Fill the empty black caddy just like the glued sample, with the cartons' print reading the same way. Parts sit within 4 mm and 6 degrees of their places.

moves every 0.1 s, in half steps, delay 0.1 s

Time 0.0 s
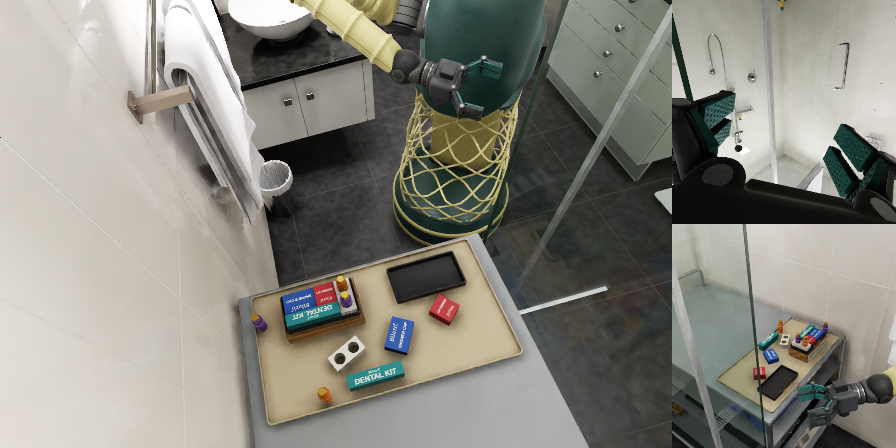C557 R574684457588507452547469582112e437622546

hold
R500496500
R500486500e500486500
R503472501e501470497
R503462501e502460499
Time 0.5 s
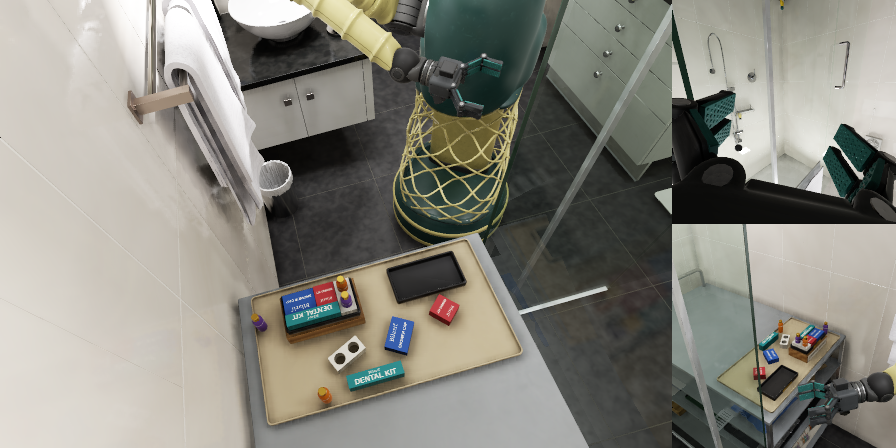C557 R574681457588507452547469582112e437621546

R502454499e500458504
R500448500e500458507
R500454500e499460503
R500460500e500460500
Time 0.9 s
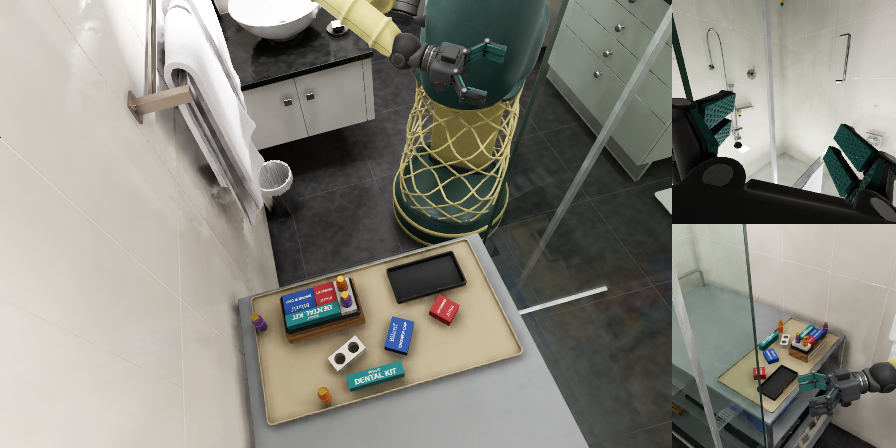C557 R574671457588507452547469582112e437612547

R502462499e500460500
R502464499e501462497
R501462502e500462500
R500460500e500460500
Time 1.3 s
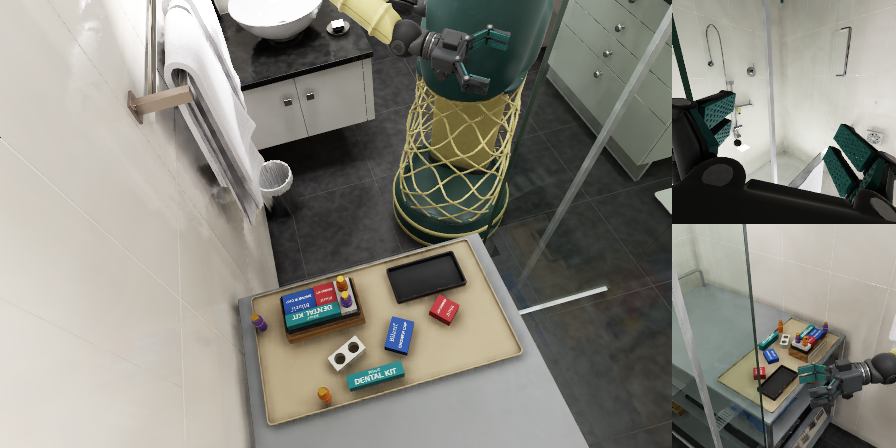C557 R574662457588507452547469582112e437603547

R500460500e500460500
R502462499e501460497
R502462499e500460500
R500464500e500462500
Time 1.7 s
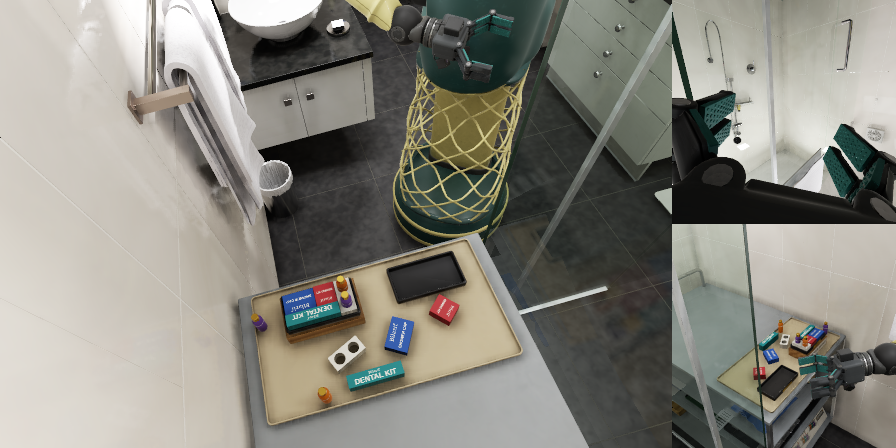C557 R574654457588507452547469582112e437594547

R501472502e500464493
R501486502e502476492
R502498499e500492496
hold
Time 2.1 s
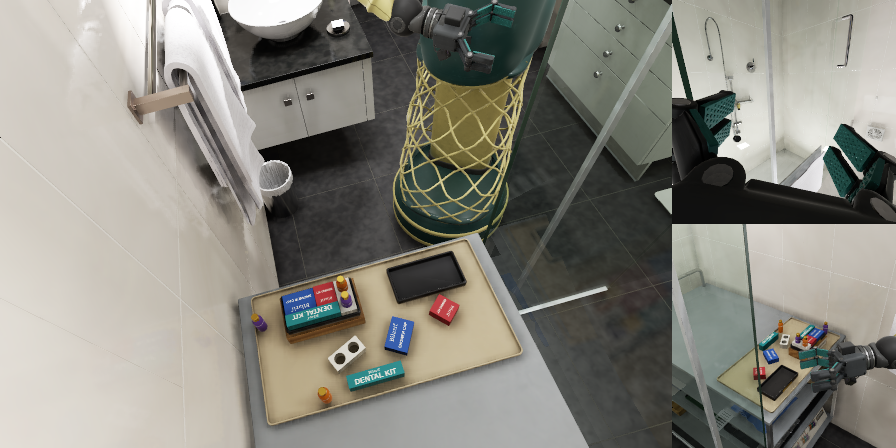C557 R574649457588507452548469582112e437587546

hold
hold
hold
B505500500
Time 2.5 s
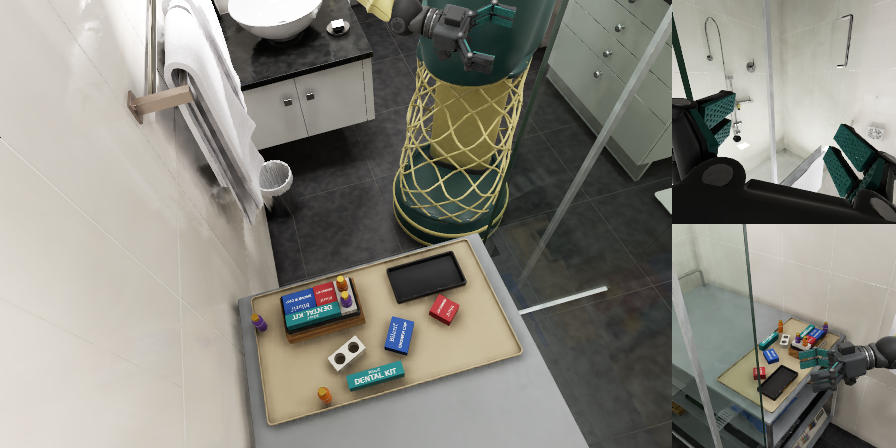C557 R574649457588507452547469582112e437587545

B515500500
B528500500
B540500500
B550500500
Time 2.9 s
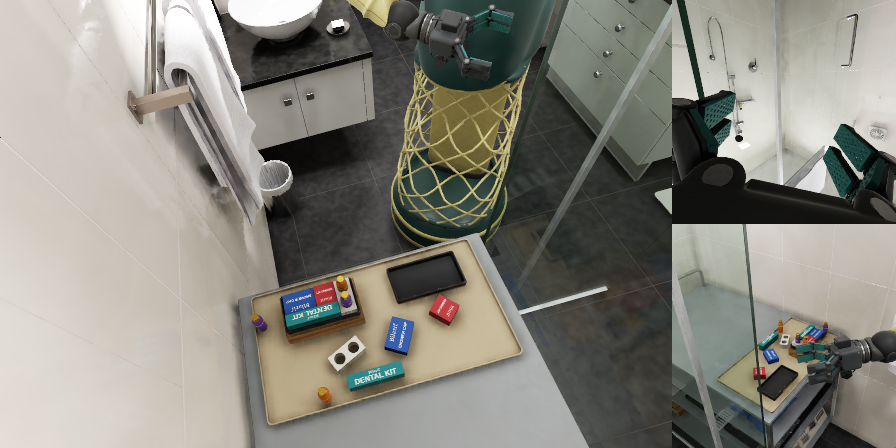C557 R570649449587507452548469582112e434587539

B556500500
B560500499
B560500500
B556500500
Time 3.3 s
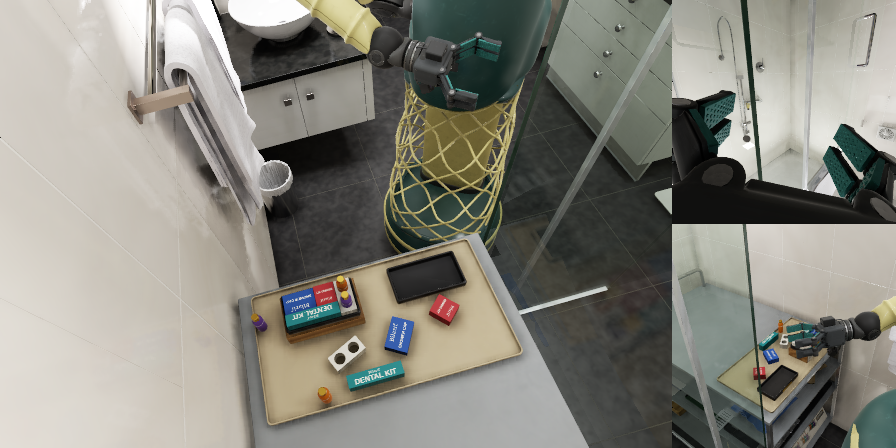C557 R559649426587507452548469582112e423587518

B550500500
B541500500
B529500500
B515500500
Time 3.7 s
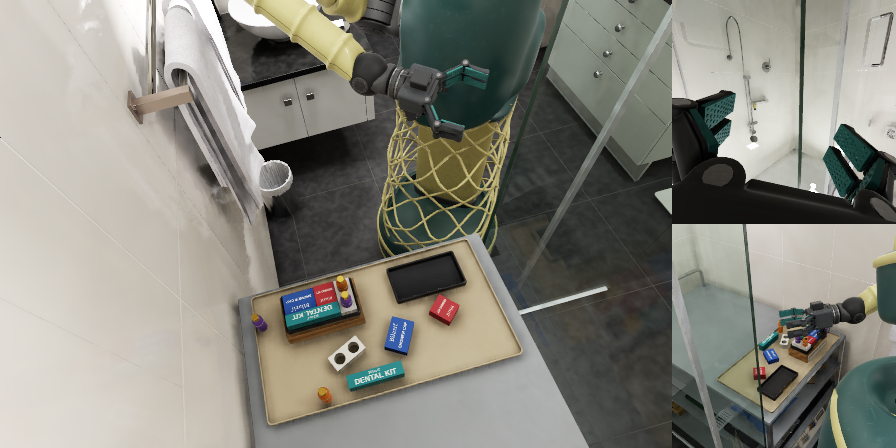C557 R550649408588507452547469582112e414587498

hold
hold
hold
hold
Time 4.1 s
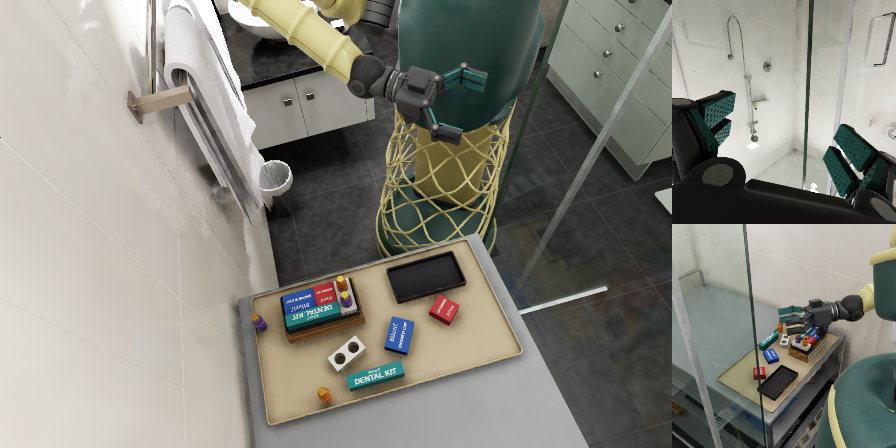C557 R549649407588507452548469582112e412587495

hold
hold
hold
hold
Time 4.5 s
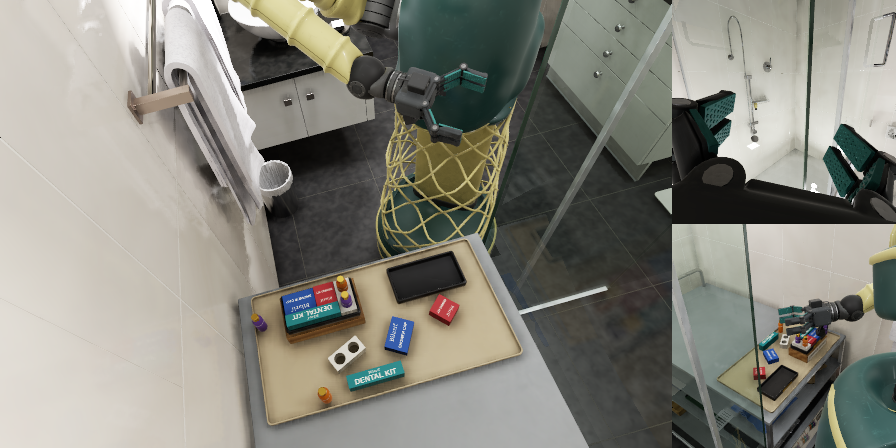C557 R549649406588507452547469582112e412587495

hold
E508509
E525530
E542550
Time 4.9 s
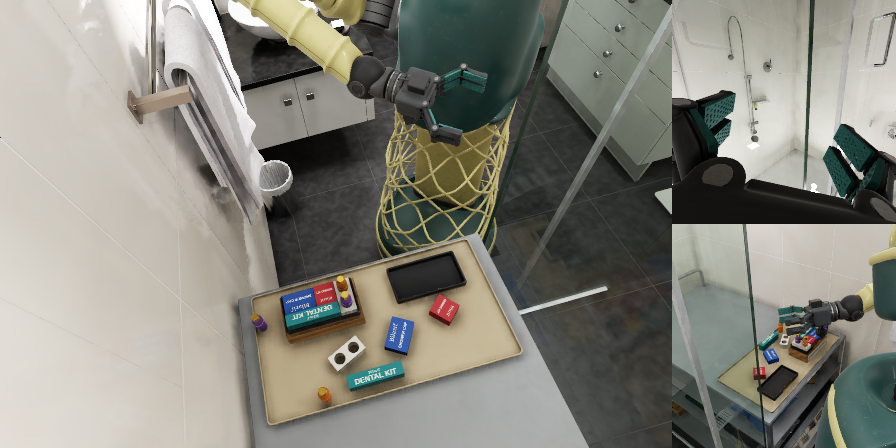C557 R549649406588507452548469582112e412587495

E546555
E533540
hold
hold
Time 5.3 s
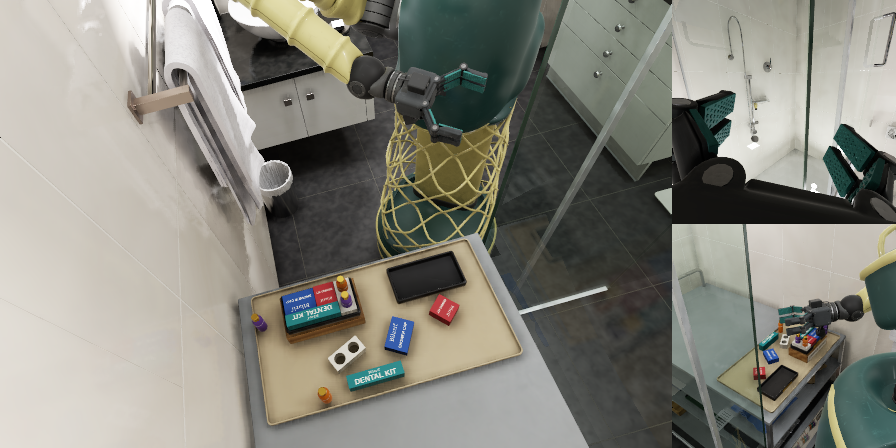C557 R549649406588507452548469582112e412587495

hold
hold
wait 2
R491520482493498516500
R481542462485496534495
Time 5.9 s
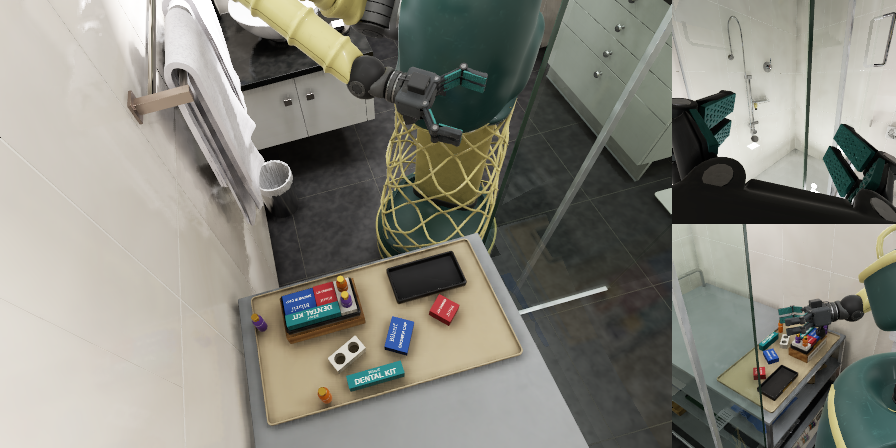C557 R549649406588507452548469582112e412587495

R472560446478492547500
R466572436474490555494e534474472
R465574432475486557500e572440465
R468572435478482558497
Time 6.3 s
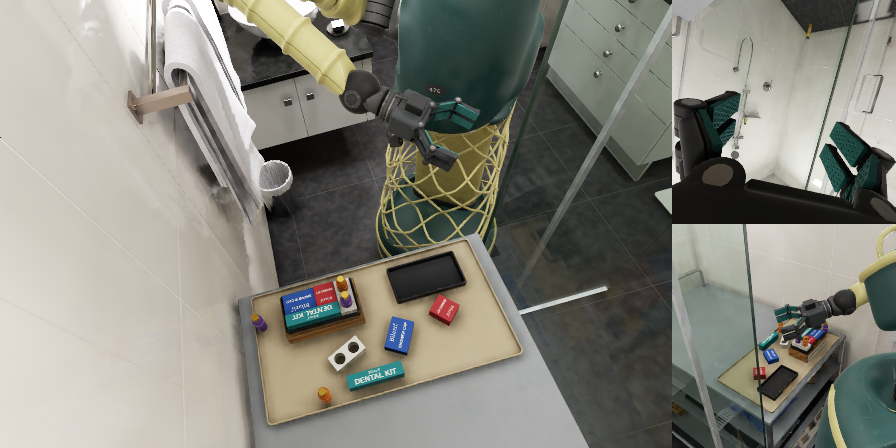C557 R543662395585528454548499588104e416585490

R468572435478480558500e613422453
R465574432478476558500e618436445
R460578430480470559497e623450435
R462578431482468559494
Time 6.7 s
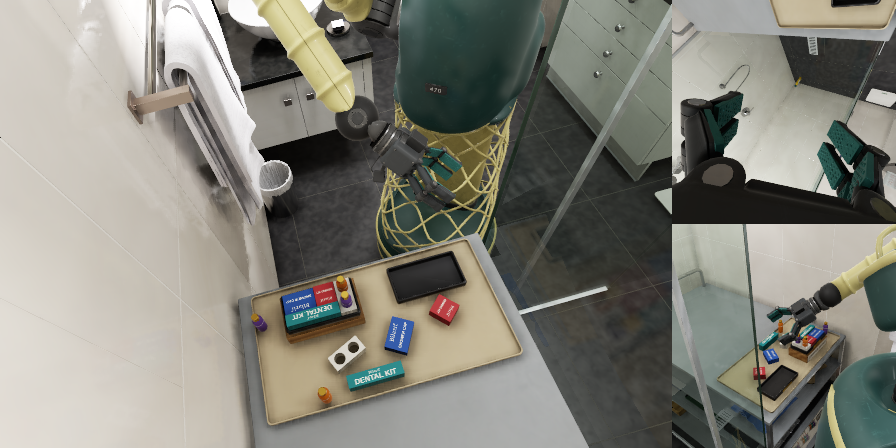C557 R535678381574554461525532591101e439570479

R465578432484464558500
R465576432486460557497
R465576432489458554500
R462578431492456550500
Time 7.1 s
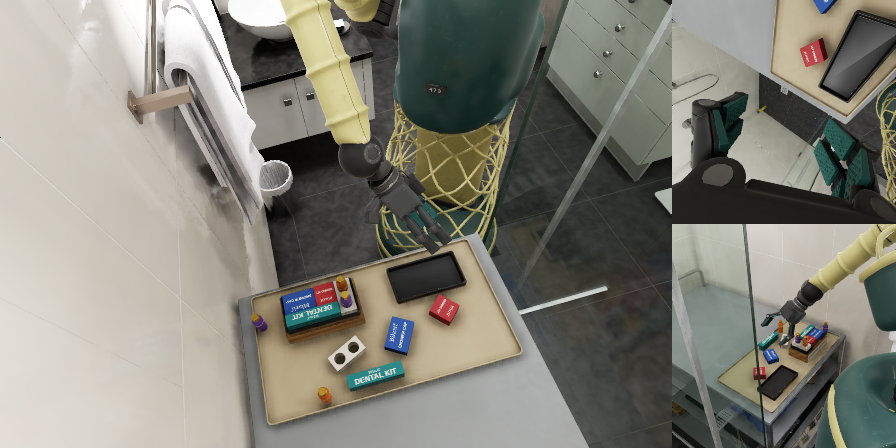C557 R527696366556578471481546587091e467565463

R460578432496454549497
R463578433498452548494
R465578434501448547500
R465576434505448545500e582574418
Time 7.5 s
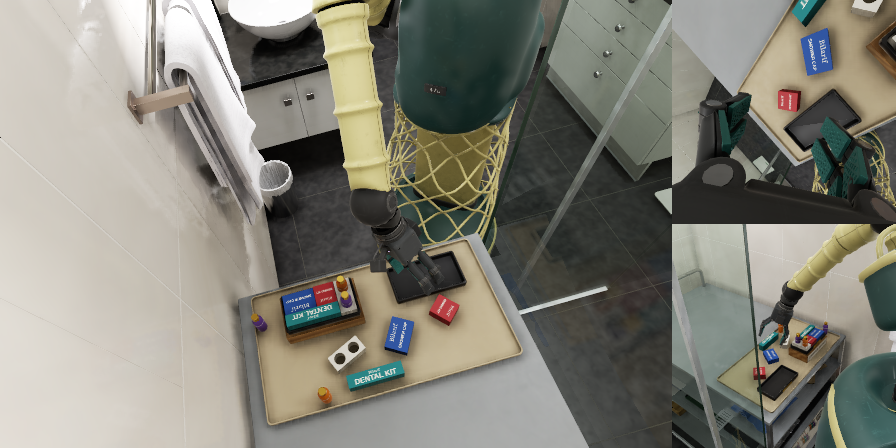C557 R518713350533593483437535569085e492572444

R464578435510448541497e540586422
R465578439510452537500e510592427
R474570456508466527500e493578445
R487556477506482515500e488556464
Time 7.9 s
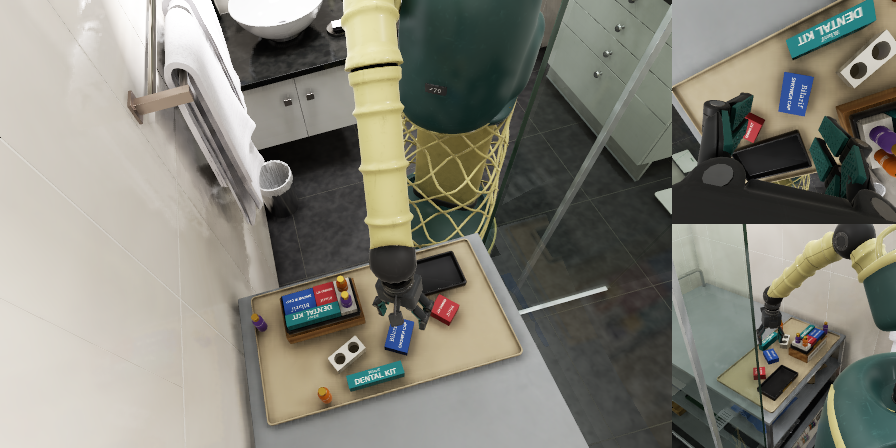C557 R510730336507600497408507539083e501591427

R495532493500492506500e491530482
R500512500e496508495
hold
R503498501500500500500
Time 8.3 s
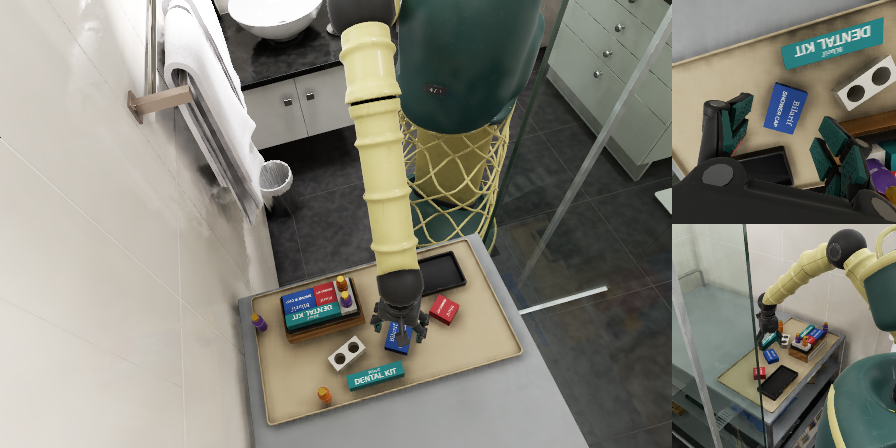C557 R508738333500600500405500530083e499599422

hold
R500502500
R499518503e489512494
R500540504e472524489
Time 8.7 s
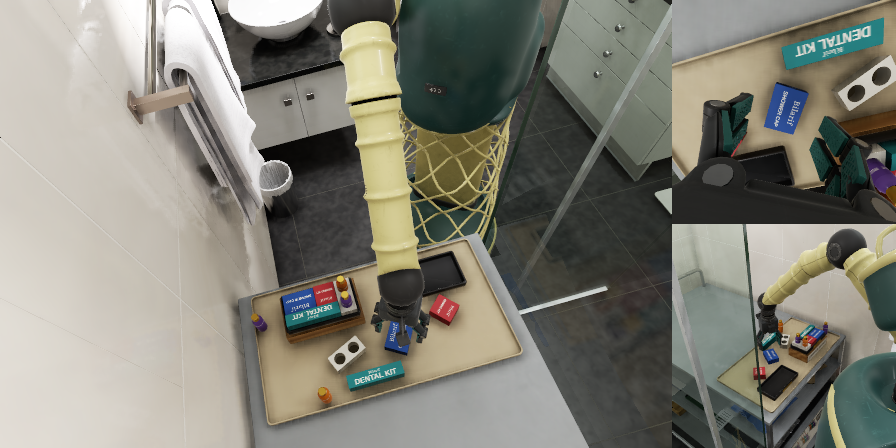C557 R508738333500600500405500530083e499599422

R498556507e461536483
R498558505e467540483
R500550504e483534485
R501538502500500500469e497526486
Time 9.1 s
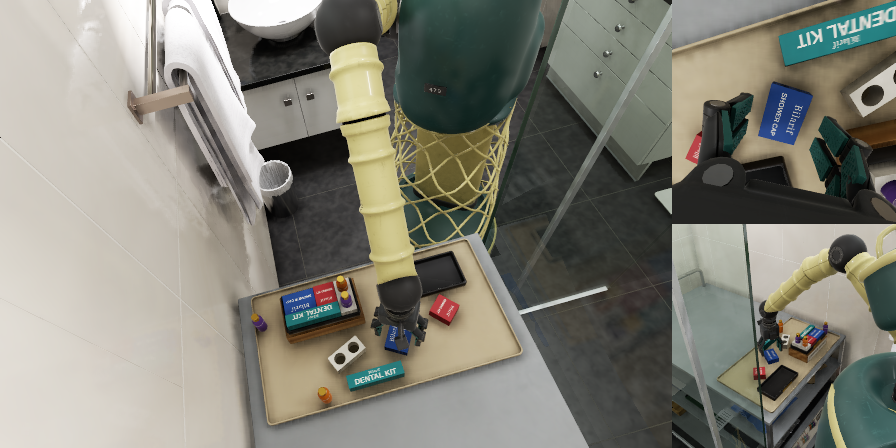C557 R507749334500600500405500530083e493606418

R502520499e501514491
R502508499e501506497
R501502502e500502500
R501500502
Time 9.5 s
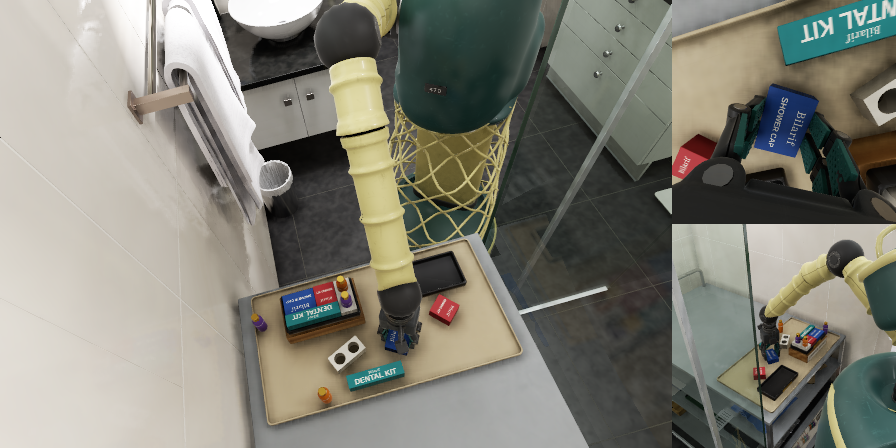C557 R508754334500600500405500530055e492610417

R501482502
R501458504500494500496
R504448520500472500500
R506456538501444502500
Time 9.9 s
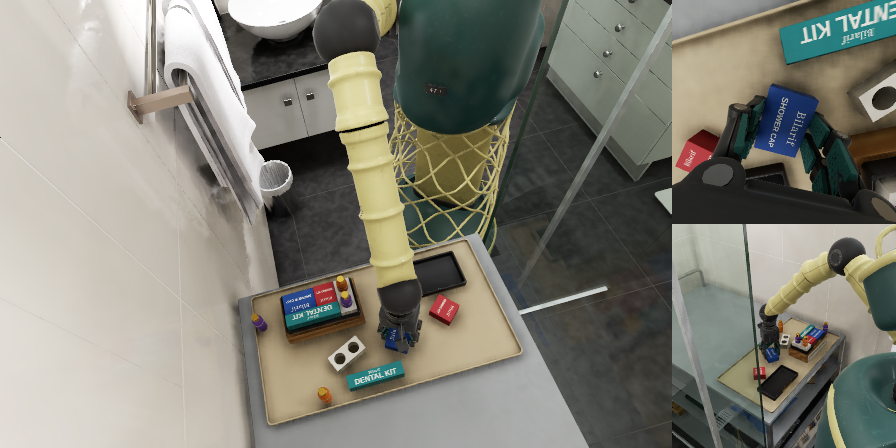C557 R508750334500600500404500528055e492607418

R510474548500430500500
R513488549502426499500
R510496548502426499500e452488519
R510496548500426500500e451492517
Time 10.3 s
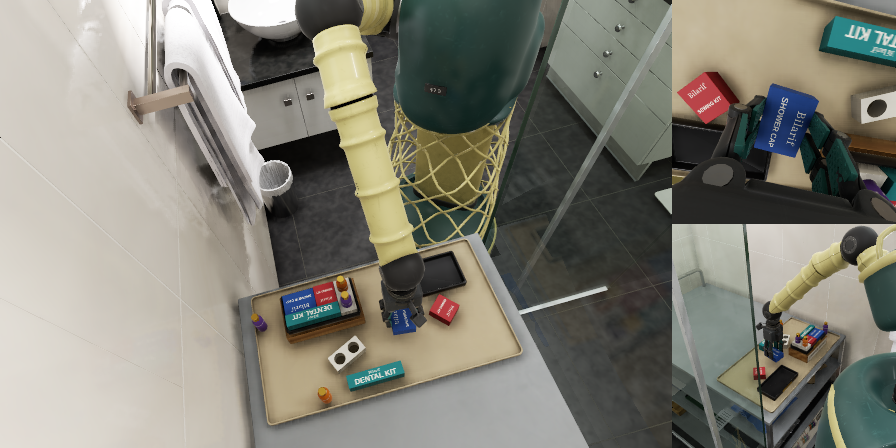C557 R510744344500600500402500479055e484599424

R513496549500426500500e453492518
R513496549501426502500e455494518
R511498549501426502500e455496518
R511498549502426499500e457498517
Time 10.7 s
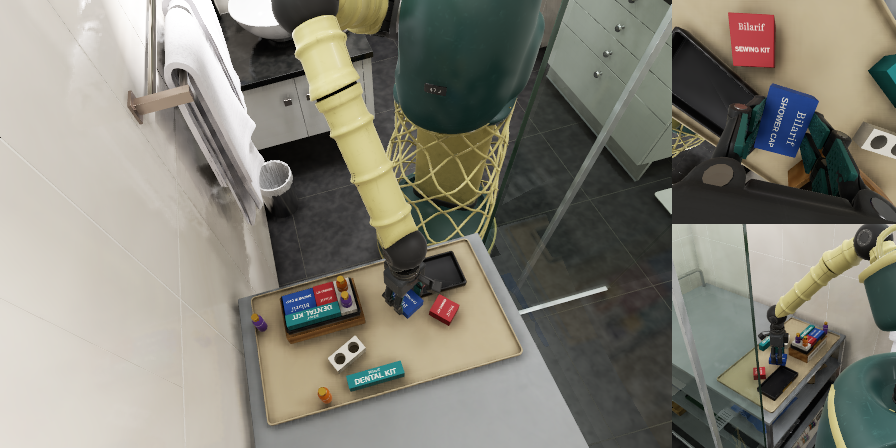C557 R512743355500600500429499429055e474597428

R512496547502426499500e457500517
R510496548500426500500e457502517
R513500549500426500500e458504514
R512504547500430500500e461508511
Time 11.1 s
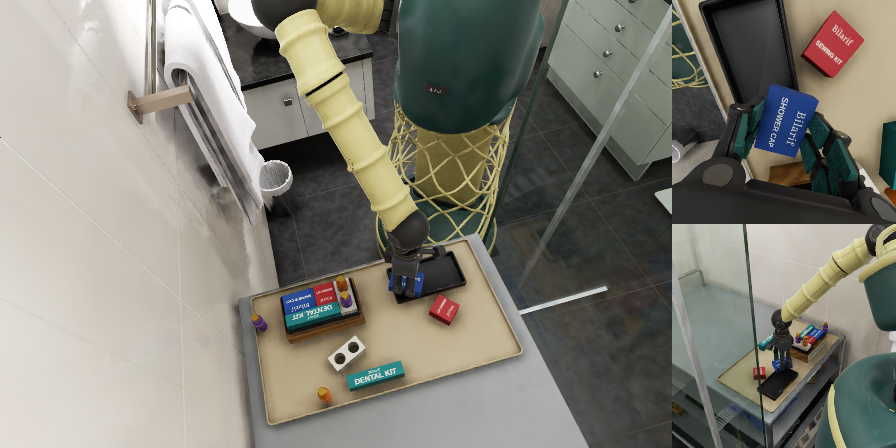C557 R514742365500600500480500402055e465596432

R508516536500446500500
R504528522502466499500
R504522509502484499500
hold
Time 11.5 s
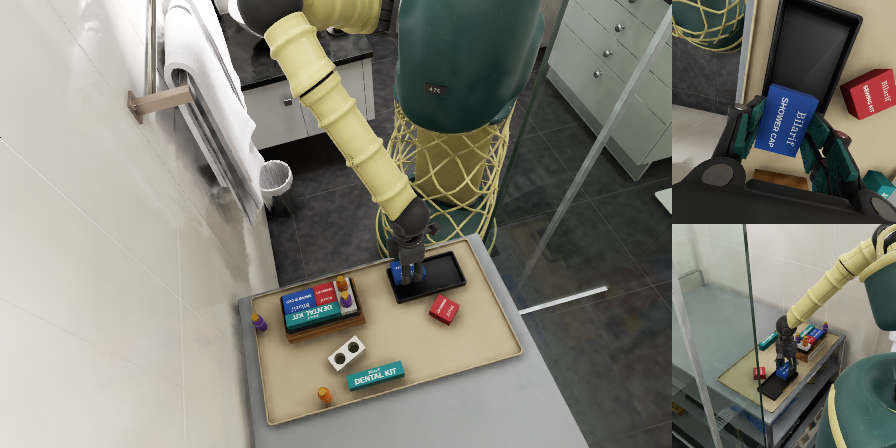C557 R516745373500600500522500402055e459599433

hold
hold
R500500500
R500502500
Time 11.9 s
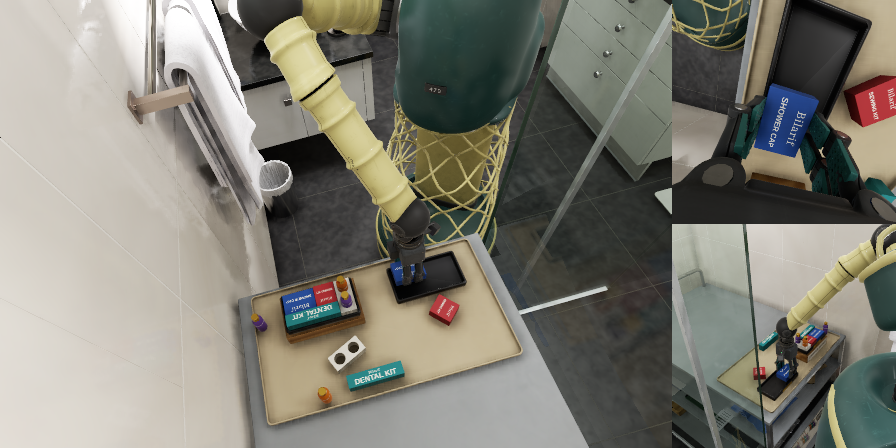C557 R516746374501600500524500403055e459600432

R499506498500498500500
R499510496
R499514498
R500516500
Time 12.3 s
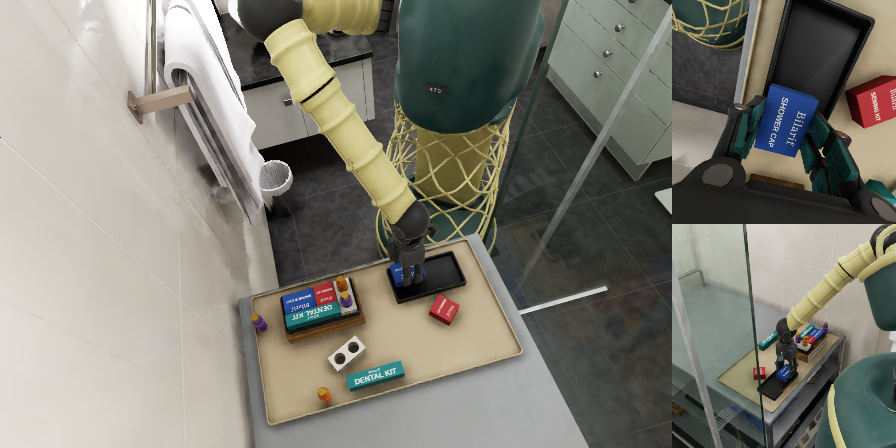C557 R516748373501600500524500403055e459601431

R497518503
R495516504
R496512501
R498506501500500500510
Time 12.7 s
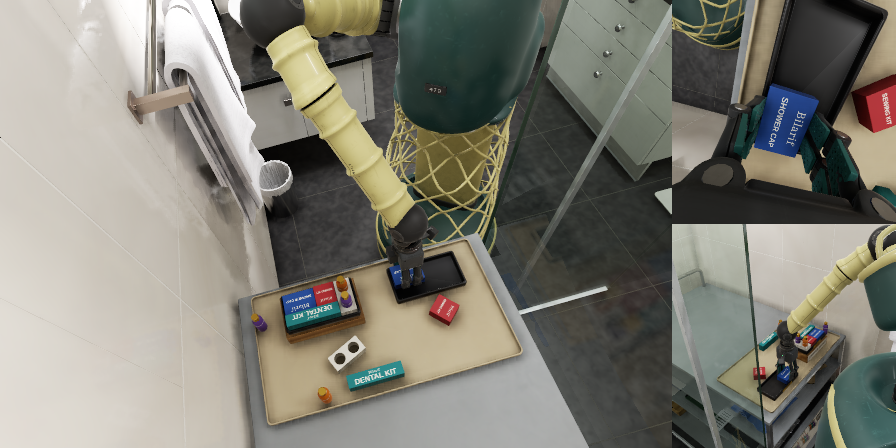C557 R516752374501600500524500403055e460603430

hold
hold
hold
hold
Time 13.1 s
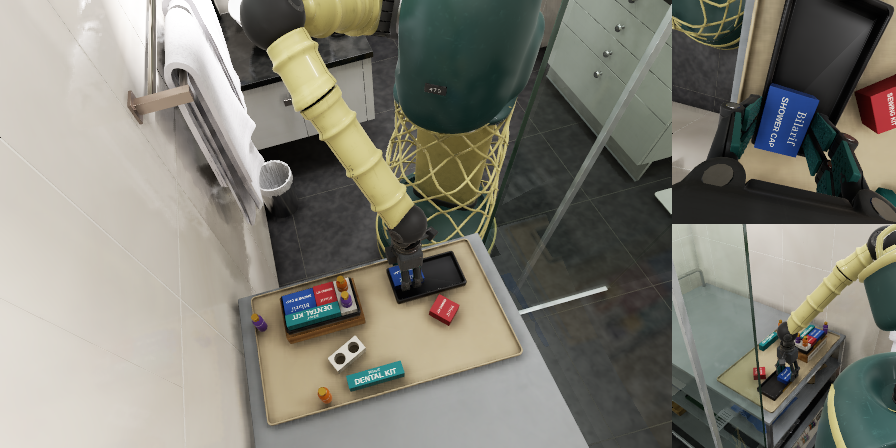C557 R515752374501600500524500403065e460603430

hold
R499476498
R495452493500504500507
R476450471500522500500e482484520
R454460443500538500515e479498513
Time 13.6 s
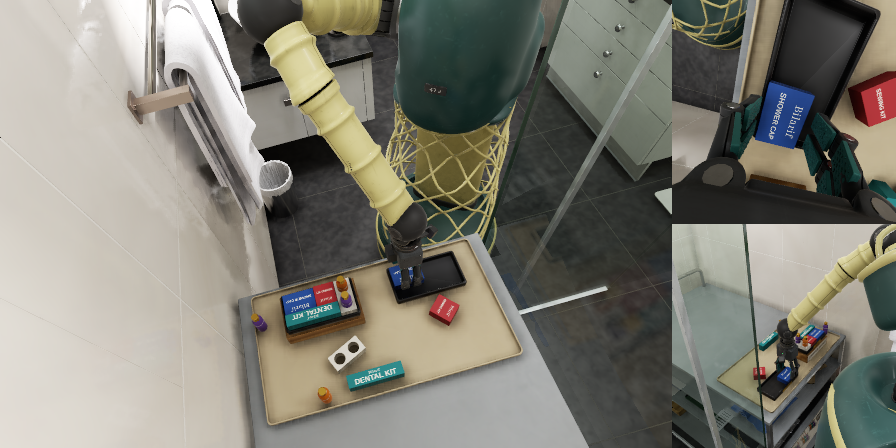C557 R515747373501600500523500403065e459600432

R441476427500546500500e484510502
R437488422500550500508
R437490422500552500500
R437490422500552500508
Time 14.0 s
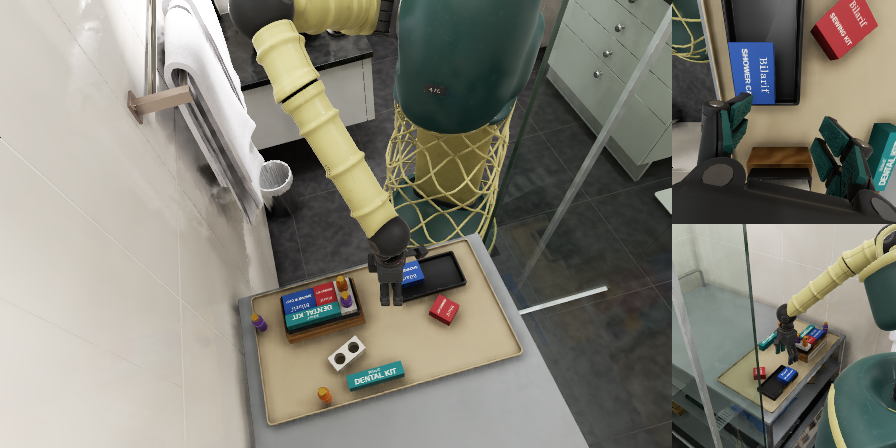C557 R503741358501600500490500401089e455602433

R438492423500552500500
R437492422499550503509e504526483
R439490421499550503500
R440494425498550501507
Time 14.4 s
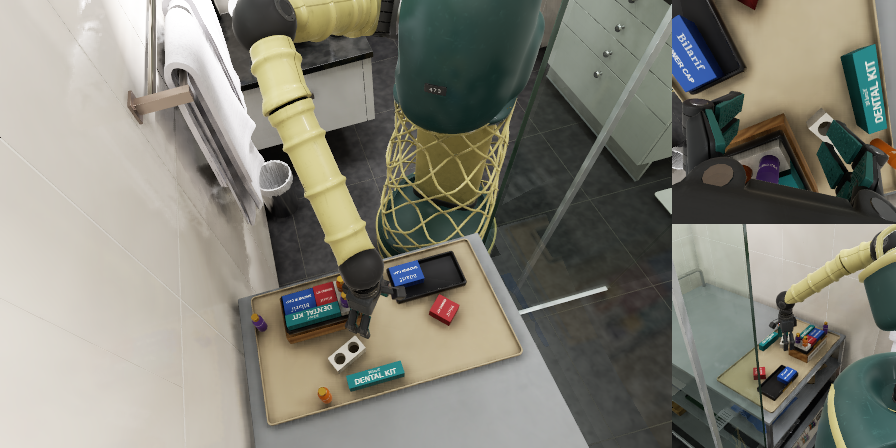C557 R489739341500600501452501412105e455607430

R442510430498546501500
R451530440498540501500
R470542462498524501500
R490542487498510501500
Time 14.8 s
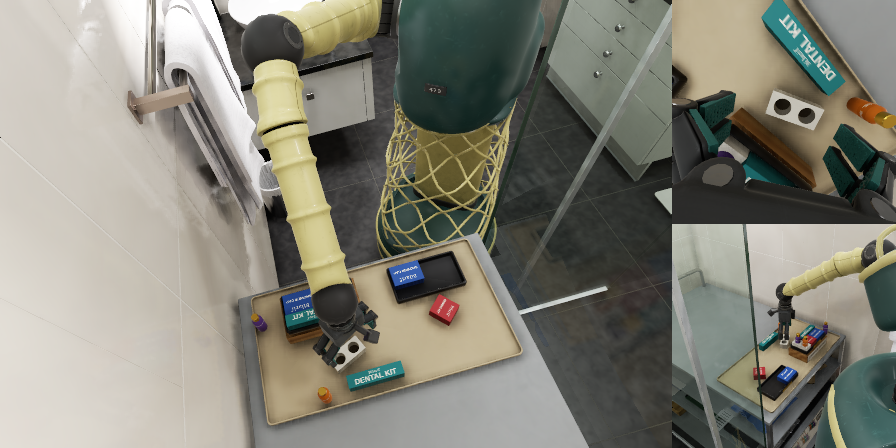C557 R476742325501600501424501435112e457617424

R499526498
hold
hold
R501518502
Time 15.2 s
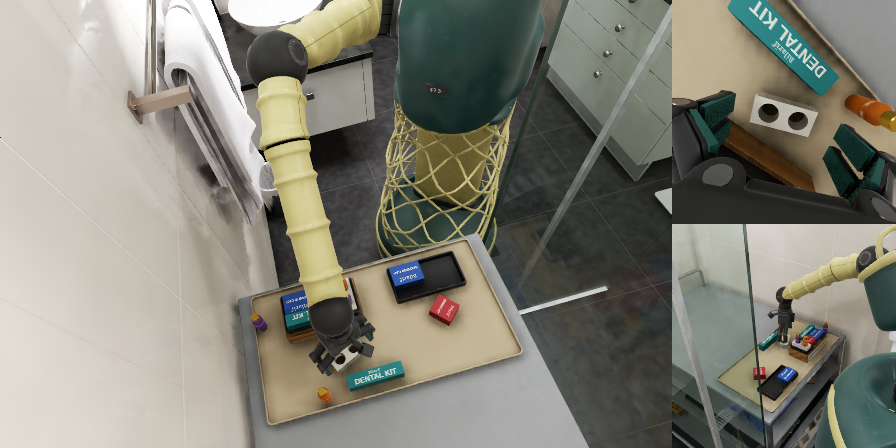C557 R475747323500600500421500439112e458621421

R501534502501498502500
R501540502
R502534499500498500470
R502520499
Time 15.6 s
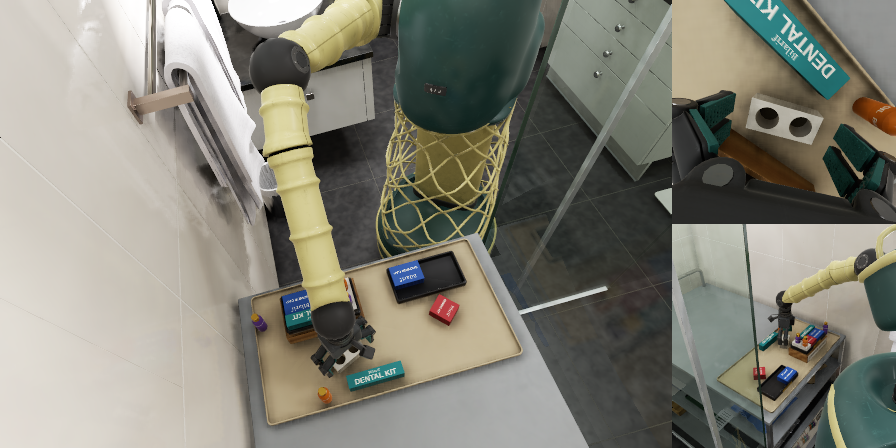C557 R475753324500600501422500438112e459625420

R501506502
hold
hold
hold
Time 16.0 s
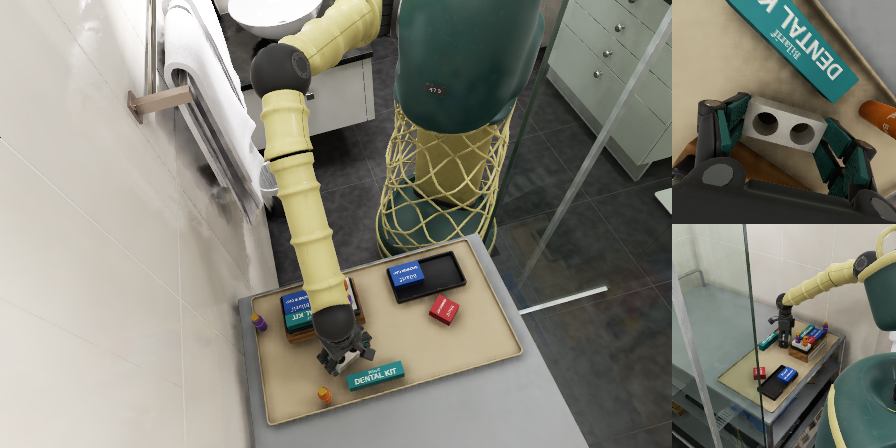C557 R475756324500600501422500437087e458626419

R500494500500500500494e494500502
R502470499e493484509
R506444504498498501500e498460516
R528430521498488501500e501440523
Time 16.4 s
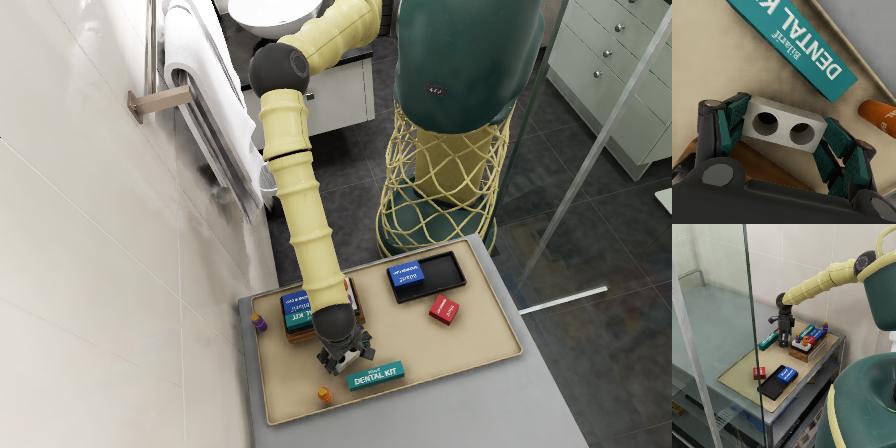C557 R475754324500600500422500437087e458625420

R553434542498476501500
R571462556498466501500
R586488565499460498500
R591500567499458498500
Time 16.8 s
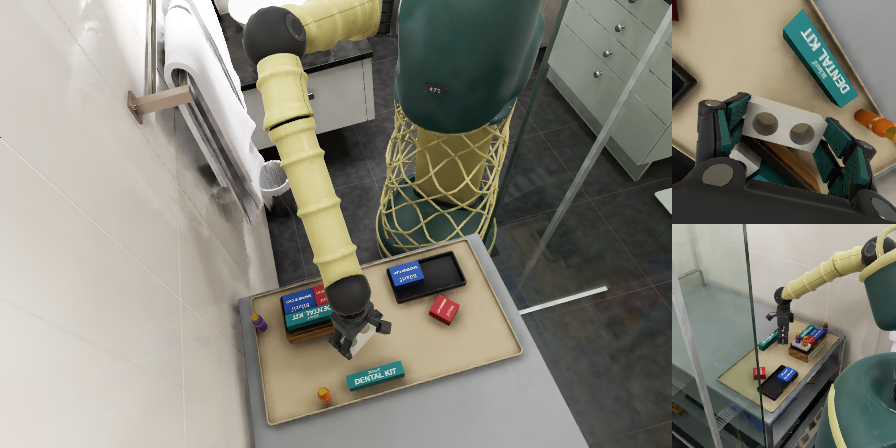C557 R485741332499600498434498425087e459611426

R589502568498458501500e514468514
R590500570498458501500e517470511
R590500570497458499500e523470508
R591500567497458499500e530470505
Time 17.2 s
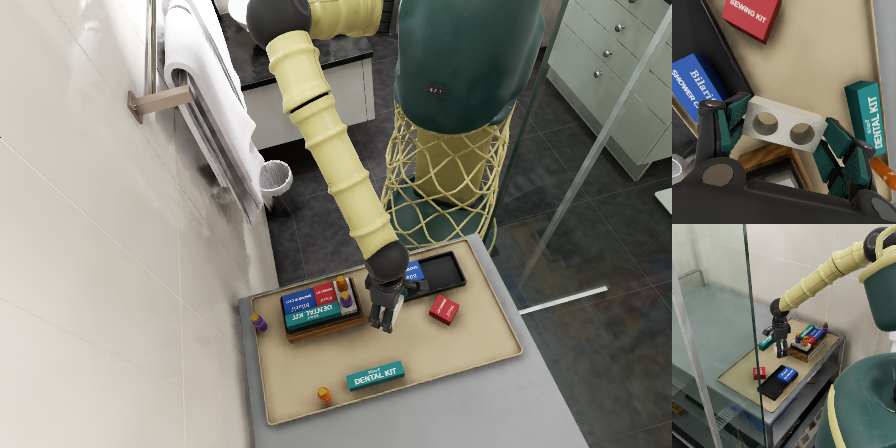C557 R505741347500600496461496408087e463603429

R591502567498458501500e536474503
R590500566496458501500e537474502
R589500568496458501500e544476502
R587502569496458501500e548478501
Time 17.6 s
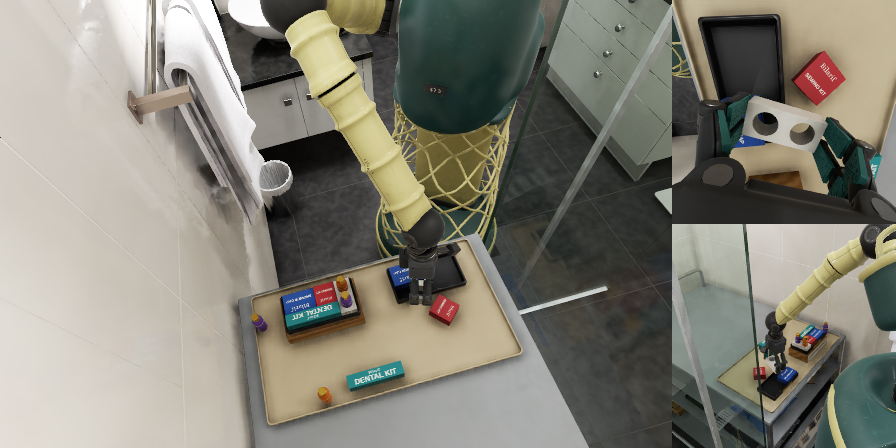C557 R525742362501600493493493400087e472596430

R583506564497462503500e551484497
R561520545498472501500e543496489
R534532525500484500500e532510483
R513524510e513512489
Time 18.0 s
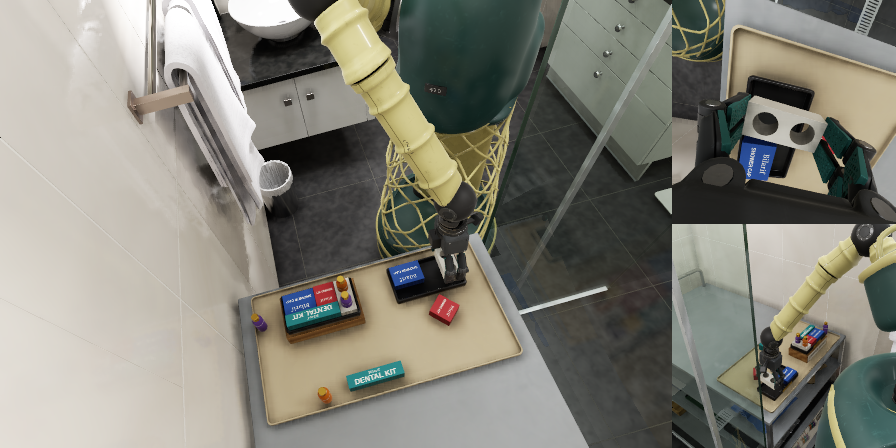C557 R542744375502600491521491403087e483592429

Re503506497
R500498500
hold
hold
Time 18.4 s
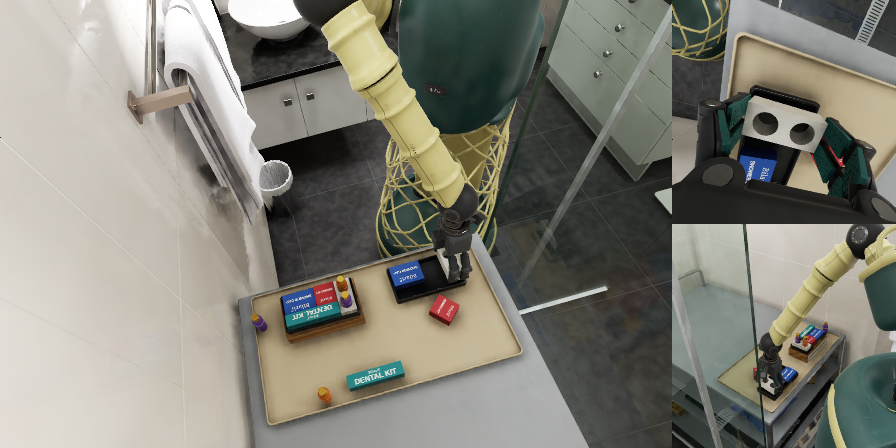C557 R543747377502600491523491403087e485593428

hold
hold
hold
R499500498
hold
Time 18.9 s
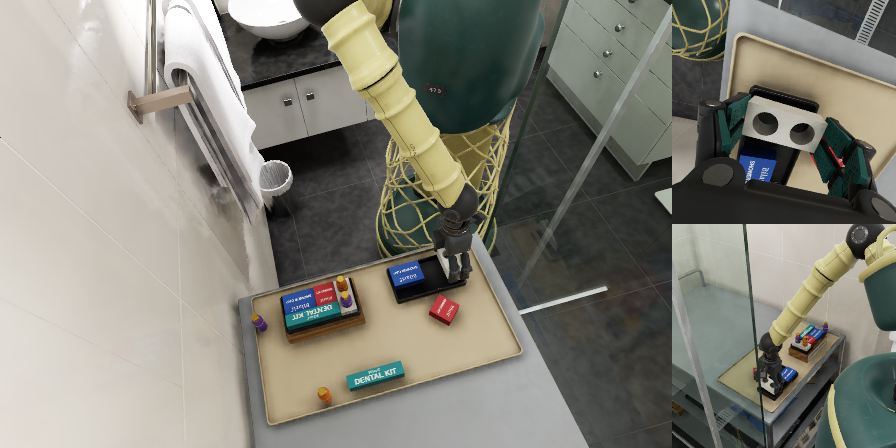C557 R544747377502600491523491403087e485593428

hold
hold
R503504501500498500500
R503510501
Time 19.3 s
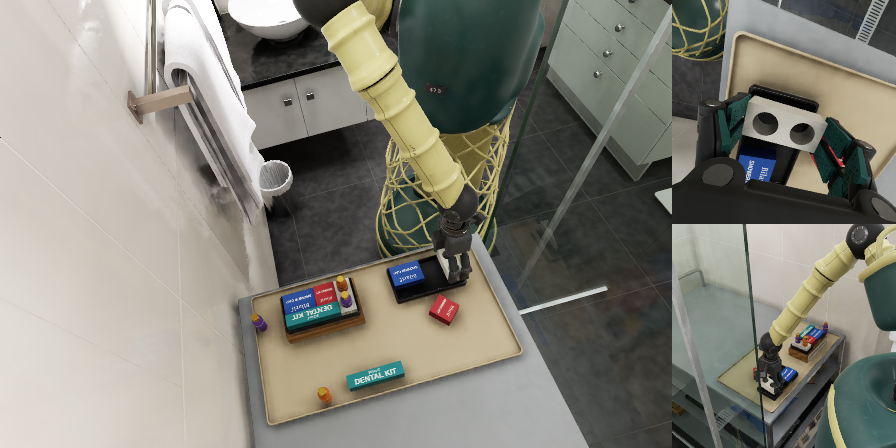C557 R543747376502600491523491403087e485593427

R500516500500498500500
R500516500
R499510503
R498504505
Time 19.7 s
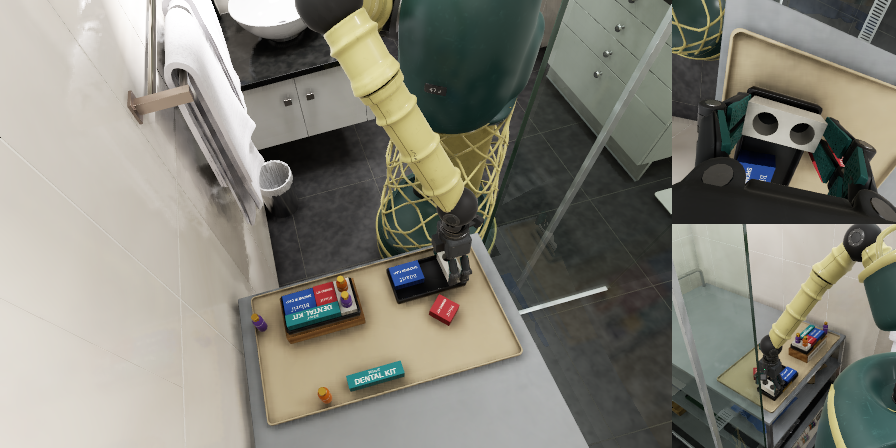C557 R544750376502600491525491403087e486595426

R499506503505500502500
R502510499512500502500
R503514497513500501500
R506516498510500503510
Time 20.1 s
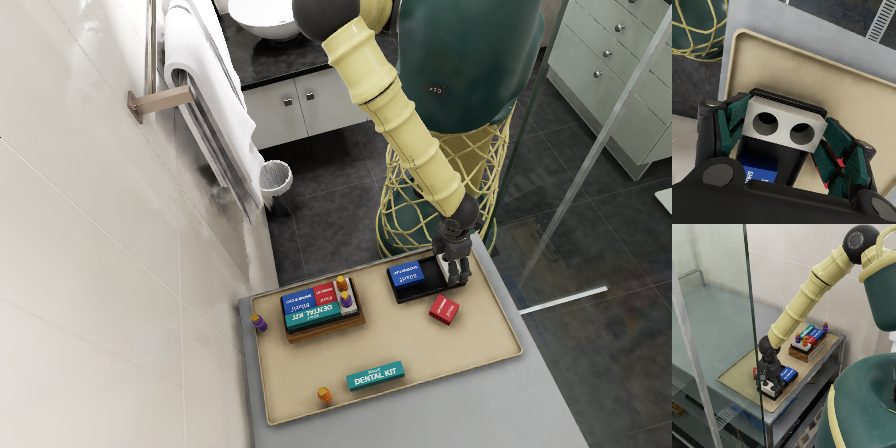C557 R544752377501600497525497403087e484598424

R504510500505500502508
hold
hold
R500500500
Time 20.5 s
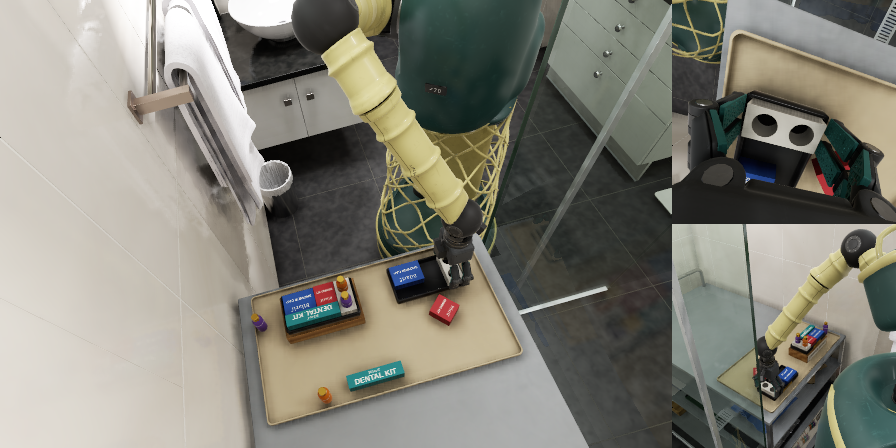C557 R544754377500600500525500403095e483603422

hold
hold
hold
hold
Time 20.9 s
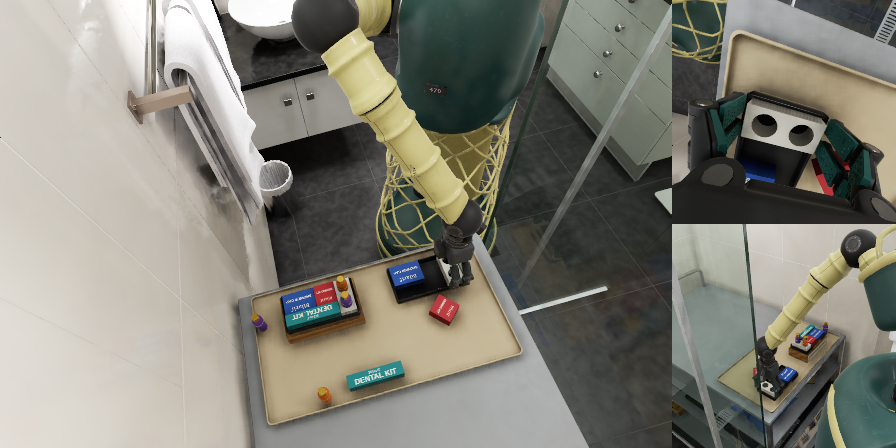C557 R544754376500600500525500403095e483602422

R500478500
R498456494500496500497
R491448471500478500500
R482454445500460500492
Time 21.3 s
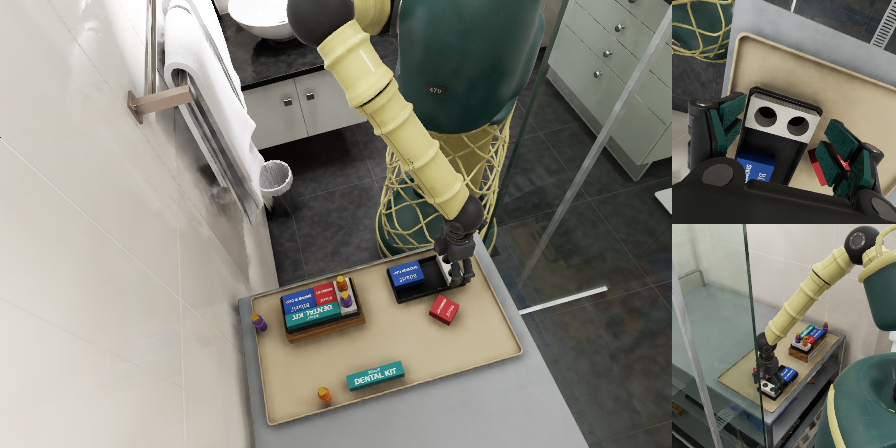C557 R544748375500600500528500404093e481600424

R476470423500446500500
R475482415500438500496
R475490415500438500500e454566482
R476498421498444501500e467564481
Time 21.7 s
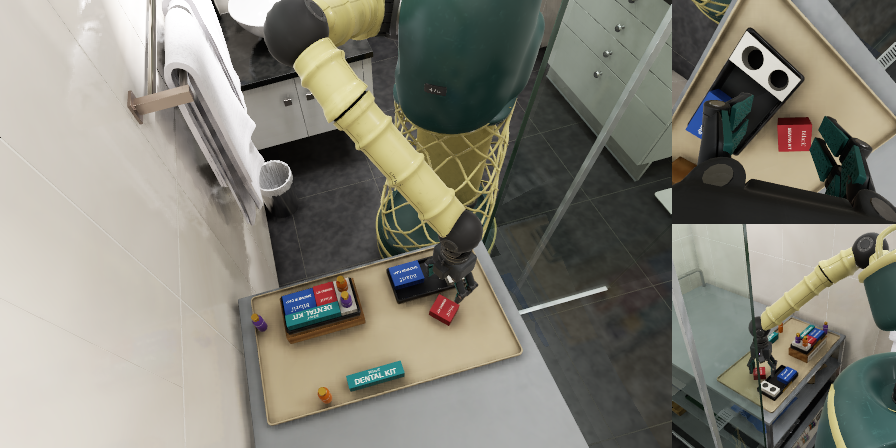C557 R539741358500600501565500424083e470608423

R483514446498462501500
R493526472498480501500
R500520489
hold
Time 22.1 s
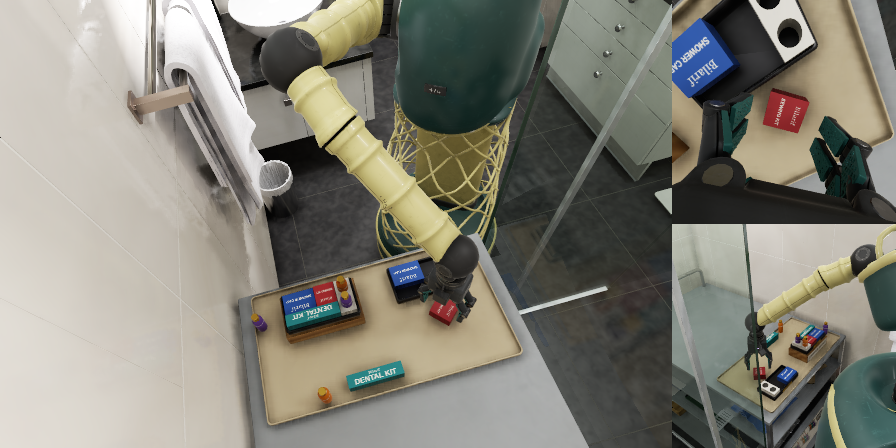C557 R536745348500600500582500443083e465619419

hold
R499500503500500500500
hold
R502502499
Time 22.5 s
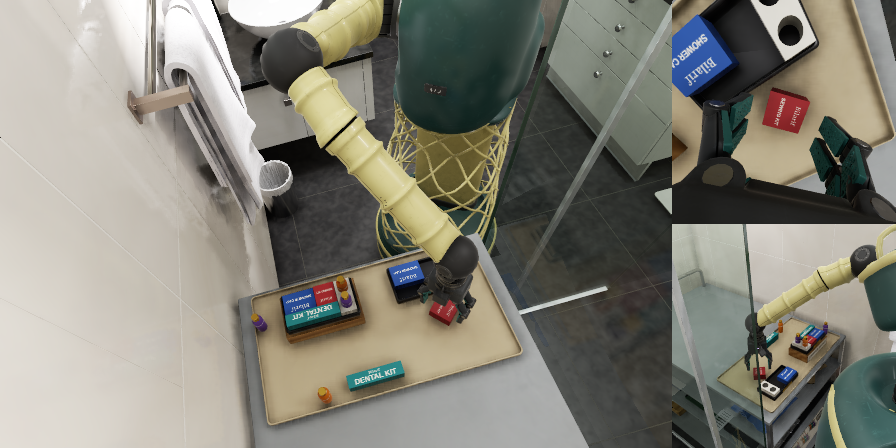C557 R536745348500600500582500443083e465620419

R502514499
R500528500
R500534500
R502530499500500500468
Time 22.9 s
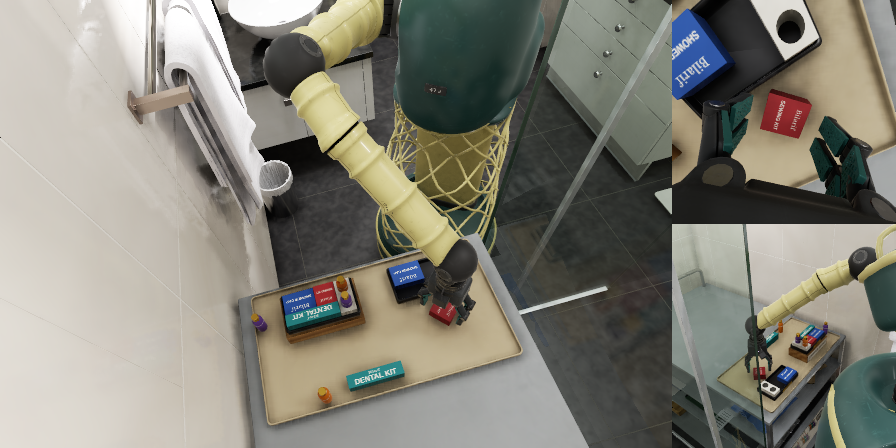C557 R536749348500600500582500443083e466621418

R502518499
hold
hold
R499496503
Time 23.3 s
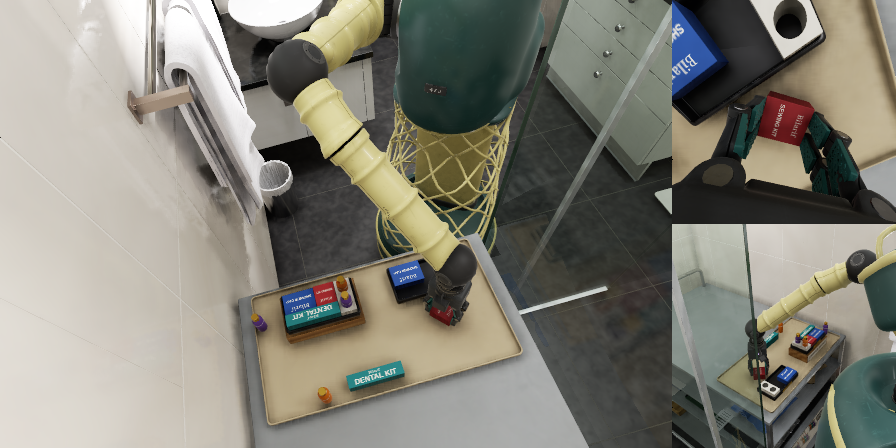C557 R536753348500600500582500443055e467624417

R499478503e492488507
R500458506500504500500e490476513
R496446527500520500500e490450523
R492446555500540500500e492428535
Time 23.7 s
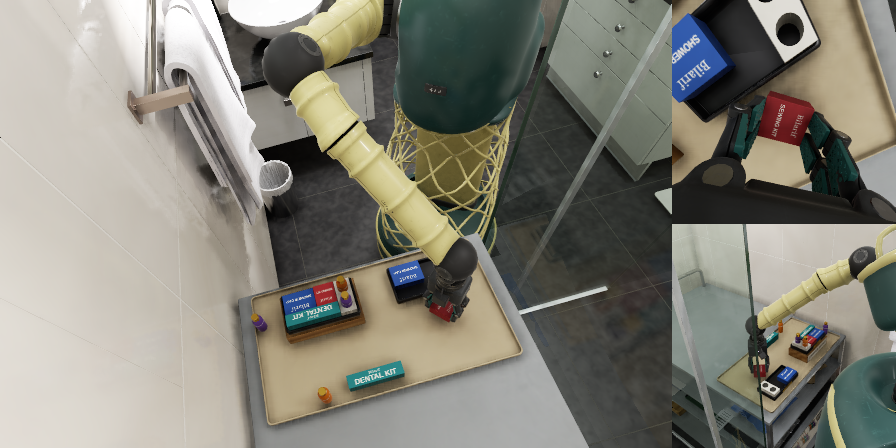C557 R536746349500600500580500440055e466621418

R489460575500554500500e496422540
R487474587502560499500e502422542
R485482588502562499500e509426539
R485490581502560499500e516436535
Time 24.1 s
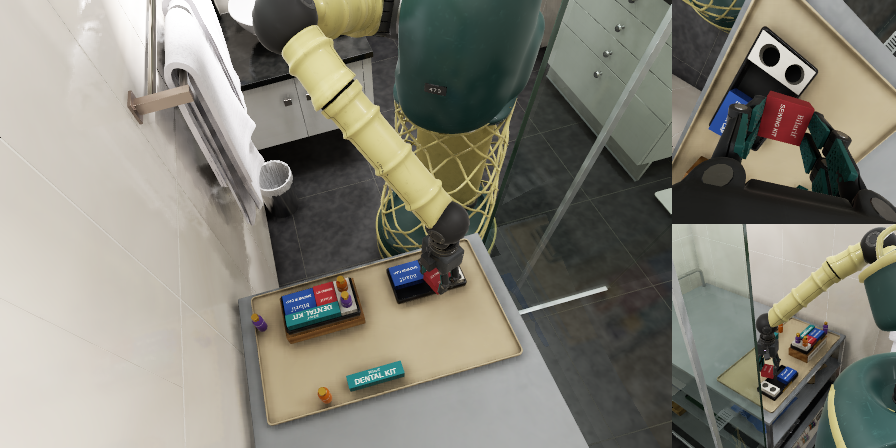C557 R533739366500600499549499413055e465604427

R490508558502542499500
R496524529503522501500
R499520509
hold
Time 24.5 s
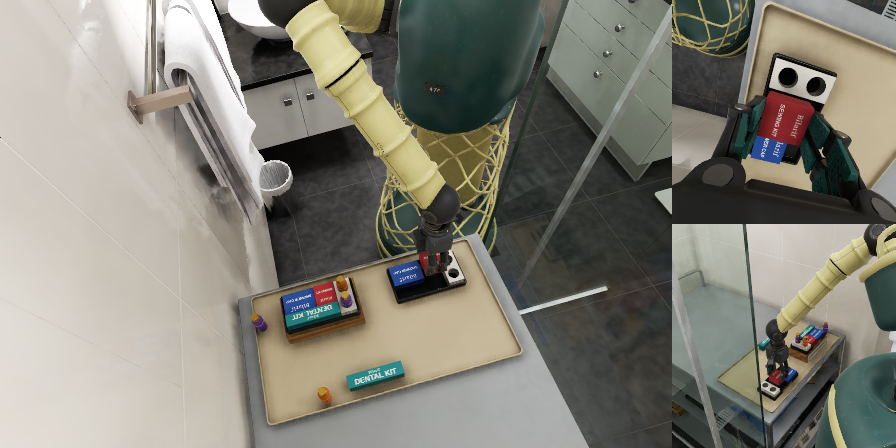C557 R531741377500600500524500403055e469594431

hold
hold
hold
hold
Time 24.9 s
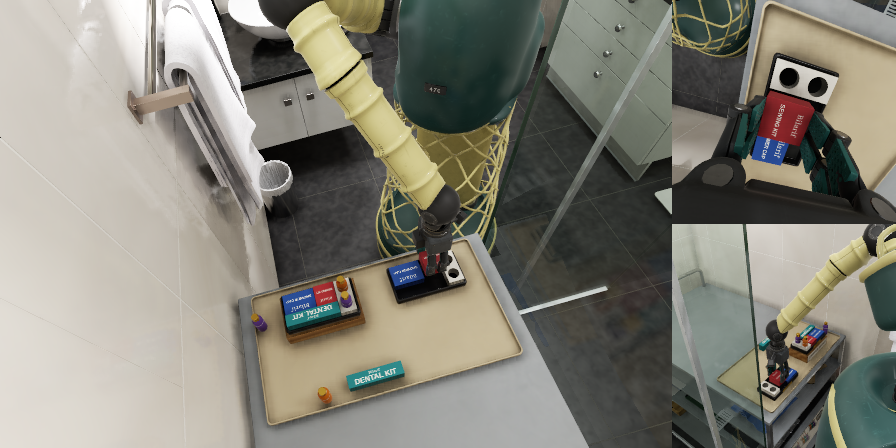C557 R531741377500600500524500403055e469595431

R500506500499500498500
R498512501
R500516500
R502520499
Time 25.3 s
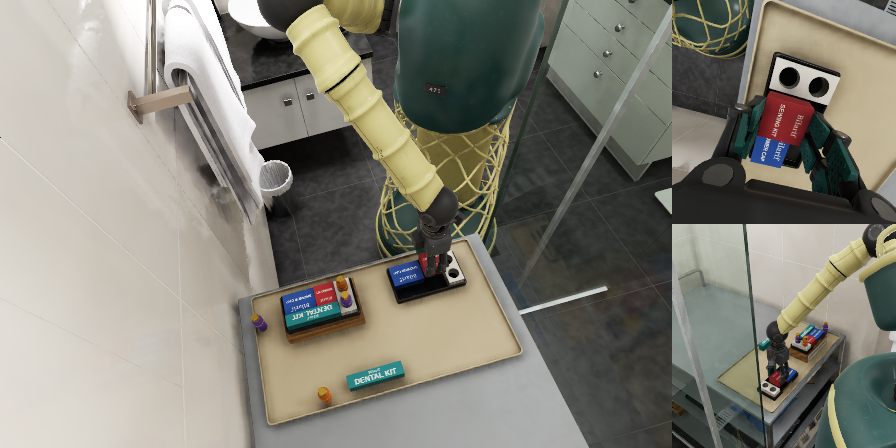C557 R531743377500600500524500403055e469596431

R500524500
R498528501500502500500
R499524503
R500518504
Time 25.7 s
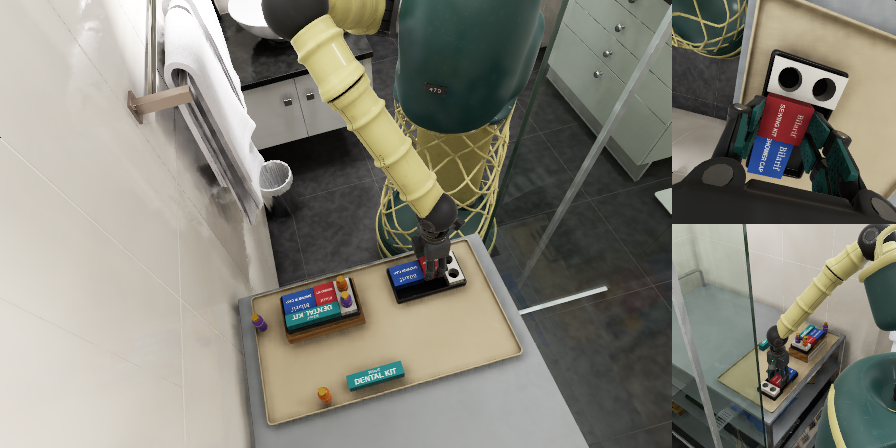C557 R531748377501600500523500403055e471598428

R500512504
R501506502500500500510
R500506500
hold
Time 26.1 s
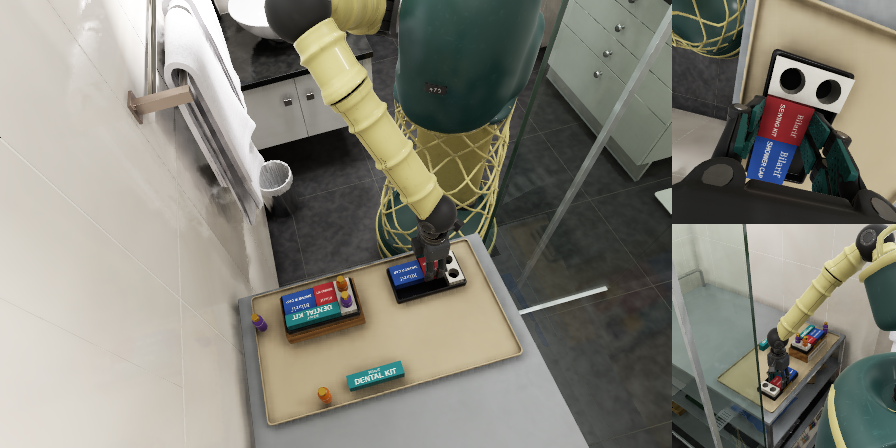C557 R531750377500600500523500403059e472599427

hold
hold
hold
hold
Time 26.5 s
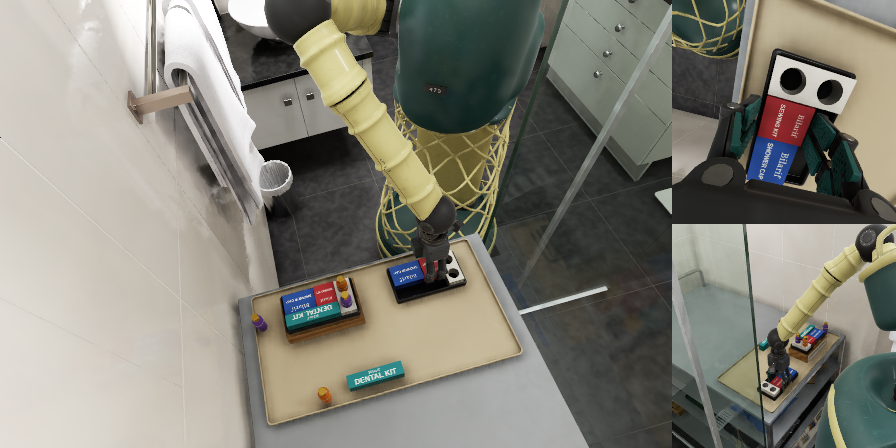C557 R531751377501600500523500403065e472600427

R499474496e483492511
R492448486500500500497
R476452456500500500497
R460470425
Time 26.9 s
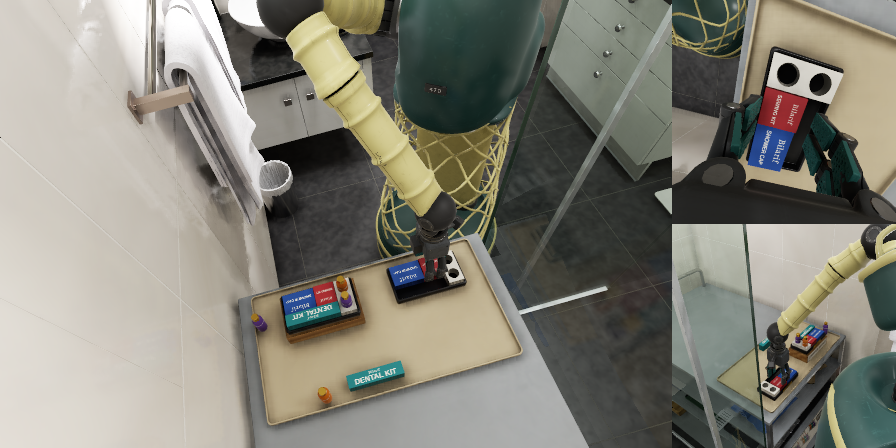C557 R529744375501600500523500403062e469598429

R451486408
R447494403e467548487
R448494406e472552483
R448494406498500501497e482548481
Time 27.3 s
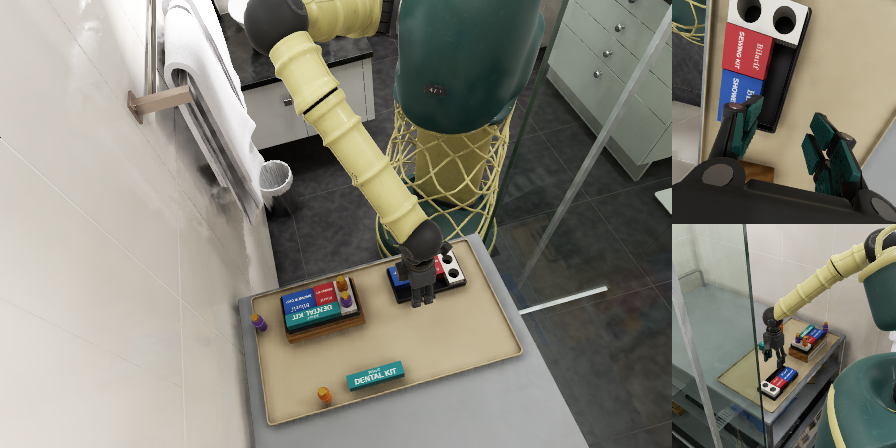C557 R519741354501600501523501403062e461605428

R449494404e492546480
R449496404e498548477
R449496404e501552476
R449494404e507554474
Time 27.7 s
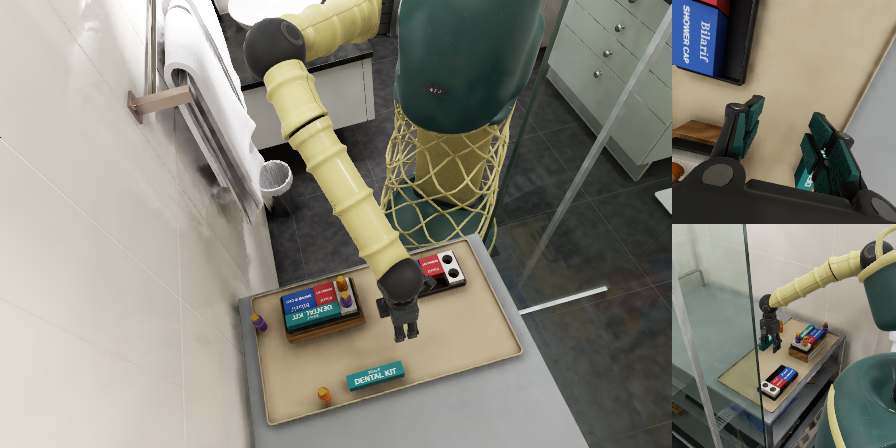C557 R507739333501600501523501403059e458616424

R450496406e514556471
R454502411497500503497e520560469
R468518435
R483530464
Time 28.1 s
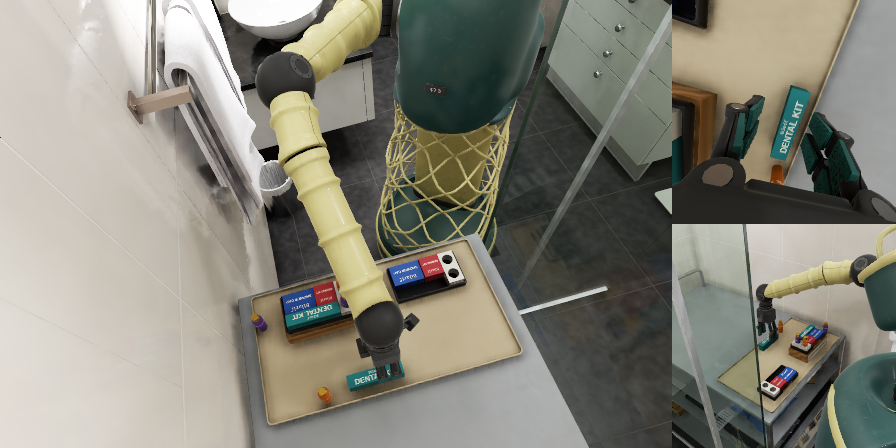C557 R497740313500600501523501403059e460630417

R492522486498500501500
hold
hold
hold
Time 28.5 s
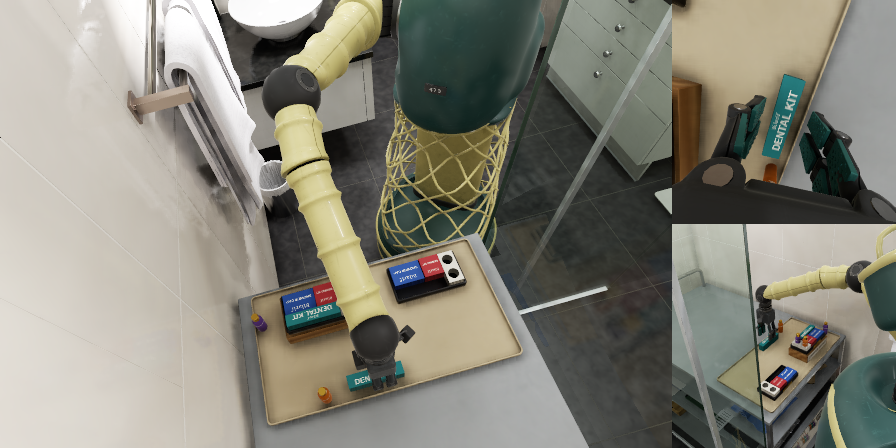C557 R495743310500600500523500403056e462635415

hold
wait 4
R503498501
hold
hold
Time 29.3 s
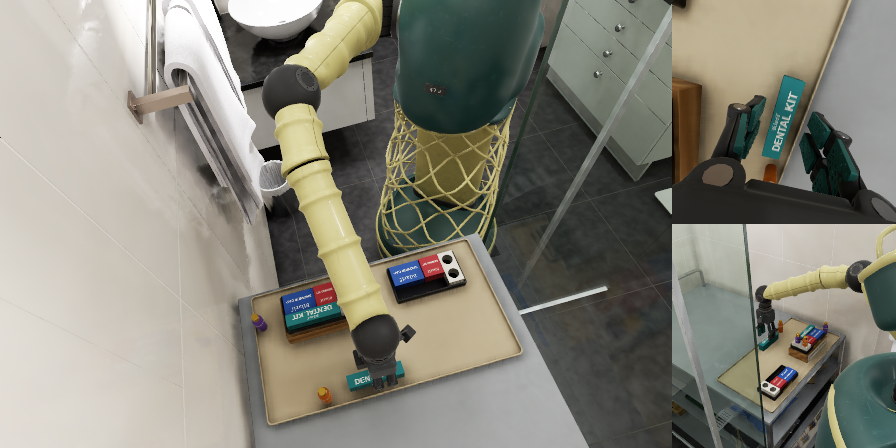C557 R495743311500600500523500403056e462635415

R500500500
hold
R500502500
R500516500
R500530500
R500536500
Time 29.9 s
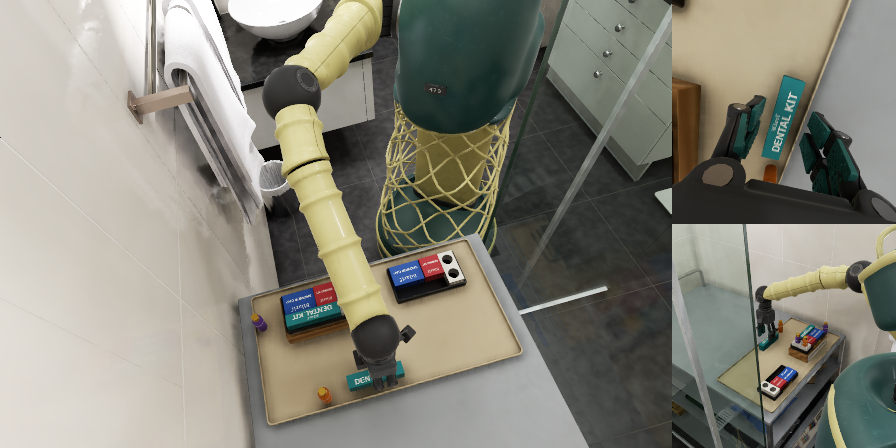C557 R495745311500600500523500403056e462636415

R502532499500498500469
R503518501
hold
hold
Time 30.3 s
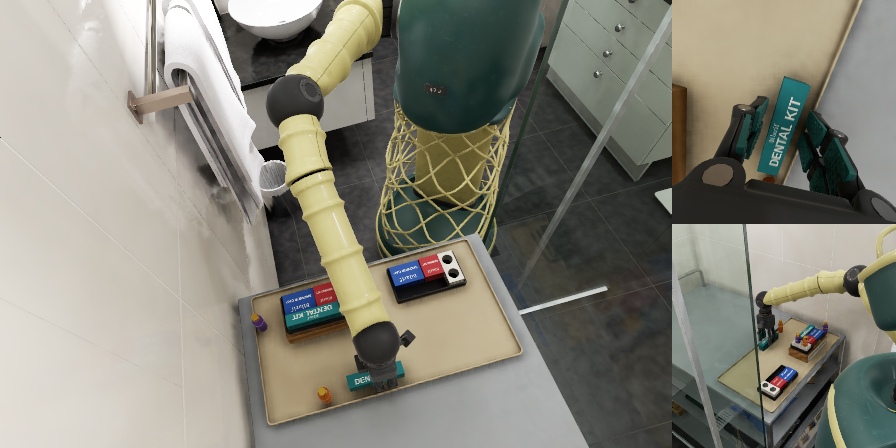C557 R495751311500600501524500403040e463640414

hold
hold
R500494500
R500472500
R501446504500506500500
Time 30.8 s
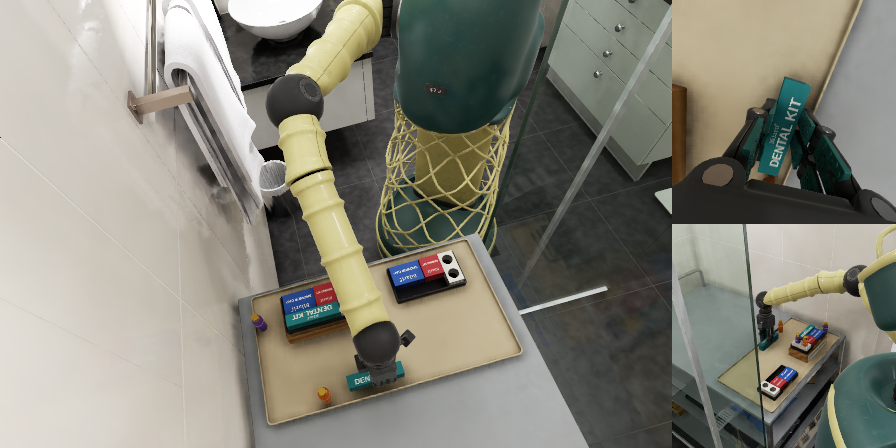C557 R495751311500600500524500403029e463640414

R509434518500530500500e496444517
R518436534500556500500e498430522
R522458541500570500500
R522480545502578499500
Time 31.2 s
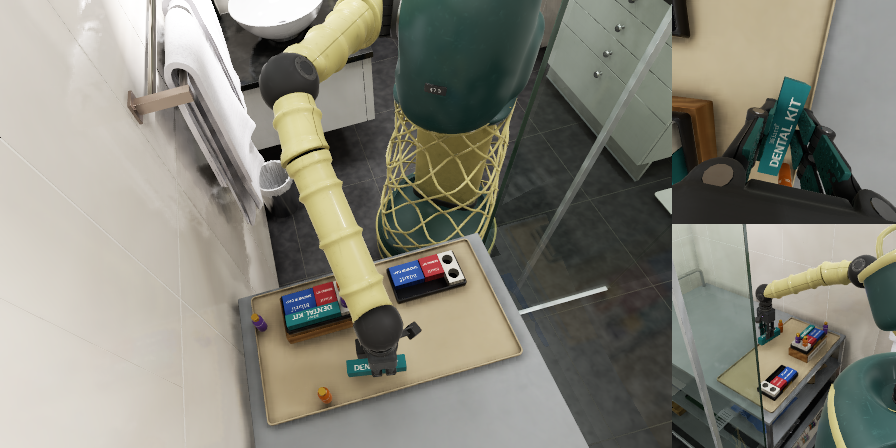C557 R497738314500600500502500400029e462628417

R522494545501580497500
R522496545501580497500
R523496547502580499500e531448514
R523496547502580499500e536448514
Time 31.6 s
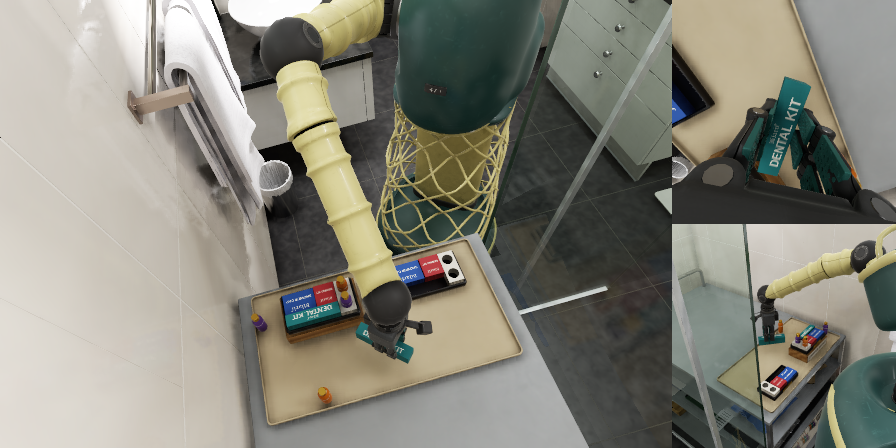C557 R502736324500600500444500417029e467614421

R525496546502580499500e544446513
R525496546502580499500e550448513
R523496547500580500500e553448516
R523498547500578500500
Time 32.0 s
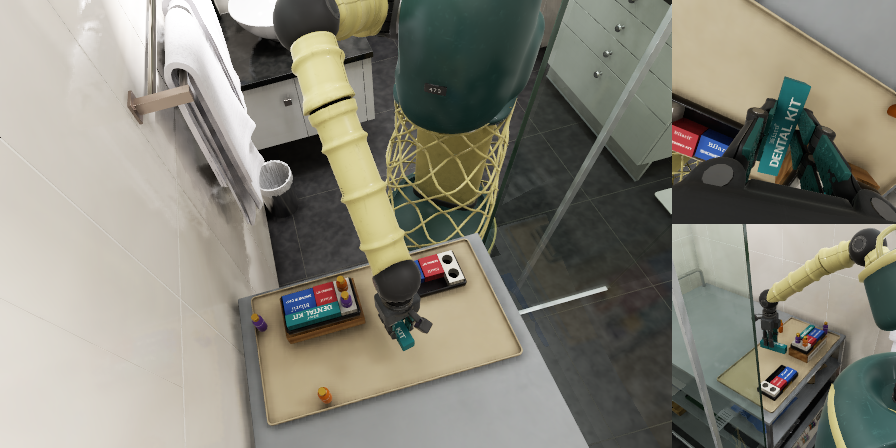C557 R507735335500600500406500465029e476602424

R522498545502578499500
R522498545502580499500
R525496546502580499500
R525496546502580499500
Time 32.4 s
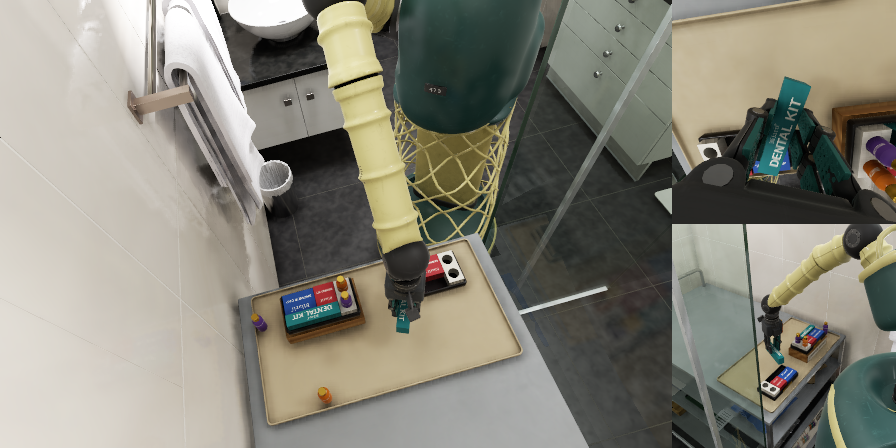C557 R512735345500600500403500526029e491591428

R523496547500580500500e546470518
R522498545500578500500e516474519
R520502546501578497500e508480516
R519508544501574497500e511484513
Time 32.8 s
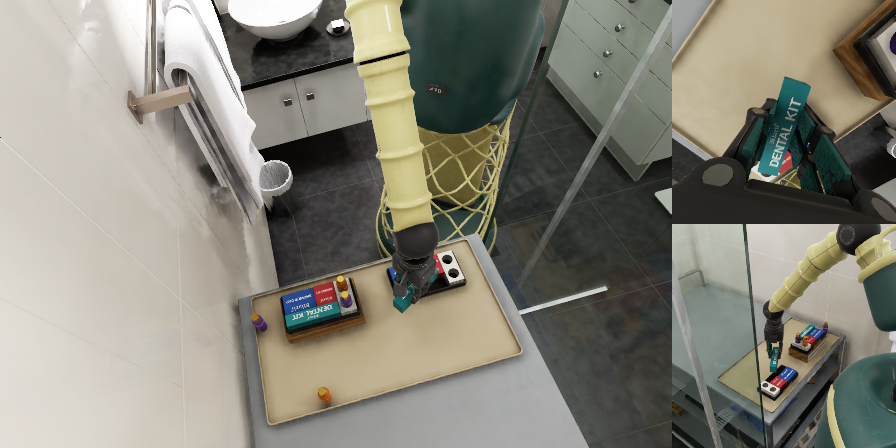C557 R517734355499600499436500577029e501584432

R517518532500556500500e510496503
R512526519500536500500e510508494
R506520509502516499500
hold
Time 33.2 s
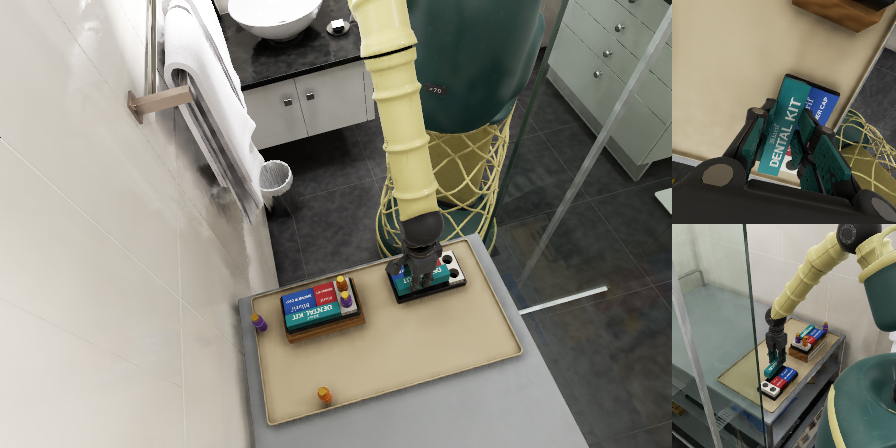C557 R520738363500600500475500597029e504583433

R500498500500500500500
hold
R500502500
R500506500
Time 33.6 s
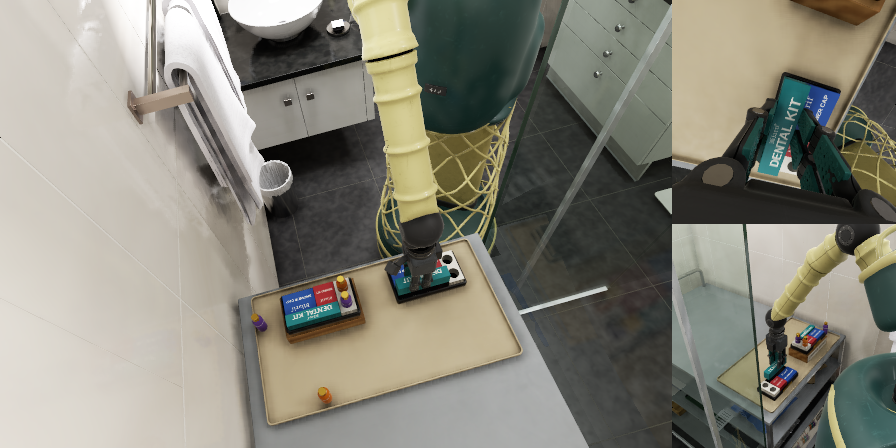C557 R521739363500600500476500597029e504583433

R500512500
R500520500e487514488
R501524502e474518484
R501522504
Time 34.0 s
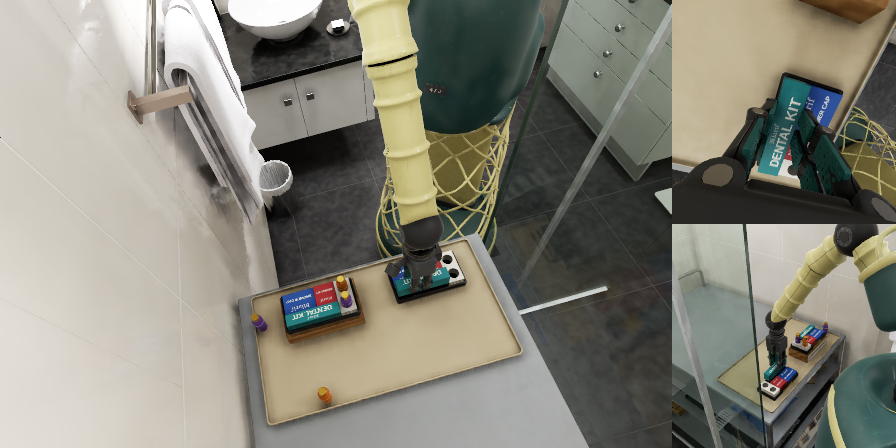C557 R521741363500600500476500597029e503585431

R503516507
R505514507
R503516503
R499520498
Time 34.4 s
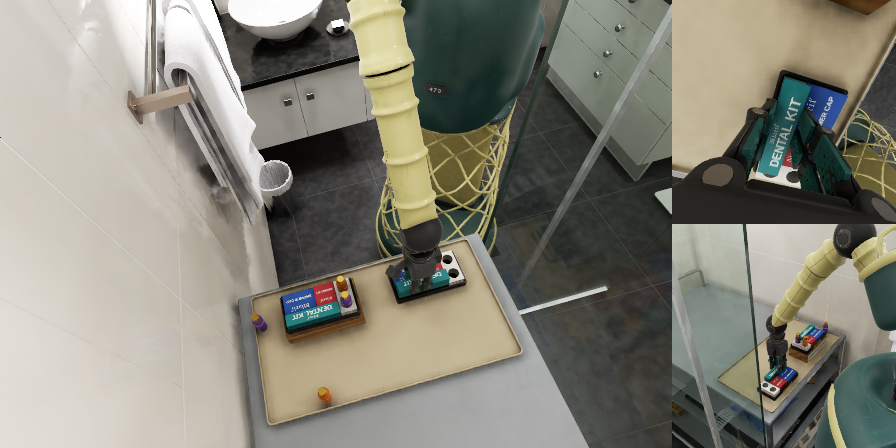C557 R521745364500600500476500597029e502588429

R499518496502500499510
R499510498500500500509
hold
hold
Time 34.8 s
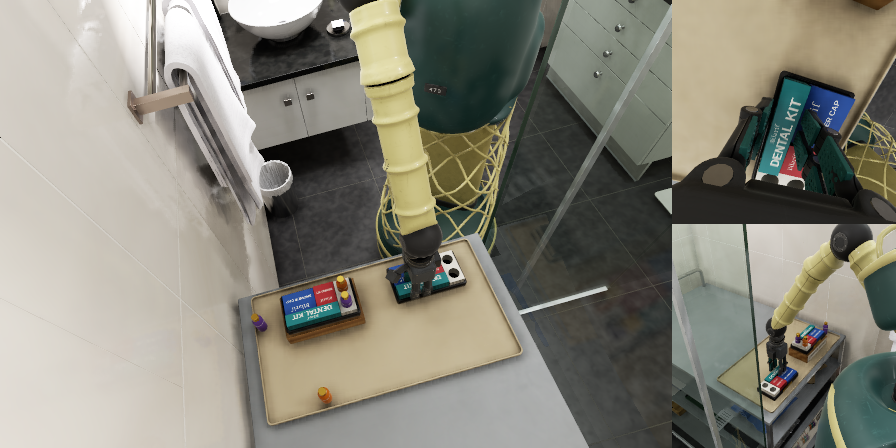C557 R521749363500600501476499597038e503590427

hold
hold
R500470500
R501438502
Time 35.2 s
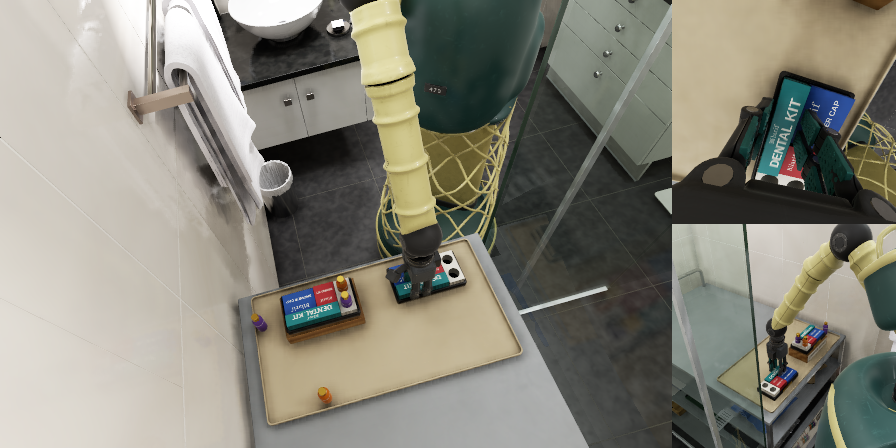C557 R521749364500600501476499597038e503590427

R498410501
R492398501e480442553
R468400495500500504500e478444554
R445412492499498509503e482454548
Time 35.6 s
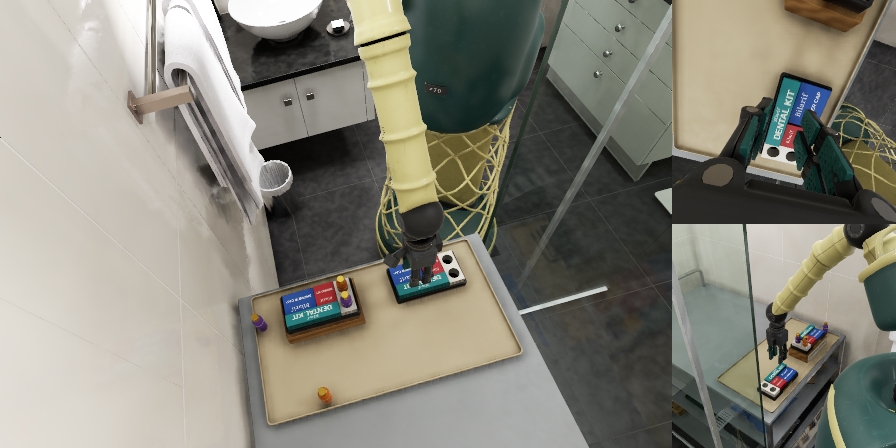C557 R519729363499600500476500597038e501579436

R419440487496498512500
R401472483495498515500
R389496481496496517500
R387510480495496519500
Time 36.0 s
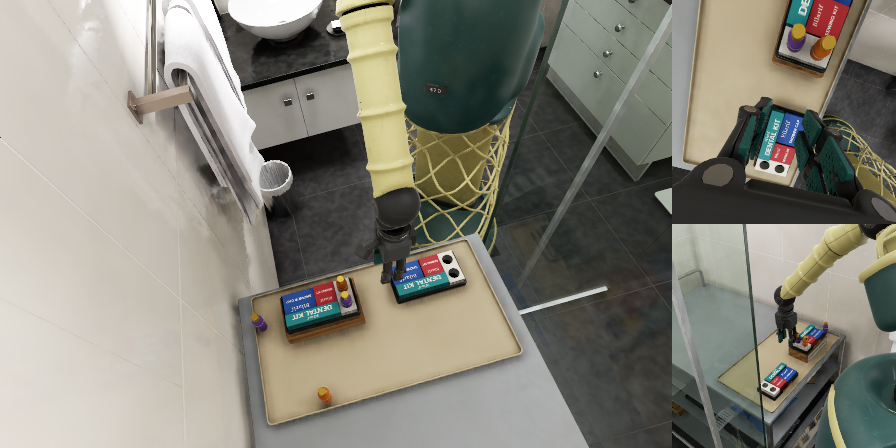C557 R500718360490599496474501597041e497572444

R389514479495496519500e499512486
R391512480495496519504e496514484
R388512482493498520500e500516483
R388514482493498520504e503520481
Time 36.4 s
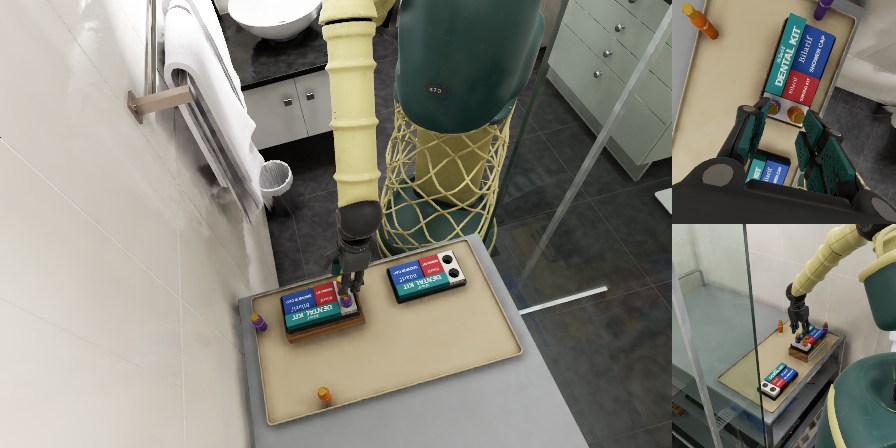C557 R476720356477597492471501596045e495574442

R389512481495496519500e504524477
R389512481495496519500e505526474
R389514481495496519500e504530473
R389514479495496519503e504534471
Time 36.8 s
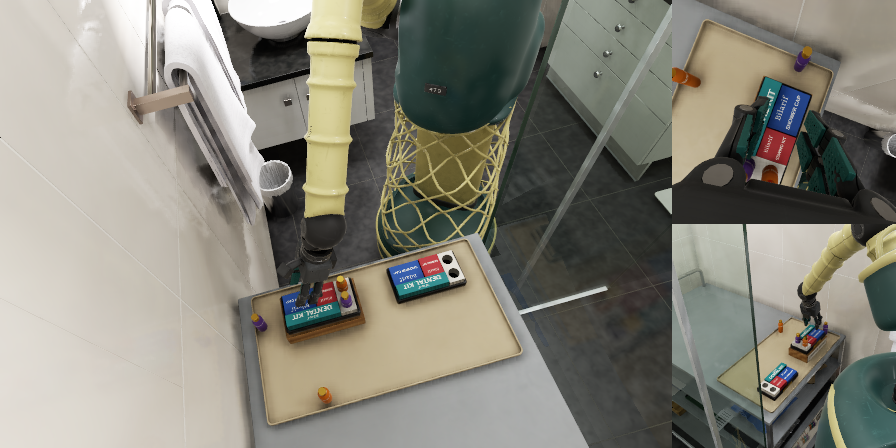C557 R451723351464593487469501595047e494579437

R389514481495498519500e503538469
R398516480494498517500e502540467
R423526485494498513500e498540468
R451530489497498508500
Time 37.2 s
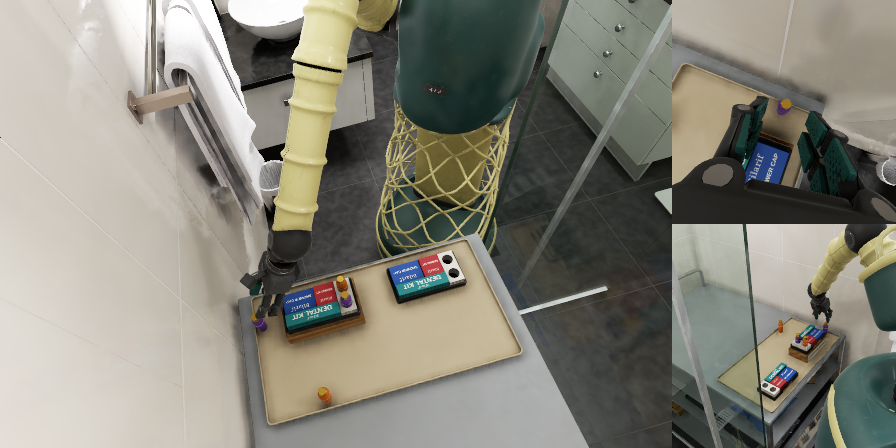C557 R428727347454587483467500594050e492587431

R476520494
hold
R503500501499500503500
R503500501
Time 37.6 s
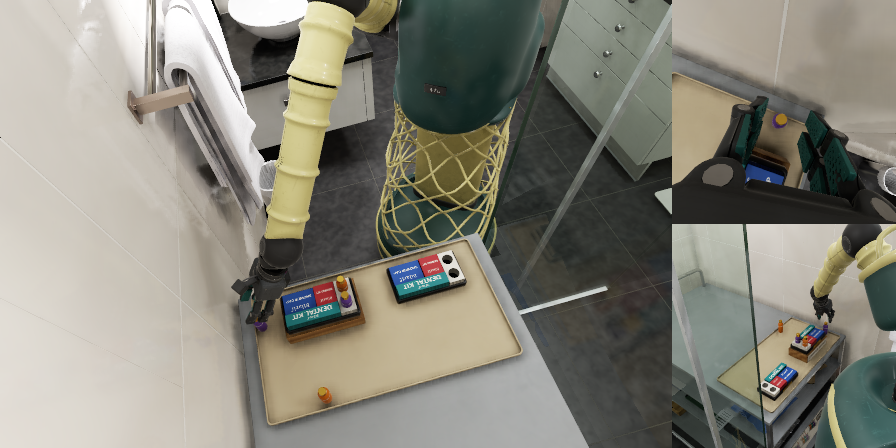C557 R423730346452586482466500594050e491591428

hold
hold
hold
R492512497
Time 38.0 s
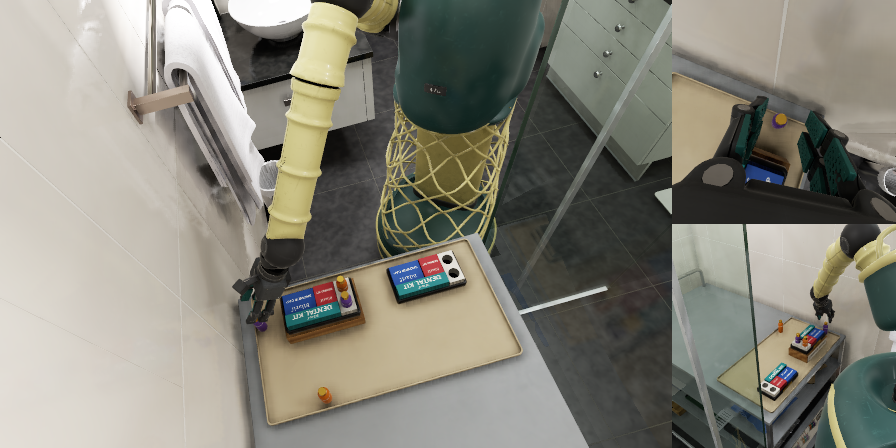C557 R423730346452586482466500594050e492592427

R484526493
R480536493
R479534491
R482528492
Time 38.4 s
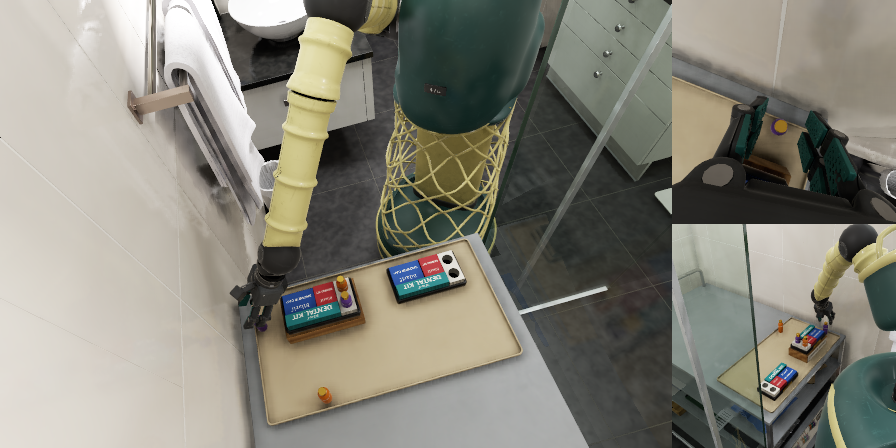C557 R420736345452586482466500594050e490596425

R483526496
R490516497
hold
hold
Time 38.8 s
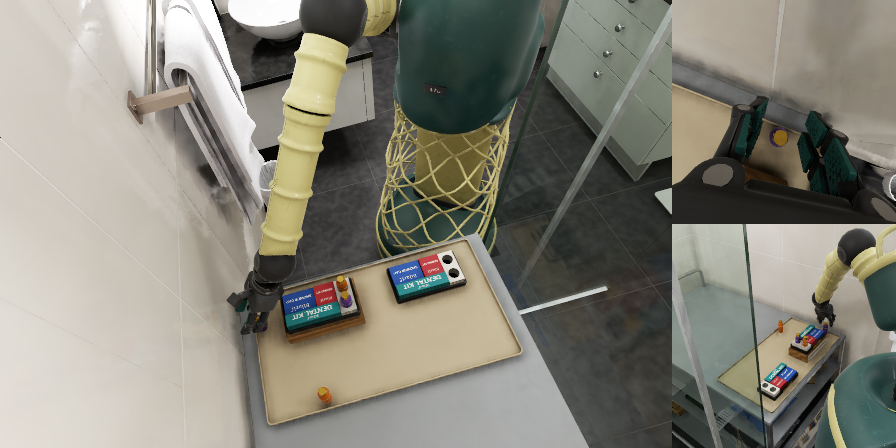C557 R417741343452586482466500594050e487601422

R501498502500500500463
hold
hold
hold
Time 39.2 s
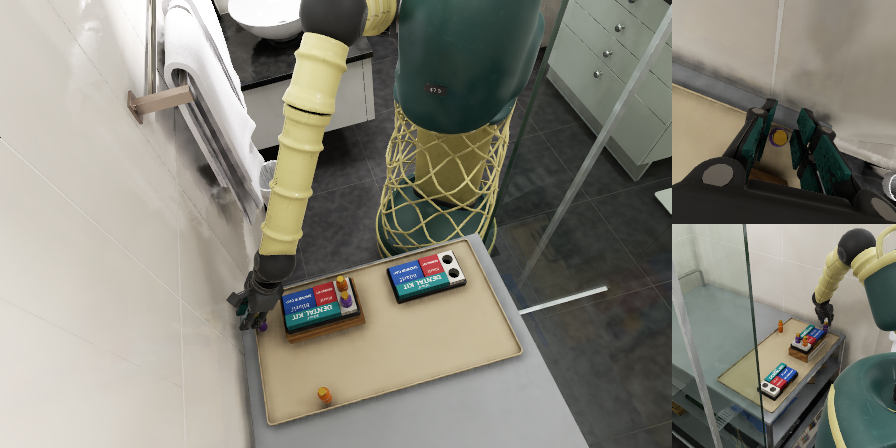C557 R417741343452586482466500594020e487601422

hold
hold
R500502500500500500495
Re483498505
Re465496509
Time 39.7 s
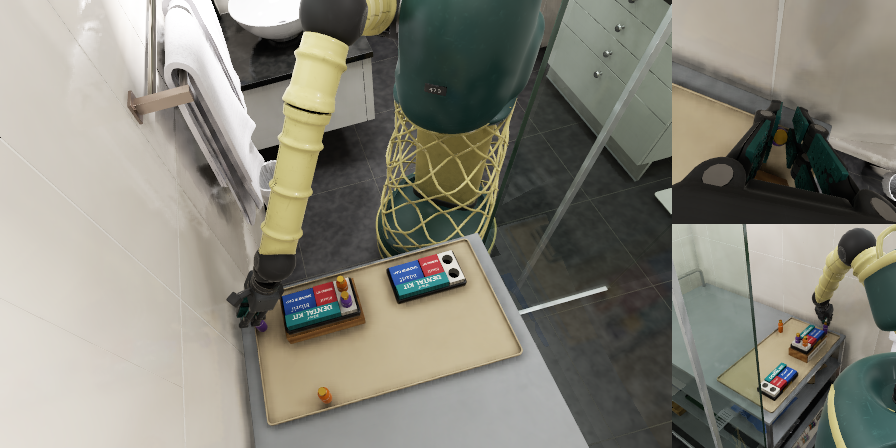C557 R417740344452586482466500594017e487601422

Re458494512
Re454496514
Re450498515
Re449498518
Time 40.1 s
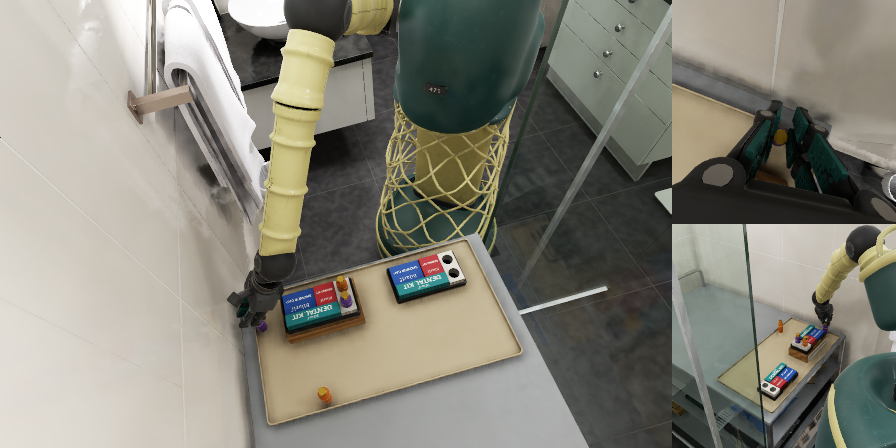C557 R417740344451586482466500594017e479599425

Re447500519
Re443500520
Re439504520
Re438506522
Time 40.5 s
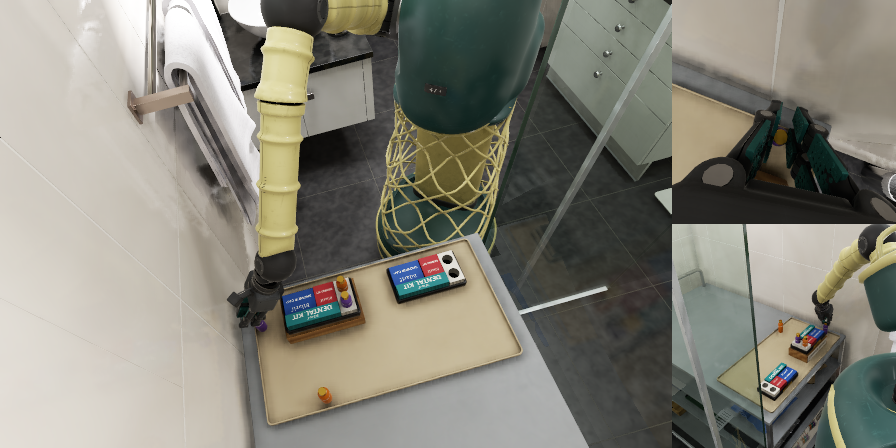C557 R417740344451585482466500594017e469599429

Re436510523
R500498500e439510524
R500476500e459494527
R500446500e481472529
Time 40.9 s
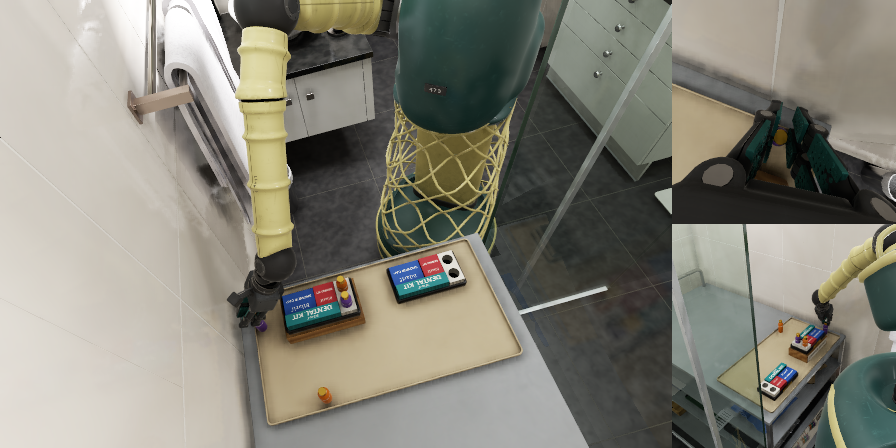C557 R417740343451586482466500594017e456600433

R503414501e491454538
R503396501e492446546
R504394500502500499500e491448549
R509396501502498499500e495450547
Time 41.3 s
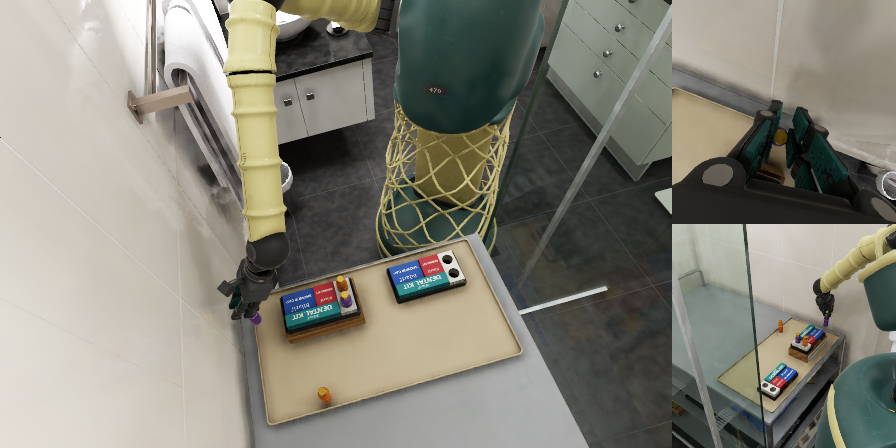C557 R417724344451586482466501594017e453591442

R528402506504494499500e500450549
R554412511506488498500e505452545
R579440514507482495500e510460537
R596470514509476494500e512470525
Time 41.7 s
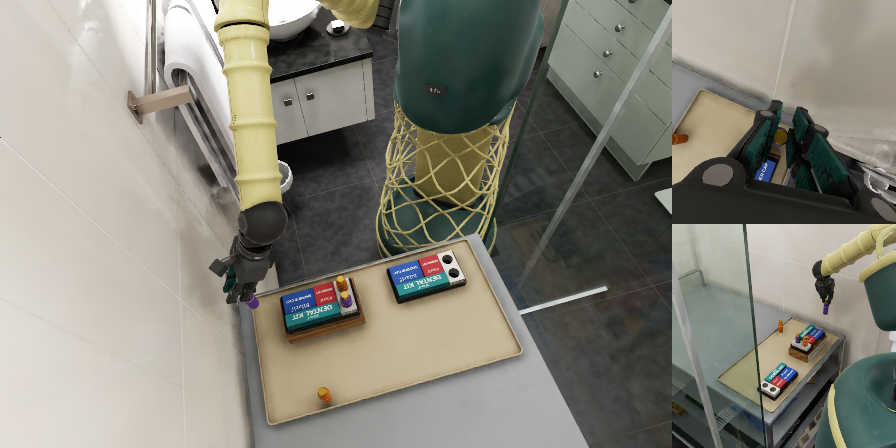C557 R423702345453586481461499592017e453580453

R603496515509474494500e512480515
R607510516508472493500e512484508
R608514518508472493500e512490504
R608516518507472495500e512492502
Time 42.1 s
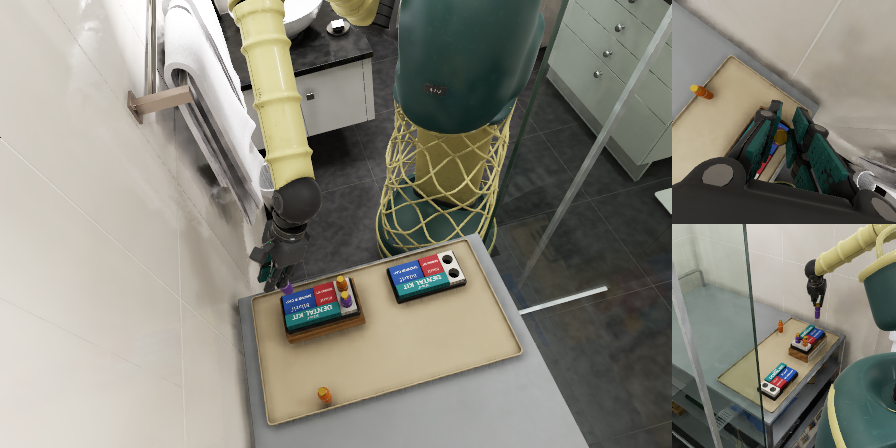C557 R445699348461589478444496583017e456574457

R608516518506472493500
R610516517506472493500
R608514518504472494500e517496495
R608514518504470494500e515498494
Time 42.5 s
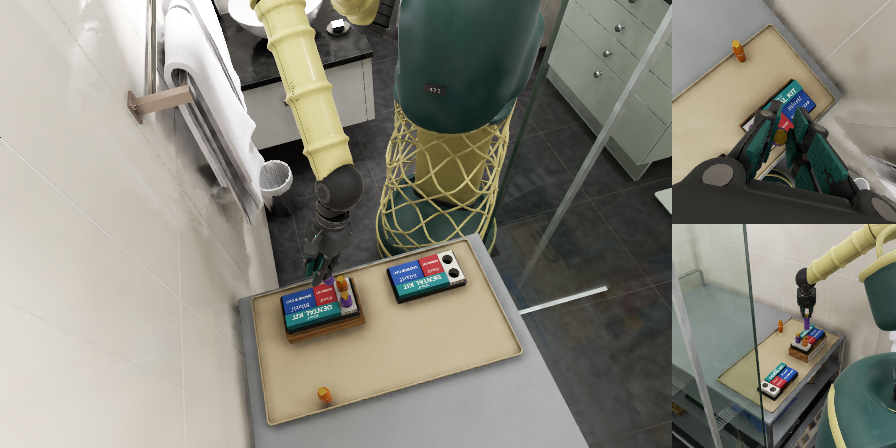C557 R469702353470592475427495569017e460572457

R608514518504470494500e516500492
R608516518502472495500e519500488
R608516518501472497500e520502486
R608514518501470497500e524502484
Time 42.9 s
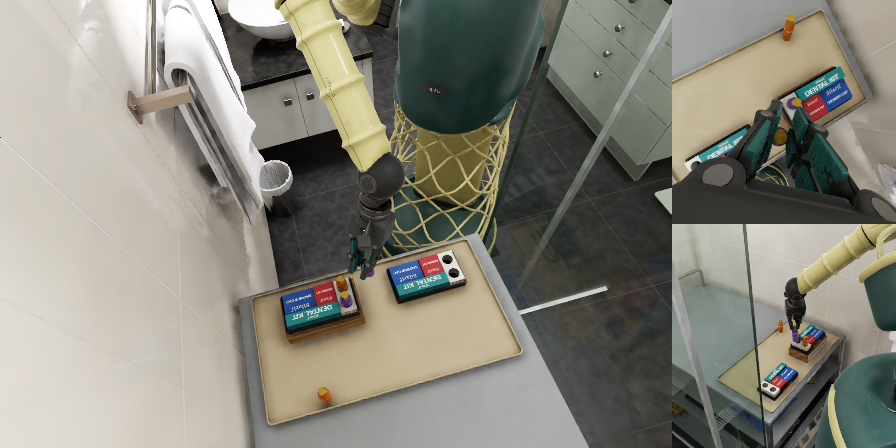C557 R492705357478593471414496551017e465571455

R606514518502470495500e528502483
R606514518500472496500e529502482
R608514518499472496500e533504481
R606518518499472496500e537506479
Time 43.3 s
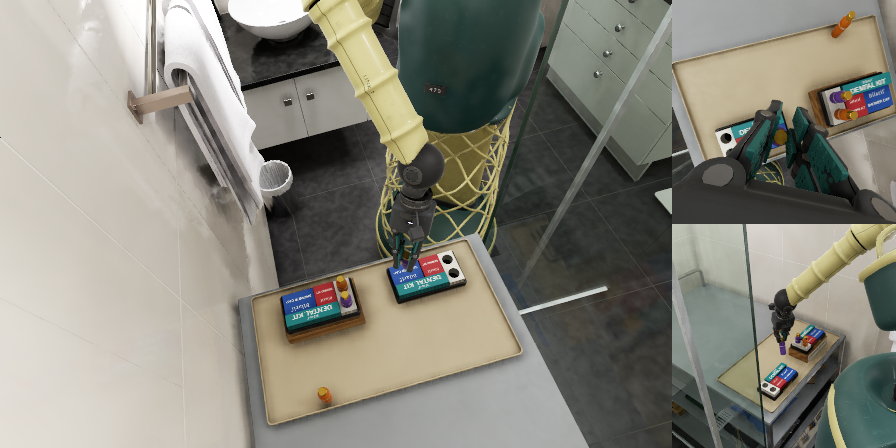C557 R516708361487594468405497531017e472571451

R599524517499472496500e542508477
R592534515499474498500e547512473
R573552512497480499500e553518464
R552566507497486499500
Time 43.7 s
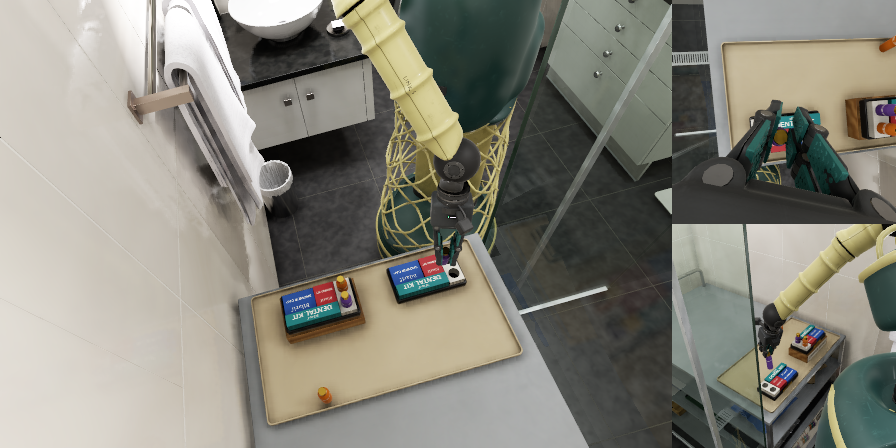C557 R538713365496594465401499510017e483573446

R527566504499492498500
R508552503
R499528503
hold
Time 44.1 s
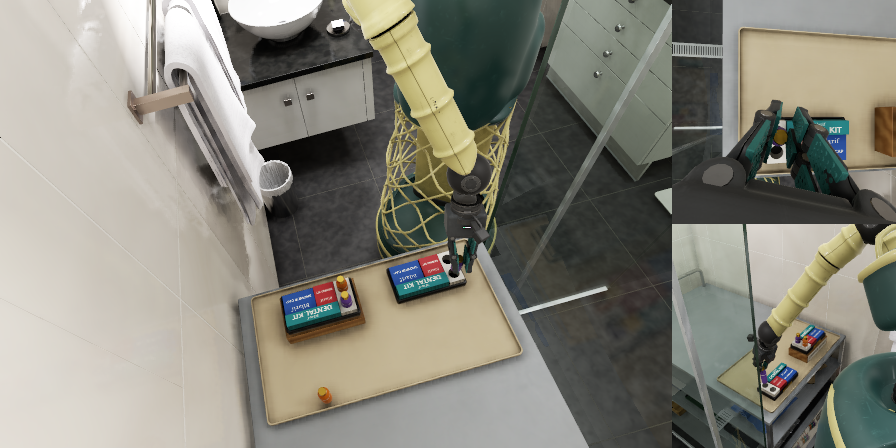C557 R545727366499593464400500503017e494577439

hold
hold
R499510496
R499518496
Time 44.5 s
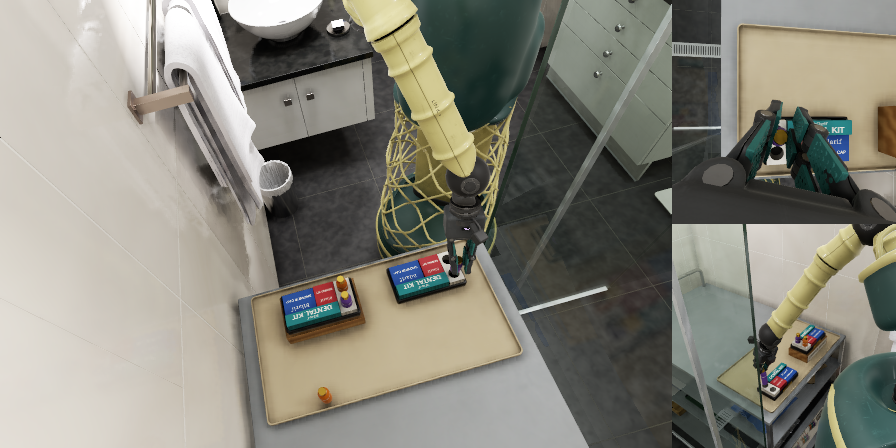C557 R545728366499593464400500504017e495578438

R499518498e498514490
R499512498e494512491
R499508496e500506494
R499506498
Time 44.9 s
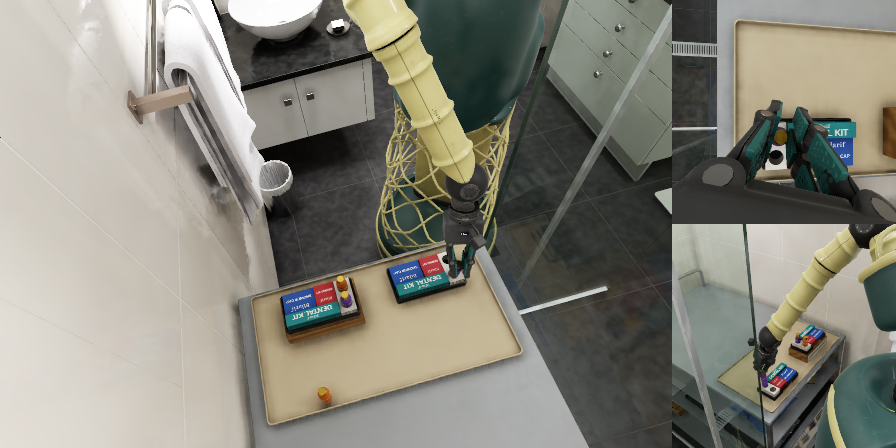C557 R545732365499593464400500504017e495580436

R500508506492500501500e525492503
R500510515481500501500e526492505
R501512519479500502500e500506496
R500520517481500501500e471526481
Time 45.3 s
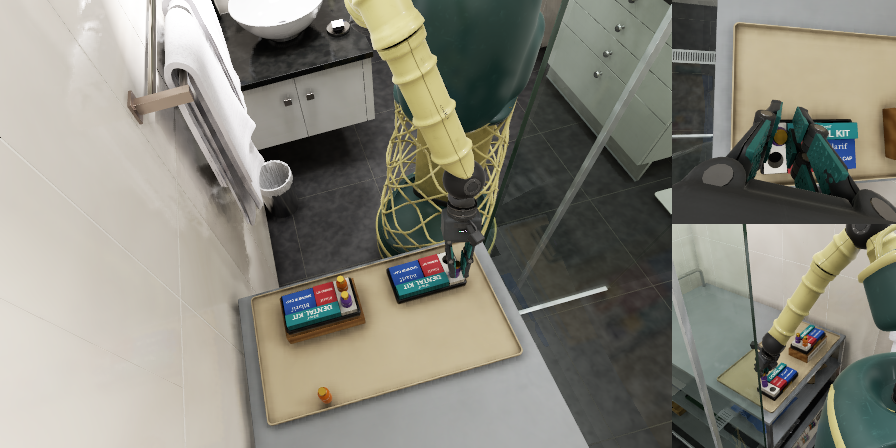C557 R545734367498590456400500503017e498580436

R500522511487500499500e468530478
R501518504493500498513
R503510501
hold
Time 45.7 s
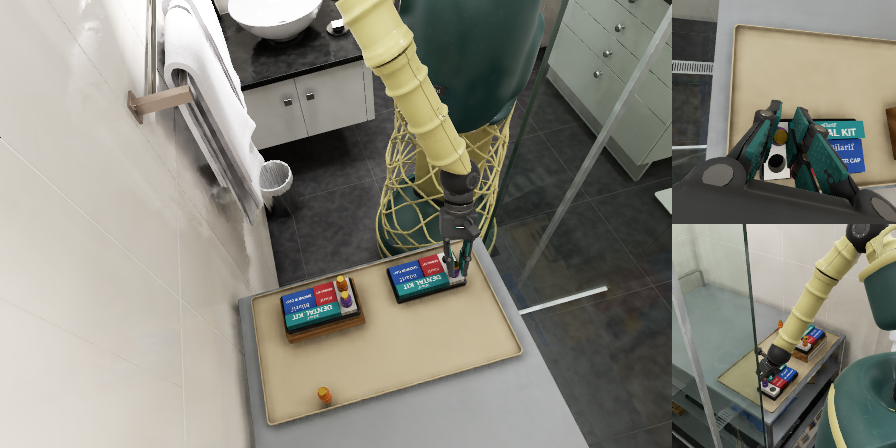C557 R545738369499586449400501503023e493585432

R500502500
hold
hold
R500498500
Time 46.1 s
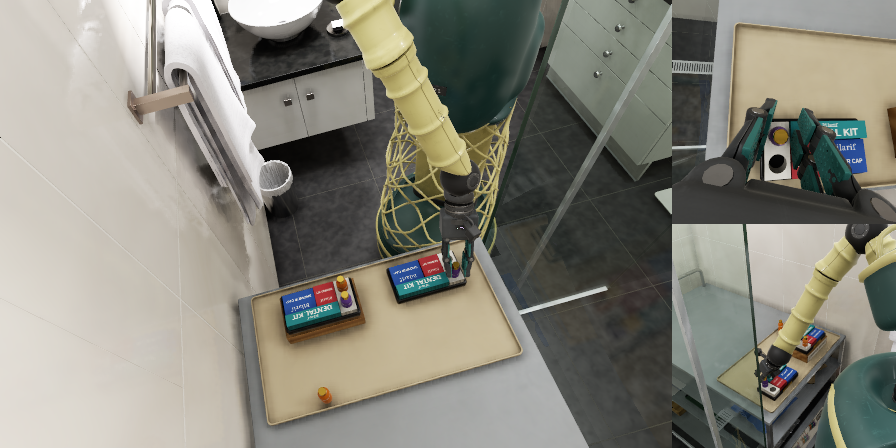C557 R545739369499586449400500504030e492586431

hold
hold
R500496500
R499470498
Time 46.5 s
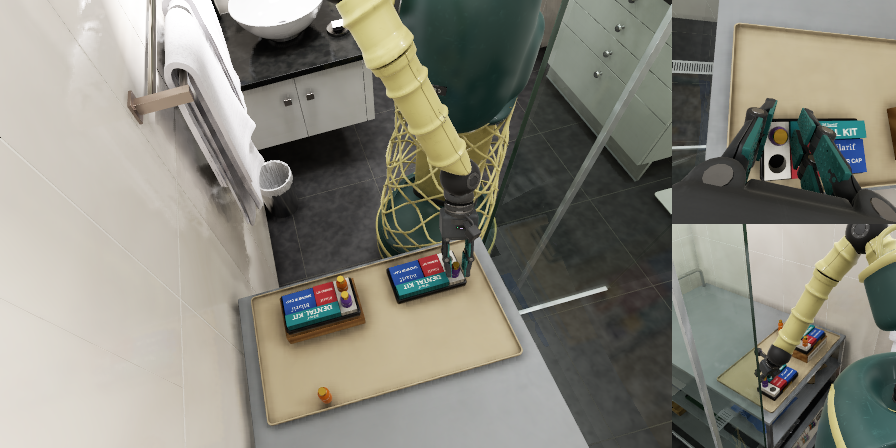C557 R545738369499586449400500504030e492586432

R493446494500502500503
R466448473503508501500
R435464448504516500504e513470527
R417482432502520499500e502488510
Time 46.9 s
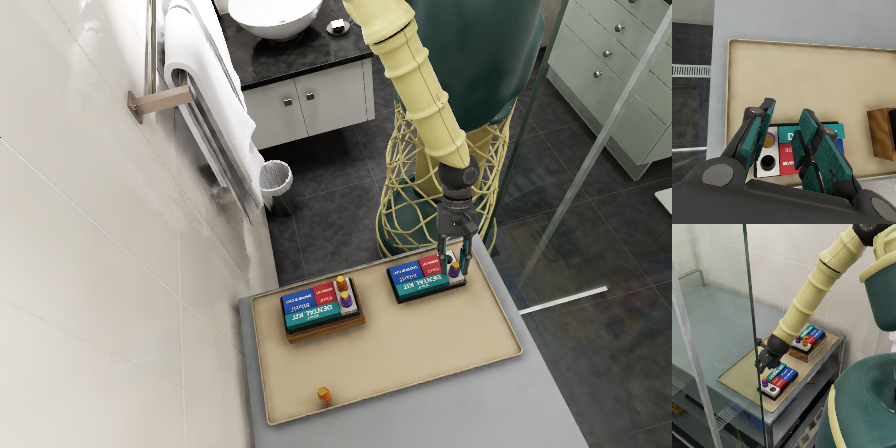C557 R540729365496586450400500508035e494578438

R413494427502522499500e492506497
R411496427502522499500
R412496429500522500505
R412498429501522502500e463526482
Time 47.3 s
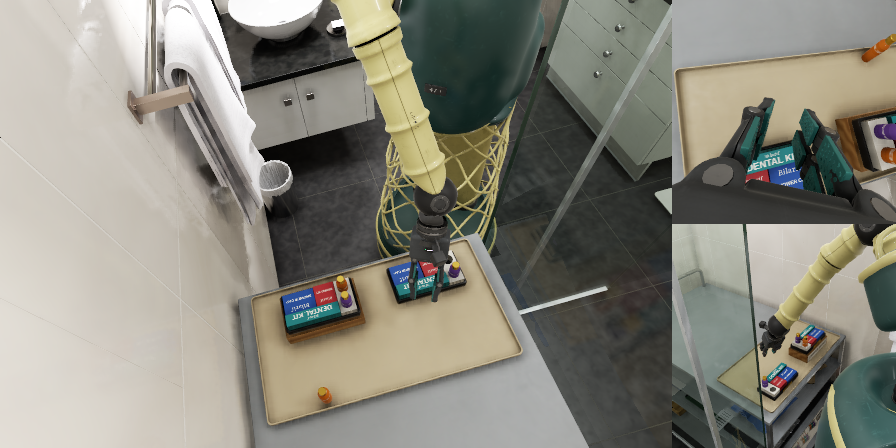C557 R521727348489587452403501524038e492579438

R411498427499522503500e457534478
R411498427498522501500e455536479
R412498429498522501505e458538480
R412498429497522503500e462542480
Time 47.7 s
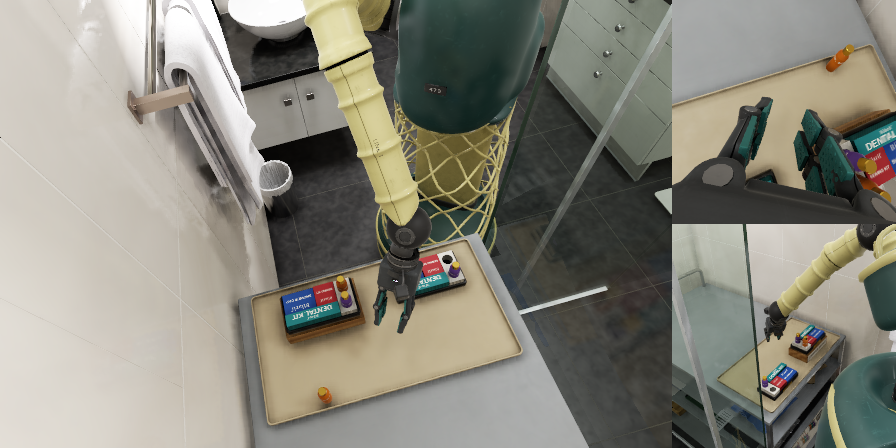C557 R501727332480587455408500540043e482586434

R412496429497522503500e466544479
R414496429496522501500e470546478
R414498429496522501504e473548476
R415500430494522502500e479552474
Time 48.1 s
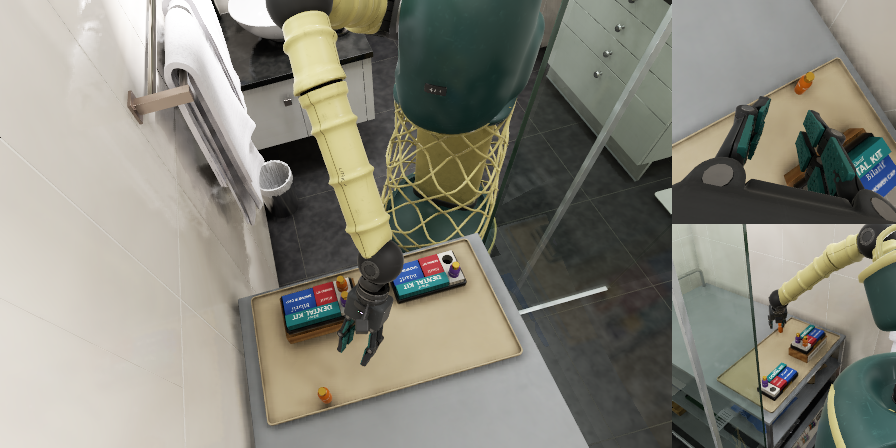C557 R481726316472586458417500555048e473596429

R420504433495520504500e483554472
R438516447497514503500
R462524463
R485518482496502501500
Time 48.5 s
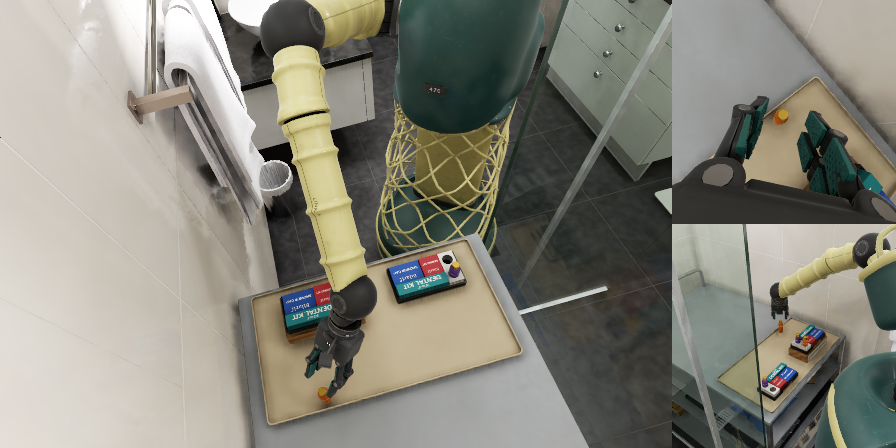C557 R466729303466586461424500565049e468608423

hold
R503498501
hold
R499502498
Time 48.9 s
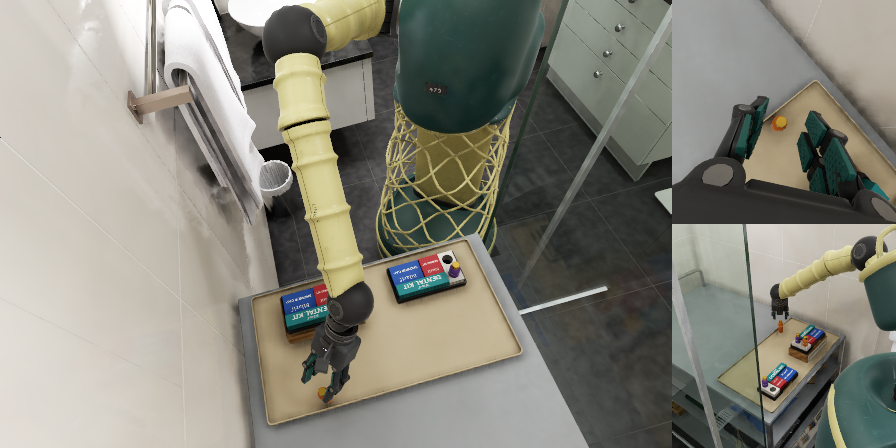C557 R465730302465585460425500566049e468611422

R495512493
R492524490
R489532489
R489532487
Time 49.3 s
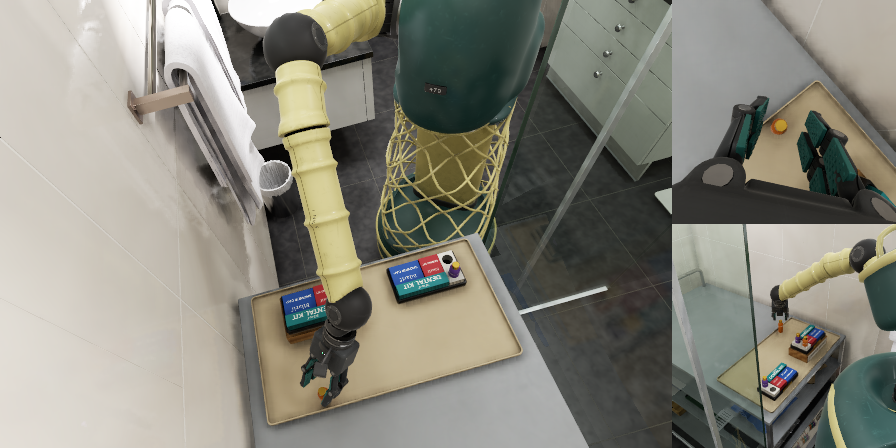C557 R463734300465585460425500566049e468614421

R489530487
R491524488e493528492
R496514495
R497504499
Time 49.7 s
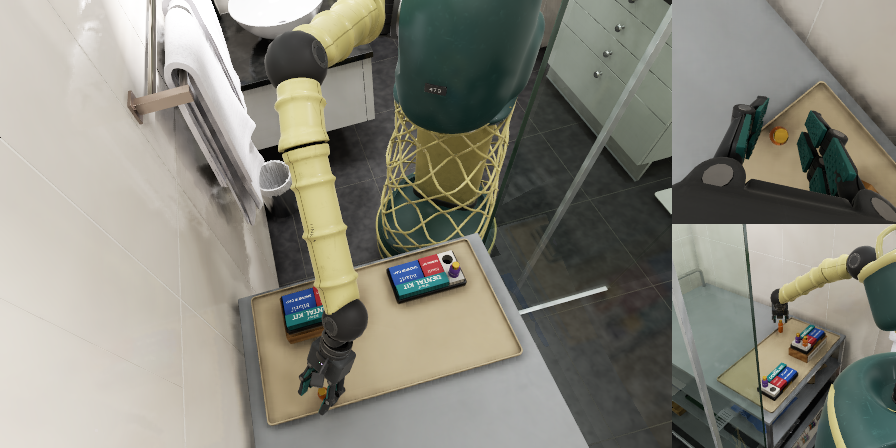C557 R461741298465585460425500566049e467620418

hold
R501498502500500500464
hold
R500500500
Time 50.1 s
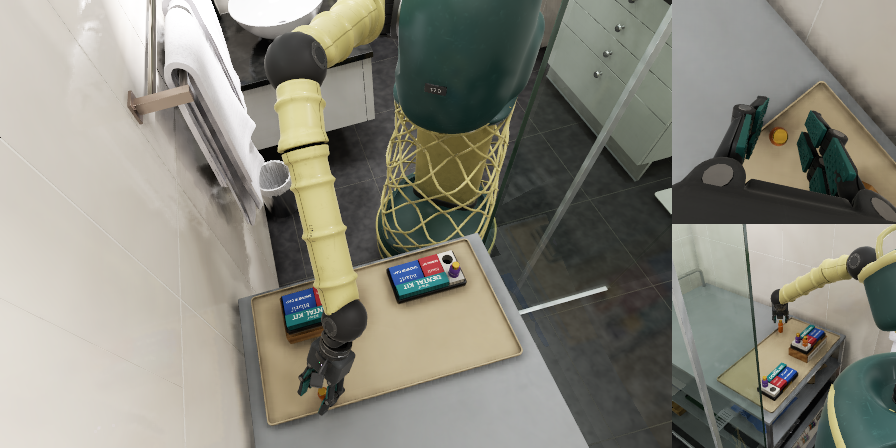C557 R461740298465585460425500566045e467621418

hold
hold
hold
R500494500500500500495
R503472501
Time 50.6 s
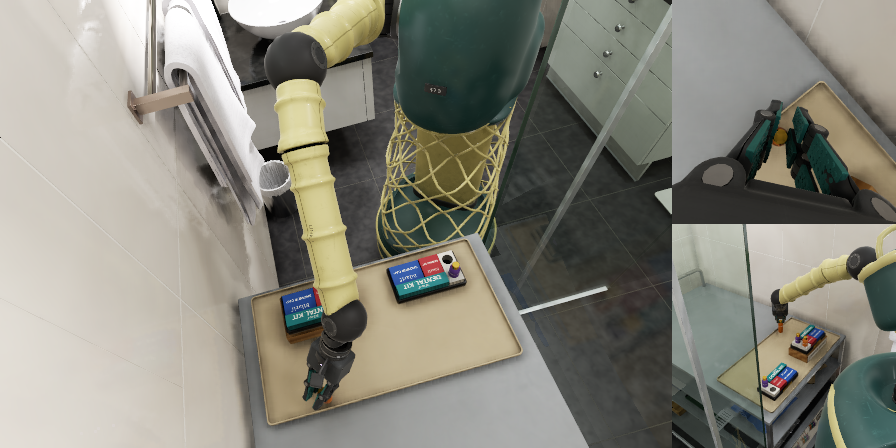C557 R461741298465585460425500566017e467621418

R509448507502498499500
R534444532504490500500
R559454556508482499500e494434535
R575466570510478498500e493436537
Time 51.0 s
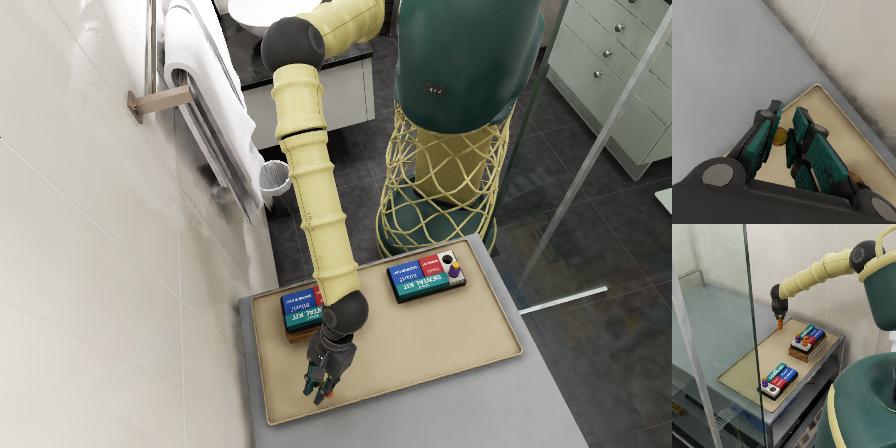C557 R464732301467585460423499563017e467613421

R579478574510476498500e494442535
R581486574510474498500e498448533
R581484574509474496500e498452533
R581484575509474496500e498456533
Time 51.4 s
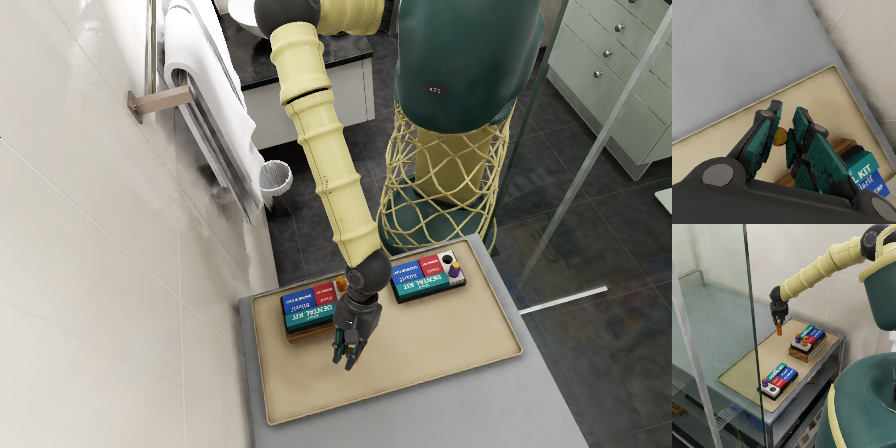C557 R481726316474588460412496548017e467599429

R581482575509474496500e497458531
R581482575507474497500e497460531
R581482574507474497500e498464529
R581484574507474497500e500468528
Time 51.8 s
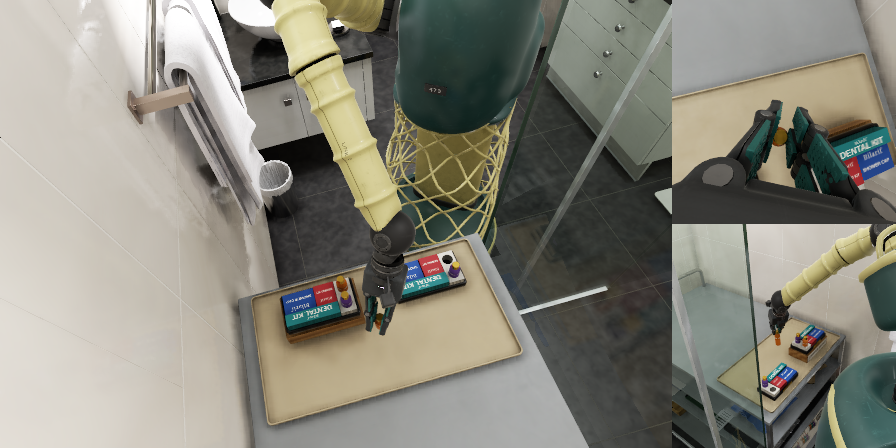C557 R498722333484590460405496530017e468588436

R583484575506474498500e500470528
R581484575506474498500e501472525
R581482574505474496500e501472525
R581482574503474497500e503474525
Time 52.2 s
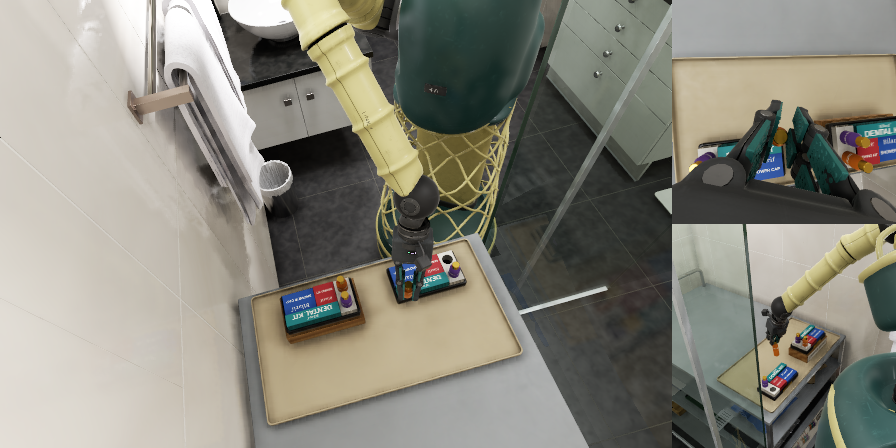C557 R516718350493592462401496510017e470581443

R581484575503472497500e506476521
R581490574503472497500e511480517
R576502569501474497500e516486509
R564530559501480497500e531496492
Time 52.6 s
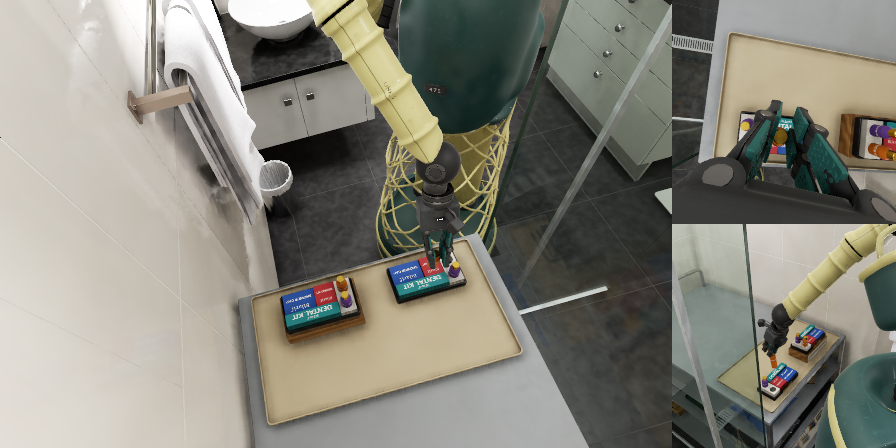C557 R533715366502593463401498490017e473574448

R550554545501484497500e542508475
R528562523501490497500
R510552509
R501530504
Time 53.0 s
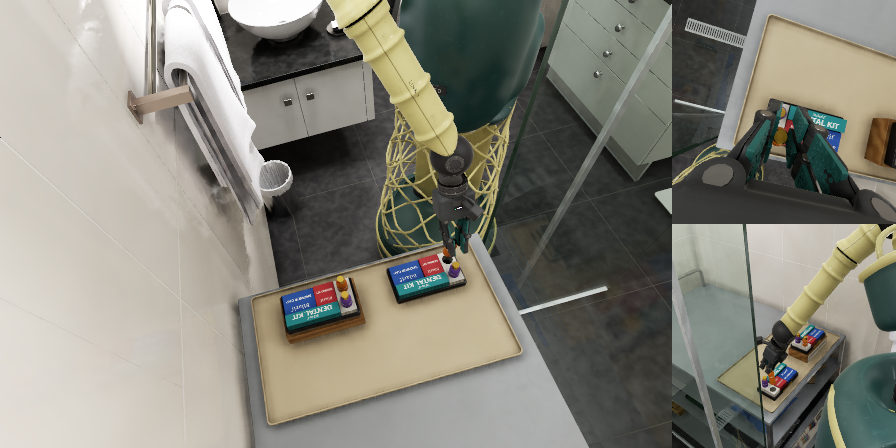C557 R544724376508593463402500478017e481575444

hold
hold
hold
R499510498
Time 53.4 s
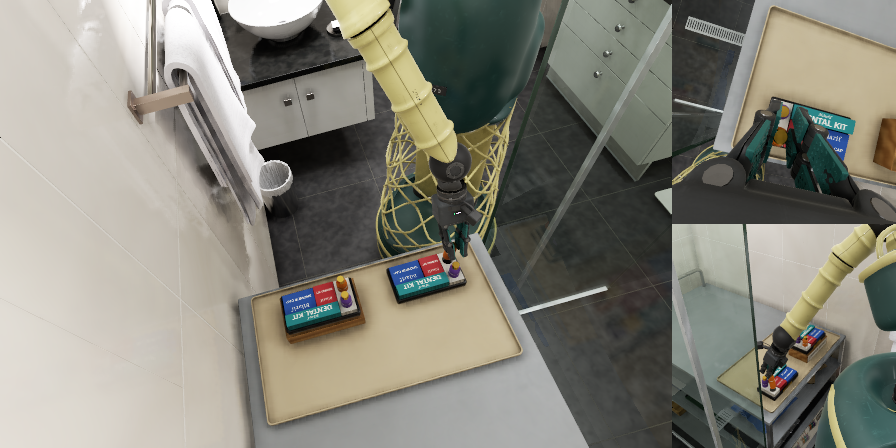C557 R544728376509593463403500478017e483577441

R499518496
R501516497
R501512497
R501508497
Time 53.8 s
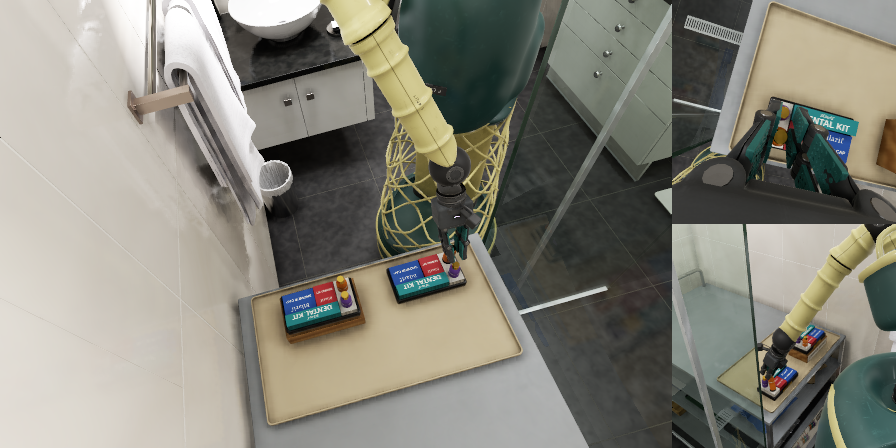C557 R544731376509593464403500478017e483579440

R499508498
R498508505493500498500e469518493
R497510514483500496500e424540487
R496512517479500495500e403560482
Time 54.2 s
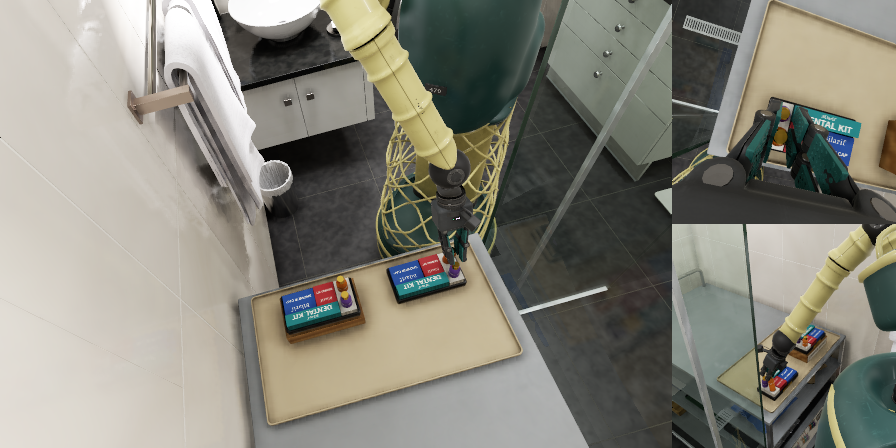C557 R544733376509592462403500478017e481581438

R495518515479500495500e408570480
R498522512485500495500e437560482
R502520506e471536486
R503512501498500501513
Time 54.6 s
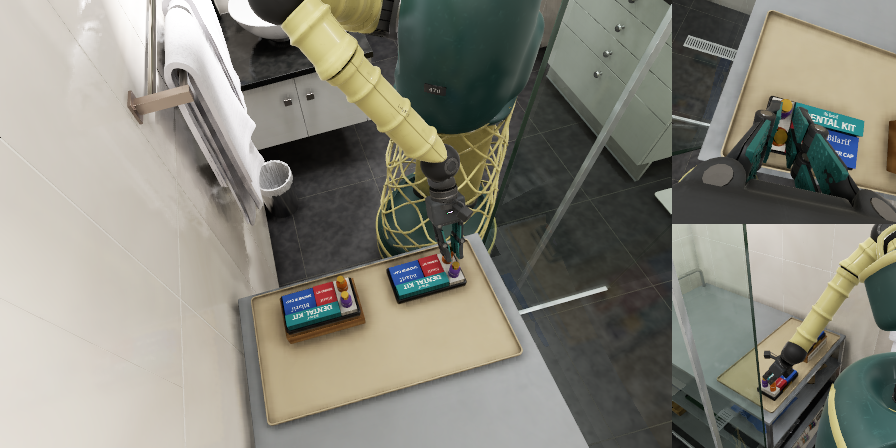C557 R543737379512585449403500478017e463594434

hold
R500500500500500500500
hold
hold
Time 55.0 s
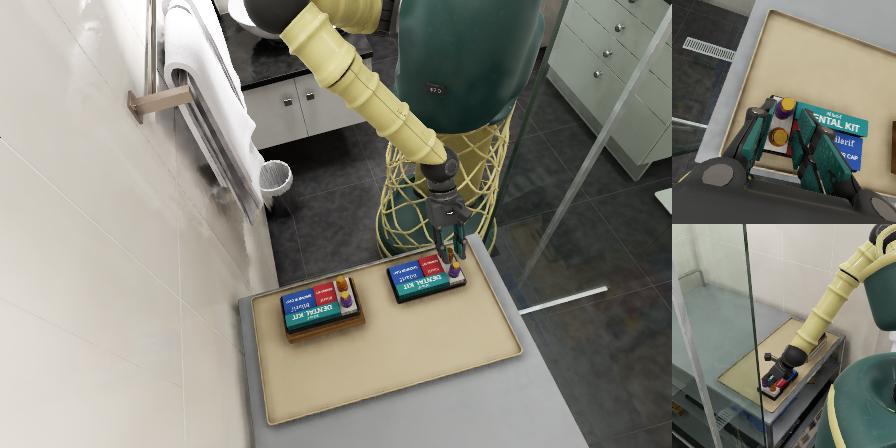C557 R543738379512585448403500478030e463597433

hold
R500472500
R496444501500500500516
R481422507
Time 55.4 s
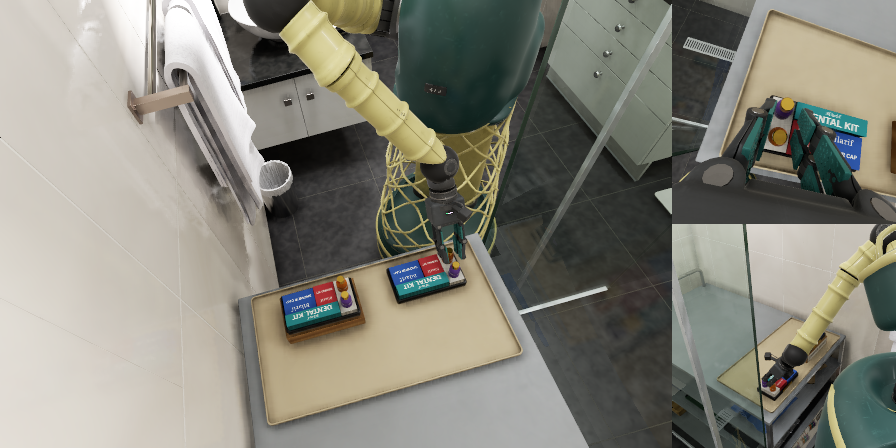C557 R543736379512585448403500478030e463595434

R462414513500500500539e497412581
R445414513
R439422515502500499540
R448440514502500499540
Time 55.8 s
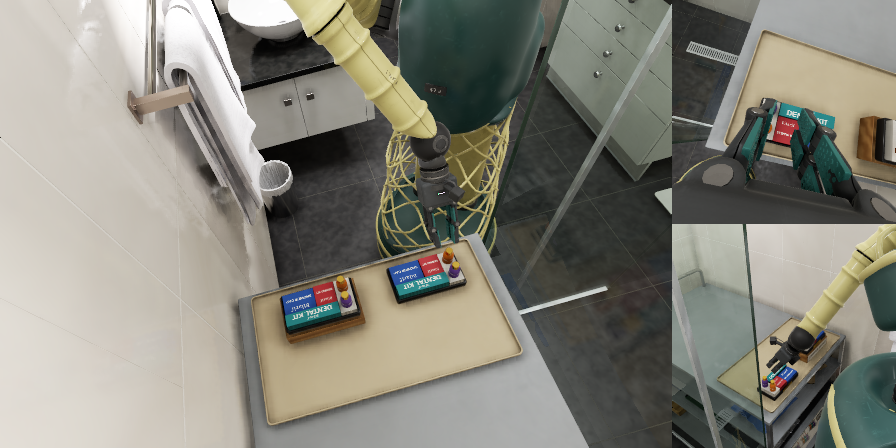C557 R536718381512585448403500478035e461577450

R463458510500500500524
R482478503
hold
hold
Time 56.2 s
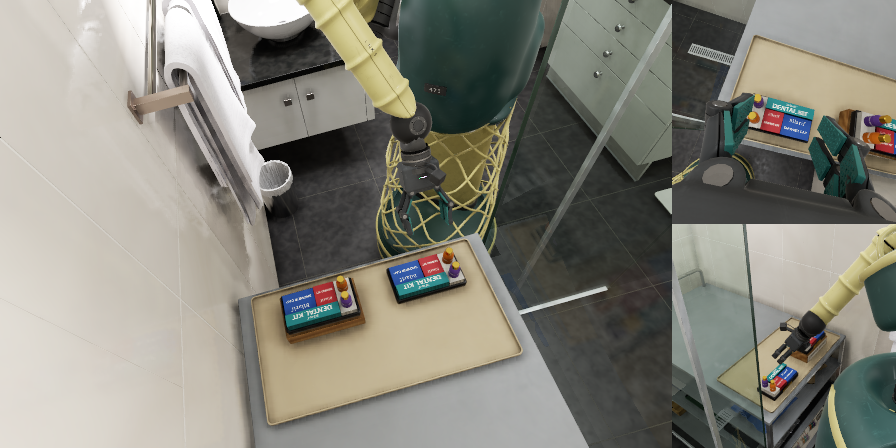C557 R527708383513585448403501478080e459568463

hold
hold
hold
R500500500
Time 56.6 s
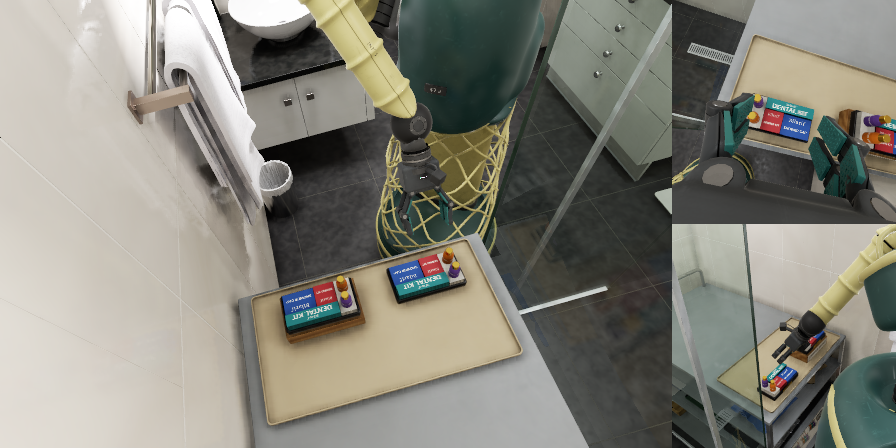C557 R527708383512585449403501478080e460568463

hold
hold
hold
hold
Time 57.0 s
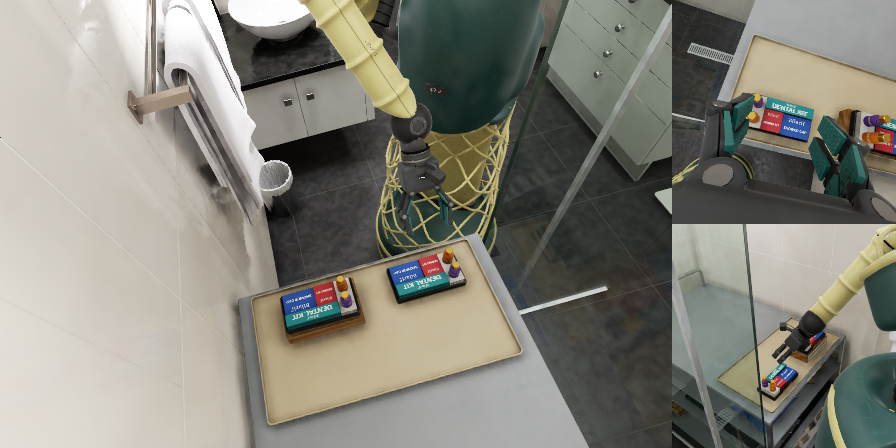C557 R527708383512585449403501478080e460568463

hold
hold
hold
hold
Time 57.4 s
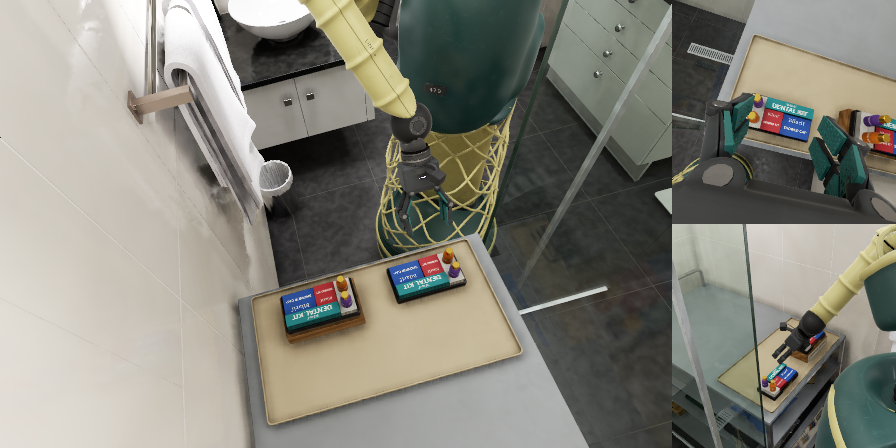C557 R527708383512585449403501478080e460568463

done
